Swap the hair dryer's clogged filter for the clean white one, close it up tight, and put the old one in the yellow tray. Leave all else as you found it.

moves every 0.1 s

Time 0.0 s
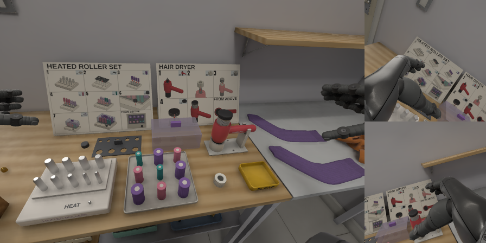C538 R577545315428546552535460584096t515488623i521606624m504606625r487607622l472604602e618607246 L423555315562533571575504434096t515512623i521394624m504394625r487393622l472396602e408615237 E469530

R499499500 L499500500
R499496499 L499496499
R499488498e501491502 L500487498e501488498
R499479497501500500500e502482502 L500477498501500500500e503477495
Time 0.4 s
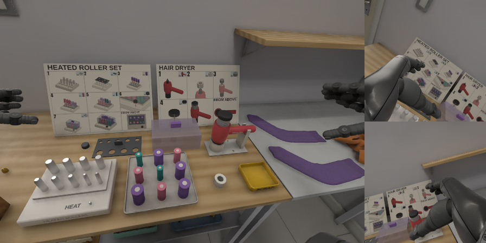C538 R576544315428546552535460584096t515488623i521606624m504606625r487607622l472604602e618608247 L422554316562533571575504434096t515512623i521394624m504394625r487393622l472396602e407616238 E469530

R500472498e503476504 L500471498e504471492
R499474499e504476505 L498475499e504473493
R498477501e502478506 L498480501e505476493
R497486502499500500500e499486506 L497489502499500500500e505484492
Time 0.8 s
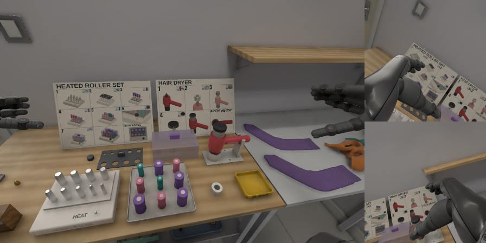C535 R573546321428545552535459584096t515488623i521606624m504606625r487607622l472604602e616610255 L419556321561533572575504434096t515512623i521394624m504394625r487393622l472396602e405616241 E469530

R497494502e498494506 L498498502
hold
hold
hold
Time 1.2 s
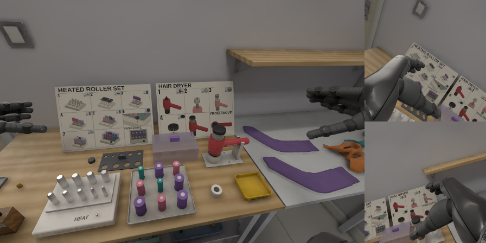C535 R572547322428546552535460585096t515488623i521606624m504606625r487607622l472604602e615610257 L418558322561533572575504434096t515512623i521394624m504394625r487393622l472396602e406616240 E469530

hold
R499499500
R499499500500500499500 L498499500 B500498495
B501494485
B502488472
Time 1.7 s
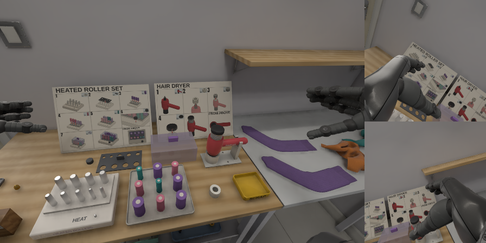C535 R572547322428546552535459584096t515488623i521606624m504606625r487607622l472604602e616610258 L418558322561533572575504434096t515512623i521394624m504394625r487393622l472396602e406616241 E469530

B502483460
B502479449
B502475440
B502471432
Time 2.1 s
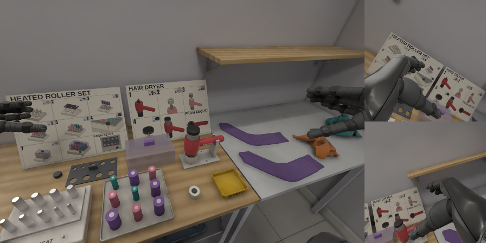C535 R572547322428546552535460585096t515488623i521606624m504606625r487607622l472604602e616610257 L418558322561533572575504434096t515512623i521394624m504394625r487393622l472396602e406616241 E469530

B503469426
B503467421
B503466419
B502465418
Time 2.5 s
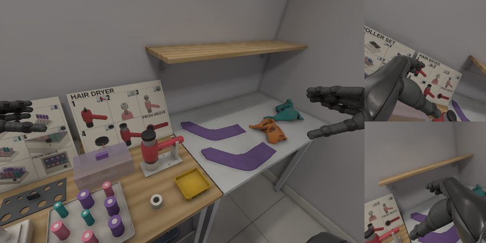C535 R572547322428546552535460585096t515488623i521606624m504606625r487607622l472604602e616610257 L418558322561533572575504434096t515512623i521394624m504394625r487393622l472396602e406616240 E469530

B502466419
B502468422
B502470428
B502473436
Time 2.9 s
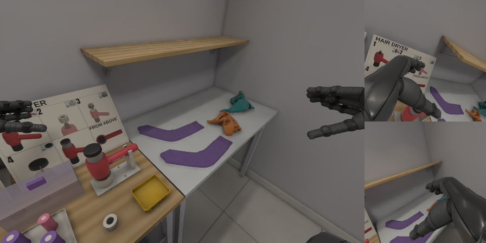C535 R572547322428546552535460585096t515488623i521606624m504606625r487607622l472604602e615610257 L418557322561533572575504434096t515512623i521394624m504394625r487393622l472396602e405616240 E469530

B503477443
B502481454
B502486465
B501490477
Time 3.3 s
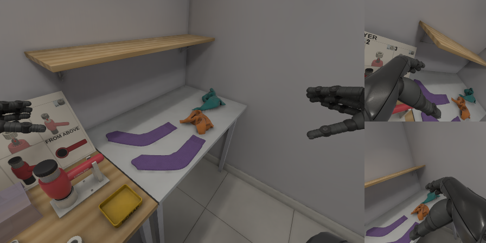C535 R572547322428546552535460585096t515488623i521606624m504606625r487607622l472604602e615610257 L418558322561533572575504434096t515512623i521394624m504394625r487393622l472396602e405616240 E469530

hold
L498500499500500499500
hold
hold
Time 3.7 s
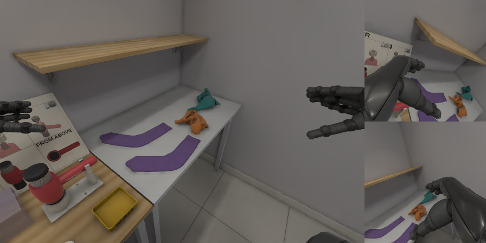C535 R572547322428546552535459585096t515488623i521606624m504606625r487607622l472604602e616610257 L418558322562533572575503434096t515512623i521394624m504394625r487393622l472396602e406616240 E469530

hold
hold
hold
hold
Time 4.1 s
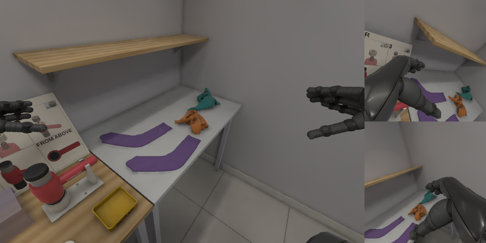C535 R572547322428546552535460585096t515488623i521606624m504606625r487607622l472604602e615610257 L418558322562533572575504434096t515512623i521394624m504394625r487393622l472396602e406616240 E469530

hold
E506502
E527507
E559515
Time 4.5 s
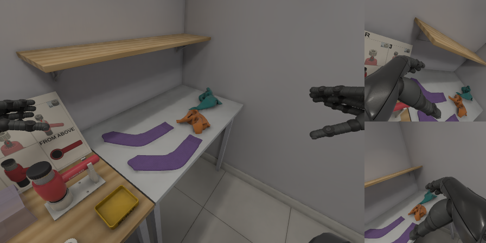C535 R573547321429546553536460584096t515488623i521606624m504606625r487607622l472604602e616610256 L419557323562533571574503433096t515512623i521394624m504394625r487393622l472396602e406616241 E470531

E595524
E622532
E635535
E633535
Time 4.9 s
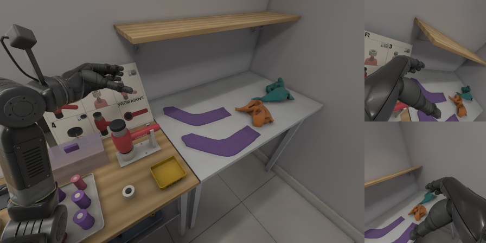C543 R607544281459546578569460560096t515488623i521606624m504606625r487607622l472604602e617607203 L469555349587533537538503407096t515512623i521394624m504394625r487393622l472396602e422613281 E496537

E615530
E583522
hold
hold
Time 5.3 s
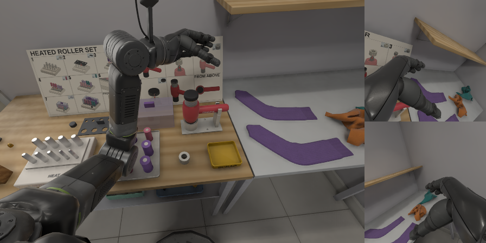C548 R620542234493546588587460528096t515488623i521606624m504606625r487607622l472604602e598604159 L520552352594533499498503400096t515512623i521394624m504394625r487393622l472396602e450611308 E519543

hold
hold
hold
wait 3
Li501500500r500507501l500501500
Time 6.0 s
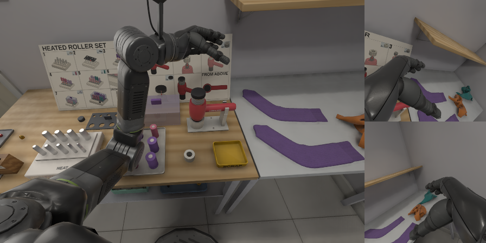C549 R620542231495546589588460526096t515488623i521606624m504606625r487607622l472604602e596604157 L523552351594533497495504400096t515512623i521394624m504394625r487393622l472396602e452611310 E521544

Li502500500m501500500r500533498l502518507
Lm502500500r502562474l505549500
Li502500500r502556453l507563475
Lr503533451l505546453
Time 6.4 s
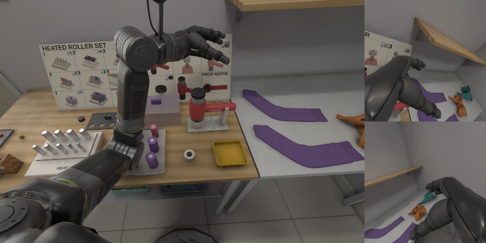C549 R620542231495546589588460526096t515488623i521606624m504606625r487607622l472604602e596604157 L523552351594533497495503400096t515512623i523395624m506394625r490457588l477455593e452611310 E521544

Lr502508471l503518460
Ll500501479
Ll501500496
L499501502502503501500t500495501i500508501m500505500r500499496l501499496
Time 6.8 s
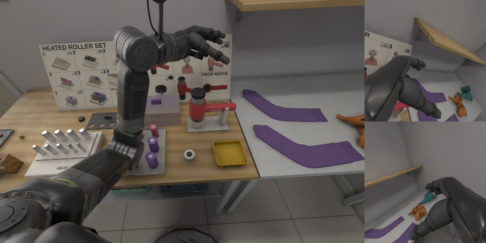C549 R620542231495546589588460526096t515488623i521606624m504606625r487607622l472604602e596604157 L523552351594533497495504400096t515512623i524395624m506394625r490461570l479462562e452611310 E521544

L497504504506508504500t500490501i500514501m500511500
L495508508511516508500t500489501i500514501m500512500l500499498
L493510511516522512500t500488500i500505500m500512500
L492511513521528515500t500495500i500504500m500505500
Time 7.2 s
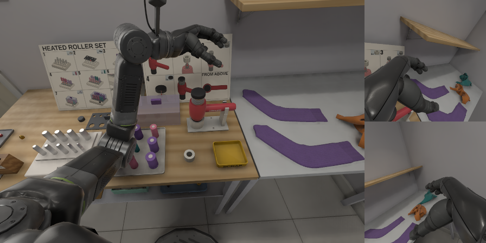C549 R620542231495546589588460526096t515488623i521606624m504606625r487607622l472604602e596604157 L522556353587546482472517406075t515499624i524409626m506408625r490460567l479461560e446609312 E521544

L492511513524533517500t500495500m500505500
L492512513526535518500t500493501i500504500m500503500r500500499l500500499e492468520
L492512513527536518500t500497500i500501500m500501500l500501500e501464521
L493514512527536518500t500494500i500502500m500502500l500500499
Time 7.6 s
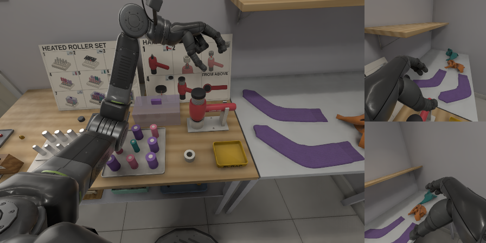C549 R620542231495546589588460526096t515488623i521606624m504606625r487607622l472604602e596604157 L518562357560573468428532439066t515493625i524412626m506411625r490460566l479461559e442597319 E521544

L493517512527537519500t500502500i500499500m501500500l500500501
L493520511527536519500
L493524509527536519500t500503500
L493527508526535518500
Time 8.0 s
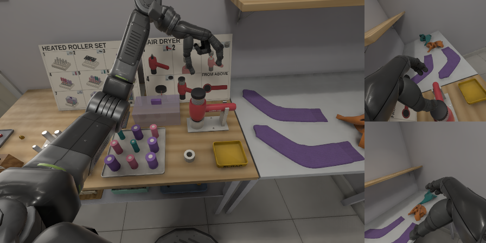C549 R620542231495546589588460526096t515488623i521606624m504606625r487607622l472604602e596604157 L514571361524594477403523492068t515495625i524411626m507411625r490460566l479461560e445583325 E521544

L494529507524532516500e504475507
L494526506520526514500e499481505
L494522505516520511500e495486503
L496515503511514507500e497491502
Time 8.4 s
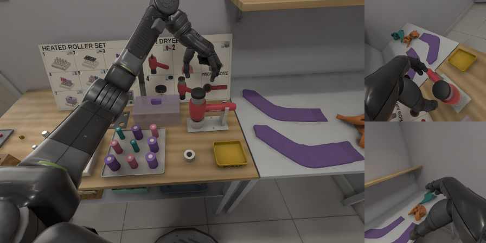C549 R620542231495546589588460526096t515488623i521606624m504606625r487607622l472604602e596604157 L511581364502600497404503528068t515495625i524411626m507411625r490460566l479461560e446575327 E521544

L497508502e497496501
Le499499501
L499500500500500500500
hold
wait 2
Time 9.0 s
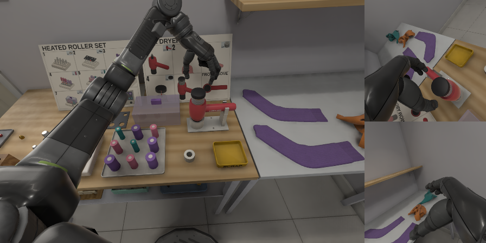C549 R620542231495546589588460526096t515488623i521606624m504606625r487607622l472604602e596604157 L511582364500600500405500531068t515495625i524411626m507411625r490460566l479461560e445574327 E521544

L499509497
L499519494t500493500i500503500m499504500l500500499
L499527494t500498500i500501500m500502500
L499526497t500494500i500503500m500503500
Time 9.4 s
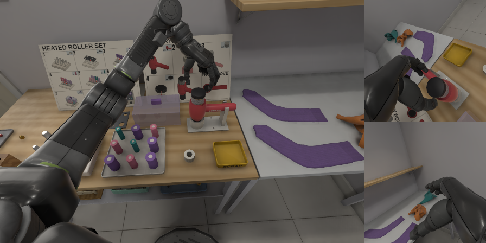C549 R620542231495546589588460526096t515488623i521606624m504606625r487607622l472604602e596604157 L511588363500600500405500531063t515491625i524413626m506414625r490460566l478461559e444578326 E521544

L499523499t500502500i500501500m500499500
L499518500m500499500
L499510500m500499500
hold
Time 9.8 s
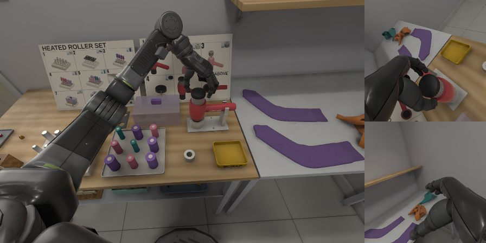C549 R620542231495546589588460526096t515488623i521606624m504606625r487607622l472604602e596604157 L511596362500600500405500531064t515493625i524414626m506413625r490460566l478461559e442583325 E521544

hold
Ll500500501
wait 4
L499499501
hold
hold
hold
Lt500496500i500504500m500505500
hold
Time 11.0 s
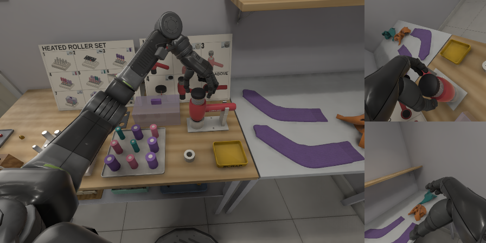C549 R620542231495546589588460526096t515488623i521606624m504606625r487607622l472604602e596604157 L511596363500600500405500531063t515493625i524414626m506414625r490460566l478461560e442583325 E521544

L499500500500499500500t500496500i500504500m500505500
Lt500496500i500505500m500505500
L499499500500497500500t500496500i500505500m500505500
L499499500500497500500t500496500i500505500m500505500
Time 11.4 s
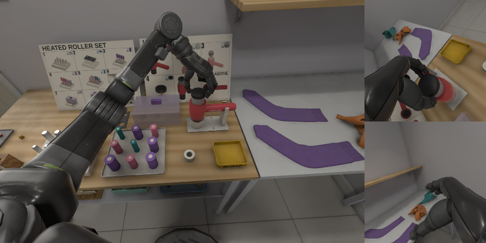C549 R620542231495546589588460526096t515488623i521606624m504606625r487607622l472604602e596604157 L511596362500600500404500530051t515487625i524421626m506421625r490460566l478461560e442583325 E521544

L499499500500496500500t500496500i500505500m500505500
L498500500500493500500t500495499i500503499m500503499l501500499
L498500501500475500500t501481497i499509499m500509498r500500498l501500498
L498500501500454500500t503468492i498515497m499514495r500500497l501500497
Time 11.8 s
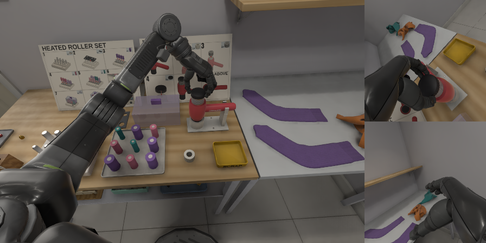C549 R620542231495546589588460526096t515488623i521606624m504606625r487607622l472604602e596604157 L510596362499600500401499516048t514486624i524423625m507423625r490460565l479461559e439585324 E521544

L498499500500441500500t504465491i498517497m499517495
L499499500500439499500t504464490i498520496m499519494r500500497l501500497
L500499500500439499500r500500497
L500499500500439500500l501500498
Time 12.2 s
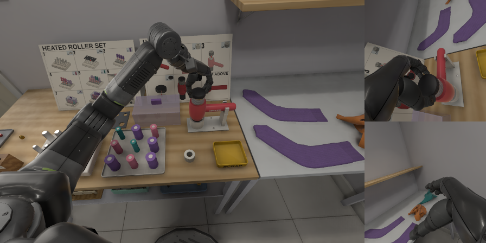C549 R620542231495546589588460526096t515488623i521606624m504606625r487607622l472604602e596604157 L510596362500600500419500441045t515484624i524424625m506424625r490460561l479461556e432590321 E521544

L500499500500439500500r500500497l500500498
L500499501500439500500
L500499501500447500500r500499497l500500498
L501499500499456500500e529489507
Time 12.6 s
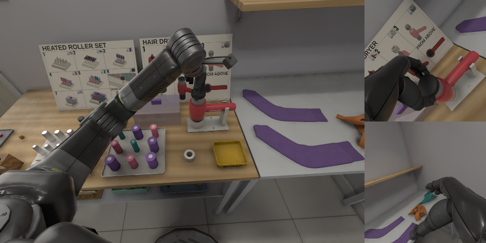C549 R620542231495546589588460526096t515488623i521606624m504606625r487607622l472604602e596604157 L510596362501600500484500401045t515484624i525424625m506424625r491460559l479461554e442591322 E521544

L501499500499462501500e512463514
L501499500499462501500r499499499l500499499e501434520
L499499501499460501500e502418518
L498499501499457500500e514420511
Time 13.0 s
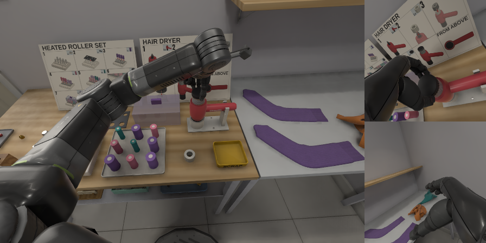C549 R620541231495546589588460526096t515488623i521606624m504606625r487607622l472604602e597604157 L511595362500600500534500406045t513484624i525424625m505424625r490459557l479460552e445571328 E521544

L499500501499452500500t506464490r500499499l500499499e526425502
L499500501499445500500e540432495
L498499501499440500500e548446490
L498499501500438500500e551460486
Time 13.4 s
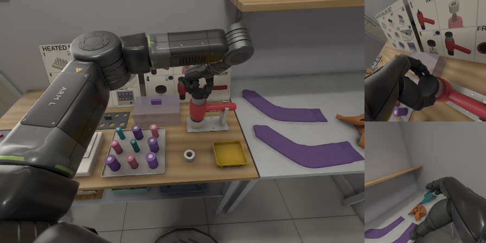C549 R620542231495546589588460526096t515488623i521606624m504606625r487607622l472604602e596604157 L510596362500600500587500450045t515484624i525424625m505424625r490458556l478459551e458545327 E521544

L499498502500454500500e538475487
hold
L499499501500494500500
hold
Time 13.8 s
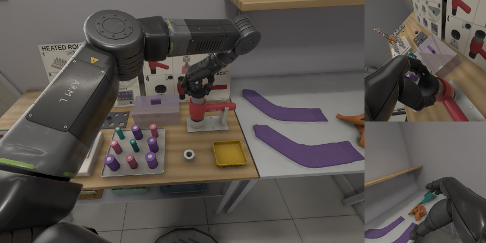C549 R619542231495546589588460526096t515488623i521606624m504606625r487607622l472604602e596604157 L510595362500600500599500489045t515484624i525424625m505424625r490458556l478459551e467538324 E521544

R499499500
Lt503476495i498513498m500512497
Lt501494500i499503500m500503500
L499499500499501499500t500501500i500499500m500499500e500496499
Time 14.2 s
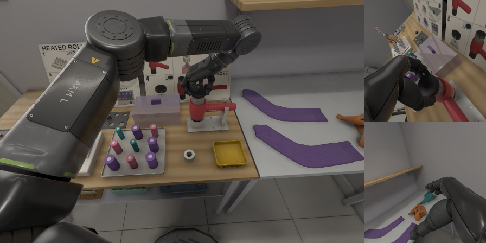C549 R620542231495546589588460526096t515488623i521606624m504606625r487607622l472604602e596604157 L510595362500600500599500489046t515485625i524423626m505423625r490458556l478459551e467539324 E521544

Lt500501500i500499500m500499500e502492498
L499500500500502500500t500501500i500498500m500498500
L499500500500503500500t500501500i500498500m500498500
L499499500500510500500t500506500i500494500m500493500r500501502l500501502
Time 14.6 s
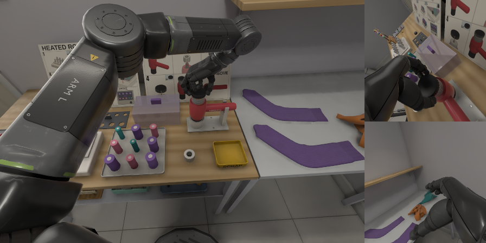C549 R620541231495546589588460526096t515488623i521606624m504606625r487607622l472604602e596604157 L510595362500600500599500486051t515487625i524421626m505421625r490458556l478459551e467536323 E521544

L498499501500529500500i500494500m500493500r500503503l500501504
L499499501500549500500t500504500m501495500r500501506l500501503e467482501
L499499500500560500500t500500499i499498500m501499500r500501504l501501505
L499499499500562500500t500499500r500500503
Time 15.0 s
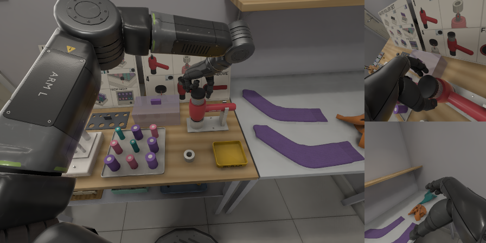C549 R620542231495546589588460526096t515488623i521606624m504606625r487607622l472604602e596604157 L510595363500600500578500437062t515492625i524415626m506415625r490460561l478460555e456531324 E521544

L499500499500561499500r500500502l501501504
L499499501500561499500r500500502l500500502
L499500501500562499500r500500502
L499500501500561500500r500500502l500500501e445510494
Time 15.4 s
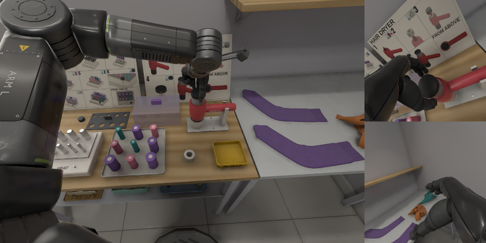C549 R620542231495546589588460526096t515488623i521606624m504606625r487607622l472604602e596605157 L511595362500600500507500400061t515491625i523415626m506415625r490460564l479461559e435532324 E521544

L499500500500558500500r500500502
L499499501500554499500
L499499501500550499500
L499500502499546499500e480516497
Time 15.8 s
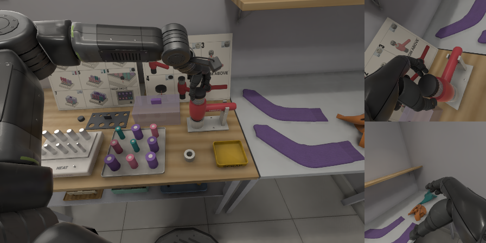C549 R620541231495546589588460526096t515488623i521606624m504606625r487607622l472604602e596604157 L510595362499600500437500422061t515491625i523415626m506415625r490460566l479461560e420537321 E521544

L499500502499543499500
L500499503499542499500e497524504
L500500502500544499500e503539508
L500500501500546500500e514545511
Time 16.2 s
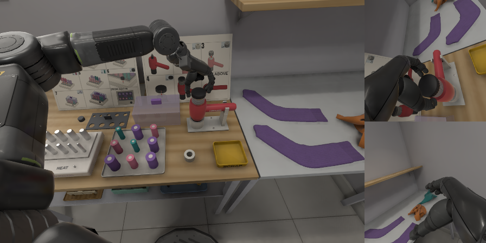C549 R620542231495546589588460526096t515488623i521606624m504606625r487607622l472604602e596604157 L511595362500600500405500469061t515491625i523415626m506415625r490460566l479461560e418546323 E521544

L499501501500551500500e526541512
L499500501500551500500
L500501500500535499500
L500500500
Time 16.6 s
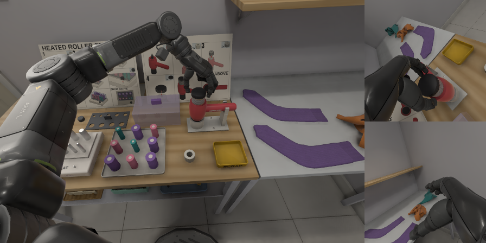C549 R620542231495546589588460526096t515488623i521606624m504606625r487607622l472604602e596604156 L511595362500600500404500529061t515491625i523415626m506415625r490460566l479461560e428558326 E521544

L499499500500503500500
hold
hold
Lt500496500i500504500m500505500
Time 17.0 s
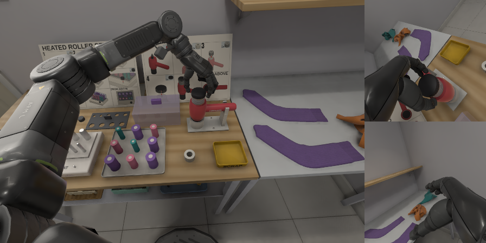C549 R620542231495546589588460526096t515488623i521606624m504606625r487607622l472604602e596604157 L511595362500600500405500532061t515491625i523415626m506415625r490460566l479461560e429558327 E521544

L499500501500499500500
Lt500496500m500505500
L499500501500498500500t500496500i500504500m500505500
L499500500500498500500t500496500i500505500m500505500
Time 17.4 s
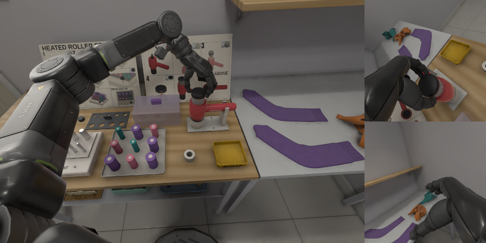C549 R620542231495546589588460526096t515488623i521606624m504606625r487607622l472604602e596604157 L510595362500600500405500531052t515487625i523419626m506421625r490460566l479461560e428558327 E521544

L499500500500497500500t500496500i500505500m500502500
L499500500500496500500t500499500i500501500
L499500500500496500500t501493499i500503499m500504499r500500499l500500499
L499499501500485500500t502486498i499506499m500508498r500500497l501500497
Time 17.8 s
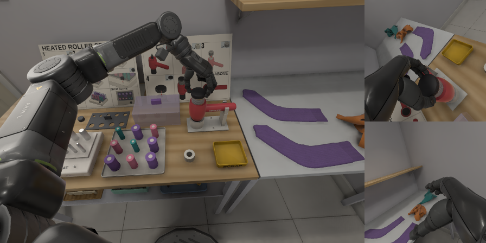C549 R620542231495546589588460526096t515488623i521606624m504606625r487607622l472604602e596604157 L510595362500600500403500526049t514486625i524422626m506422626r490460566l479461560e427558326 E521544

L499499501500467501500t502482497i499508498m500509497
L499499501500453500500i499508499r500500497e470486490
L499499499500450499500t502482497i499510499m499510498r500500497l501500497
L499499499500451499500
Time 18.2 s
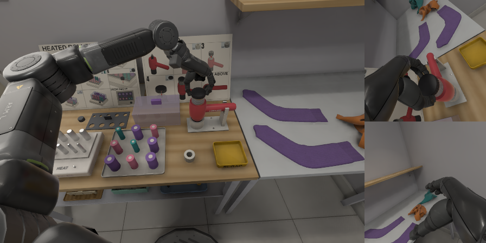C549 R620542231495546589588460526096t515488623i521606624m504606625r487607622l472604602e596605157 L510596362500600500403500475047t515484624i524422625m507423625r490460562l479461556e418554323 E521544

L500499500500453500500r500500497
L500499501500453500500r500500497l500500498
L500499501500451500500
L500499500500446500500
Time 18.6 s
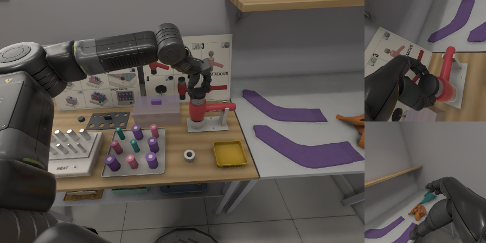C549 R620542231495546589588460526096t515488623i521606624m504606625r487607622l472604602e596605157 L510595362500600500436500423046t515484624i524422625m506423625r491460559l479461553e418549323 E521544

L500499501500441500500r499499498l500499499
L500499501500438500500
L500499501500438500500e552491509
L500499501500437500500t501482497r500498499l500499499
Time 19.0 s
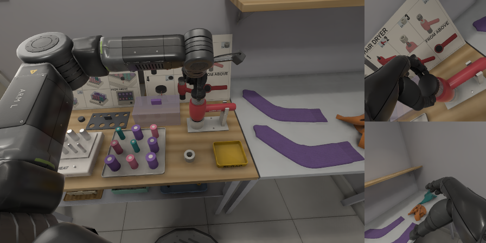C549 R620542231495546589588460526096t515488623i521606624m504606625r487607622l472604602e596605157 L510596362501600500511500401046t515485624i523423625m506423625r490460557l479460552e434546327 E521544

L500500500499438501500e558483501
L499500500499438501500e558473495
L499499500499438501500e560468490
L499499501499438501500r500499499l500499499e555479488
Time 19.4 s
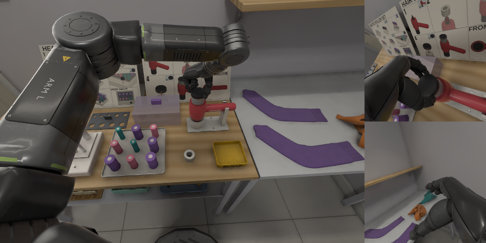C549 R620542231495546589588460526096t515488623i521606624m504606625r487607622l472604602e596604157 L510595362500600500580500440046t514485624i523423626m506423625r490458556l478459552e455537326 E521544

L499499501500443500500e547492489
L499499501500463500500
hold
hold
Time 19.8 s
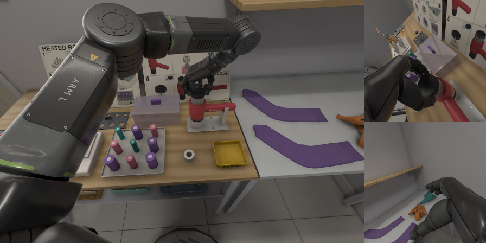C549 R619542231495546589588460526096t515488623i521606624m504606625r487607622l472604602e596604157 L510595362500600500599500489046t514485624i523423626m506423625r490457556l478458551e468536323 E521544

hold
Lt502483497i499508499
Lt501492499i500504499m500504499
L499499500500501500500t500501500i500499500m500499500
L499499500500503500500
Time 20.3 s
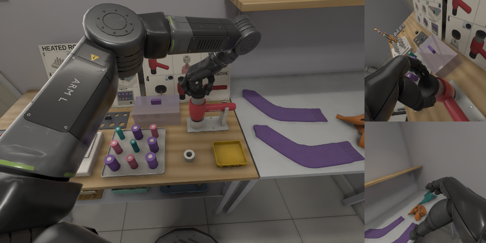C549 R620542231495546589588460526096t515488623i521606624m504606625r487607622l472604602e596604157 L510595362500600500599500488048t514486624i524423625m506423625r490457556l478458551e468536323 E521544

L499499500500509500500t500501500i500498500m500498500
L499499501500527500500t500501500i500498500m500498500
L499499501500546500500t500503500i500497500m500496500e468483501
L499499500500558499500t500505500i500495500m500494500r500502503l500501501
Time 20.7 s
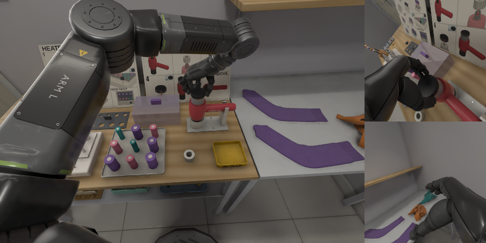C549 R620542231495546589588460526096t515488623i521606624m504606625r487607622l472604602e596604157 L510595363500600500591500458053t514488624i524420625m506420625r490457556l478458551e461533323 E521544

L498500499500561500500t500503500r500502506l501502505e452484500
L499500500500562500500m500497500r500501504l500502504
L499499500500561500500r499499505
L500499500499562499500r500500505l501502503e443505497
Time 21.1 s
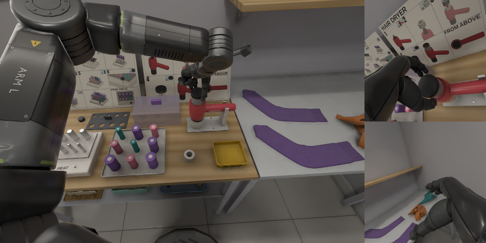C549 R620542231495546589588460526096t515488623i521606624m504606625r487607622l472604602e596605157 L510595362499600500531500405060t514491624i524416625m506415625r490459561l478460555e442529324 E521544

L499499500499561499500r500501505
L499500501500559499500t501500500l501501503e450511493
L499500501500555499500
L499500501500551499500
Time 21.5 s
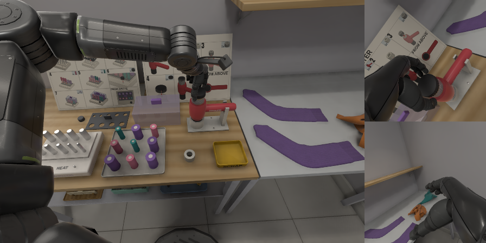C549 R620541231495546589588460526096t515488623i521606624m504606625r487607622l472604602e596604157 L510595362499600500454500411060t515491624i524416625m506415625r490460566l479462558e424533321 E521544

L499500502500547499500l500499501
L499499503500544499500
L500500503499542499500
L500500502499542499500l500500501e500535507
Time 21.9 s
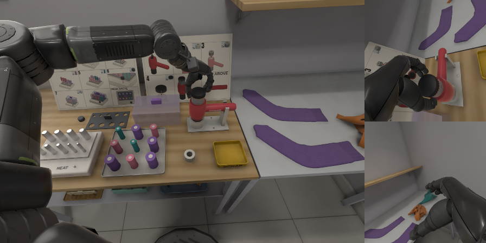C549 R620541231495546589588460526096t515488623i521606624m504606625r487607622l472604602e596604157 L510595362499600500412500453060t515491624i524416625m506415625r490460566l479461559e417541321 E521544

L500500501499543500500e509543510
L499500501500549500500e521547512
L499500501500553500500
L500501500500541499500
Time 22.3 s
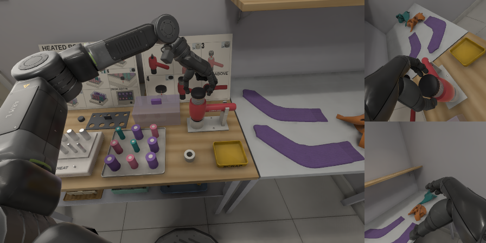C549 R620542231495546589588460526096t515488623i521606624m504606625r487607622l472604602e596604157 L510595362500600500401500514060t515491624i524416625m506415625r490460566l479461560e424556325 E521544

hold
L500500500500505500500
hold
hold
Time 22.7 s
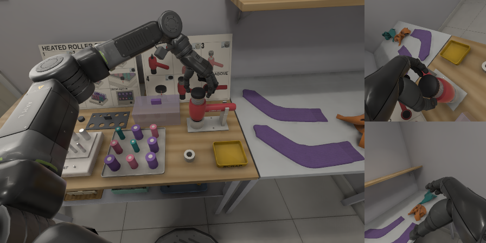C549 R620542231495546589588460526096t515488623i521606624m504606625r487607622l472604602e596604157 L511595362500600500405501532060t515491624i524416625m506415625r490460566l479461560e429558327 E521544

Lt500495500i500504500m500504500
L499499501i500505500m500505500
L499499501500499500500t500495500i500505500
L499499501500498500500t500496500i500505500m500505500
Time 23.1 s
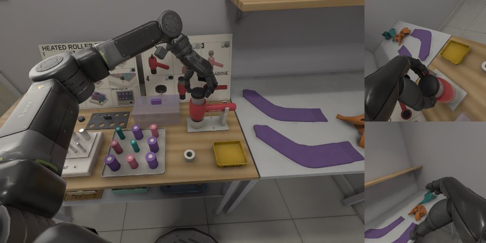C549 R620542231495546589588460526096t515488623i521606624m504606625r487607622l472604602e596604157 L510595362500600500405500531052t515487624i524420625m506420625r490460566l479461560e428557327 E521544

L499500500500497500500t500496500i500505500m501505500
L499500500500497500500t500501500i500501500m501505500
L499500500500496500500t500498500i500501500m500501500
L499499501500493500500t501490499i500504499m500503499r500500498l500499498
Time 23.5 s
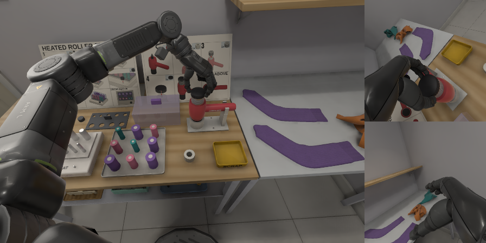C549 R620542231495546589588460526096t515488623i521606624m504606625r487607622l472604602e596604157 L510595362500600500404500527049t515487625i524422626m507423626r490460566l479461560e427557326 E521544

L498499501500478501500t501483498i499507499m499506498r500500497l501500497
L498499501500461501500t502482497i499508499m500508498l501499497
L498499500500451500500t502482497i499510499m500510498r500500497l501499497
L499499500501450499500m500510498r500500497
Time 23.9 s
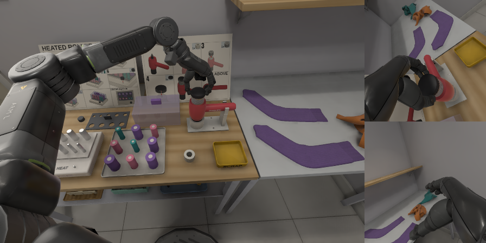C549 R620542231495546589588460526096t515488623i521606624m504606625r487607622l472604602e596604157 L510595362499600500401499485046t515484624i524422625m506422625r490460563l479460556e419555324 E521544

L500499500501452499500i499511499l500500498
L500499500500452500500r500500497l500500498
L500499500499451500500
L500499500500447500500r500499497l500499498
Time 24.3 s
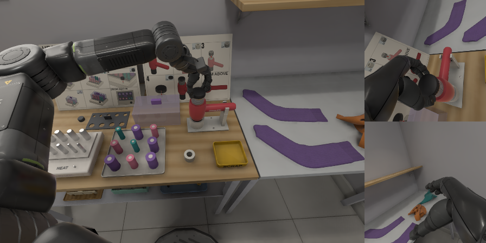C549 R620542231495546589588460526096t515488623i521606624m504606625r487607622l472604602e596604157 L510595362500600500430500429046t515484624i524423626m506423625r490460559l479460554e417550323 E521544

L500499501500443500500
L500499501500439500500
L500499501500438500500t502482497r499499498l500499498e550488510
L500499501500438501500
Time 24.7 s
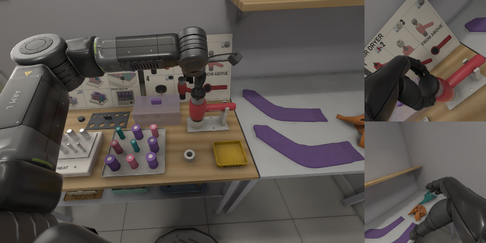C549 R620542231495546589588460526096t515488623i521606624m504606625r487607622l472604602e596604157 L510595362501600500500500400046t515484624i524423626m506423625r490459557l479459552e431546326 E521544

L500500500499438501500e560490505
L500500500499437501500t503482497r500498499e560481499
L499500500499438501500e559469492
Re499500500 L499500500499438501500e559468486
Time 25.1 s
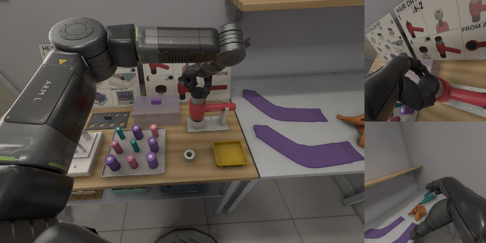C549 R620542231495546589588460526096t515488623i521606624m504606625r487607622l472604602e596605157 L510595362500600500573500432046t515484624i524423626m506423625r490457556l478458551e452539327 E521544

L499499500499438501500e555483487
L499499500500452500500e540495491
L500499501500474500500
hold
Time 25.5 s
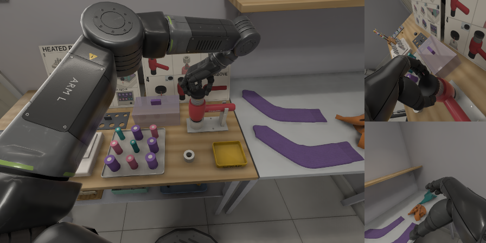C549 R620542232495546589588460526096t515488623i521606624m504606625r487607622l472604602e595605157 L510595363500600501599500488046t516484624i524423626m506424625r490457556l478458551e467536323 E521544

hold
hold
Lt502484497i499508498m500507498
L499499500500502500500t501493499i499504499m500503499
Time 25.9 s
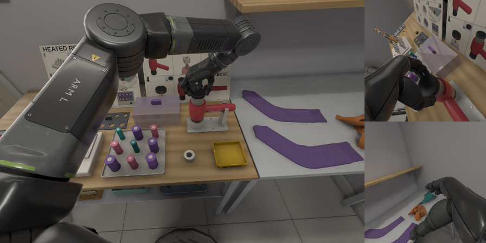C549 R620542232495546589588460526096t515488623i521606624m504606625r487607622l472604602e596605157 L510595363500600500599500489046t516485624i524423625m506424625r490457556l478458551e468536323 E521544

L499499500500504500500t500501500i500499500m500499500
L499499500500508500500
L499499501500526499500t499501500i500498500m500498500
L499499501500546499500t499502500i500498500m500498500e469482501
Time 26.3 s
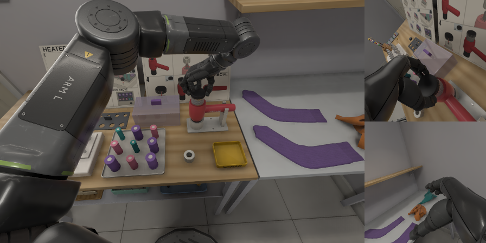C549 R620542232495546589588460526096t515488623i521606624m504606625r487607622l472604602e595605157 L510595363500600500594500467050t516487624i524421626m506421625r490457556l478458551e465534323 E521544

L499499500500559500500t500504500i500496500m500496500
L498500499500562500500t499506500i500494500m500494500r500502504l500502504
L499499500500562500500t499503500m500495500l500501503e447490499
L499499501499562500500i500498500r500502507l501502506
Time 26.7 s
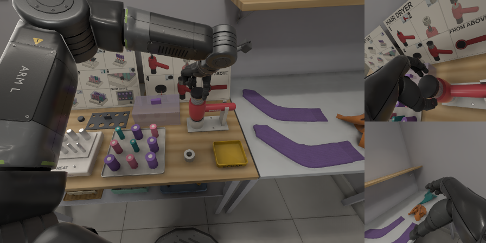C549 R620541231495546589588460526096t515488623i521606624m504606625r487607622l472604602e596604157 L510594362500600500540500408061t515492625i524415625m506416625r490459559l478460554e447528323 E521544

L499500500499561500500r500500504l501501503e444502496
L499500500500561499500r500500503l500500502
L499500501500559499500r500500502l500500502
L499500501500555499500r500500502e459517495
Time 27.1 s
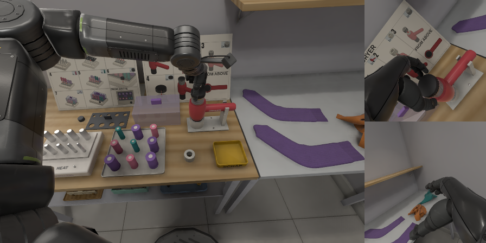C549 R620541231495546589588460526096t515488623i521606624m504606625r487607622l472604602e596604157 L510595362499600500471500404061t515491624i524416626m506415625r490459563l478460557e427531322 E521544

L499500502500551499500r500500502
L499500502500546499500r500500502l500500502
L499501502499543499500
L500500502499543499500r500501501e494530505
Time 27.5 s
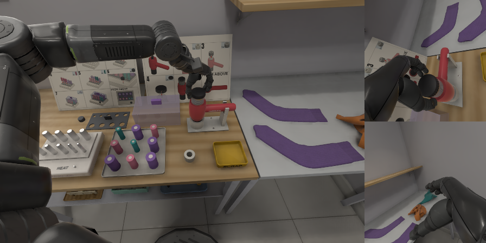C549 R620542231495546589588460526096t515488623i521606624m504606625r487607622l472604602e596605157 L510595362499600500415500447061t515491624i524416626m506415625r490459566l478461559e418538321 E521544

L500499502500544499500e502539509
L499500502500545500500l501500500e510547511
L499500502500549500500e524544513
L499501501499552500500
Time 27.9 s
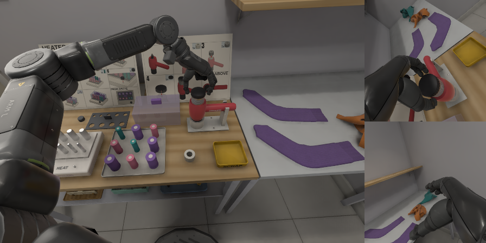C549 R620541231495546589588460526096t515488623i521606624m504606625r487607622l472604602e596604157 L510594362500600500400500507061t515491624i524416626m506415625r490460566l479461559e421553324 E521544

L500500500500539499500
L500500500500519499500
L499500500
hold
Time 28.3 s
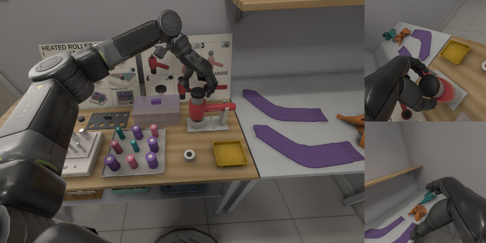C549 R620542231495546589588460526096t515488623i521606624m504606625r487607622l472604602e596604157 L510595362501600500405501532061t515491624i524416626m506415625r490460566l479461559e428557327 E521544

hold
Lt500495500i500505500m500505500
L500500501500499501500
Li500505500m500505500
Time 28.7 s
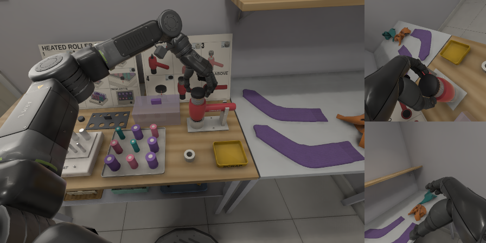C549 R620542231495546589588460526096t515488623i521606624m504606625r487607622l472604602e596604157 L510595362500600500405500531053t515487625i524420626m506419625r490460566l479461559e428557327 E521544

L499499500500498500500t500496500i500505500m500505500
L499499500500497500500t500496500i500505500m500505500
L499500500500496500500t500501500i500501500m500505500
L499500500500496500500t501497499i499502499m500502499
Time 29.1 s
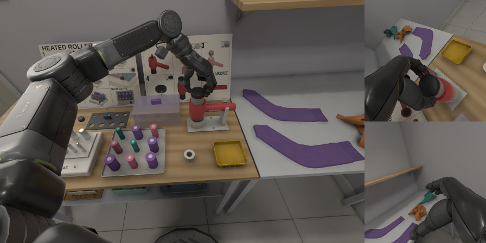C549 R620542231495546589588460526096t515488623i521606624m504606625r487607622l472604602e596604157 L510595362500600500404500527050t515487625i524422626m506423626r490460566l479461559e428557326 E521544

L499500501500493500500t501489499i499505499m500504499r500499498l500500498
L499500501500478500500t502482498i499508499m500507498r500500497
L499499501500461500500t502483498i499508499m500508498l501500497e472485491
L498499500500451500500t502482497i499510499m500510498r500500497
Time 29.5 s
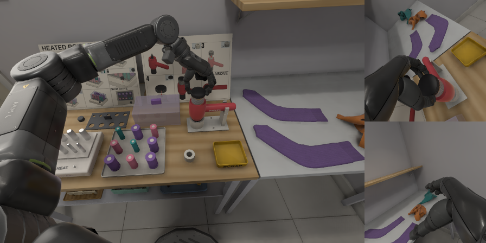C549 R620542231495546589588460526096t515488623i521606624m504606625r487607622l472604602e596604157 L510595362499600500400499493046t515484624i524422625m506423625r490460563l479461557e422555325 E521544

L498499500500451500500i499511499r500500497l501500498
L500499500500452500500t501483497l500500498
L500499500500452500500r500500497l500500498e498475496
L500499500500452500500
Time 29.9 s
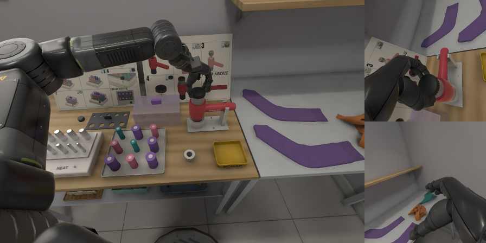C549 R620542231495546589588460526096t515488623i521606624m504606625r487607622l472604602e596604157 L510595362500600500419499441046t514484624i524423626m506423625r490460560l479460555e417547322 E521544

L500499500500450500500r500499497l500499498
L500499500500446500500e528482506
L500499501500442500500
L500499501500439501500t503482497r499499498l500499498
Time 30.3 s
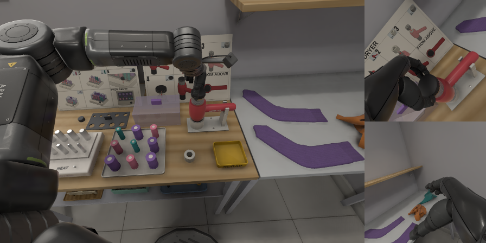C549 R620542231495546589588460526096t515488623i521606624m504606625r487607622l472604602e596605157 L510595362501600500486500401046t514485624i524423626m506424625r490459558l479459553e426540324 E521544

L500499501500438501500e556490508
L500499500499438501500
L500499500499438501500i499509498r500498499e559492501
Re500501500 L500500500499438501500e560483494
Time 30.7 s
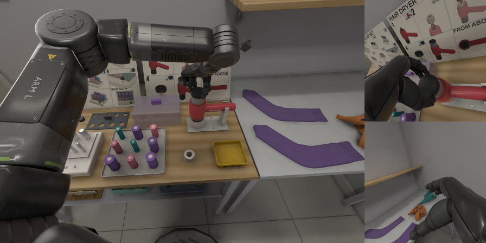C549 R620542231495546589588460526096t515488623i521606624m504606625r487607622l472604602e596604157 L510595362500600500562500422046t515485624i524423625m506424625r490458556l478459551e446538326 E521544

L499499500499438501500e558482489
L499499500500437500500
L500499500499448500500e541507494
L500499500499470500500
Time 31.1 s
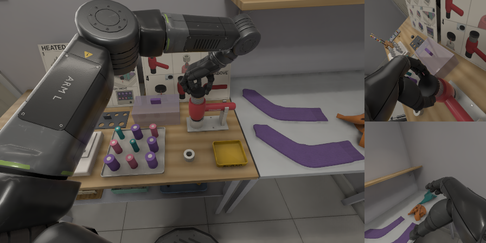C549 R619541231495546589588460526096t515488623i521606624m504606625r487607622l472604602e596604157 L510594362500600500599500485046t515485624i524423625m506424625r490457556l478459551e465535323 E521544

hold
hold
L499499499
hold
Lt501491499i499505500m500504499
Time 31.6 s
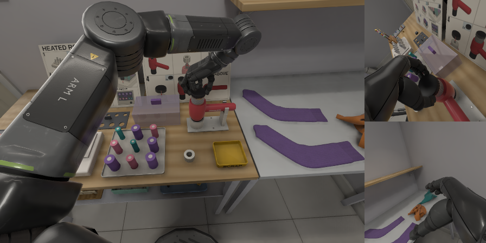C549 R620542231495546589588460526096t515488623i521606624m504606625r487607622l472604602e596604157 L510595362500600500599500488046t515485624i524423625m506424625r490457556l478459551e468535323 E521544

Lt499500500i500501500m500501500
L499499500500502500500t500501500i500499500m500499500
L499499500500504500500t500501500i500498500m500498500
L499499500500516500500t500501500i500498500m500498500
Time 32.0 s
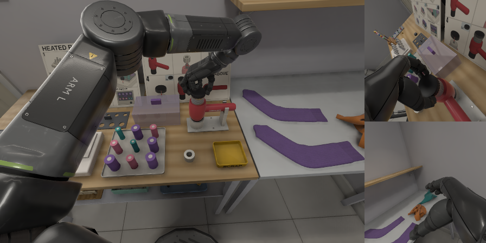C549 R620542231495546589588460526096t515488623i521606624m504606625r487607622l472604602e596604157 L510595362499600500599501484050t515487624i524421625m506422626r490457556l478459551e467535323 E521544

L499499501500536499500t500502500i500497500m500497500e476485501
L499500501500554499500t500506500i500495500m500493500r500502504l500500502
L498500500500561500500t500504500r500501504l500501503e455481500
L499500499500561500500t500502500m500496500r500502507l501502506
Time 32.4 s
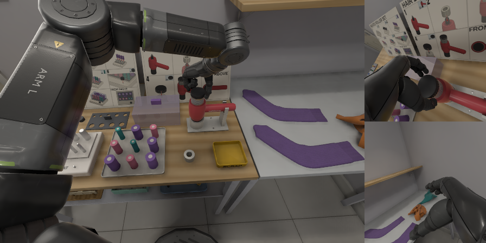C549 R620542231495546589588460526096t515488623i521606624m504606625r487607622l472604602e596604157 L510595363500600500566500425060t515492624i524417625m506415626r490458559l478459553e455529323 E521544

L499499500500562500500
L500499500499562500500r500500504l500500503e443502498
L499500501499562500500r500500502l500500502
L499499501500560499500r500500502l500500502e446511494
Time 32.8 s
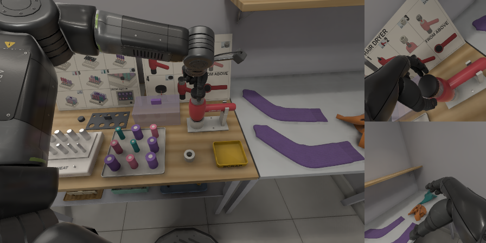C549 R620542231495546589588460526096t515488623i521606624m504606625r487607622l472604602e596604157 L510595362499600499490499401060t515491624i524416625m506415626r490459564l478460558e434529322 E521544

L499500501500557499500
L499499501500554499500
L499500501499549499500r500501501e474517497
L499500502499544499500
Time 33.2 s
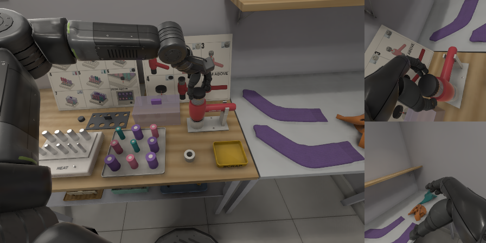C549 R620542231495546589588460526096t515488623i521606624m504606625r487607622l472604602e596605157 L510595362499600500428499431060t515491624i524416625m506415626r490460566l479461559e420535321 E521544

L500499502499543499500
L500501502499543499500e496539507
L500500502500545499500e504548510
L498501502500549500500e518551513
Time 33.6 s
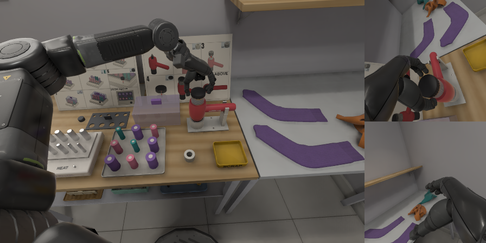C549 R620542231495546589588460526096t515488623i521606624m504606625r487607622l472604602e596605157 L511595362499600500403500474060t515491624i524416625m506415626r490460566l479461559e418548323 E521544

L499500502500554500500
L499501500499546499500
L501500500500527499500
L500499500500509500500
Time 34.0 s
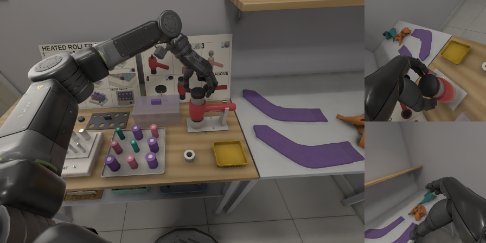C549 R620542231495546589588460526096t515488623i521606624m504606625r487607622l472604602e596604157 L510595362500600500405500532060t515491624i524416625m506415626r490460566l479461559e428557326 E521544

hold
hold
Lt500497500i500503500m500503500
L499500501500499500500t500495500i500505500m500505500
Lm500505500
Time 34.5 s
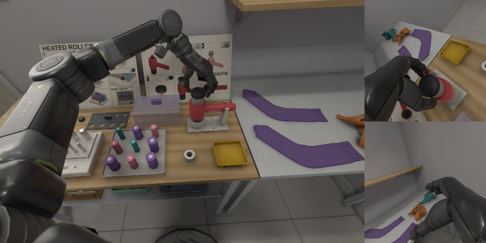C549 R620542231495546589588460526096t515488623i521606624m504606625r487607622l472604602e596604157 L510594362500600500405500531056t515489624i524419625m506417626r490460566l479461559e429557327 E521544

L499500500500498500500t500495500i500505500m500505500
L499500500500497500500t500496500i500505500m500506500
L499500500500496500500t500496500i499500500m500506500
L499500501500496500500t501498500i499501500m500502499
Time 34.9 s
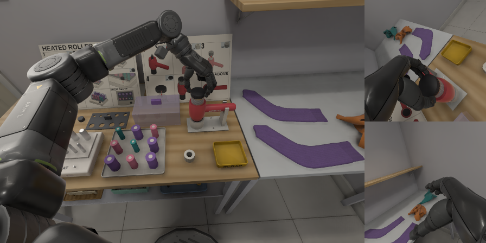C549 R620542231495546589588460526096t515488623i521606624m504606625r487607622l472604602e596604157 L510595362500600500404500528049t514486625i524422626m506422626r490460566l479461559e428557326 E521544

L499500501500493500500t501491499i499504499m500504498r500499498l500500499
L499500501500478501500t502484498i499509499m500507498r500500497l501500497
L499499500500461500500t502483497m500508498
L499499500501451500500t501482497i499510499m500509498r500500497
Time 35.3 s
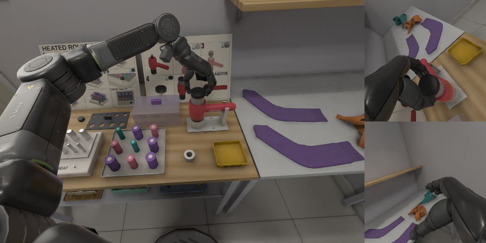C549 R620542231495546589588460526096t515488623i521606624m504606625r487607622l472604602e596604157 L510595362499600500400499502047t515485624i524422625m506422625r490460563l479461557e422556325 E521544

L499499500501450499500r500500497l500500498e477483491
L500499500500452499500l500500498
L500499500500453499500r500500497l500500498
L500499500499452500500l500499498
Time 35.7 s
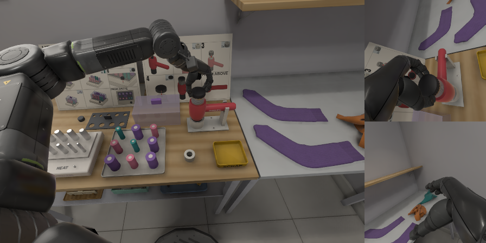C549 R620541231495546589588460526096t515488623i521606624m504606625r487607622l472604602e596604157 L510594362500600500419500441046t514484624i524422625m507422625r490460560l479460554e416550322 E521544

L500499501500449500500
L500499501500445500500t502483497r500499498l500499498
L500499501500440500500
L500499501500438500500
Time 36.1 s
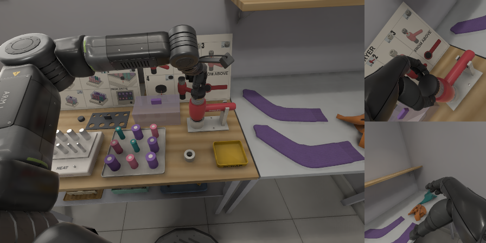C549 R620541231495546589588460526096t515488623i521606624m504606625r487607622l472604602e596604157 L510594362501600500478500403046t514484624i524423625m507422625r490459558l478459552e426546325 E521544

L500499501500438501500m499509498r499499498l500499499e557492509
L500499500499438501500e559490505
L500500500499438501500e559477498
L499500500499438501500r500498499e560469492
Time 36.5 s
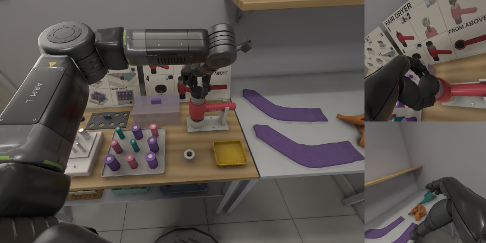C549 R620542231495546589588460526096t515488623i521606624m504606625r487607622l472604602e596604157 L510595362501600500556500417046t514485624i524423625m506423625r490459556l478458551e446542327 E521544

Re499500500 L499499500499438501500e560471487
L499499500499437501500e557485486
L500499501500450500500
L500499501500473500500
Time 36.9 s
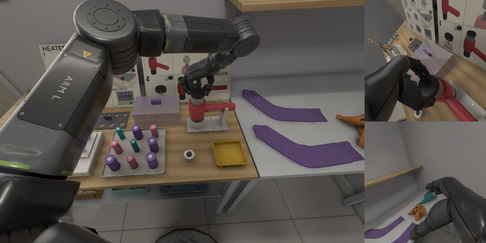C549 R620542231495546589588460526096t515488623i521606624m504606625r487607622l472604602e596604157 L510595363500600500598500481046t514485624i524423625m506423625r490457556l478458551e466535323 E521544

hold
hold
hold
hold
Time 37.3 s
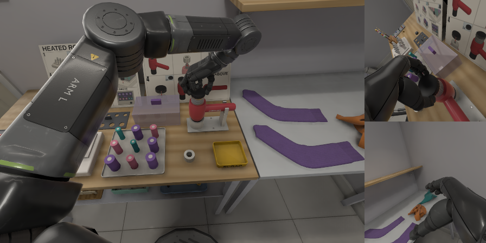C549 R620542231495546589588460526096t515488623i521606624m504606625r487607622l472604602e596604157 L510595362500600500599500488046t514485624i524423625m506423625r490457556l478458551e468536323 E521544

Lt501491499i500505499m500504499
L499499500500501500500t499500500i500501500m500501500
L499499500500503500500t500501500i500499500m500499500
L499499500500508500500t500501500i500498500m500498500
L499499501500526499500t500501500i500497500m500497500e482487500
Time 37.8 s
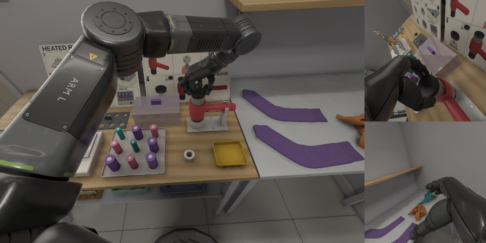C549 R620542231495546589588460526096t515488623i521606624m504606625r487607622l472604602e596604157 L510595362499600500599501484050t514487624i524422625m506421625r490457556l478458551e467535323 E521544

L499499501500546499500t500502500i500497500m500497500
L498499500500559500500t500505500i500495500m500495500r500502504l501502502e457481501
L498500499500562500500r500501503l500501503
L499499500500561500500t501502500r500502507l501502506e450490499
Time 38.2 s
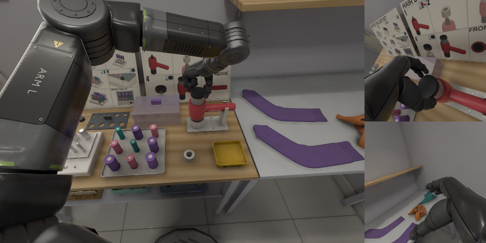C549 R620542231495546589588460526096t515488623i521606624m504606625r487607622l472604602e596604157 L510594363500600500566500425059t514490624i524417625m506416625r490458558l478460553e452529323 E521544

L500499500499561500500
L500499500499562500500r500500504l500500503e444502496
L499500500500561499500r500500502l500500502
L498500501500559499500r500500502l500500502e448514494
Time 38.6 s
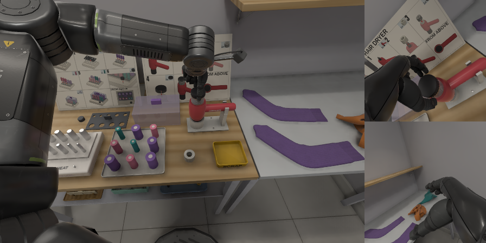C549 R620542231495546589588460526096t515488623i521606624m504606625r487607622l472604602e596604157 L510594362499600500489500401060t515491624i524416625m506416625r490459564l478460558e431529322 E521544

L498500501500555499500
L499499502500551499500r500500502
L500500502500547499500r500501501
L500500502499543499500
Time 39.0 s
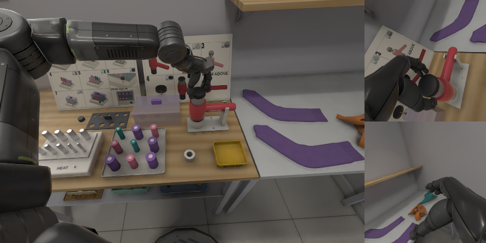C549 R620542231495546589588460526096t515488623i521606624m504606625r487607622l472604602e596604157 L510594362499600501428500431060t515491624i524416625m506416625r490459566l478461559e419536321 E521544

L500500502499543500500e495529505
L500500502499544500500e503540509
L499501502500547500500e511548511
L499501501500551499500e524543513
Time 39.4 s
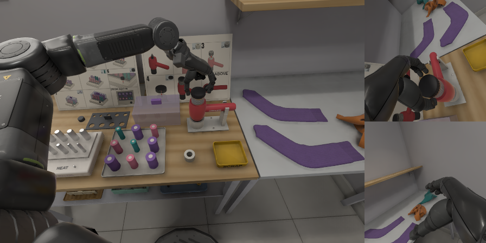C549 R620542231495546589588460526096t515488623i521606624m504606625r487607622l472604602e596604157 L511594362499600500403499474060t515491624i524416625m506416625r490460566l479461559e419550323 E521544

L499500501500552499500
L500500500499537499500
L500499500500518500500
hold
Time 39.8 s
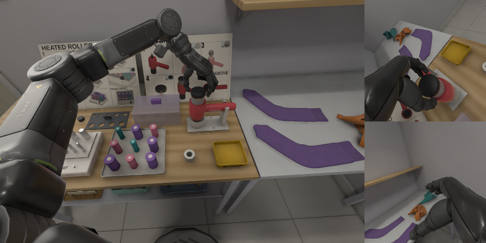C549 R620541231495546589588460526096t515488623i521606624m504606625r487607622l472604602e596604156 L510594362500600500405501532060t515491624i524416625m506416625r490460566l479461559e428557326 E521544

hold
hold
L500500501500499500500t500495500i500505500m501505500
hold
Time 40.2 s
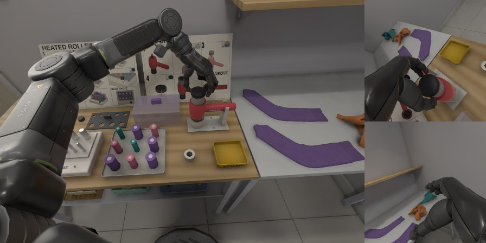C549 R620541231495546589588460526096t515488623i521606624m504606625r487607622l472604602e596604157 L510594362500600500405500532058t515490624i524417625m506416625r490460566l479461559e429557327 E521544

L499500500500498500500t500495500i500505500m500505500
L499500500t500496500i500505500m500505500
L499500500500497500500t500501500i500505500m500505500
L499500500500497500500t501500500i500501500m500501500
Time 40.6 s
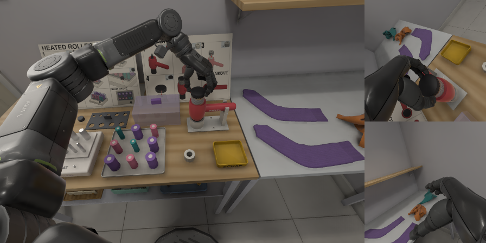C549 R620541231495546589588460526096t515488623i521606624m504606625r487607622l472604602e596604157 L510594362500600500404500530049t515487624i524422625m506422625r490460566l479461559e428557326 E521544

L499500501500496500500t501493499i499502499m500502499r500500499
L499500501500493500500t501484498i499504499m500504498r500500497l500500497
L499499501500477500500t501481497i499508499m500507498l501500497
L499499500500460500500t501483498r500500497
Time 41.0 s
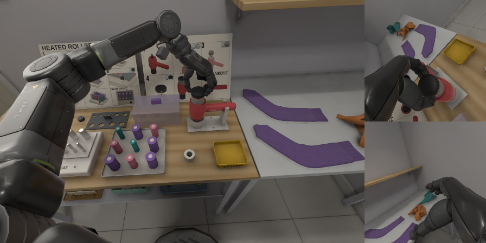C549 R620541231495546589588460526096t515488623i521606624m504606625r487607622l472604602e596604156 L510594362499600500401499516047t515484624i524422625m507422625r490460563l479461557e425556326 E521544

L499499500500451500500t502483497i499510499m499509498r500500497l501499498e472484490
L499499500500451499500t502483498l501500498
L500499500500452499500r500500497l500500498
L500499500500452499500r500500497l500500498
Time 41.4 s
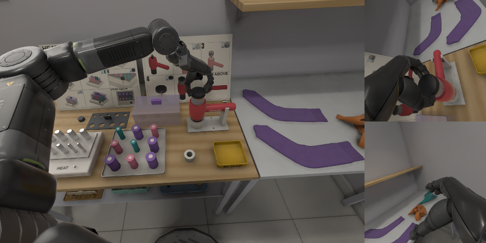C549 R620542231495546589588460526096t515488623i521606624m504606625r487607622l472604602e596604157 L510594362500600500411500454046t515484624i524423625m506422625r490460561l479460555e417551323 E521544

L500499501500451500500
L500499501500448500500r500499498l500499498
L500499501500443500500
L500499501500439500500
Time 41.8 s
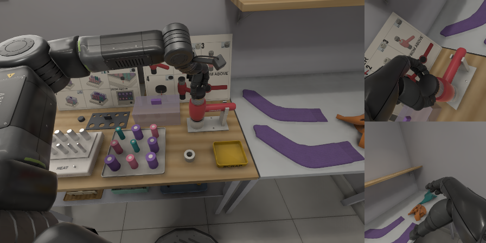C549 R620542231495546589588460526096t515488623i521606624m504606625r487607622l472604602e596604157 L510594362500600500460499408046t515484624i524423625m506422625r490460558l479459552e423546324 E521544

L500499501500438500500r500499499l500499499
L500499501500438500500e554492508
L500500501500438501500e557490504
L499500501500438501500t502482497r499499499e559478498
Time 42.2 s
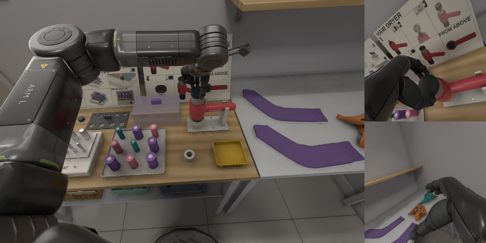C549 R620542231495546589588460526096t515488623i521606624m504606625r487607622l472604602e596604157 L510594362501600500540499408046t514485624i524423625m506423625r490459557l478458552e442543327 E521544

L499500500500438501500e559470492
Re500500500 L498499501500438501500e558473487
L499499501499438501500e556486486
L499498501499452500500
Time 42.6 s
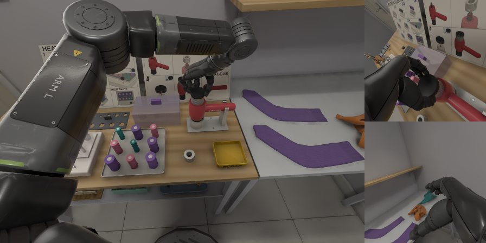C549 R620542231495546589588460526096t515488623i521606624m504606625r487607622l472604602e596604157 L510594363500600500594500467046t515485624i524423625m506423625r490458556l478458551e463534324 E521544

L500495500500474500500
L499492500
L499487500e503491496
L499487500e502488495
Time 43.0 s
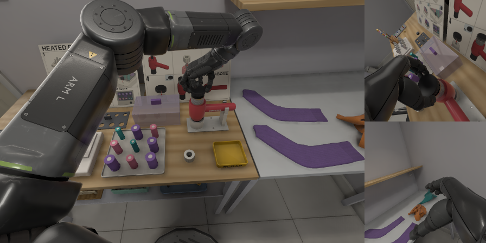C549 R619542231495546589588460526096t515488623i521606624m504606625r487607622l472604602e596604157 L510592362500600500599500489046t515485624i524423625m506423625r490458556l478458551e468534322 E521544

hold
hold
hold
hold
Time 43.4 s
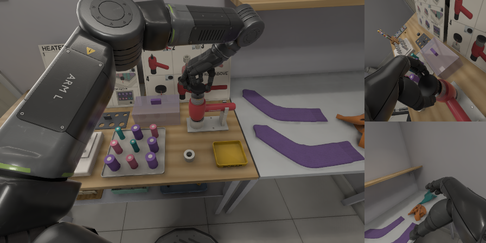C549 R620542231495546589588460526096t515488623i521606624m504606625r487607622l472604602e596604157 L510590362500600500599500489046t515485624i524423625m506423625r490458556l478458551e468532321 E521544

hold
Rr500498500
Ri501500500m501500500r500475500l501490505
Ri502500500m502500500r501445484l504460505
Rr502440459l507438484
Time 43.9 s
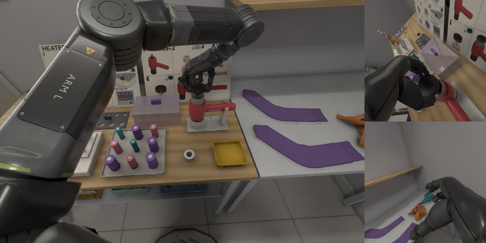C549 R620542231495546589588460526096t515488623i522605624m505606625r488566616l474579610e596604157 L510590362500600500599500489046t515485624i524423625m506423625r490458556l478458551e468532321 E521544

Ri502500500r503460446l506447457
Rr501486460l503473455
Rr501498482l500496471
Rr500500495l500500493
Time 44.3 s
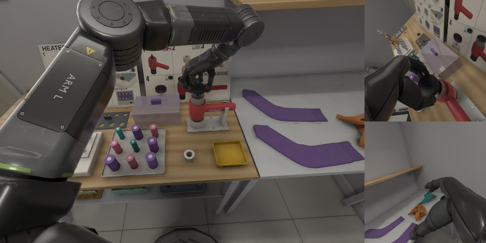C549 R620542231495546589588460526096t515488623i524605624m506606625r490540567l478538562e596604157 L510590362500600500599500489046t515485624i524423625m506423625r490458556l478458551e468532322 E521544

R498499502500498500500t500503501i500494501m500497500l501501496 L498496500500501500500t501482497m501507499r500499499l500500499
R493501509502492501500t500509501i500488501m500491500 L496483500502504501500
R488503517505483503500t500511501i500486501m500488500 L490472500505507501500
R482506526508474506500t500511500i500488500m500488500 L476473501508512502500e470470494
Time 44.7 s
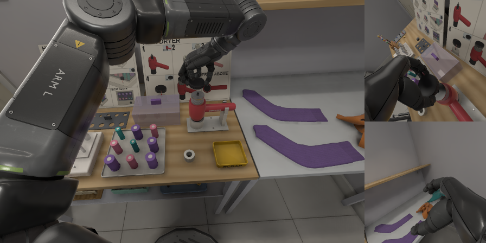C549 R616543235481542589584461537082t515497624i524592626m506596625r490540566l479539560e596606158 L508583362499600504598502483047t515485624i524423625m507423625r490457556l478458551e466528321 E521544

R477507533511467508500t500510500i500496500m500489500 L462484501510515503500e457466492
R472510541513461510500t500506500i500497500m500495500 L453493501511516504500e449469491
R468513546514458513500t500503500i500499500m501500500 L452497500510516503500
R465517551513457515500t500508500i500495500m500498500r500500499l500500499 L452498501510516503500
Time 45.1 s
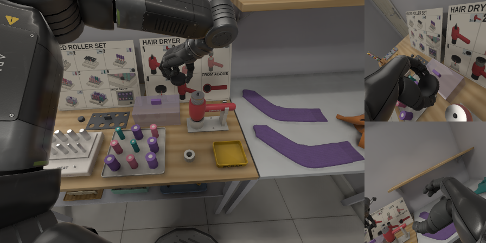C549 R604547251433522571562463569070t515505624i524588626m506590625r490540566l479539560e597613168 L491580363497598519592510463047t514485624i524423625m507423625r490457556l478458551e448517318 E521544

R462520554512458515500t500501500i500501500m500499500r500500501l499500500 L453499501510516503500
R459523555511461512500t500507500i500498500m500495500r500500499l500500499 L453498501511516504500
R457524554509466507500t500498500i500502500m500499500r500500501l500500501 L453498500511516504500
R454524553509473500500t500498500l501500500 L451498500511517504500
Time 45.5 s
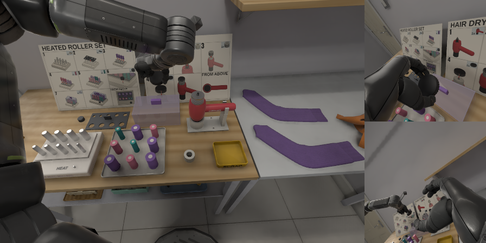C549 R587555270405503531527458587063t515509624i524587626m506587625r490540566l478539559e600620184 L473579364498594534581521446047t514485624i524423625m507423625r490457556l478458551e426515313 E521544

R453522552509479493500i500501500 L451499500510517503500e434519482
R452520551510485487500 L452499500510516503500e430532480
R452518551511488482500 L458499500509514503500e437540480
R452515551512491477500e507495561 L474499500506508502500e460529485
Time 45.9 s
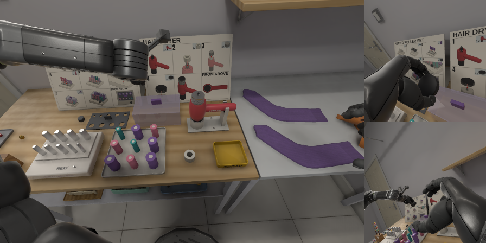C549 R569563288402517511500444583066t515506624i524588626m506587625r490540566l479539559e603622205 L456579364503589545567532433047t514485624i524423625m507423625r490457556l478458551e401526305 E521544

R453513552513493473500 L489499500503503501500
R454512553513495470500
R455512553513496469500
R454510553514496467500
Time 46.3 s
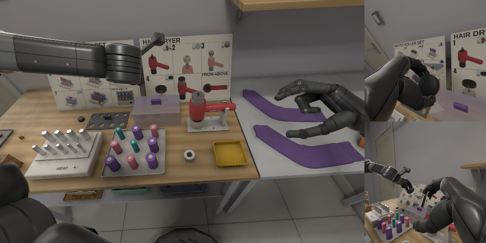C549 R551569308414550509470436571066t515506624i524588626m506587625r490540566l479539559e605616230 L455579364503588547567533433047t514485624i524423625m507423625r490457556l478458551e396529304 E521544

R453510552515496466500
R452511552516496464500
R452512551516496463500
R451513551517496461500
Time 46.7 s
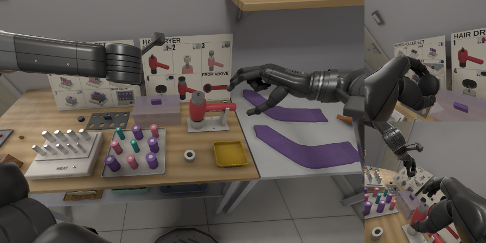C549 R534575329445582517437446555066t515506624i524588626m506587625r490540566l479539559e602603254 L455579364503588547567533433047t514485624i524423625m507423625r490457556l478458551e397529304 E521544

R451514550518496459500 Lt503482497m499508498
R452516548519495457500
R455517545519494457500
R461516538518495460500
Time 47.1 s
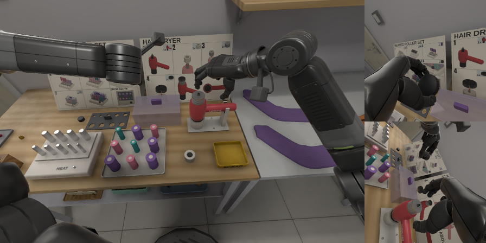C549 R517583348493593536411478539066t515506624i524588626m506587625r490540566l479539559e590586274 L455579364503588547567533433046t516485624i524423625m506423625r490457556l478458551e397529303 E521544

R469515531516496466500
R477514523512497476500
R484512518507498486500
R492507510504499494500
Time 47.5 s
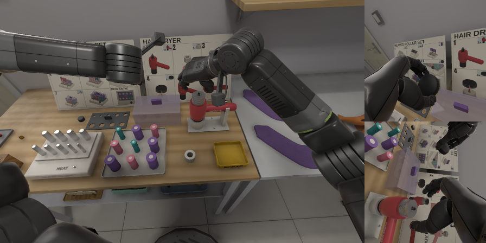C549 R509588357517586548406500534066t515506624i524588626m506587625r490540566l479539559e579578282 L455579364503588547567533433046t516485624i524423625m506423625r490457556l478458551e397529303 E521544

R498502503502500498500
hold
Lt500482497
hold
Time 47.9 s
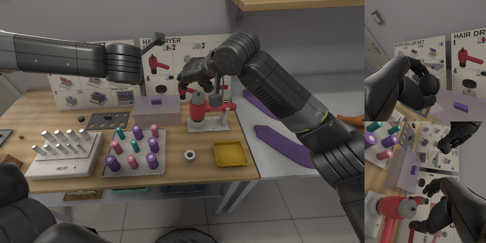C549 R509588358518585549406500534066t515506624i524588626m506587625r490540566l479539559e578578283 L455579364503588547567533433046t515485624i524423625m506423625r490457556l478458551e397529303 E521544

hold
hold
R501498498 L502498497
hold
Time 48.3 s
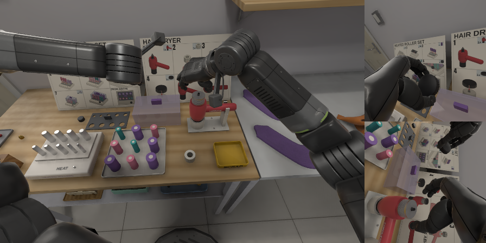C549 R509588358518585549406500534066t515506624i524588626m506587625r490540566l479539559e578578283 L455579363503588547567533433046t515485624i524423625m506423625r490457556l478458551e397529303 E521544

hold
hold
R502508502t500501500i500498500m500499500
R503517504t500505500i500499500m500498500r500500499
R504525506t500501500m500499500r500500499
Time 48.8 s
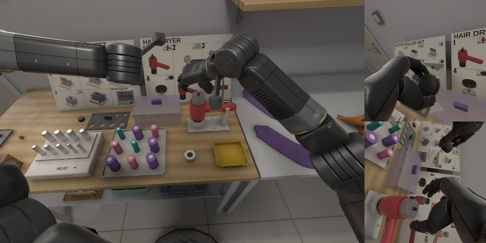C549 R509591359518585549406500534064t515507624i524586626m506587625r490540566l479539559e578579282 L456579363503588547567533433046t515485624i524423625m506423625r490457556l478458551e397529304 E521544

R504524506r500501500 L501498499
R503521504r500500501
R503515503
R502508501
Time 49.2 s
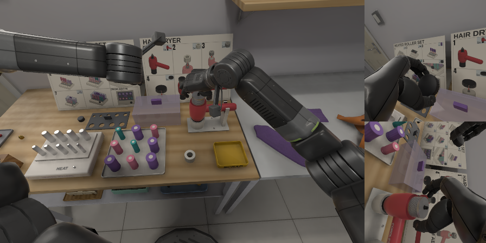C549 R510600361518585549406500534064t515508624i524586626m506586625r490540566l479539559e578584281 L456579363503588547567533433046t515485624i524423625m506423625r490457556l478458551e397529303 E521544

hold
hold
hold
Rt500505500i500496500m500495500
hold
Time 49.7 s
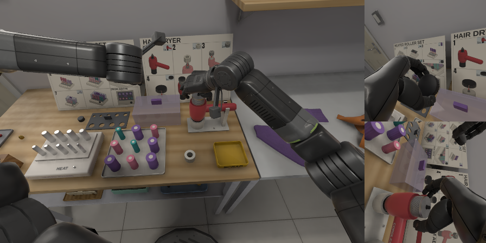C549 R511601361518585549406500534060t515510624i524585626m506584625r490540567l479539559e578584281 L456579363503588547567533433046t515485624i524423625m506423625r490457556l478458551e397529303 E521544

Rt500505500i500496500m500495500
Rt500504500i500495500m500495500
Rt500504500i500495500m500495500
Rt500504500i500495500m500495500
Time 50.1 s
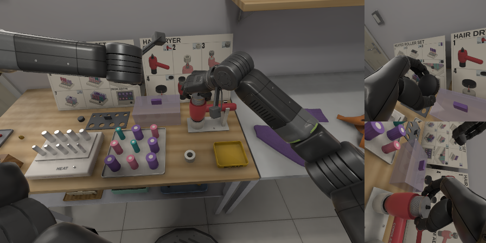C549 R511601361518585549406500534049t515515624i524579626m506578625r490540567l479539559e578584281 L456579363503588547567533433046t515485624i524423625m506423625r490457556l478458551e397529303 E521544

Rt500504500i500495500m500495500
Rt500504500i500494500m500495500
Rt500499500i500494500m500495500
Rt500503500i500499500m500499500r500500499
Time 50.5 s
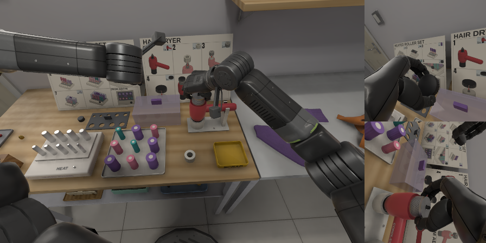C549 R511601361518585549406500534045t515514625i524574626m506573626r490540567l479539559e578584281 L456579363503588547567533433046t515485624i524423625m506423625r490457556l478458551e397529303 E521544

Rt500508499i500498499m500498499r500500498l500500499
Rt501514498i499497499m500498499r500500497l500500497
Ri499495499m500496498r500500497l501500497
Rt501513498i499493499m500494498r500500497
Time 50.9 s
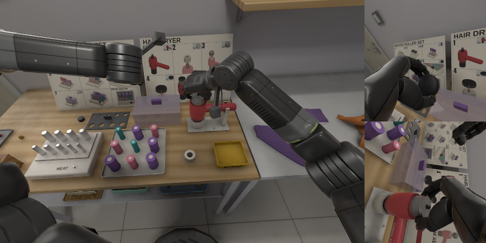C549 R511601361518585549406500534043t515517624i524576625m506574625r490540563l479539557e578584281 L456579363503588547567533433046t515485624i524423625m506423625r490457556l478458551e397529303 E521544

Rt501512498r500500497l501501498
Rr500500497l500500498
Rr500500497l500500498
Rr500500497l500500498
R500493499
R500484499r500501497l500501498
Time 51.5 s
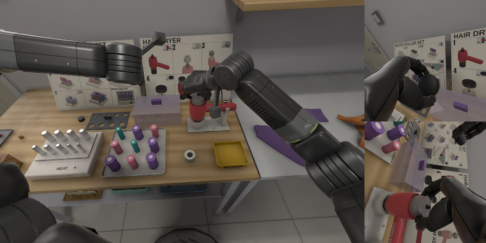C549 R511600361518585549406500534042t515517624i524575625m506574625r490540559l479540553e578584281 L456579363503588547567533433046t515485624i524423625m506423625r490457556l478458551e397529303 E521544

R500473499
R500466498
R500466488
R498472471t500512498r499501499l500501499
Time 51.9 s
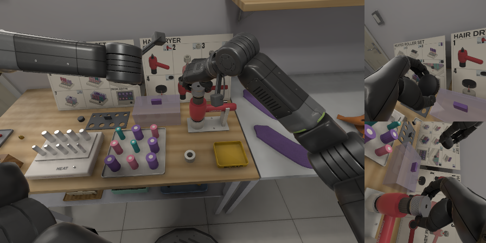C549 R510591361518585549406500534042t515518624i524575625m506574625r491541557l479540552e577578283 L456579363503588547567533433046t515485624i524423625m506423625r490457556l478458551e397529303 E521544

R497487455500499500500 Lm501507499
R496506448500498500500
R496527454m500494499r500502499
R497544469499499500500
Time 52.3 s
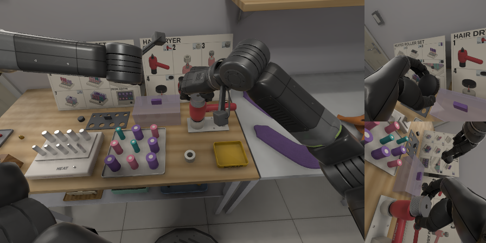C549 R509590343517585550405500532042t515518624i524575625m506574625r490542556l478541551e584583279 L456579363503588547567533433046t514484624i524423625m507422625r490457556l478458551e397529304 E521544

R498556483499499500500
R500560492499498500500
R500561494500498500500
R501560496500498500500
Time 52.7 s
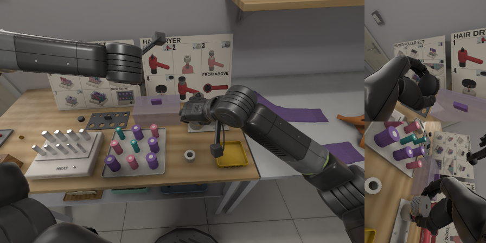C549 R508612339516585550405500530042t515518624i524575625m506574625r490543556l478541551e586596272 L456579363503588547567533433046t514484624i524423625m507422625r490457556l478458551e397529303 E521544

R500557496
R501550498500499500500
R500538498
R501527499 Lt503482497i498509499
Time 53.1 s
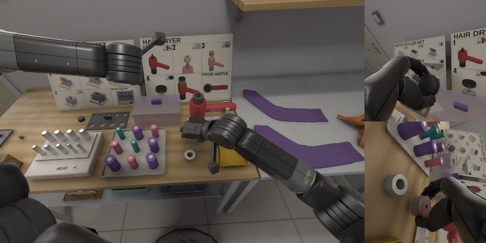C549 R508632338515586549404500529042t515518624i524575625m506574625r490543556l478541551e586605265 L456579363503588547567533433046t514484624i524423625m507422625r490457556l478458551e397529304 E521544

R501515499
R501506499
hold
hold
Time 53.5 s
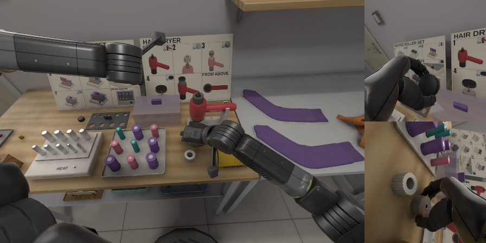C549 R508636338515585550404500529042t515518624i524575625m506574625r490543556l478541551e586607264 L456579363503588547567533433047t516484624i523423625m507422625r490457556l478458551e397529304 E521544

Rt501509499i500495499m500495499
Rt500503500i500498500m500498500
Rt500499500i500501500m500501500
Rt500499500i500502500
Rt500498500i500502500m500502500
Rt500498500i500503500m500503500
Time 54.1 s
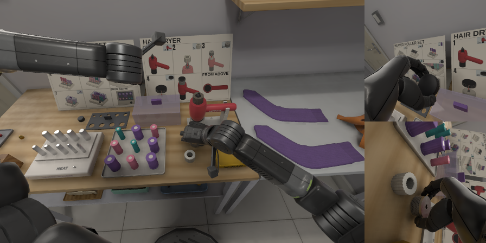C549 R508636338515585550404500529047t515515624i524578625m506576626r490543556l478541551e586607264 L456579363503588547567533433047t516484624i523423625m507422625r490457556l478458551e397529304 E521544

Rt500495500i500505500m500507500r500499501l500499501
Rt500494500i500507500m500508500r500499502l501498503
Rr500498506l501498505
R500499499r500499504 Lt500482497
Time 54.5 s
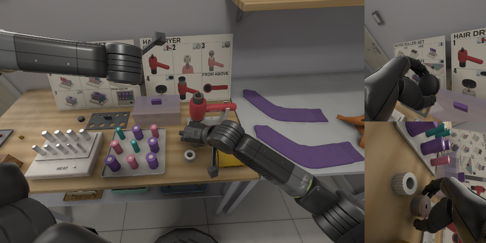C549 R508636338515585550404500529060t515509624i524584625m506584626r490541560l479539555e586607264 L456579363503588547567533433047t516484624i523423625m507422625r490457556l478458551e397529304 E521544

hold
Rr500498503l500500502
Rr500498503
Rr500499503l500500502
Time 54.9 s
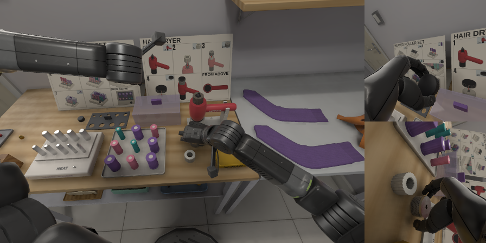C549 R508636338515585550404500529061t515509624i524585625m506584626r490539563l479539557e586607264 L456579363503588547567533433047t514484624i523423625m507422625r490457556l478458551e397529304 E521544

R501496499r500500502l500500502
R501487499
R501474499r500501502l500500502
R500460499
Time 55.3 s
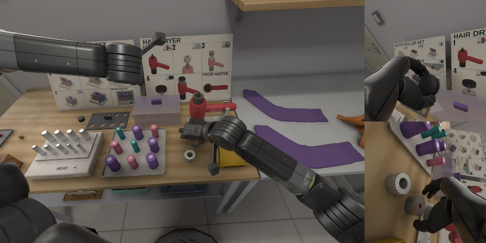C549 R508631338515585550404500529061t515509624i524585625m506584626r490540565l478539559e586606265 L456579363503588547567533433047t514484624i523423625m507422625r490457556l478458551e397529304 E521544

R500450499
R500444501500501500500
R500443501500502500500
R500442502500502500500
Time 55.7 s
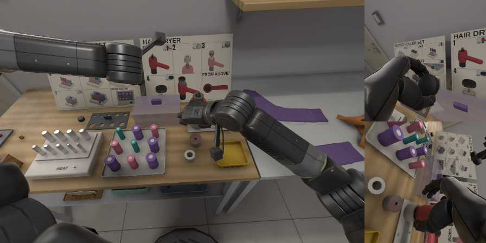C549 R508610339516585549405500530061t515509624i524585625m506584626r490540566l478539560e586596272 L456579363503588547567533433047t514484624i523423625m507422625r490457556l478458551e397529304 E521544

R501443504500502500500
R501446512500502500500
R502453521500502500500
R503470535500502500500
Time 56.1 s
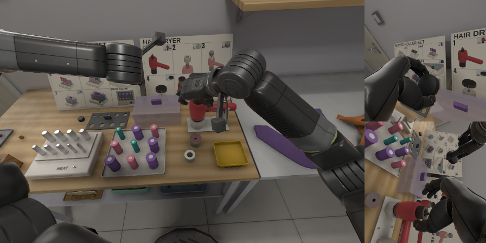C549 R509590345517586549405500533061t515509624i524585625m506584626r490540566l478539560e583584279 L456579363503588547567533433047t514484624i523423625m507422625r490457556l478458551e397529304 E521544

R504490544500502500500
R505512541 Lt502482497i500509499m499508498
R505526530
R505531517
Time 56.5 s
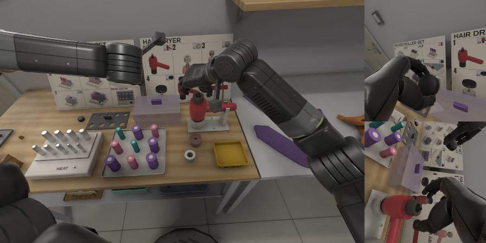C549 R510596359518586548406501534061t515509624i524585625m506584626r490540566l478539560e578581282 L456579363503588547567533433046t515484624i524423625m506422625r490457556l478458551e398529303 E521544

R504525509
R502514503
hold
hold
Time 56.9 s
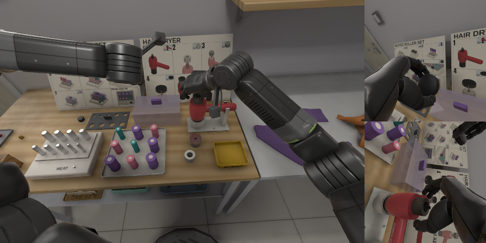C549 R511601361518586549406500534061t515509624i524585625m506584626r490540566l478539560e577585281 L456579363503588547567533433046t515484624i524423625m506422625r490457556l478458551e397529303 E521544

hold
Rt500503500i500497500m500497500
Rt500505500i500495500m500495500
Rt500505500m500495500
Rt500505500i500495500m500495500
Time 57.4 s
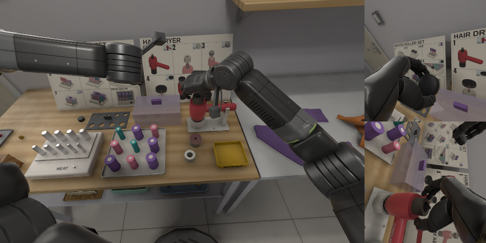C549 R511601361518585549406500534052t515513624i524580625m506580626r490540566l478539560e577585281 L456579363503588547567533433046t515484624i524423625m506422625r490457556l478458551e397529303 E521544

Rt500504500i500495500m500495500
Rt500504500i500495500m500495500
Rt500504500i500495500m500495500
Rt500504500i500495500m500494500
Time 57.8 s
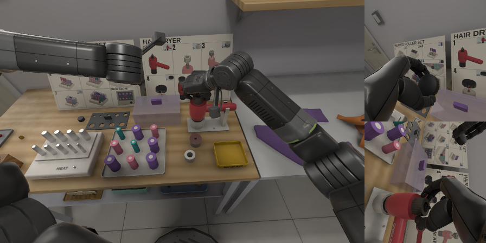C549 R511601361518585549406500534041t515518624i524574626m506573626r490540566l478539560e577585281 L456579363503588547567533433046t515484624i524423625m506422625r490457556l478458551e397529303 E521544

Rt500504500i500495500m500494500
Rt500504500i500495500m500494500
Rt500499500i500494500m500494500
Rt500503499i499498499m500499499
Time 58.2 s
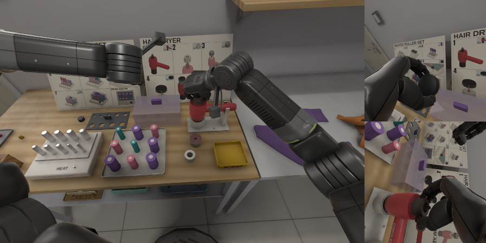C549 R511601361518585549406500534036t515518625i524569626m506568626r490540566l478539560e577585281 L456579363503588547567533433046t515484624i524423625m506422625r490457556l478458551e397529303 E521544

Rt500508498i499498499m500498498r500500498l501500498
Rt501515498i499498499m500498498r500500497
Ri499495499m500496498l501500497
Rm500495499r500500497l501500497
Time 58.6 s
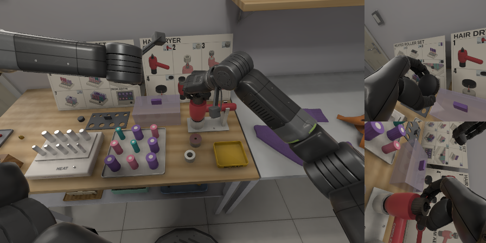C549 R511601361518585549406500534034t515521624i524571625m506569625r490540564l479539558e577585281 L456579363503588547567533433046t515484624i524423625m506422625r490457556l478458551e397529303 E521544

Rt501511498i499493499m500494499r500500497
Rl501500498
Rm500494498r500500497l500500498 Lt503482497i498509499
R501498498
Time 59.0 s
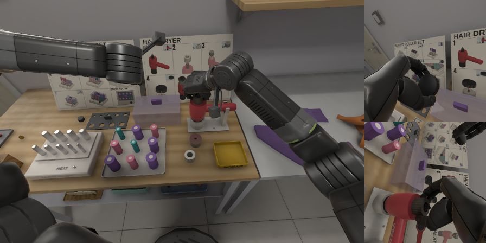C549 R511601361518585549406500534034t515521624i523570626m506568625r491540560l479539555e577585281 L456579363503588547567533433047t515484624i524423626m506422625r490457556l478458551e397529303 E521544

Rr500500497l500500498
hold
R501497499t500511498i500494499r499501498l500501498
R501490499
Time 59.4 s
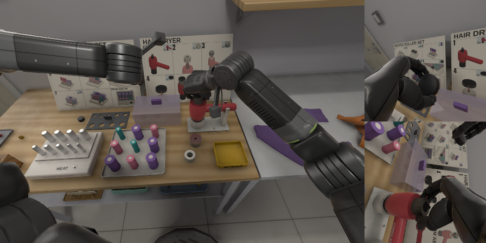C549 R511600361518586549406500534034t515521624i524570626m506568625r490540558l479540552e577585281 L456579363503588547567533433047t516484624i523422626m506423625r490457556l478458551e397529303 E521544

R500480499
R500470499r500501499l500501499 Lt500482497
R502465496
R511469484500502500500
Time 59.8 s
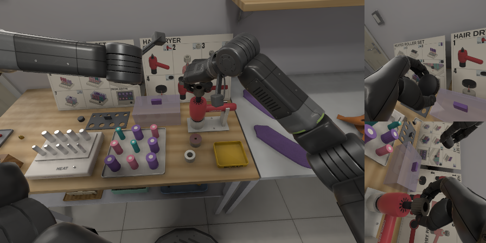C549 R511590360518585549406500534034t515521624i524570626m506568625r490541557l478541551e577579283 L456579363503588547567533433047t515484624i523422626m506423625r490457556l478458551e398529303 E521544

R522477471500504500500t501511498r500502499l500501499e526494492
R531492460500505500500
R534505455500504500500
R532521456500504500500
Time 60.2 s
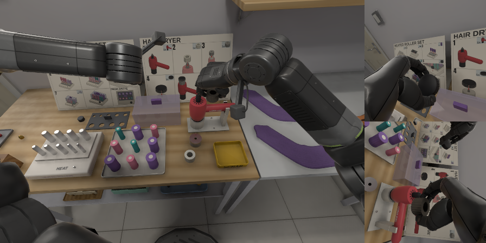C549 R521587348520585548408500539034t515521624i524570626m506568625r490543556l478542551e589580277 L456579363503588547567533433046t515484624i523422626m506423625r490457556l478458551e397529303 E521544

R529532460500504500500
R525541465499505500500
R523546467499505500500
R522547468499505500500
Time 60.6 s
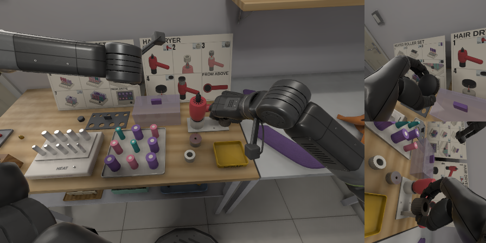C549 R532603333524585547411500545034t515521624i524570626m506568625r490543556l478542551e601592264 L455579363503588547567533433046t515484624i523422626m506423625r490457556l478458551e397529303 E521544

R522546469500504500500
R520542472500503500500
R516535477
R510521485499501500500
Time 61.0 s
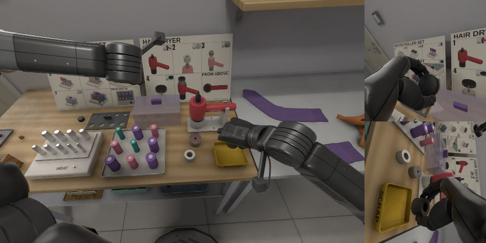C549 R539619323525585546412500548034t515521624i524570626m506568625r490543556l478542551e608601250 L455579364503588547567533433046t515484624i523422626m506423625r490457556l478458551e397529304 E521544

hold
R501500499
hold
Lt500483497m501508499
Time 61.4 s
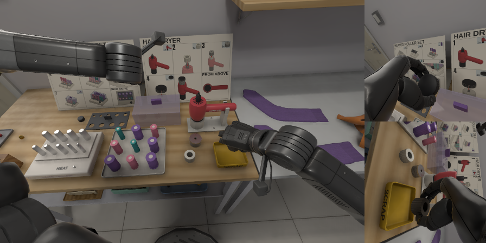C549 R540620322525586545413500548034t515521624i524570626m506568625r490543556l478542551e609602248 L455579363503588547567533433046t515484624i523422626m506423625r490457556l478458551e397529304 E521544

hold
R500501499
R501512499
R501525499
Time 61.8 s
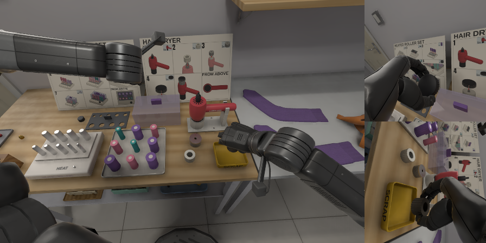C549 R540623323525586545413500548034t515521624i524570626m506568625r490543556l478542551e609603247 L455579363503588547567533433047t514484624i523423626m507422626r490457556l478458551e397529304 E521544

R502532498
R501531498
R501524498501500500500
R500517499
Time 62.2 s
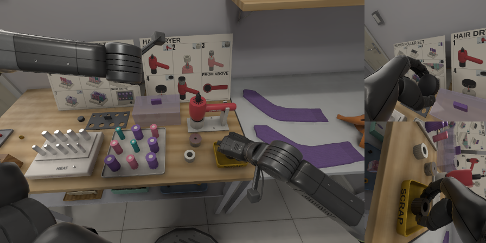C549 R540634322525585545413500549034t515521624i524570626m506568625r490543556l478542551e608607242 L455579363503588547567533433047t514484624i523423626m507422626r490457556l478458551e397529304 E521544

R500508499
hold
hold
Rt501509499i499496499m500497499
Rt500503500i500499500m500499500
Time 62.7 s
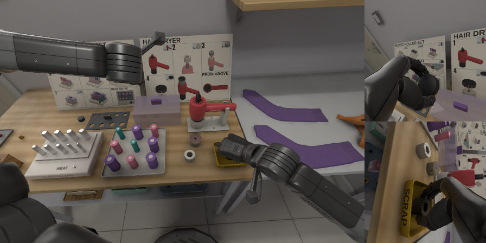C549 R540636322525585546413500549034t515520624i524570626m506569625r490543556l478542551e608608241 L455579364503588547567533433047t514484624i523423626m507422626r490457556l478458551e397529304 E521544

Rt500499500i500501500m500501500
Rt500499500i500501500m500501500
Rt500498500i500502500m500502500 Lt502483497m500509498
Rt500498500i500503500m500502500
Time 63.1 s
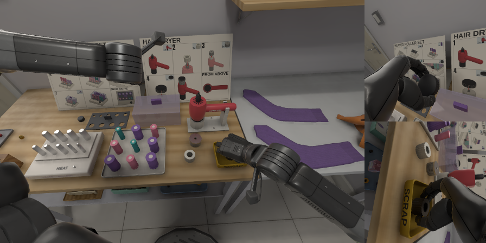C549 R540636322525585546413500549038t515518625i524572626m506571626r490543556l478542551e608608241 L455579363503588547567533433047t514484624i523423626m507422626r490457556l478458551e397529304 E521544

Rt500495500i500507500m500507500r500499501l500499501
Rt500494500i500508500m500509500r500499502
Rt500496500r500498506l501498505
Rr500499504l501499504
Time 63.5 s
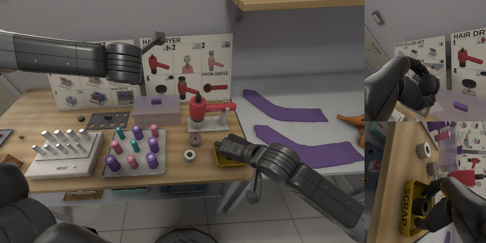C549 R540636322525585546413500549052t515513625i524580626m506579626r490541559l478540554e608608241 L455579363503588547567533433047t514484624i523423626m506422626r490457556l478458551e397529304 E521544

Rr500497505l501499506
Rr500498503
Rr500499503l500499504
Rr500500502l500500502
R500497499
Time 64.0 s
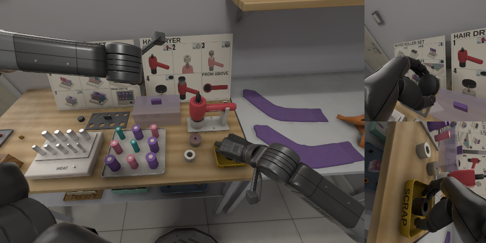C549 R540636322525585546413500549053t515513625i524580626m506580626r490539564l478539559e608608241 L455579363503588547567533433047t514484624i523423626m506422626r490457556l478458551e397529304 E521544

R500488499r500501502
R500476499
R497464499500498500500
R491459498499496500500
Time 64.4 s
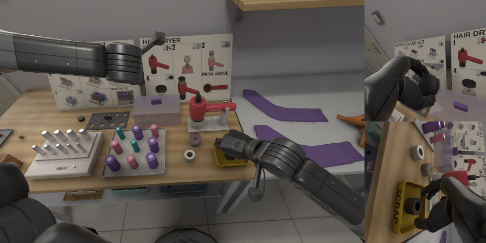C549 R539628322525585546412500548053t515513625i524580626m506580626r490540566l479539559e608606244 L455579363503588547567533433047t514484624i523423626m506422626r490457556l478458551e397529304 E521544

R476468496499493500500
R461482493499491501500
R450493491499489501500
R448497491498489501500
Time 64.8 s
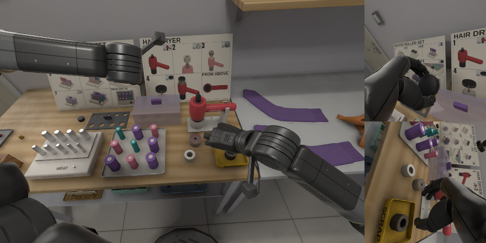C549 R526620320519586547407500538053t515513625i524581626m506580626r490540566l479539559e603604254 L455579363503588547567533433047t514484624i523423626m507422626r490457556l478458551e397529304 E521544

R449501492498489500500
R451504492499489501500 Lt503482497
R456508492499490501500
R465511493499491501500
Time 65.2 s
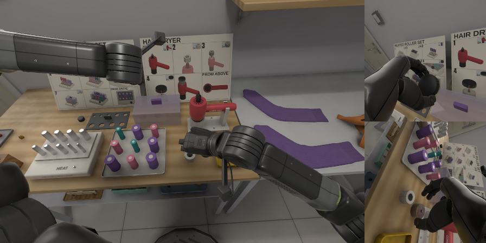C549 R507621318512587547403500524053t515513625i524581626m506580626r490540566l479539559e591605262 L455579363503588547567533433047t515484624i523423626m506423626r490457556l478458551e397529304 E521544

R479508496
hold
R500499499
hold
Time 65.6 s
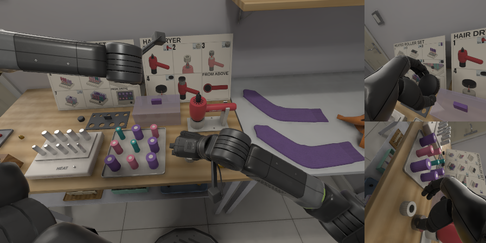C549 R501624317510588547402500520053t515513625i524581626m506580626r490540566l479539559e588607263 L456579363503588547567533433047t516484624i523423626m506423626r490457556l478458551e397529304 E521544

hold
R501508502t500498500i500502500m500503500
R502518505 Lt500482497i500509499m499508498
R502525507
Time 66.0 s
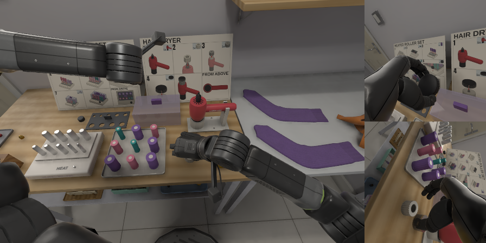C549 R501627318510588547402500520055t515512625i524582626m506582626r490540566l479539559e588608262 L456579363503588547567533433047t516484624i524423626m506423626r490457556l478458551e397529304 E521544

R502525506
R502521505
R502516504
R502508502
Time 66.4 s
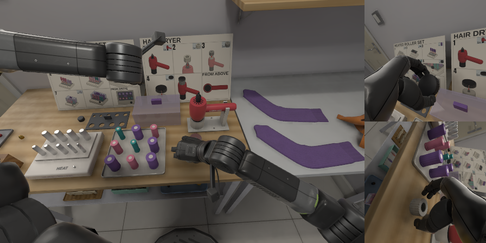C549 R502635320509588547402500520056t515511625i524582626m506583626r490540566l479539559e588611260 L456579363503588547567533433046t515484624i524423626m506423626r490457556l478458551e397529304 E521544

hold
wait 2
Rt500503500i500498500m500497500
Rt500505500i500495500m500495500
Rm500495500
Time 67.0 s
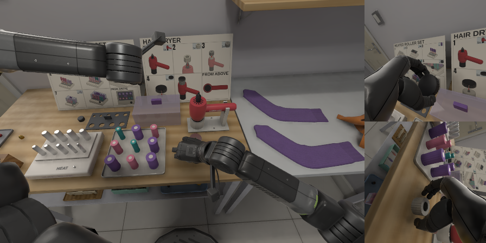C549 R502636321509588547402500520052t515513625i524581626m506580626r490540566l479539559e588611259 L456579363503588547567533433046t515484624i524423626m506423626r490457556l478458551e397529304 E521544

Rt500504500i500495500m500494500
Rt500504500i500494500m500494500
Rt500504500i500494500m500494500
Rt500504500i500494500m500494500
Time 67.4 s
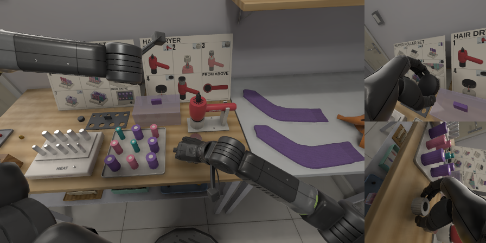C549 R502636321509588547402500520040t515518625i524573626m506573626r490540566l479539559e588611259 L456579363503588547567533433046t515484624i524423626m506423626r490457556l478458551e397529304 E521544

Rt500505500i500494500m500494500
Rt500501500i500498500m500494500
Rt500500499m500494500
Rt501506499i499496499m500498499
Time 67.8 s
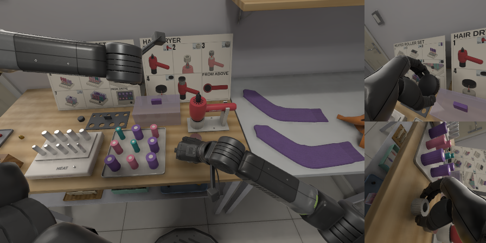C549 R502636321509588547402500520036t515518625i524570626m506568626r490540566l479539559e588611259 L456579363503588547567533433046t515484624i524423626m506423626r490457556l478458551e397529304 E521544

Rt501512498i499494498m500498498r500500498l500500498
Rt501514498m500498498r500500497l501500497
R500499498i499494499m500496498
Rr500500497l501501497
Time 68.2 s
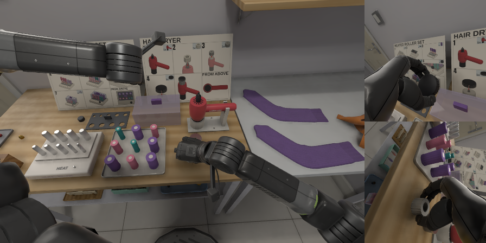C549 R502636321509588547402500520034t515520624i524570625m506568625r490540563l479539557e588611259 L456579363503588547567533433046t515484624i524423626m506423626r490457556l478458551e397529304 E521544

Ri499493499r500500497
Rl500500498
Rr500500497l500500498
R501496499t501512498l500500498
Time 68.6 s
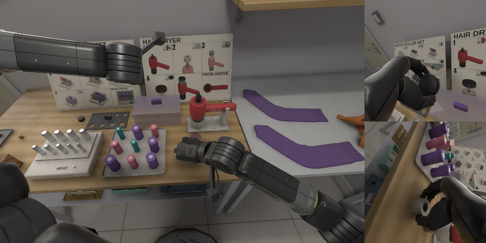C549 R502636320509588547402500520034t515520624i524570626m506568625r491540560l479540554e588611259 L456579363503588547567533433046t515484624i524423626m506423626r490457556l478458551e397529304 E521544

R501484499m500495499r500501497l500501498
R501468500l500501498
R501453504500501500500
R502445509500503500500r499501498l500501498
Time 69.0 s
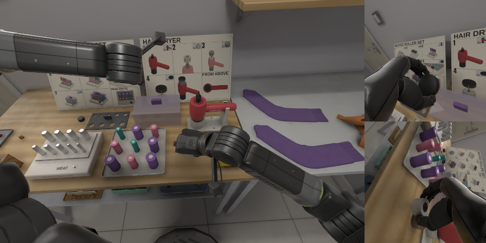C549 R502624321510588547402500520034t515520624i524570626m506568625r491541557l479541552e588607263 L456579363503588547567533433046t515484624i524423626m506423626r490457556l478458551e397529304 E521544

R504443517500504500500
R505444522500504500500
R507445527500504500500i499493498r500502499
R507446529500504500500 Li498509498m501509497
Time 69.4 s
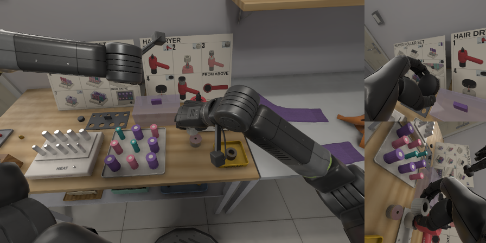C549 R504605329512588547403500525034t515520624i524570626m506568625r490542556l478542551e585595273 L456579363503588547567533433046t515484624i524423626m506423626r490457556l478458551e397529304 E521544

R508451534500504500500
R509457540500504500500
R511470547501504500500
R512483552501504500500
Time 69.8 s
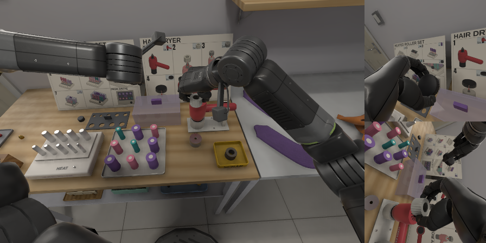C549 R508588347515588546405500531034t514520624i524570625m506568625r490543555l478542550e581582281 L456579363503588547567533433046t515485624i524423625m507423625r490457556l478458551e397529304 E521544

R511495548501504500500
R509500540501503500500
R506501523501502500500
hold
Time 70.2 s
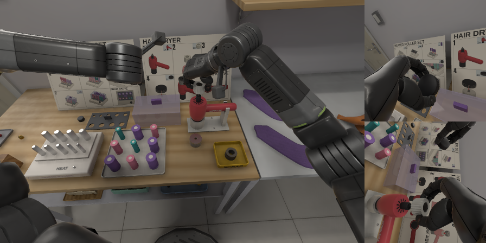C549 R511588361517588545406500534034t514520624i524570625m506568625r490543555l478542550e576577283 L456579363503588547567533433046t515485624i524423625m507423625r490457556l478458551e397529303 E521544

hold
hold
hold
R500500499
hold
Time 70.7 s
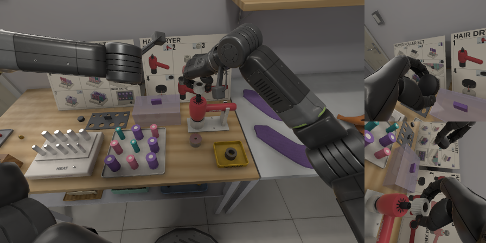C549 R511588361517588545406500534034t514520624i524570625m506568625r490543555l478542550e576577284 L456579363503588547567533433046t515485624i524423625m507423625r490457556l478458551e397529303 E521544

R500500499
hold
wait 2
R500505499
R500512500
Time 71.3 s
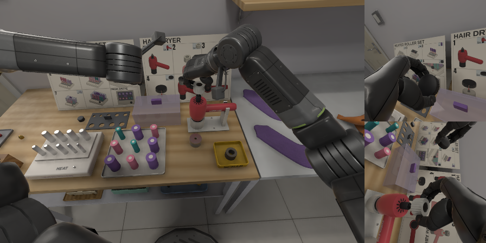C549 R510589361517588545406500534034t514520624i524570625m506568625r490543555l478542550e575578283 L456579363503588547567533433046t515485624i524423625m507423625r490457556l478458551e397529303 E521544

R500518500
R501517499
R501517498
R500516498
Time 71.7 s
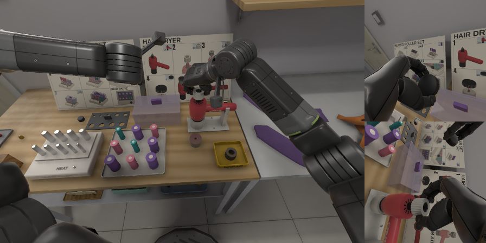C549 R510596361517588545406500534034t514520624i524570625m506568625r490543555l478542550e576582282 L456579363503588547567533433046t515485624i524423625m507423625r490457556l478458551e397529303 E521544

R500514499
R500511499t502513498m499495498
R501506499
hold
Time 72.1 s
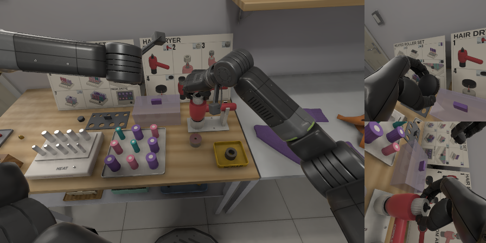C549 R510601361517587545406500534034t515520624i524569625m506568625r490543555l478542550e576585281 L456579363503588547567533433046t515485624i524423625m507423625r490457556l478458551e397529303 E521544

hold
Rt501506499i500497499m500498499
Rt501500500i500499500m501500500
Rt500499500i500501500m500501500
Rt500498500i500502500m500502500
Rt500498500i500502500m500502500
Rt500497500i500503500m500503500
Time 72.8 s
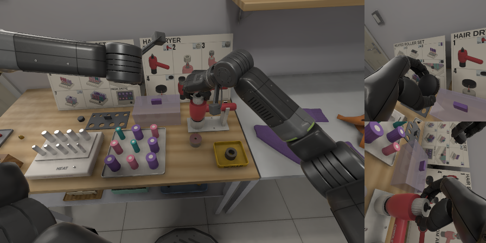C549 R510601361517588545406500534038t514517624i524572625m506570625r490543555l478542550e576585281 L456579363503588547567533433046t515485624i524423625m507423625r490457556l478458551e397529303 E521544

Rt500493500i500509500m500511500r500498504l500499503
Rt501489500i500513500m500515500
Rt501492500i500511500m500513500r500498507l501498506
Rr500500504l500499503
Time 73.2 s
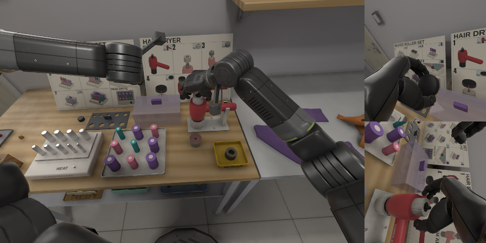C549 R510601361517588545406500534061t515508625i524584625m506584625r490541560l478541554e576585281 L456579363503588547567533433046t515485624i524423625m507423625r490457556l478458551e397529303 E521544

Rr500500503
Ri500501500r500500502l501499503
Rr500500502l501499503
Rr500500502
R500492497r500500502l500500502
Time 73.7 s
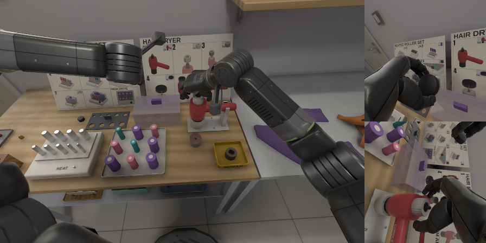C549 R510601361517588545406500534064t515507624i524586625m506586625r490541564l479539558e576585281 L456579363503588547567533433046t515485624i524423625m507423625r490457556l478458551e397529303 E521544

R498480494t500501500
R497471484r500499501
R495469470500499500500
R496481458
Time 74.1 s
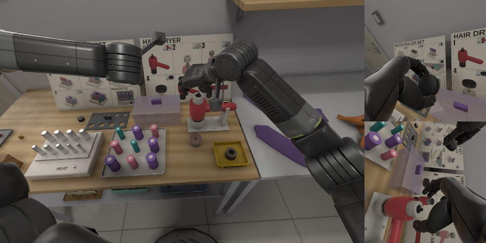C549 R509593356516587546406500534063t515508624i524586625m506586625r490540566l479539560e577582282 L456579363503588547567533433046t515485624i524423625m507423625r490457556l478458551e397529303 E521544

R496498450501498500500
R497521454
R498540464500498500500e515528482
R499552477500498500500
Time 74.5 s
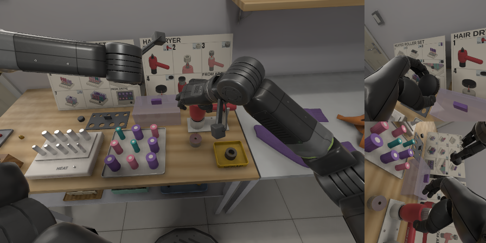C549 R508598340515587547405499532063t515508624i524586625m506586625r490540566l479539560e584589277 L456579363503588547567533433046t515485624i524423625m507423625r490457556l478458551e397529304 E521544

R499557484500497499500
R499555488
R499549490500498500500
R500535492
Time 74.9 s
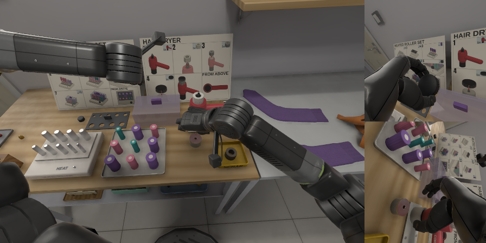C549 R507619335515587547404500529063t515508624i524586625m506586625r490540566l479539560e586601269 L456579363503588547567533433046t515485624i524423625m507423625r490457556l478458551e397529303 E521544

R500517495
hold
hold
hold
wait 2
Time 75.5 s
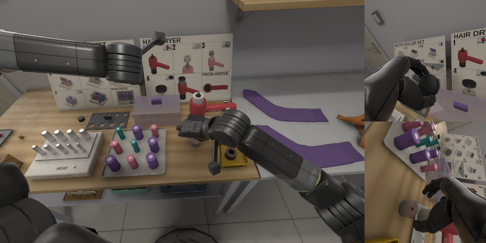C549 R507624334514587548404500529063t515508624i524586625m506586625r490540566l479539560e587603267 L456579363503588547567533433046t515485624i524423625m507423625r490457556l478458551e397529304 E521544

R501498499
hold
R502498499 Li500508499m499508498
hold
R501498499
hold
R500500499
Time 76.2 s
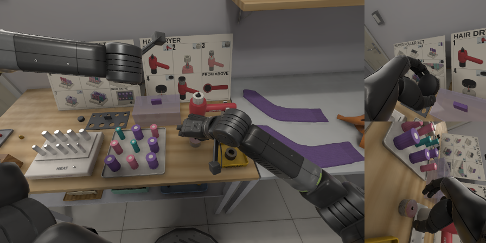C549 R507623334514587548404500529063t515508624i524586625m506586625r490540566l479539560e587603267 L456579363503588547567533433046t515484624i524423625m506423625r490457556l478458551e397529304 E521544

R501509502
R502518505
R503524507
R503524507
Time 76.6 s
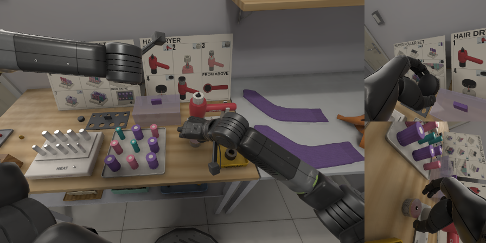C549 R508629336514587547404500529063t515508624i524586625m506586625r490540566l479539560e586605266 L456579363503588547567533433046t515484624i524423625m506423625r490457556l478458551e397529304 E521544

R502521506
R502516504
R501508501
hold
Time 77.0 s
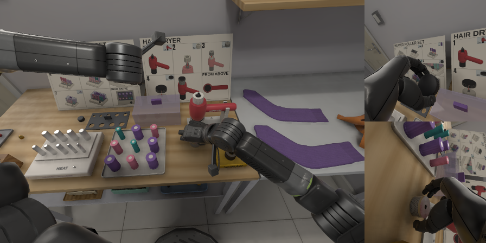C549 R508636338514587547404500529063t515508624i524586625m506586625r490540566l479539560e586607264 L456579363503588547567533433046t515484624i524423625m506423625r490457556l478458551e397529304 E521544

hold
hold
Rt500505500i500495500m500495500
hold
Rt500505500i500495500m500495500
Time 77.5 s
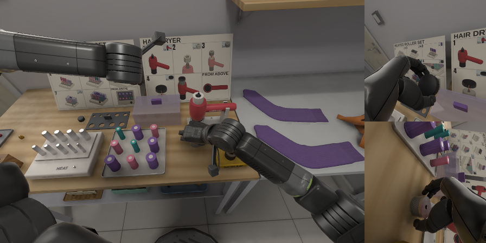C549 R508636338514587548404500529057t515511624i524582625m506582625r490540566l479539560e586607264 L456579363503588547567533433046t515484624i524423625m506423625r490457556l478458551e397529304 E521544

Rt500504500i500495500m500495500
Rt500504500i500495500m500495500
Rt500504500i500495500m500495500
Rt500504500i500495500m500495500
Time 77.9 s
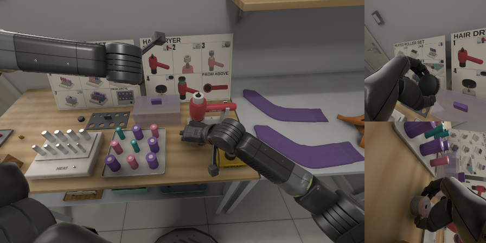C549 R508636338514587548404500529047t515515624i524577625m506577625r490540566l479539560e586607264 L456579363503588547567533433046t515484624i524423625m506423625r490457556l478458551e397529304 E521544

Rt500504500i500495500m500495500
Rt500499500i500501500m500495500
Rt500504500i500499500m500499500
Rt500509499i499497500m500498499r500500498l500500498
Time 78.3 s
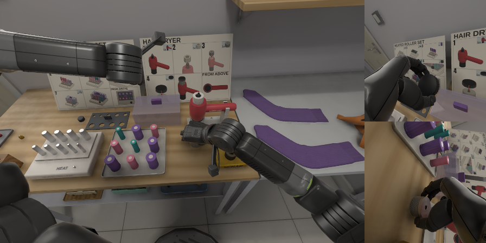C549 R508636338514587548404500529045t515515625i524575625m506574626r490540566l479539560e586607264 L456579363503588547567533433046t515484624i524423625m506423625r490457556l478458551e397529304 E521544

Rt501514498i499494499m500497498r500500497l501500497
Rm500496498
Rt501513498i499492499m500493498r500500497l501501497
Rr500500497
Rt500512498l500500498
Rr500500497l500500498
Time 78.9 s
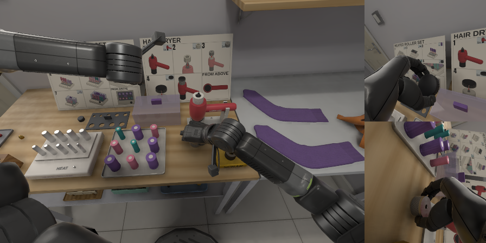C549 R508636338514587548404500529042t515517624i524575626m506574625r490540561l479540555e586607264 L456579363503588547567533433046t515484624i524423625m506423625r490457556l478458551e397529304 E521544

hold
R501492499i500493499m500494499r500501497l500501498
R501479499
R500464499
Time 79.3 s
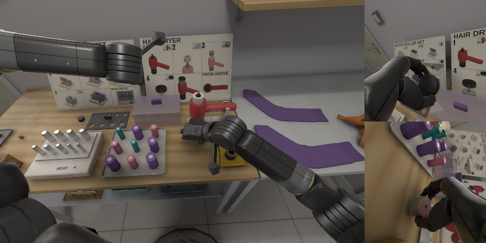C549 R508632338514587548404500529042t515517624i524574626m506574625r491541558l479540553e586606265 L456579363503588547567533433046t515484624i524423625m506423625r490457556l478458551e397529304 E521544

R500452499r499501498l500501498
R500446500500501500500
R500443501500502500500
R500444501r500502499
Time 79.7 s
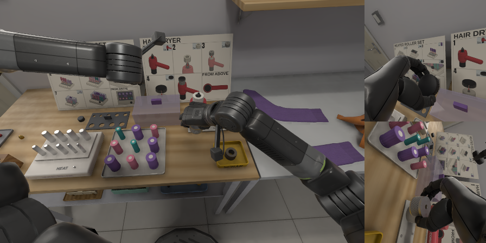C549 R508612338515587547405500530042t515517624i524574626m506574625r490541556l478541551e586598271 L456579363503588547567533433046t515484624i524423625m506423625r490457556l478458551e397529304 E521544

R501443502500502500500
R502445507
R503448515500502500500
R504460527500502500500 Li498509499m501508498
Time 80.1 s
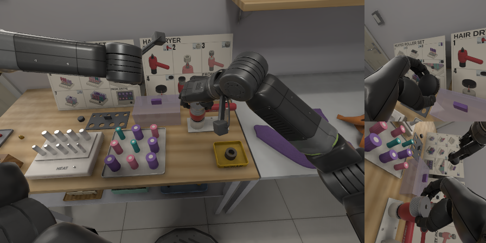C549 R509591343516587547405500532042t515517624i524574626m506574625r490543556l478541551e584586278 L456579363503588547567533433046t515484624i524423625m506423625r490457556l478458551e397529304 E521544

R505475540
R505490545500502500500
R505498541
R504501528
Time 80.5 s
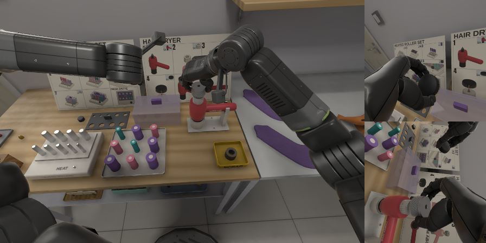C549 R510588359517587546406500534042t515517624i524574626m506574625r490543556l478541551e577578283 L456579363503588547567533433046t515484624i524423625m507423625r490457556l478458551e397529303 E521544

R503500513
Rt502513498
hold
R501499499501500500500
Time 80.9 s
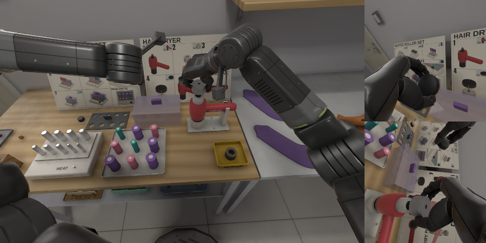C549 R511588361517587546406500534042t516517624i524575626m506574625r490543556l478541551e576577283 L456579363503588547567533433046t515484624i524423625m507423625r490457556l478458551e397529303 E521544

R500500499
R500506500
R500512499
R501517499
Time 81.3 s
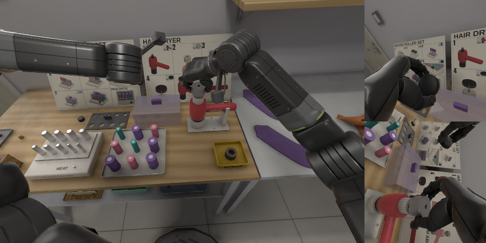C549 R511591361517587547406500534042t516517624i524575626m506574625r490543556l478541551e576578283 L456579363503588547567533433046t515484624i524423625m507423625r490457556l478458551e397529303 E521544

R501517499
R500517499
R500516499
R501514499
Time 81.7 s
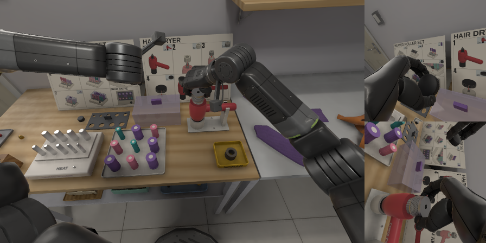C549 R510598361517587547406500534042t516517624i524574626m506574625r490543556l478541551e576583282 L456579363503588547567533433046t515484624i524423625m507423625r490457556l478458551e397529303 E521544

R501512498
R500507498
R500502499
Rt500513498
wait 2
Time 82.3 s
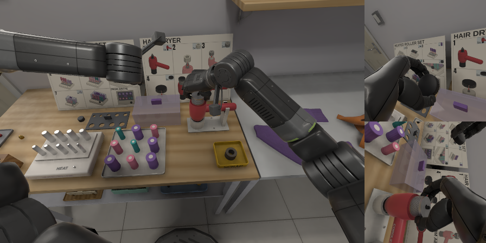C549 R510600361517587547406500534042t516517624i524574626m506573625r490543556l478541551e577585281 L456579363503588547567533433046t515484624i524423625m507423625r490457556l478458551e397529304 E521544

R501500499t500506499i499497499m500497499
Rt501500500i500500501m500499500
Rt500499500i500501500m500501500
Rt500499500i500502500m500502500
Rt500498500i500502499m500503500
Rt500498500i500503500m500503500
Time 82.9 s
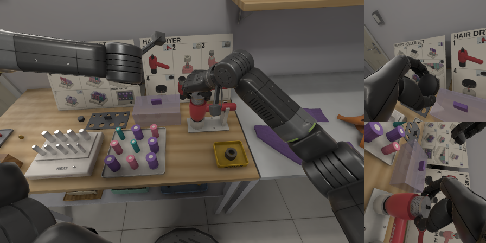C549 R511601361517587547406500534047t516514624i524576626m506575625r490543556l478541551e577585281 L456579363503588547567533433046t515484624i524423625m507423625r490457556l478458551e397529303 E521544

Rt500492500i500509500m500510500r500498504l500500502
Rt500490500i500512500m500512500l500499503
Rt500493500r500498507l501498506
Rr500499505
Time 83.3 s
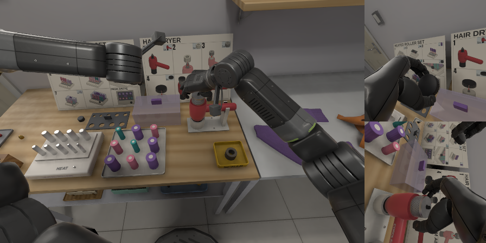C549 R511601361517587547406500534067t515506624i524588626m506587625r490541560l478540554e577585281 L456579363503588547567533433046t515484624i524423625m507423625r490457556l478458551e397529303 E521544

Ri500501500r500500504l500500503
Rr500500502l500500502
Rr500500502l500500502
Rr500500502
R500492497 L509499499498497499500
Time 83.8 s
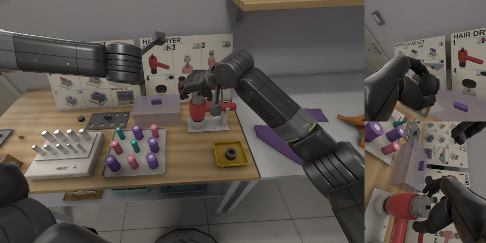C549 R511601361517587547406500534069t515505624i524589626m506588625r490541565l479539559e577585281 L456579363503588546567533433046t515484624i524423625m507423625r490457556l478458551e397529303 E521544

R499480493r500500501l500500501 L524500499495492498500
R504470486500501500500 L539500499491487497500e552481526
R514468477500504500500 L547500498490484497500e561482527
R527474469500506500500 L548500497489483497500e562487523
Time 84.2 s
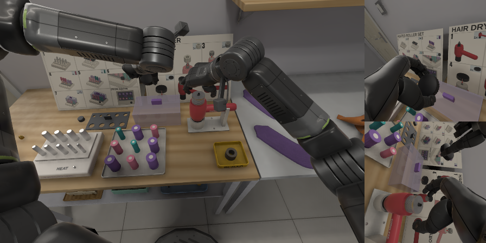C549 R513591355518587546407500537069t515505624i524589626m506588625r490541566l478539560e579581281 L470580363499593537579523443046t515484624i524423625m507423625r490457556l478458551e414523312 E521544

R536483464500508500500 L548501497489483497500e561494520
R543491462499509500500 L547502498488483497500e560496515
R545495461499509500500 L547501498488483497500e561494509
R545496461499509500500 L547501498489483496500e562494504
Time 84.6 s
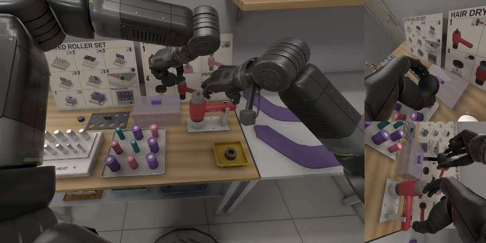C549 R529587341523587544412500547069t515505624i524589626m506588625r490541566l478539560e593583274 L488581362496598520591512460046t515484624i524423625m507423625r490457556l478458551e437520318 E521544

R545496461499509500500 L547501498489483496500e562498501
R545496461499509500500 L547502499489484496500e560506500
R545495461499509500500 L546504499489484496500
R545495461499510500500 L538511499491485497500
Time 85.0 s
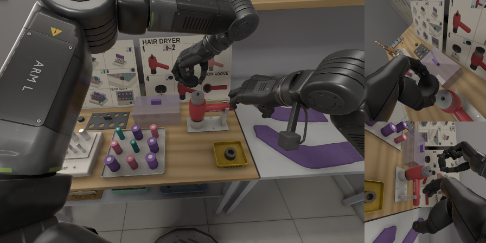C549 R547586327528587541418499557069t515505624i524589626m506588625r490541566l478539560e607585262 L505583361498600505598503480046t515484624i524423625m507423625r490457556l478458551e460522319 E521544

R544495461499510500500 L525522499493489498500
R543495463499509500500 L512523500496493498500
R539496465499508500500 L503514500
R529497474499506500500
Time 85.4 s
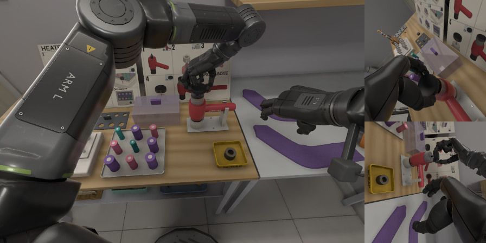C549 R563584313532587537425499566069t515505624i524589626m506588625r490541566l478539560e618584247 L511590361500600500599500489046t515484624i524423625m507423625r490457556l478458551e469530320 E521544

R515498485
hold
hold
L498500500
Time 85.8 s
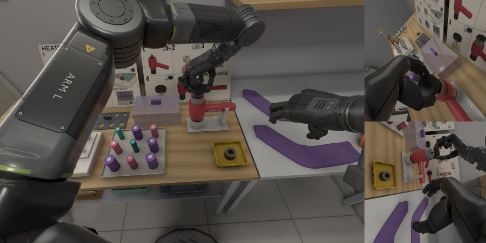C549 R566584311533587536426500568069t515505624i524589626m506588625r490541566l478539560e621584243 L511590362500600500599500489046t515484624i524423625m507423625r490457556l478458551e469530320 E521544

hold
hold
R498499499 L498498499
R497499499 L497499499
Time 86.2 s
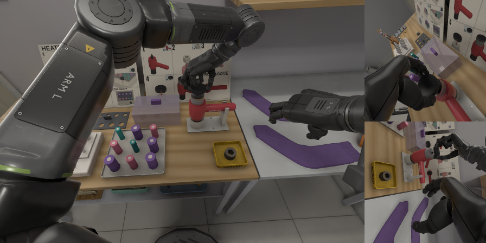C549 R565584311533587536426500568069t515505624i524589626m506588625r490541566l478539560e621584243 L510590362500600500599500489046t515484624i524423625m507423625r490457556l478458551e469530320 E521544

hold
hold
hold
L499501499
L499505498
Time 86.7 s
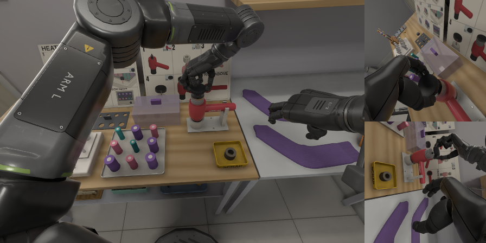C549 R565584311533587536426500568069t515505624i524589626m506588625r490541566l478539560e621584243 L510590361500600500599500489046t515484624i524423625m507423625r490457556l478458551e468530320 E521544

L499507498
L499507499
L499507500
L498506500
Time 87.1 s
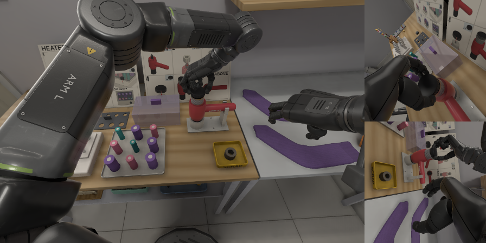C549 R565584311533587536426500568069t515505624i524589626m506588625r490541566l478539560e621584243 L510594361500600500599500489046t515484624i524423625m507423625r490457556l478458551e468531321 E521544

L499504499
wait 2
L498500499
hold
R499499499500501500500 L498500500500511500500
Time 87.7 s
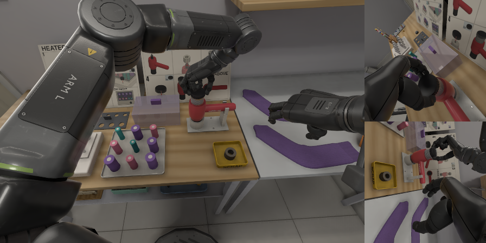C549 R565584311533587536426500568069t515505624i524589626m506588625r490541566l478539560e621584243 L510594361500600500599500489046t515484624i524423625m507423625r490457556l478458551e468532321 E521544

L499500500500531500500e483486499
L499500500500548500500
L498500499500556500500
L498500500500557500500e456486500
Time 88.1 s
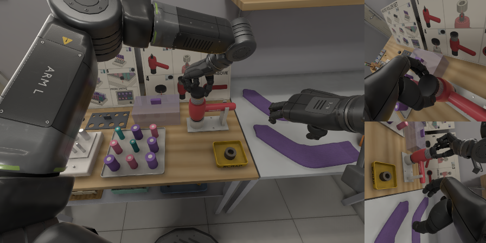C549 R565584311533588536427500568069t515505624i524589626m506588625r490541566l478539560e621584243 L510594362500600500581500441046t515484624i523423625m507423625r490457556l478458551e458526321 E521544

L499500500500557500500t502482497i500508499m499508499
L499500499500557500500
L499500499500557500500e448503499
R499499500 L499500499500557500500
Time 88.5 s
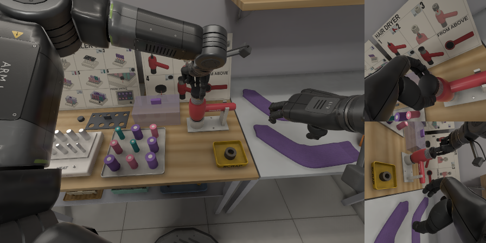C549 R565584311533588536427500568069t515505624i524589626m506588625r490541566l478539560e621584243 L510594361500600500517500401046t516484624i524423625m506423625r490457556l478458551e440524321 E521544

L499500499500556500500e450511496
L499500499500554499500
L499500499500551499500
L499500500500548499500t500482497m500508498e472519498
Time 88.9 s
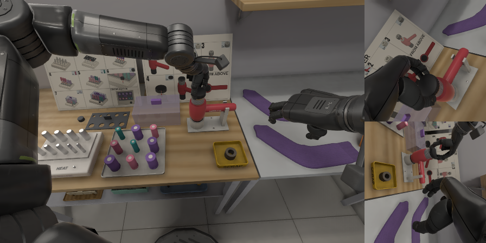C549 R565584311533588536427500568069t515505624i524589626m506588625r490541566l478539560e621584243 L510594361499600500448499414046t516484624i524423625m506423625r490457556l478458551e423529319 E521544

L499500500500546499500
L499500500500543499500
L500500499500543499500e494542508
L500500499500545500500e502552512
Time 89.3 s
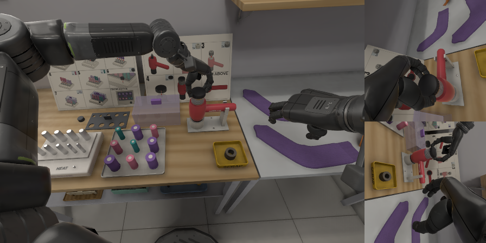C549 R565584311533587536427500568069t515505624i524589626m506588625r490541566l478539560e621584243 L510594361499600501409500458046t515484624i524423625m506423625r490457556l478458551e417539320 E521544

L499500500499547500500e513552513
L499500500499551500500
L499500499499551500500
L500500498499536499500
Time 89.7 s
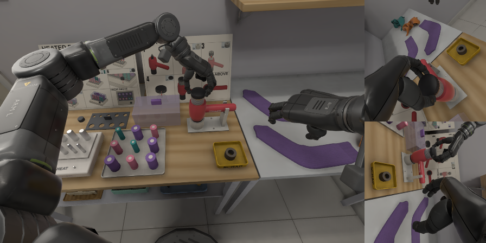C549 R565584311533587536427500568069t515505624i524589626m506588625r490541566l478539560e621584243 L510595362500600500402500522046t515484624i524423625m506423625r490457556l478458551e426554325 E521544

hold
L499500498500503500500
hold
hold
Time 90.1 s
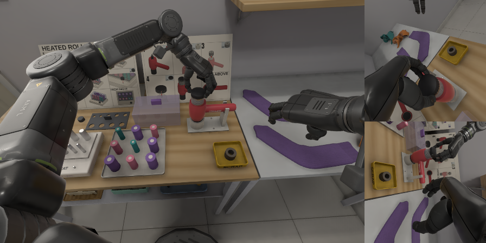C549 R565584311533587536427500568069t515505624i524589626m506588625r490541566l478539560e621584243 L510595361501600500406500535046t515484624i524423625m506423625r490457556l478458551e429556326 E521544

Lt500488498i499506499m500506499
L500499500500498501500t500496500i500502500m500502500
L499499500500496501500t500501500i500499500m500499500
L499498499500492500500t500501500i500498500m500498500
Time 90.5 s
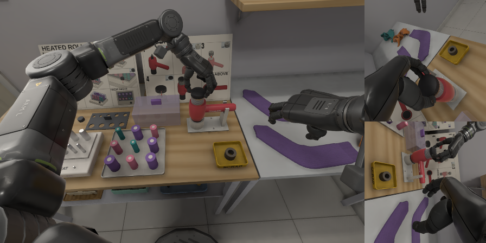C549 R565584311533588535427500568069t515505624i524589626m506588625r490541566l478539560e621584243 L510595361500600500405500532049t514486624i524422625m506421626r490457556l478458551e428555326 E521544

L499499499500476500500t501501500i500498500m500498500
L499498499500459500500t501502500i500498500m500498500e471487491
L499498499500450500500t501505500i500495500m500495500r500501502l500501501
L499498499500451499500t500504500r500501504l500501504e478476490
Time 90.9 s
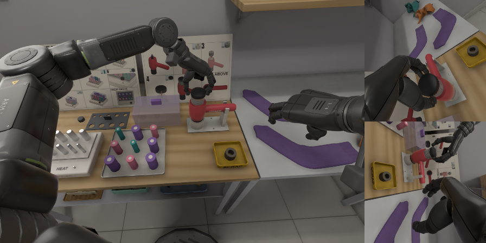C549 R565584311533587536427500568069t515505624i524589626m506588625r490541566l478539560e621584243 L510595362499600500402499481056t515489624i524418625m506417626r490458557l478459551e419551323 E521544

L501499498500453499500r500502507l501502506
L501498499500454500500m501499500l501500504
L501498499501454500500r500500503l501500502e505478498
L500499499501452500500r500500502l500500502
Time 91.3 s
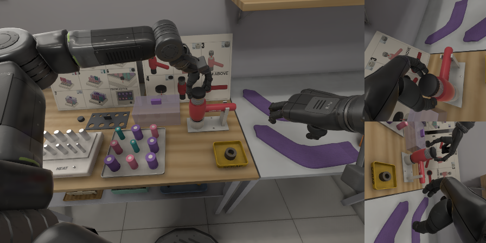C549 R565584311533588535427500568069t515505624i524589626m506588625r490541566l478539560e621584243 L510594361499600500431500428060t515491624i524416625m507416626r490459563l478460556e417543321 E521544

L500499498500448500500r500500502e526479504
L501499499500444500500r500501503
L501498500500441500500r500500502l500500502
L501498500500438500500e555489508
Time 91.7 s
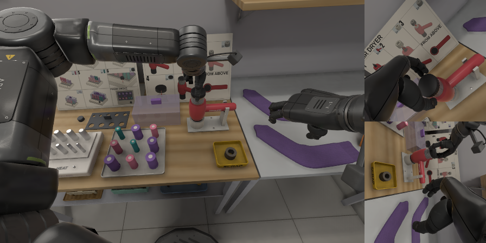C549 R565584311533588535427500568069t515505624i524589626m506588625r490541566l478539560e621584243 L510594361501600500497500400060t515491624i524416625m507416626r490460565l478460558e429536323 E521544

L500498499500437501500r500500501
L500499499500436501500l501501501e559496503
L500500498500437501500e559497499
L499500498499437501500e559491493
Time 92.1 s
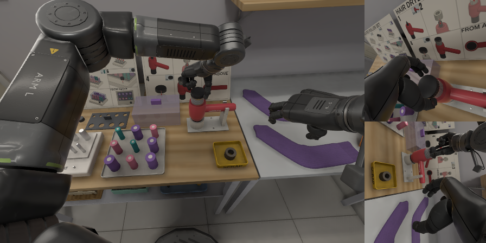C549 R565584311533588535427500568069t515505624i524589626m506588625r490541566l478539560e621584243 L510594362501600500565500424060t515491624i524416625m507416626r490460566l479461560e450534325 E521544

L499499498499437501500e555498492
L500498498500443501500e546505492
L500499498500463500500
L499499499500485500500
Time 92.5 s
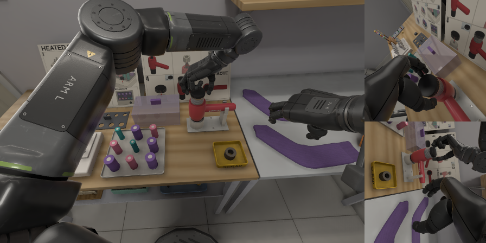C549 R565584311533588536427500568069t515505624i524589626m506588625r490541566l478539560e620584243 L510594361500600500599500488060t515491624i524416625m507416626r490460566l479461560e467534322 E521544

hold
L498499499
L499499499500500500500t500499500i499501500m500501500
Lt500495500i499505500m500505500
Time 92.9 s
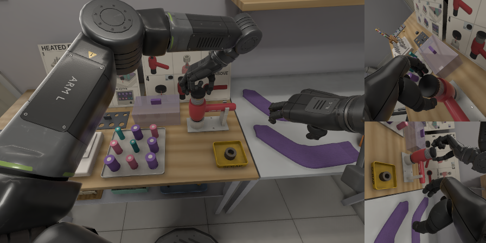C549 R565584311533588536427500568069t515505624i524589626m506588625r490541566l478539560e621584243 L510594361500600500599500489059t515490624i524416625m507416626r490460566l479461560e468534322 E521544

hold
L499500499500501500500t500495500i500505500m500505500
L499499499500502500500t500496500i500505500m500506500
L498499500500503500500t500501500i500501500
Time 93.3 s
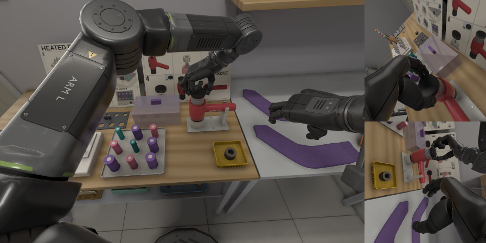C549 R565584311533588536427500568069t515505624i524589626m506588625r490541566l478539560e621584243 L510594361499600500599501488050t515486624i523421625m507421626r490460566l479461560e468534322 E521544

L499499500500503500500t500497500i500501500m500502499
L499499500500503499500t500489499i500504500m500503499r500500497l500500498
L499499499500504499500t501481497i500507499m500506498
L499499499500518500500i499508499r500500497l501500497e490492500
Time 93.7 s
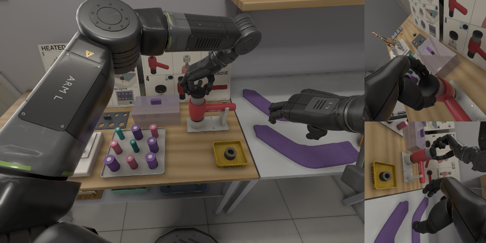C549 R565584311533588536427500568069t515505624i524589626m506588625r490541566l478539560e621584243 L510594361500600500598500482047t516484624i524422625m507422625r490460564l479461558e466534322 E521544

L499499499500539500500t500482497i499510499m499510498r500500497l501499497
L498499499500555500500r500500497e463480500
L498499499500561499500m500510498r500500497l501500498
L498499499500562499500r500500497l500500498
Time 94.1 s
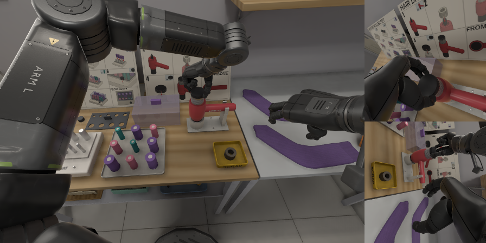C549 R565584311533588536427500568069t515505624i524589626m506588625r490541566l478539560e621584243 L510594362500600500563500422047t516484624i524422626m506423625r490460561l479460555e454528322 E521544

L499499499500562499500e444497499
L499499499500562500500r500499497l500500498
L499499499499562500500e444509496
L499499499499559500500l500499498
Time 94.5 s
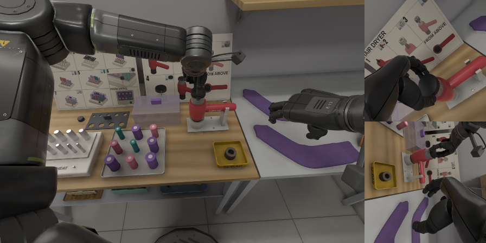C549 R565584311533588536427500568069t515505624i524589626m506588625r490541566l478539560e621584243 L510594361499600500485500401047t516484624i524422626m506423625r490459558l479460553e433528321 E521544

L499499499499556499500e456517495
L499499499500552499500r499499499
L499499500500548499500
L499499500499544499500i499510498r500499499l500499499
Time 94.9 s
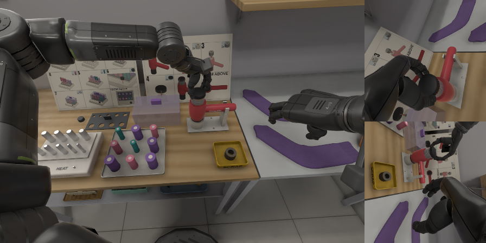C549 R565584311533588536427500568069t515505624i524589626m506588625r490541566l478539560e621584243 L510595361499600501431500427047t516484624i524422626m506423625r490459557l478459552e419535319 E521544

L500499500499543499500
L500499500499544500500e500536508
L500499500499545500500t499482497r500498499e509543511
L499499500499550500500e522548514
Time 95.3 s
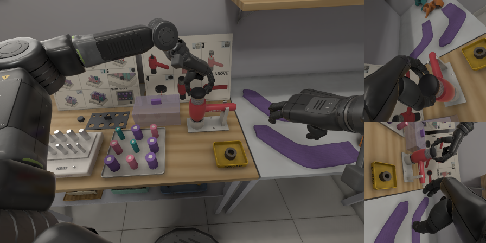C549 R565584311533587536427500568069t515505624i524589626m506588625r490541566l478539560e621584243 L510595361500600500401500485047t515484624i524422625m506423625r490457556l478458551e418547322 E521544

L499499499499556500500
L499499498500546500500
L500499498500526500500
hold
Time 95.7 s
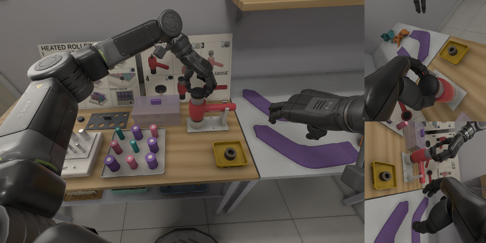C549 R565584311533588535427500568069t515505624i524589626m506588625r490541566l478539560e621584243 L510595361500600500406500535046t515484624i524422625m506423625r490457556l478458551e428557326 E521544

L499498499500501500500
hold
hold
Lt501488498i499507499m500507498
L499498499500499501500t500496500i500502500m500502500
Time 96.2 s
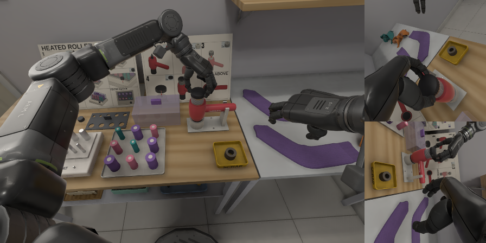C549 R565584311533588536427500568069t515505624i524589626m506588625r490541566l478539560e621584243 L510595361500600500406500535047t514485624i524422625m506422625r490457556l478458551e429557326 E521544

L499498499500497501500t500501500i500499500m500499500
L499498499500492500500t500501500i500499500m500499500
L499499499501476500500t500501500i500498500m500498500
L499499499501459500500t500502500i500498500m500498500e470489491
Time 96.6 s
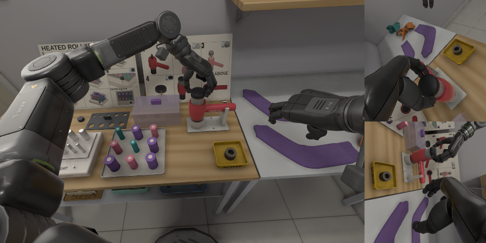C549 R565584311533588535427500568069t515505624i524589626m506588625r490541566l478539560e621584243 L510595361499600500401499515051t514486624i524420625m506420626r490457556l478458551e426556325 E521544

L499499499500450500500t501505500i500495500m500495500r500501502l500501501
L499498498500451499500t501504500i500496500r500502504l500501504
L500499498500453499500r500504505l500501503e486481493
L501498499500453500500m500499500r500502506l501501506
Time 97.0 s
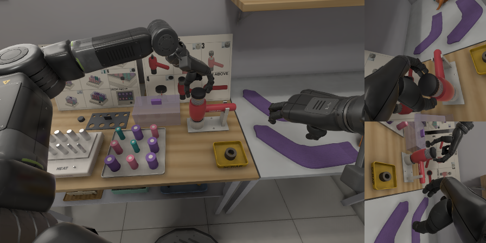C549 R565584311533588535427500568069t515505624i524589626m506588625r490541566l478539560e621584243 L510595361500600500412500453059t515490624i524416625m506416626r490460560l478460554e416550322 E521544

L501498499500453500500r500501504l500500503e506476499
L501498499500452500500r500501503l500500503
L500499499500449500500r500500502l500500502
L501499499500444500500r500500502e536484508
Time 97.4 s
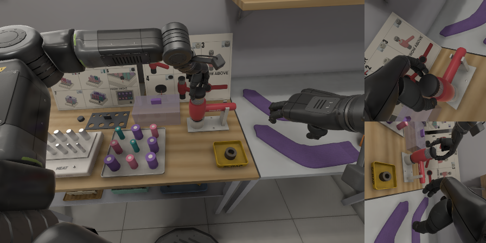C549 R565584311533588535427500568069t515505624i524589626m506588625r490541566l478539560e621584243 L510594361500600499459499409060t515491624i524416625m506416626r490460564l478460558e420542322 E521544

L501499499500440500500r500499502l501501502
L501498499501438501500e555486509
L500500499500437501500
L500499499500436501500e560497504
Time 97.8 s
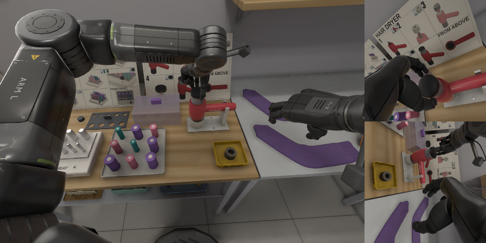C549 R565584311533588535427500568069t515505624i524589626m506588625r490541566l478539560e621584243 L510594362501600500538500408060t515491624i524416625m506416626r490460566l479461559e439537325 E521544

Re499500500 L499499498499436501500e560491498
Re501497498 L499500498499437501500e561481491
L499499498499437501500e557488489
L500498498500442500500e549500491
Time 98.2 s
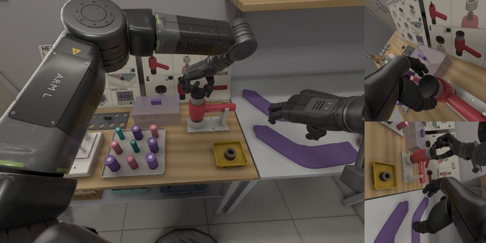C549 R565584311533587536427500568069t515505624i524589626m506588625r490541566l478539560e621584243 L510595362500600500594500467060t515491624i524416625m506416626r490460566l479461559e461533323 E521544

L500499498500463500500
hold
hold
hold
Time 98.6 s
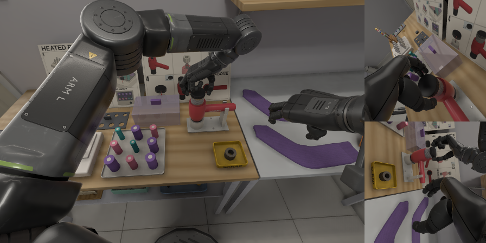C549 R565584311533588536427500568069t515505624i524589626m506588625r490541566l478539560e621584243 L510595361500600500599500489060t515491624i524416625m506416626r490460566l479461559e468535322 E521544

Lt500499500i500501500m500501500
Lt500495500i500505500m500505500
L499499500500501500500
Lt500495500i500505500m500505500
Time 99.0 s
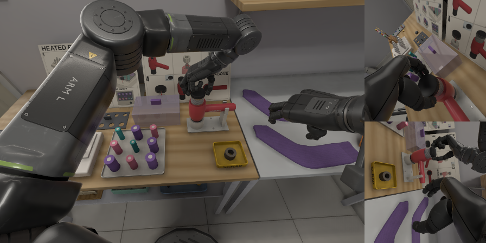C549 R565584311533588536427500568069t515505624i524589626m506588625r490541566l478539560e621584243 L510595361500600500599500488052t515487624i524420625m506420626r490460566l479461559e467535322 E521544

L499499499500502500500t500496500i500505500m500506500
L499499499500502500500t500501500i500505500m500506500
L499499499500503500500t500500499i499500500m500501499
L499499499500504500500t500492499i499502500m500502499r500500499l500500499
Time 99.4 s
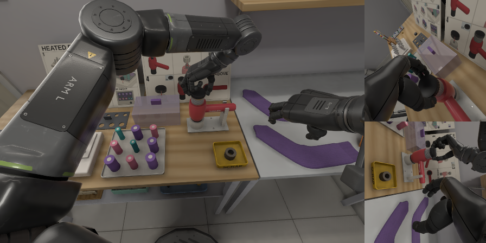C549 R565584311533588536427500568069t515505624i524589626m506588625r490541566l478539560e621584243 L510595361500600500599500485050t515488624i524422625m506423626r490460566l479461559e467534322 E521544

L499499499500508500500t501484498i499504499m500504498r500500497l500500497
L499499500500526500500t501481498i500508499m500508498
L499499500500545499500t500483498r500500497e470484501
L498499499500559499500t500483498i499510499m500509498r500500497l501499498
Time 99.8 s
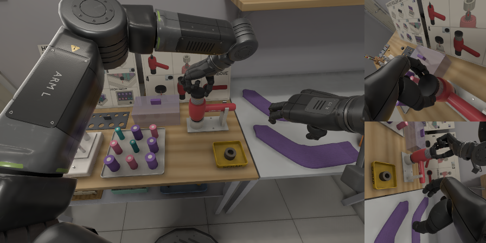C549 R565584311533588536427500568069t515505624i524589626m506588625r490541566l478539560e621583243 L510595361500600500585500447046t516484624i524422625m506423625r491460562l479461556e461531322 E521544

L498499499500562500500i499510499l501499498
L498499499500562500500t500483497r500500497l501499498e449491499
L499499500500562500500r499500497l500500498
L499499499500562500500
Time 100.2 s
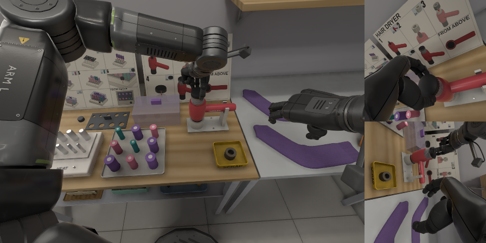C549 R565584311533588536427500568069t515505624i524589626m506588625r490541566l478539560e621584243 L510595362499600500518500402046t515484624i524423625m506423625r490460559l479460554e442527322 E521544

L499499499500562499500r500499498l500500498e445513496
L499499499500558499500
L499499499500554499500
L499499499500550499500r499499499l500499499e470517496
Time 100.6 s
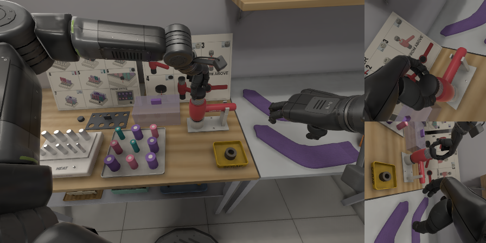C549 R565584311533588536427500568069t515505624i524589626m506588625r490541566l478539560e622583243 L510595361499600500445500417046t515484624i524423625m506423625r491459558l479460552e423532320 E521544

L499499500500546499500
L499499500499544499500
L500499500499543500500r500499499l500499499e494531505
L500499500499544500500e504541510
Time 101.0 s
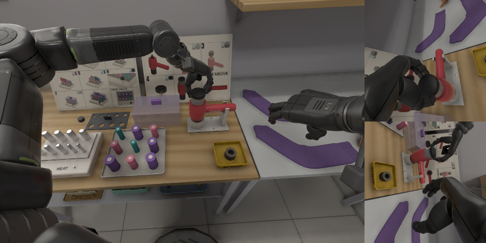C549 R565584311533588536427500568069t515505624i524589626m506588625r490541566l478539560e621584243 L510595361499600500408499461046t515484624i524423625m506423625r490458556l478458551e417541320 E521544

L500499500500546500500e513548512
L499499500500552500500e527545514
L499499499500555499500
L500499498499540499500
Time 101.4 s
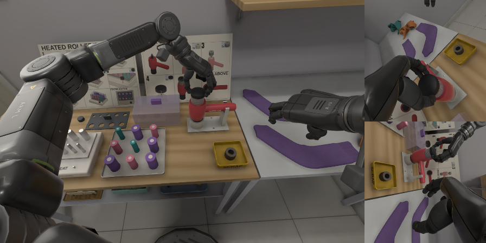C549 R565584311533588535427500568069t515505624i524589626m506588625r490541566l478539560e621583243 L510595361500600500404500528046t515484624i524423625m506423625r490458556l478458551e425557325 E521544

hold
hold
L499499499501500500500
L499499499
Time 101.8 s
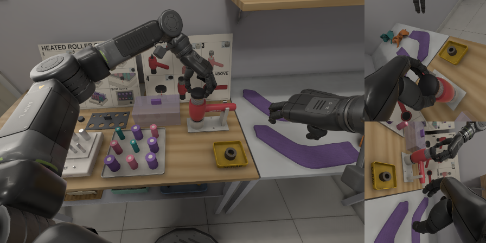C549 R565584311533587536427500568069t515505624i524589626m506588625r490541566l478539560e621583243 L510595361500600500406500535046t515484624i524423625m506423625r490458556l478458551e429557326 E521544

hold
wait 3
L500499500
hold
hold
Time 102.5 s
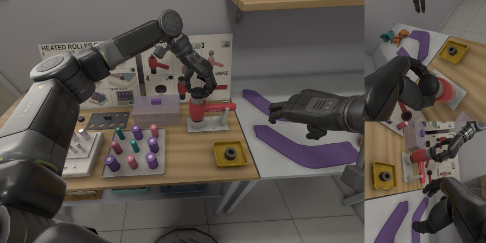C549 R565584311533588536427500568069t515505624i524589626m506588625r490541566l478539560e621583243 L510595361500600500406500535046t515484624i524423625m506423625r490458556l478458551e429557326 E521544

hold
Lt500491499i500505499m500504499
L499498499500499500500t501500500i500501500m500501500
L499498499500497500500t500501500i500499500m500499500
L499498499500492500500t500502500i500498500m500498500
L499499499500476500500t500502500i500498500m500498500
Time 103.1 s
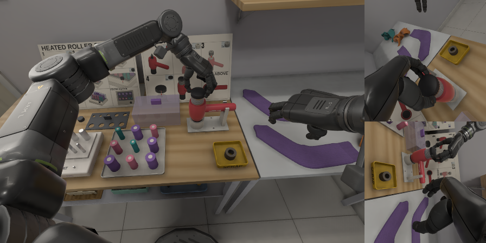C549 R565584311533588535427500568069t515505624i524589626m506588625r490541566l478539560e621583243 L510595361500600500405500531050t514486624i524421626m506421625r490458556l478458551e428557326 E521544

L499499499500459500500t500502500i500497500m500497500e470487491
L499499499500450500500t500504500i500495500m500495500r500500503l501502502
L500498499500451500500r500501504l500501502
L501499498500453500500r500503504l501502506e489479494
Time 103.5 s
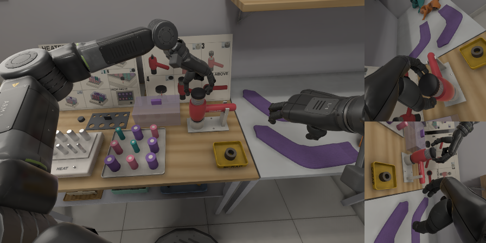C549 R565584311533587536427500568069t515505624i524589626m506588625r490541566l478539560e622584243 L510595362499600500404499474058t514490624i524416626m506417625r490458558l478459552e418552323 E521544

L501499499501454500500t501501500r500501505
L501498499501453499500i499500500l500501503e503477498
L500498499500452499500r500500504l500500502
L500498498500449500500r500500502l500500502
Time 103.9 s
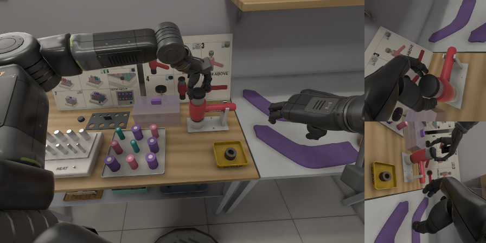C549 R565584311533588535427500568069t515505624i524589626m506588625r490541566l478539560e621584243 L510595362500600500437500422060t515491624i524416625m506416625r490459563l478460557e418544322 E521544

L500499499500445500500r500500502e535484508
L501499499500440500500r500500502
L500499500500438501500l500500501
L500499499500437501500e560493507
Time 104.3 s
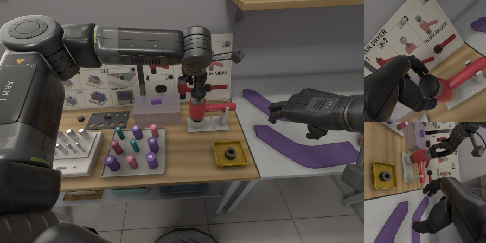C549 R565584311533588535427500568069t515505624i524589626m506588625r490541566l478539560e621583243 L510594362501600500508500400060t515491624i523416625m506416625r490460566l478460559e433539325 E521544

L500499499500436501500e561493503
Re500501499 L500500498499436501500e562484496
L500500498499436501500e562481490
L499498498500437501500e557491490
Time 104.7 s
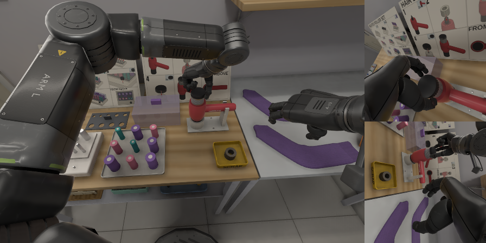C549 R565584311533588535427500568069t515505624i524589626m506588625r490541566l478539560e621584243 L510595362500600500573500432060t515491624i523416625m506416625r490460566l478460559e456534324 E521544

L499498498500443501500e547500490
L499499498500464500500
L499499499500485500500
hold
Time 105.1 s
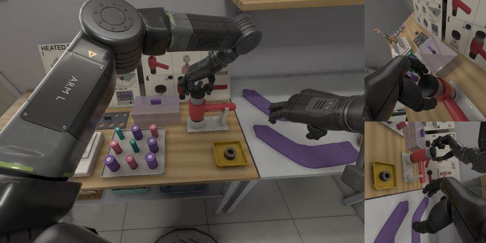C549 R565584311533588535427500568069t515505624i524589626m506588625r490541566l478539560e621584243 L510595361500600500599500489060t515491624i523416625m506416625r490460566l478460559e468534322 E521544

L499499499
hold
Lt500499500m500501500
Lt500495500i500505500m500505500
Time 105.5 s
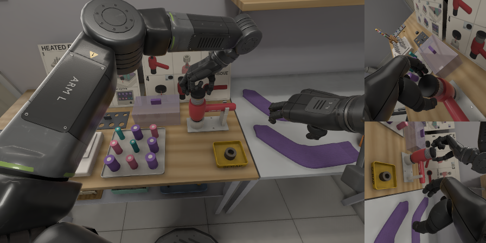C549 R565584311533588536427500568069t515505624i524589626m506588625r490541566l478539560e621584243 L510595361500600500599500489060t515491624i523416625m506416625r490460566l478460559e468534322 E521544

hold
L499499499500501499500t500495500m500505500
Lt500496500i500505500m500505500
L498499500500502500500t500496500i500505500m500505500
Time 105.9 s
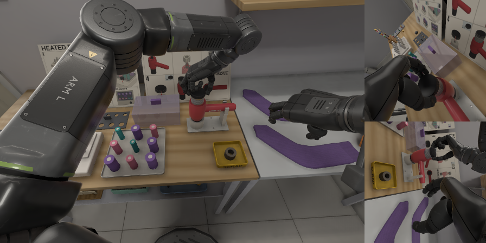C549 R565584311533588536427500568069t515505624i524589626m506588625r490541566l478539560e621584243 L510595361500600500599500488050t515486624i523421626m506421626r490460566l478460559e468534322 E521544

L498499500500503500500t500501500i500505500m500500499
L499499499500504500500t500495499i500501499m500502499r500500499
L499499499500504500500t500488498i500503499m500505498r500500497l501500498
L499499499500518500500t500481497i500506499m500508498
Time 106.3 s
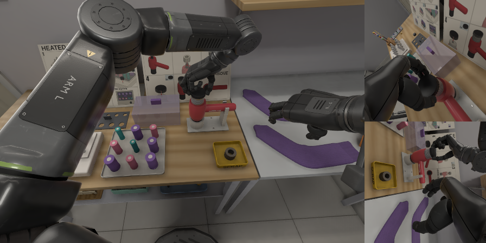C549 R565584311533588536427500568069t515505624i524589626m506588625r490541566l478539560e621584243 L510595361500600500599500483048t516485624i524422625m506422625r490460565l478460559e467533322 E521544

L499499500500538500500i499508499r500500497l501500497e474485500
L499499499500555499500i499509499m500510498r500500497
L498499499500561500500r500500497l501500498e453483500
L498499499500562500500r500500497l500500498
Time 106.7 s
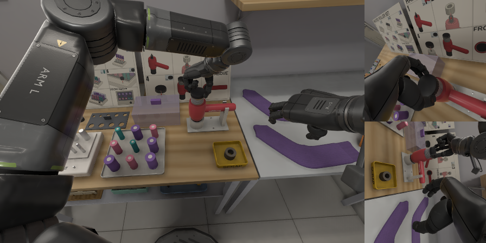C549 R565584311533588536427500568069t515505624i524589626m506588625r490541566l478539560e621584243 L510595362500600500571500429046t516484624i523423625m506423625r490460562l479460556e454528322 E521544

L499499500500562500500t500483497r500500497l500500498e444494498
L499499500500562499500
L499499499499562499500r500499497l500499498e442508496
L498499499500559499500
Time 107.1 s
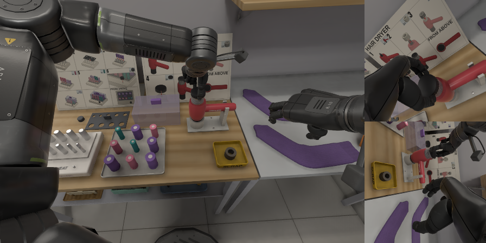C549 R565584311533588536427500568069t515505624i524589626m506588625r490541566l478539560e621584243 L510595361499600500496500400046t516484624i523423625m506423625r490460559l479460554e433528321 E521544

L499499499500556499500
L499499500500552499500r499499499l500499498e467517496
L499499500499548499500
L499499500499545499500
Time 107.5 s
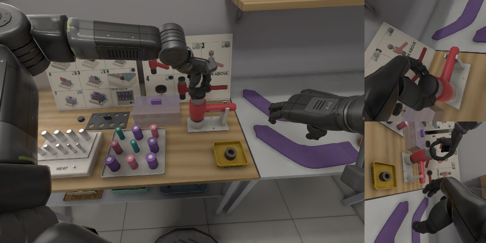C549 R565584311533588535427500568069t515505624i524589626m506588625r490541566l478539560e621584243 L510595361499600500431500427046t516484624i523423625m506423625r490459557l478459551e420534319 E521544

L499498500499543499500r500499499
L500498500500544500500e498539508
L500498500500545500500e507546511
L499499500499550500500e521550514
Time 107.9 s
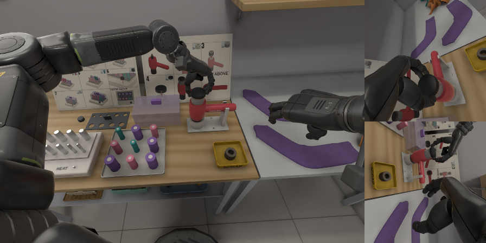C549 R565584311533588536427500568069t515505624i524589626m506588625r490541566l478539560e621584243 L510595361499600501403499477046t516484624i523423625m506423625r490458556l478459551e418547322 E521544

L499499500499556500500
L500499499499546499500
L500499498500526499500
hold
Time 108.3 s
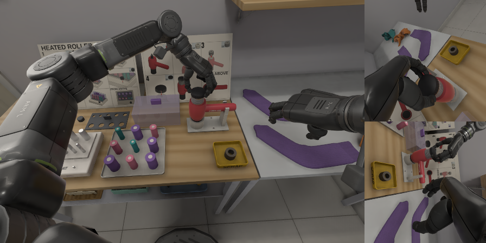C549 R565584311533588535427500568069t515505624i524589626m506588625r490541566l478539560e621584243 L510595361501600500406501534046t516484624i523423625m506423625r490458556l478459551e428557326 E521544

L499498498500501501500
hold
L500498500
hold
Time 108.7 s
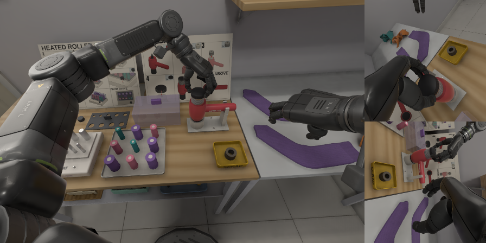C549 R565584311533587536427500568069t515505624i524589626m506588625r490541566l478539560e621584243 L510595361500600500406500535046t516484624i523423625m506423625r490458556l478459551e429557326 E521544

Lt499485498i500508499m500508499r500499500
Lt500493500i500503500m500504500
L499499499500499500500t500501500i500499500m500500499r500501500
L499499499500497500500m500499500r500501500
L499499499500495500500t500501500i500498500m500498500
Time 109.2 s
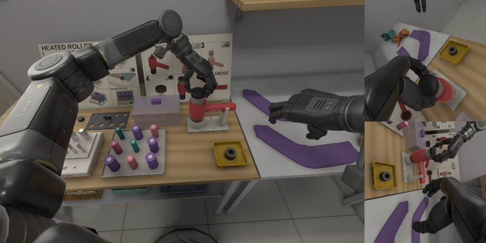C549 R565584311533588536427500568069t515505624i524589626m506588625r490541566l478539560e621584243 L510595361500600500406500534049t516486624i524421625m506421625r490458556l478459551e429557326 E521544

L499499499501481500500t500502500i500498500m500498500
L500499500501464501500t500504500i500496500m500496500e473491492
L499498499500452500500t500504500i499495500m500496500r500500503l500500503
L500498498500451499500r500501504l500501503e475480490
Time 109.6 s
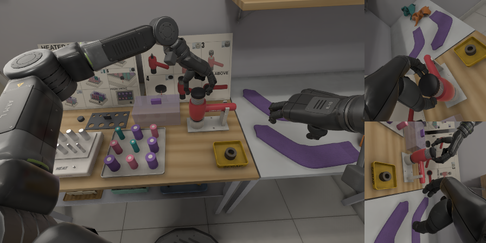C549 R565584311533588535427500568069t515505624i524589626m506588625r490541566l478539560e621584243 L510595362499600500401499486058t515490624i523417625m506417625r490458558l478459552e420554323 E521544

L500498498500452499500i500498500r500501507l501502506
L501499499500454500500l500501504
L501499499500453500500r500501504l500500503e503478498
L500499499500452500500r500500502l500500502
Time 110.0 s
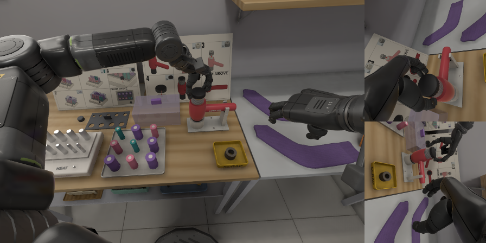C549 R565584311533588535427500568069t515505624i524589626m506588625r490541566l478539560e621584243 L510595361499600500428499431059t515491624i524416625m506416625r490460564l478460557e417546321 E521544

L500498499500449500500r500500502e522480504
L500498499500446500500r500500502
L501499499500442500500l501500501e542484509
L501499499500439500500
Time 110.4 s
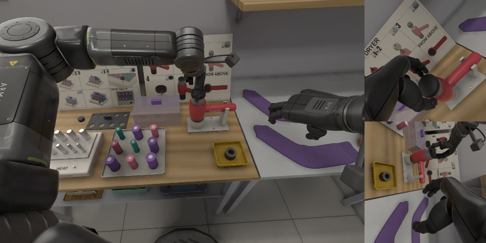C549 R565584311533588535427500568069t515505624i524589626m506588625r490541566l478539560e621584243 L510595362501600499491499400059t515491624i524416625m506416625r490460566l479460559e427540323 E521544

L500499500500437501500
L500499499500437501500l500501501e559497505
L500500498499436501500e561492500
L500500497499437501500e563483492
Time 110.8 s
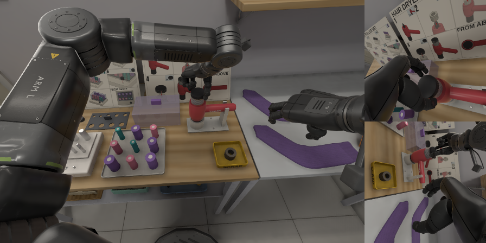C549 R565584311533588535427500568069t515505624i524589626m506588625r490541566l478539560e621584243 L510595362501600500560499420059t515491624i524416625m506416625r490460566l479461559e448537325 E521544

L499498498499437501500e560485489
L499498498500438501500e554497490
L499498499500456501500
L500498499500479500500
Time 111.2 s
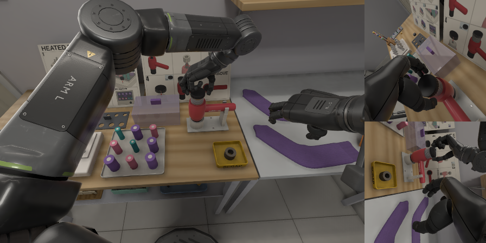C549 R565584311533588535427500568069t515505624i524589626m506588625r490541566l478539560e621584243 L510595362500600500599500484059t515491624i524416625m506416625r490460566l479461560e467534322 E521544

hold
L498499499500500500500
L498499499
Lt500495500i500505500m500505500
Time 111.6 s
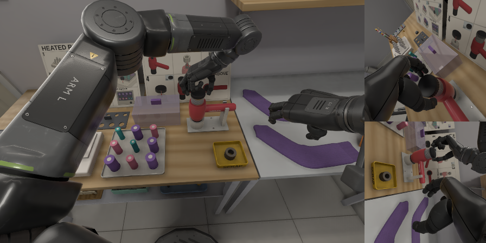C549 R565584311533587536427500568069t515505624i524589626m506588625r490541566l478539560e621584243 L510595362500600500599500489059t515491624i524416625m506416625r490460566l479461560e468535322 E521544

hold
Lt500495500i500505500m500505500
L499499499500501500500t499496500i500505500m500505500
L499499499500502500500t499496500i500505500m500505500
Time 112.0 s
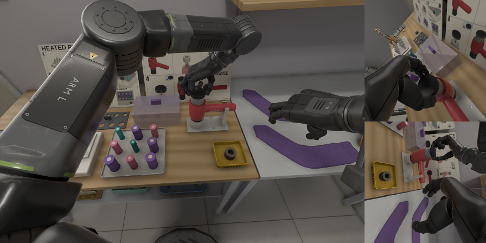C549 R565584311533588536427500568069t515505624i524589626m506588625r490541566l478539560e621584243 L510595361499600500599501488049t515486624i524422625m506422626r490460566l479461560e468535322 E521544

L499499500500503500500t500501500i500501500m500500499
L499499500500504499500t500494500i500502500m500502499r500500499l500500499
L499499499500504499500t500487498i499505499m500505498r500500497l501500498
L499499499500512500500t501481497i499508499m500508498l501500497
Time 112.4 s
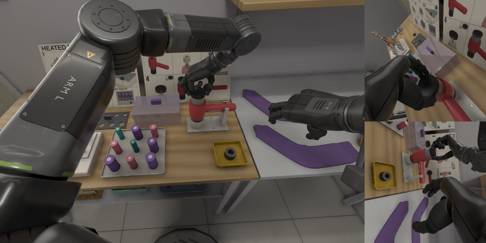C549 R565584311533588536427500568069t515505624i524589626m506588625r490541566l478539560e621584243 L510595361500600500599500483047t516485624i524422625m506422625r490460564l479461558e467534322 E521544

L499499499500532500500r500500497e482486500
L499499500500551500500t500483497i499510498m500510498r500500497l501500497
L498499499500561499500r500500497
L498499499500562499500r500500497l501500498e450487500
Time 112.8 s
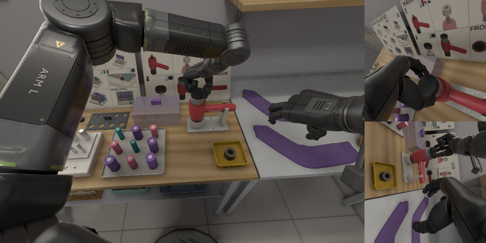C549 R565584311533588536427500568069t515505624i524589626m506588625r490541566l478539560e621584243 L510595362500600500567500426046t516484624i523423625m506423625r490460561l480461555e456529323 E521544

L499499499500562499500i500509499r500500497l500500498
L499499499500562500500
L499499499500562500500e444508497
L499499499500560500500t500482497m500508499r500499498l500499498
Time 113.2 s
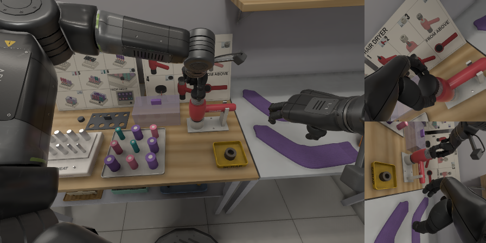C549 R565584311533588536427500568069t515505624i524589626m506588625r490541566l478539560e621584243 L510595362499600500491500400046t516484624i524423625m506423625r491460559l479461553e435528322 E521544

L499499499500556499500
L499499500500552499500e463516495
L499499500500549499500m500509498r499499499l500499499
L499499500499546499500
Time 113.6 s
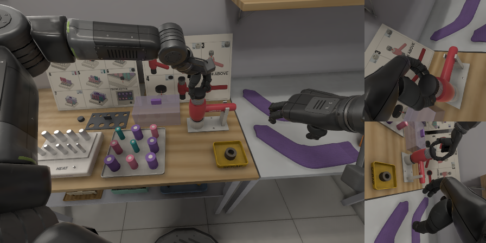C549 R565584311533588536427500568069t515505624i524589626m506588625r490541566l478539560e621584243 L510595361499600501429500430046t515484624i524423625m506423625r490459557l479460551e420534319 E521544

L499499500499543499500
L500499500499543499500r500498499l500499500e497534507
L500499500499545500500e504546510
L499499500499548500500e516551513
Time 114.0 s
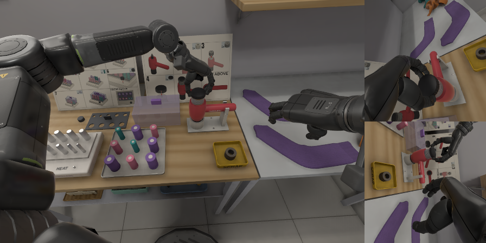C549 R565584311533587536427500568069t515505624i524589626m506588625r490541566l478539560e621584243 L510595362499600500404500473046t515484624i524423625m506423625r490458556l478459551e418546322 E521544

L499499500499554500500
L499499499500550499500
L500499499500533499500
hold
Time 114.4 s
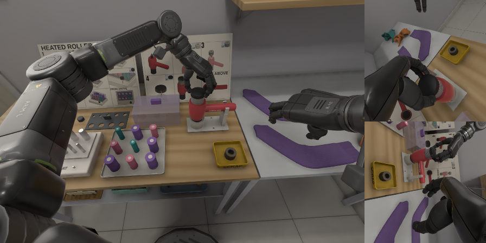C549 R565584311533588535427500568069t515505624i524589626m506588625r490541566l478539560e621584243 L510595361501600500406501534046t515484624i524423625m506423625r490457556l478459551e428556326 E521544

hold
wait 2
Lt501490499i499505500m500505499
L500499499500499501500t500499500i500501500m500501500
L499499499500497501500t500501500i500499500m500499500
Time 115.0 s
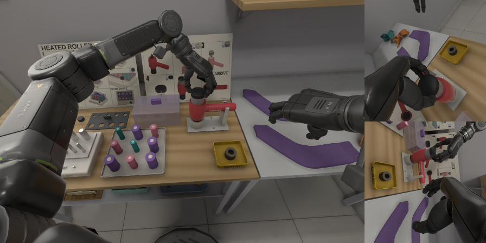C549 R565584311533588536427500568069t515505624i524589626m506588625r490541566l478539560e621584243 L510595361500600500406500534047t515485624i524422626m506422625r490457556l478459551e429556326 E521544

L499499499500492500500t500502500i500498500m500499500
L499499499500476500500t500502500i500498500m500498500
L499499499501459500500t500502500i500497500m500497500
L499498499501451500500t500504500i500496500m500495500r500502502l500501502e469483489
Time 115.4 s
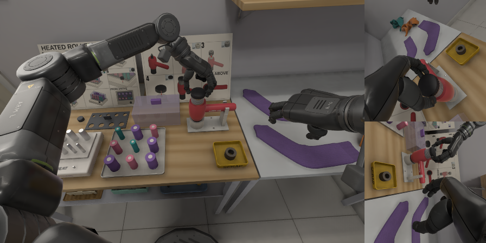C549 R565584311533588535427500568069t515505624i524589626m506588625r490541566l478539560e621584243 L510595361499600500400499506052t515487624i524420625m506420625r490457556l478459551e422555324 E521544

L500497499501451499500r500501504l500501503
L501498498500453499500r500503505l501503504
L501499498500454499500r500501506l501501505
L501499499500454500500e506477499
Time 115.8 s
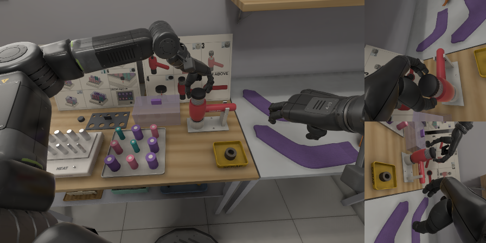C549 R565584311533588535427500568069t515505624i524589626m506588625r490541566l478539560e621584243 L510595362500600500416500446059t515490624i524416625m506416625r490460561l479461555e416548321 E521544

L500498499500452500500i499500500r500499503l500500503
L500498499500448500500r500500502
L500499499500444500500r500500502l500500502e535484508
L501499500500441500500
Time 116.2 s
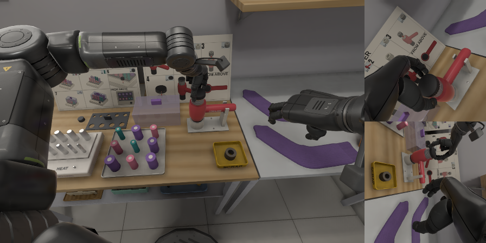C549 R565584311533588535427500568069t515505624i524589626m506588625r490541566l478539560e621584243 L510595362500600500468500405059t515490624i523416625m506416625r490460565l479461559e424541323 E521544

L501499500500438500500
L500499499500437501500e559494507
L500499498500436501500
L500499498499437501500e560489498
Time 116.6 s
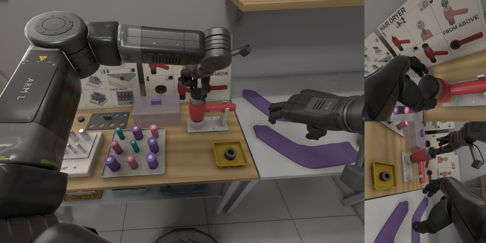C549 R565584311533588536427500568069t515505624i524589626m506588625r490541566l478539560e621584243 L510595362501600500548500412059t515490624i523416625m506416625r490460566l479461560e444538326 E521544

Re500500500 L500500497499437501500e561482491
L499498499499437501500e558488489
L499498498500442501500e548502492
L500499499500463500500
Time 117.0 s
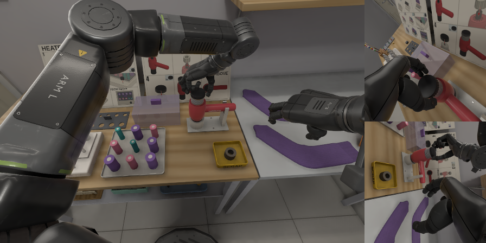C549 R565584311533588535427500568069t515505624i524589626m506588625r490541566l478539560e621584243 L510595362500600500597500476059t515490624i523416625m506416625r490460566l479461560e465534323 E521544

hold
L498499499
hold
hold
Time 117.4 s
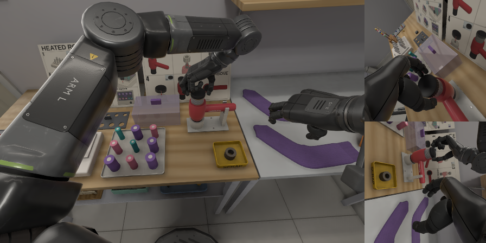C549 R565584311533587536427500568069t515505624i524589626m506588625r490541566l478539560e621584243 L510595362500600500599500489059t515490624i523416625m506416625r490460566l479461560e468536322 E521544

hold
Lt500496500i500503500m500504500
Lt500495500i500505500m500505500
L499499499500501500500t500495500m500505500
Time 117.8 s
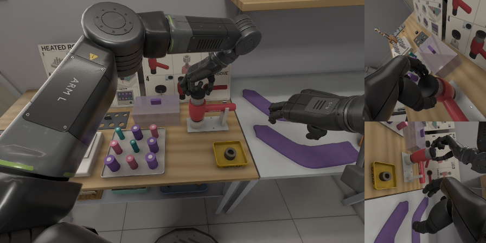C549 R565584311533588536427500568069t515505624i524589626m506588625r490541566l478539560e621584243 L510595362500600500599500489052t515487624i523420625m506420625r490460566l479461560e468536322 E521544

L499499499500502500500t500496500i500505500m500505500
L499499499500503500500t500496500i500505500m500505500
L499499499500503500500t500501500i500505500m500501500
L499499499500504500500t500493499i500502499m500503499e500496498
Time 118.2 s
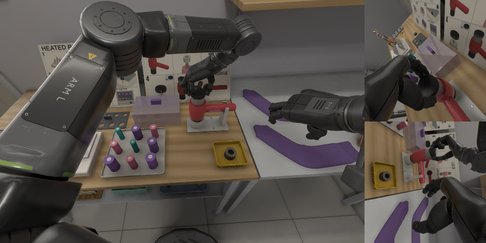C549 R565584311533588536427500568069t515505624i524589626m506588625r490541566l478539560e621584243 L510595361500600500599500485049t516487625i523423626m506422626r490460566l479461560e467535322 E521544

L499500499500507500500t501478496i499508498m500509497r500500498l500500498
L499499499500525499500t502465491i499514497m500515495r500500497l501500497
L498499500500545499500t502464490i499517497m500517495
L498499499500558500500t502464490i499519497m499518495r500500497l501499497e456483501
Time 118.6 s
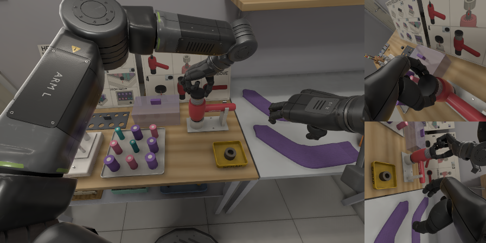C549 R565584311533588536427500568069t515505624i524589626m506588625r490541566l478539560e621584243 L510595362500600500585500447045t516483624i524424625m507423625r490460563l479461557e461532323 E521544

L498499499500562500500m499519495r500500497
L499499499500561500500l500500498e449491499
L499499500500562499500r500500497l500500498
L499499499500561499500e444502496
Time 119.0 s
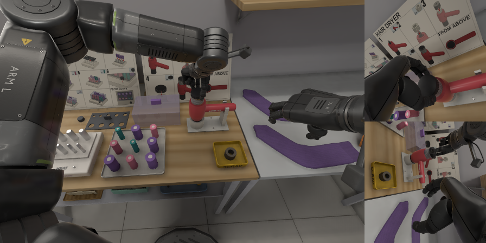C549 R565584311533588536427500568069t515505624i524589626m506588625r490541566l478539560e621584243 L510595362500600500519500402045t516484624i524425625m506424625r490460560l479460554e442528322 E521544

L499499499500562499500i498517496m500517494r500499497l500499498
L499499499500558500500
L498499500500556500500e459518495
L499499500500551499500t501464489r499499498l500499498
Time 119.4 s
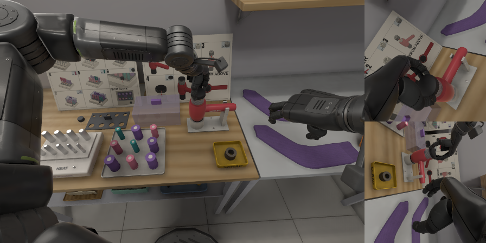C549 R565584311533588535427500568069t515505624i524589626m506588625r490541566l478539560e621584243 L510595361499600500445499416045t516484624i524424625m506424625r490459557l479459552e423532320 E521544

L499499500499547499500
L499499500499543499500
L499499500499542499500e494530505
L499499501500543499500e500540508
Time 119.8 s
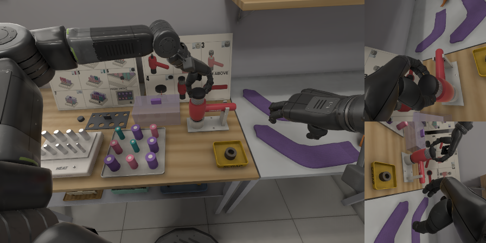C549 R565584311533587536427500568069t515505624i524589626m506588625r490541566l478539560e621584243 L510595361500600500408500460045t516484624i524424625m506424625r490458556l478458551e417541320 E521544

L499499500500544499500e509544510
L499499500500542500500
L500499499499538500500
L500499499500531500500
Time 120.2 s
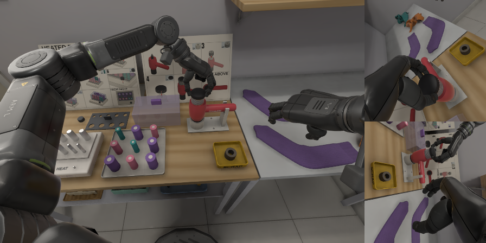C549 R565584311533588535427500568069t515505624i524589626m506588625r490541566l478539560e621584243 L510596362500600500401500512044t522483624i523423625m505424625r490458556l478458551e422554324 E521544

L500499498500524500500t494465489i498519496r500499500
L499499498500514500500
L499499497500507500500t490465489m501516495
L499499498
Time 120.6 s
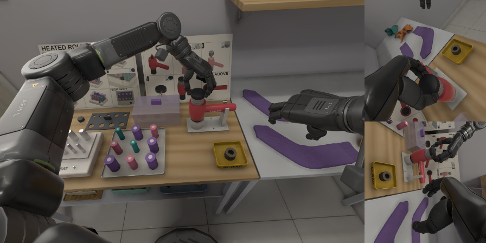C549 R565584311533588535427500568069t515505624i524589626m506588625r490541566l478539560e621584243 L510596362500600500404500527044t523483624i522423625m505425625r490457556l478458551e426555325 E521544

Lt488465489i500520496
hold
Lt495482497i501510499m501508498
Lt501500500i499500500m500501500
Lt501501500i500499500m500499500
Lt499501500i499498500m500498500
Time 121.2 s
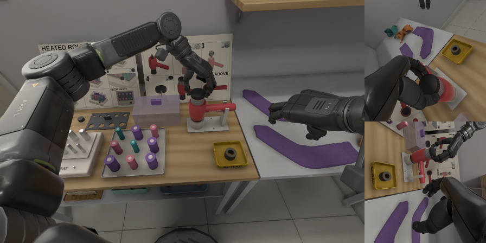C549 R565584311533588536427500568069t515505624i524589626m506588625r490541566l478539560e621584243 L510596362500600500404500527047t525485624i521421626m504424625r490457556l478458551e427555325 E521544

Lt499501500i500498500m500498500
Lt499502500i500498500m500498500
Lt496509500i501492500m501492500r500500503l500501503
Lt494513500i501487500m502484500r500501504
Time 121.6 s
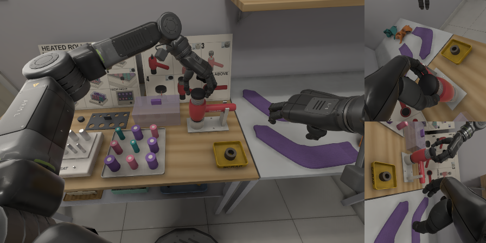C549 R565584311533588535427500568069t515505624i524589626m506588625r490541566l478539560e621584243 L510596362500600500404500528054t523488624i522418626m505420625r490457557l478459551e427555325 E521544

Lt494516500i502483500m502481500r500502507l501502506
Lt495513500l500501504
Lt497507500m500494500r500500504l500500503
Li500499500r500500502l500500502
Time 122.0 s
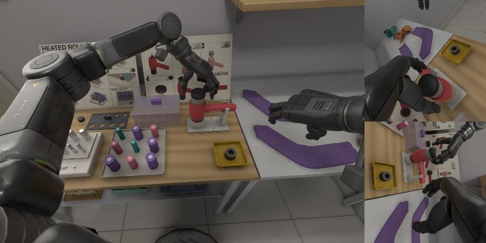C549 R565584311533588535427500568069t515505624i524589626m506588625r490541566l478539560e621584243 L510596362500600500404500528089t516505624i524401626m506401625r490459564l478460557e427555325 E521544

Lt499500500r500500502
L500498499
Lr500500502l501500501
hold
L499490499501497499500
L498474498503492497500l500501501
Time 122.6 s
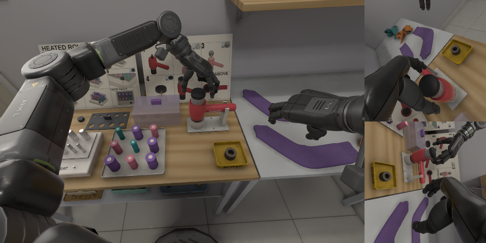C549 R565584311533588535427500568069t515505624i524589626m506588625r490541566l478539560e621584243 L510594362501600501403501526088t516505624i523401626m506401626r490459566l479460559e427555325 E521544

L490463497507483495500
L476464494510475492500
L462472491512470490500e433489469
L453481489512469488500
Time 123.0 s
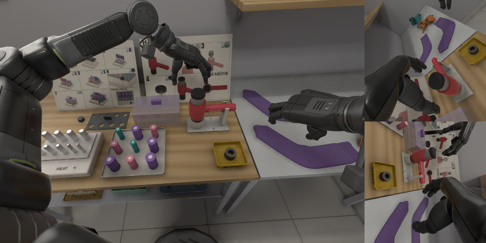C549 R565584311533588536427500568069t515505624i524589626m506588625r490541566l478539560e621584243 L501581360508598516401510494088t516505624i523401626m506401626r490459566l478461560e410550318 E521544

L450487489512469488500
L450490489512469489500
L452490489512469489500
L454489488511470489500
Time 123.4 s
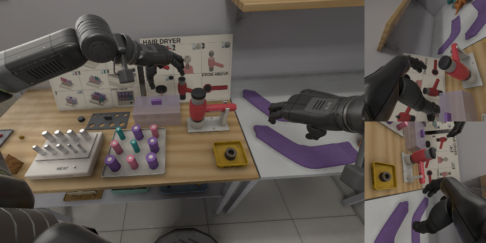C549 R566584311533588536427500568069t515505624i524589626m506588625r490541566l478539560e622584243 L482577357513592536414528458088t516505624i523401626m506401626r490459566l478461560e387552301 E521544

L464491490509476491500
L480494494505486495500
hold
hold
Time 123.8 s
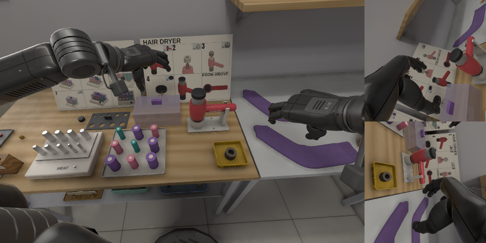C549 R566584311533587536427500568069t515505624i524589626m506588625r490541566l478539560e622584243 L475575356512589544424537446088t516505624i523401626m506401626r490459566l478461560e379554291 E521544

hold
hold
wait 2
L501500499
hold
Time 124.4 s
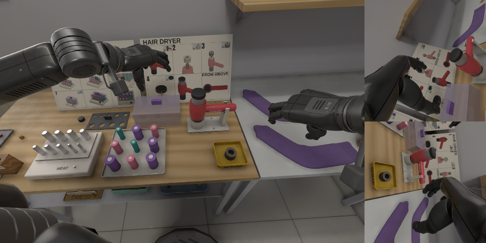C549 R566584311533587536427500568069t515505624i524589626m506588625r490541566l478539560e622584243 L475576356511589544424536446088t516505624i523401626m506401626r490459566l478461560e379554292 E521544

hold
hold
hold
hold
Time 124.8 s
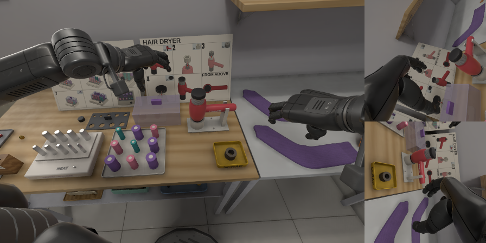C549 R566584311533587536427500568069t515505624i524589626m506588625r490541566l478539560e622584243 L475576356511589544424536446088t516505624i523401626m506401626r490459566l478461560e379554292 E521544

hold
hold
hold
hold
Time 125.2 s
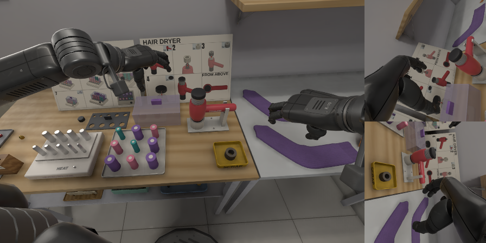C549 R566584311533587536427500568069t515505624i524589626m506588625r490541566l478539560e622584243 L475576356511589544424536446088t516505624i523401626m506401626r490459566l478461560e379554292 E521544

done
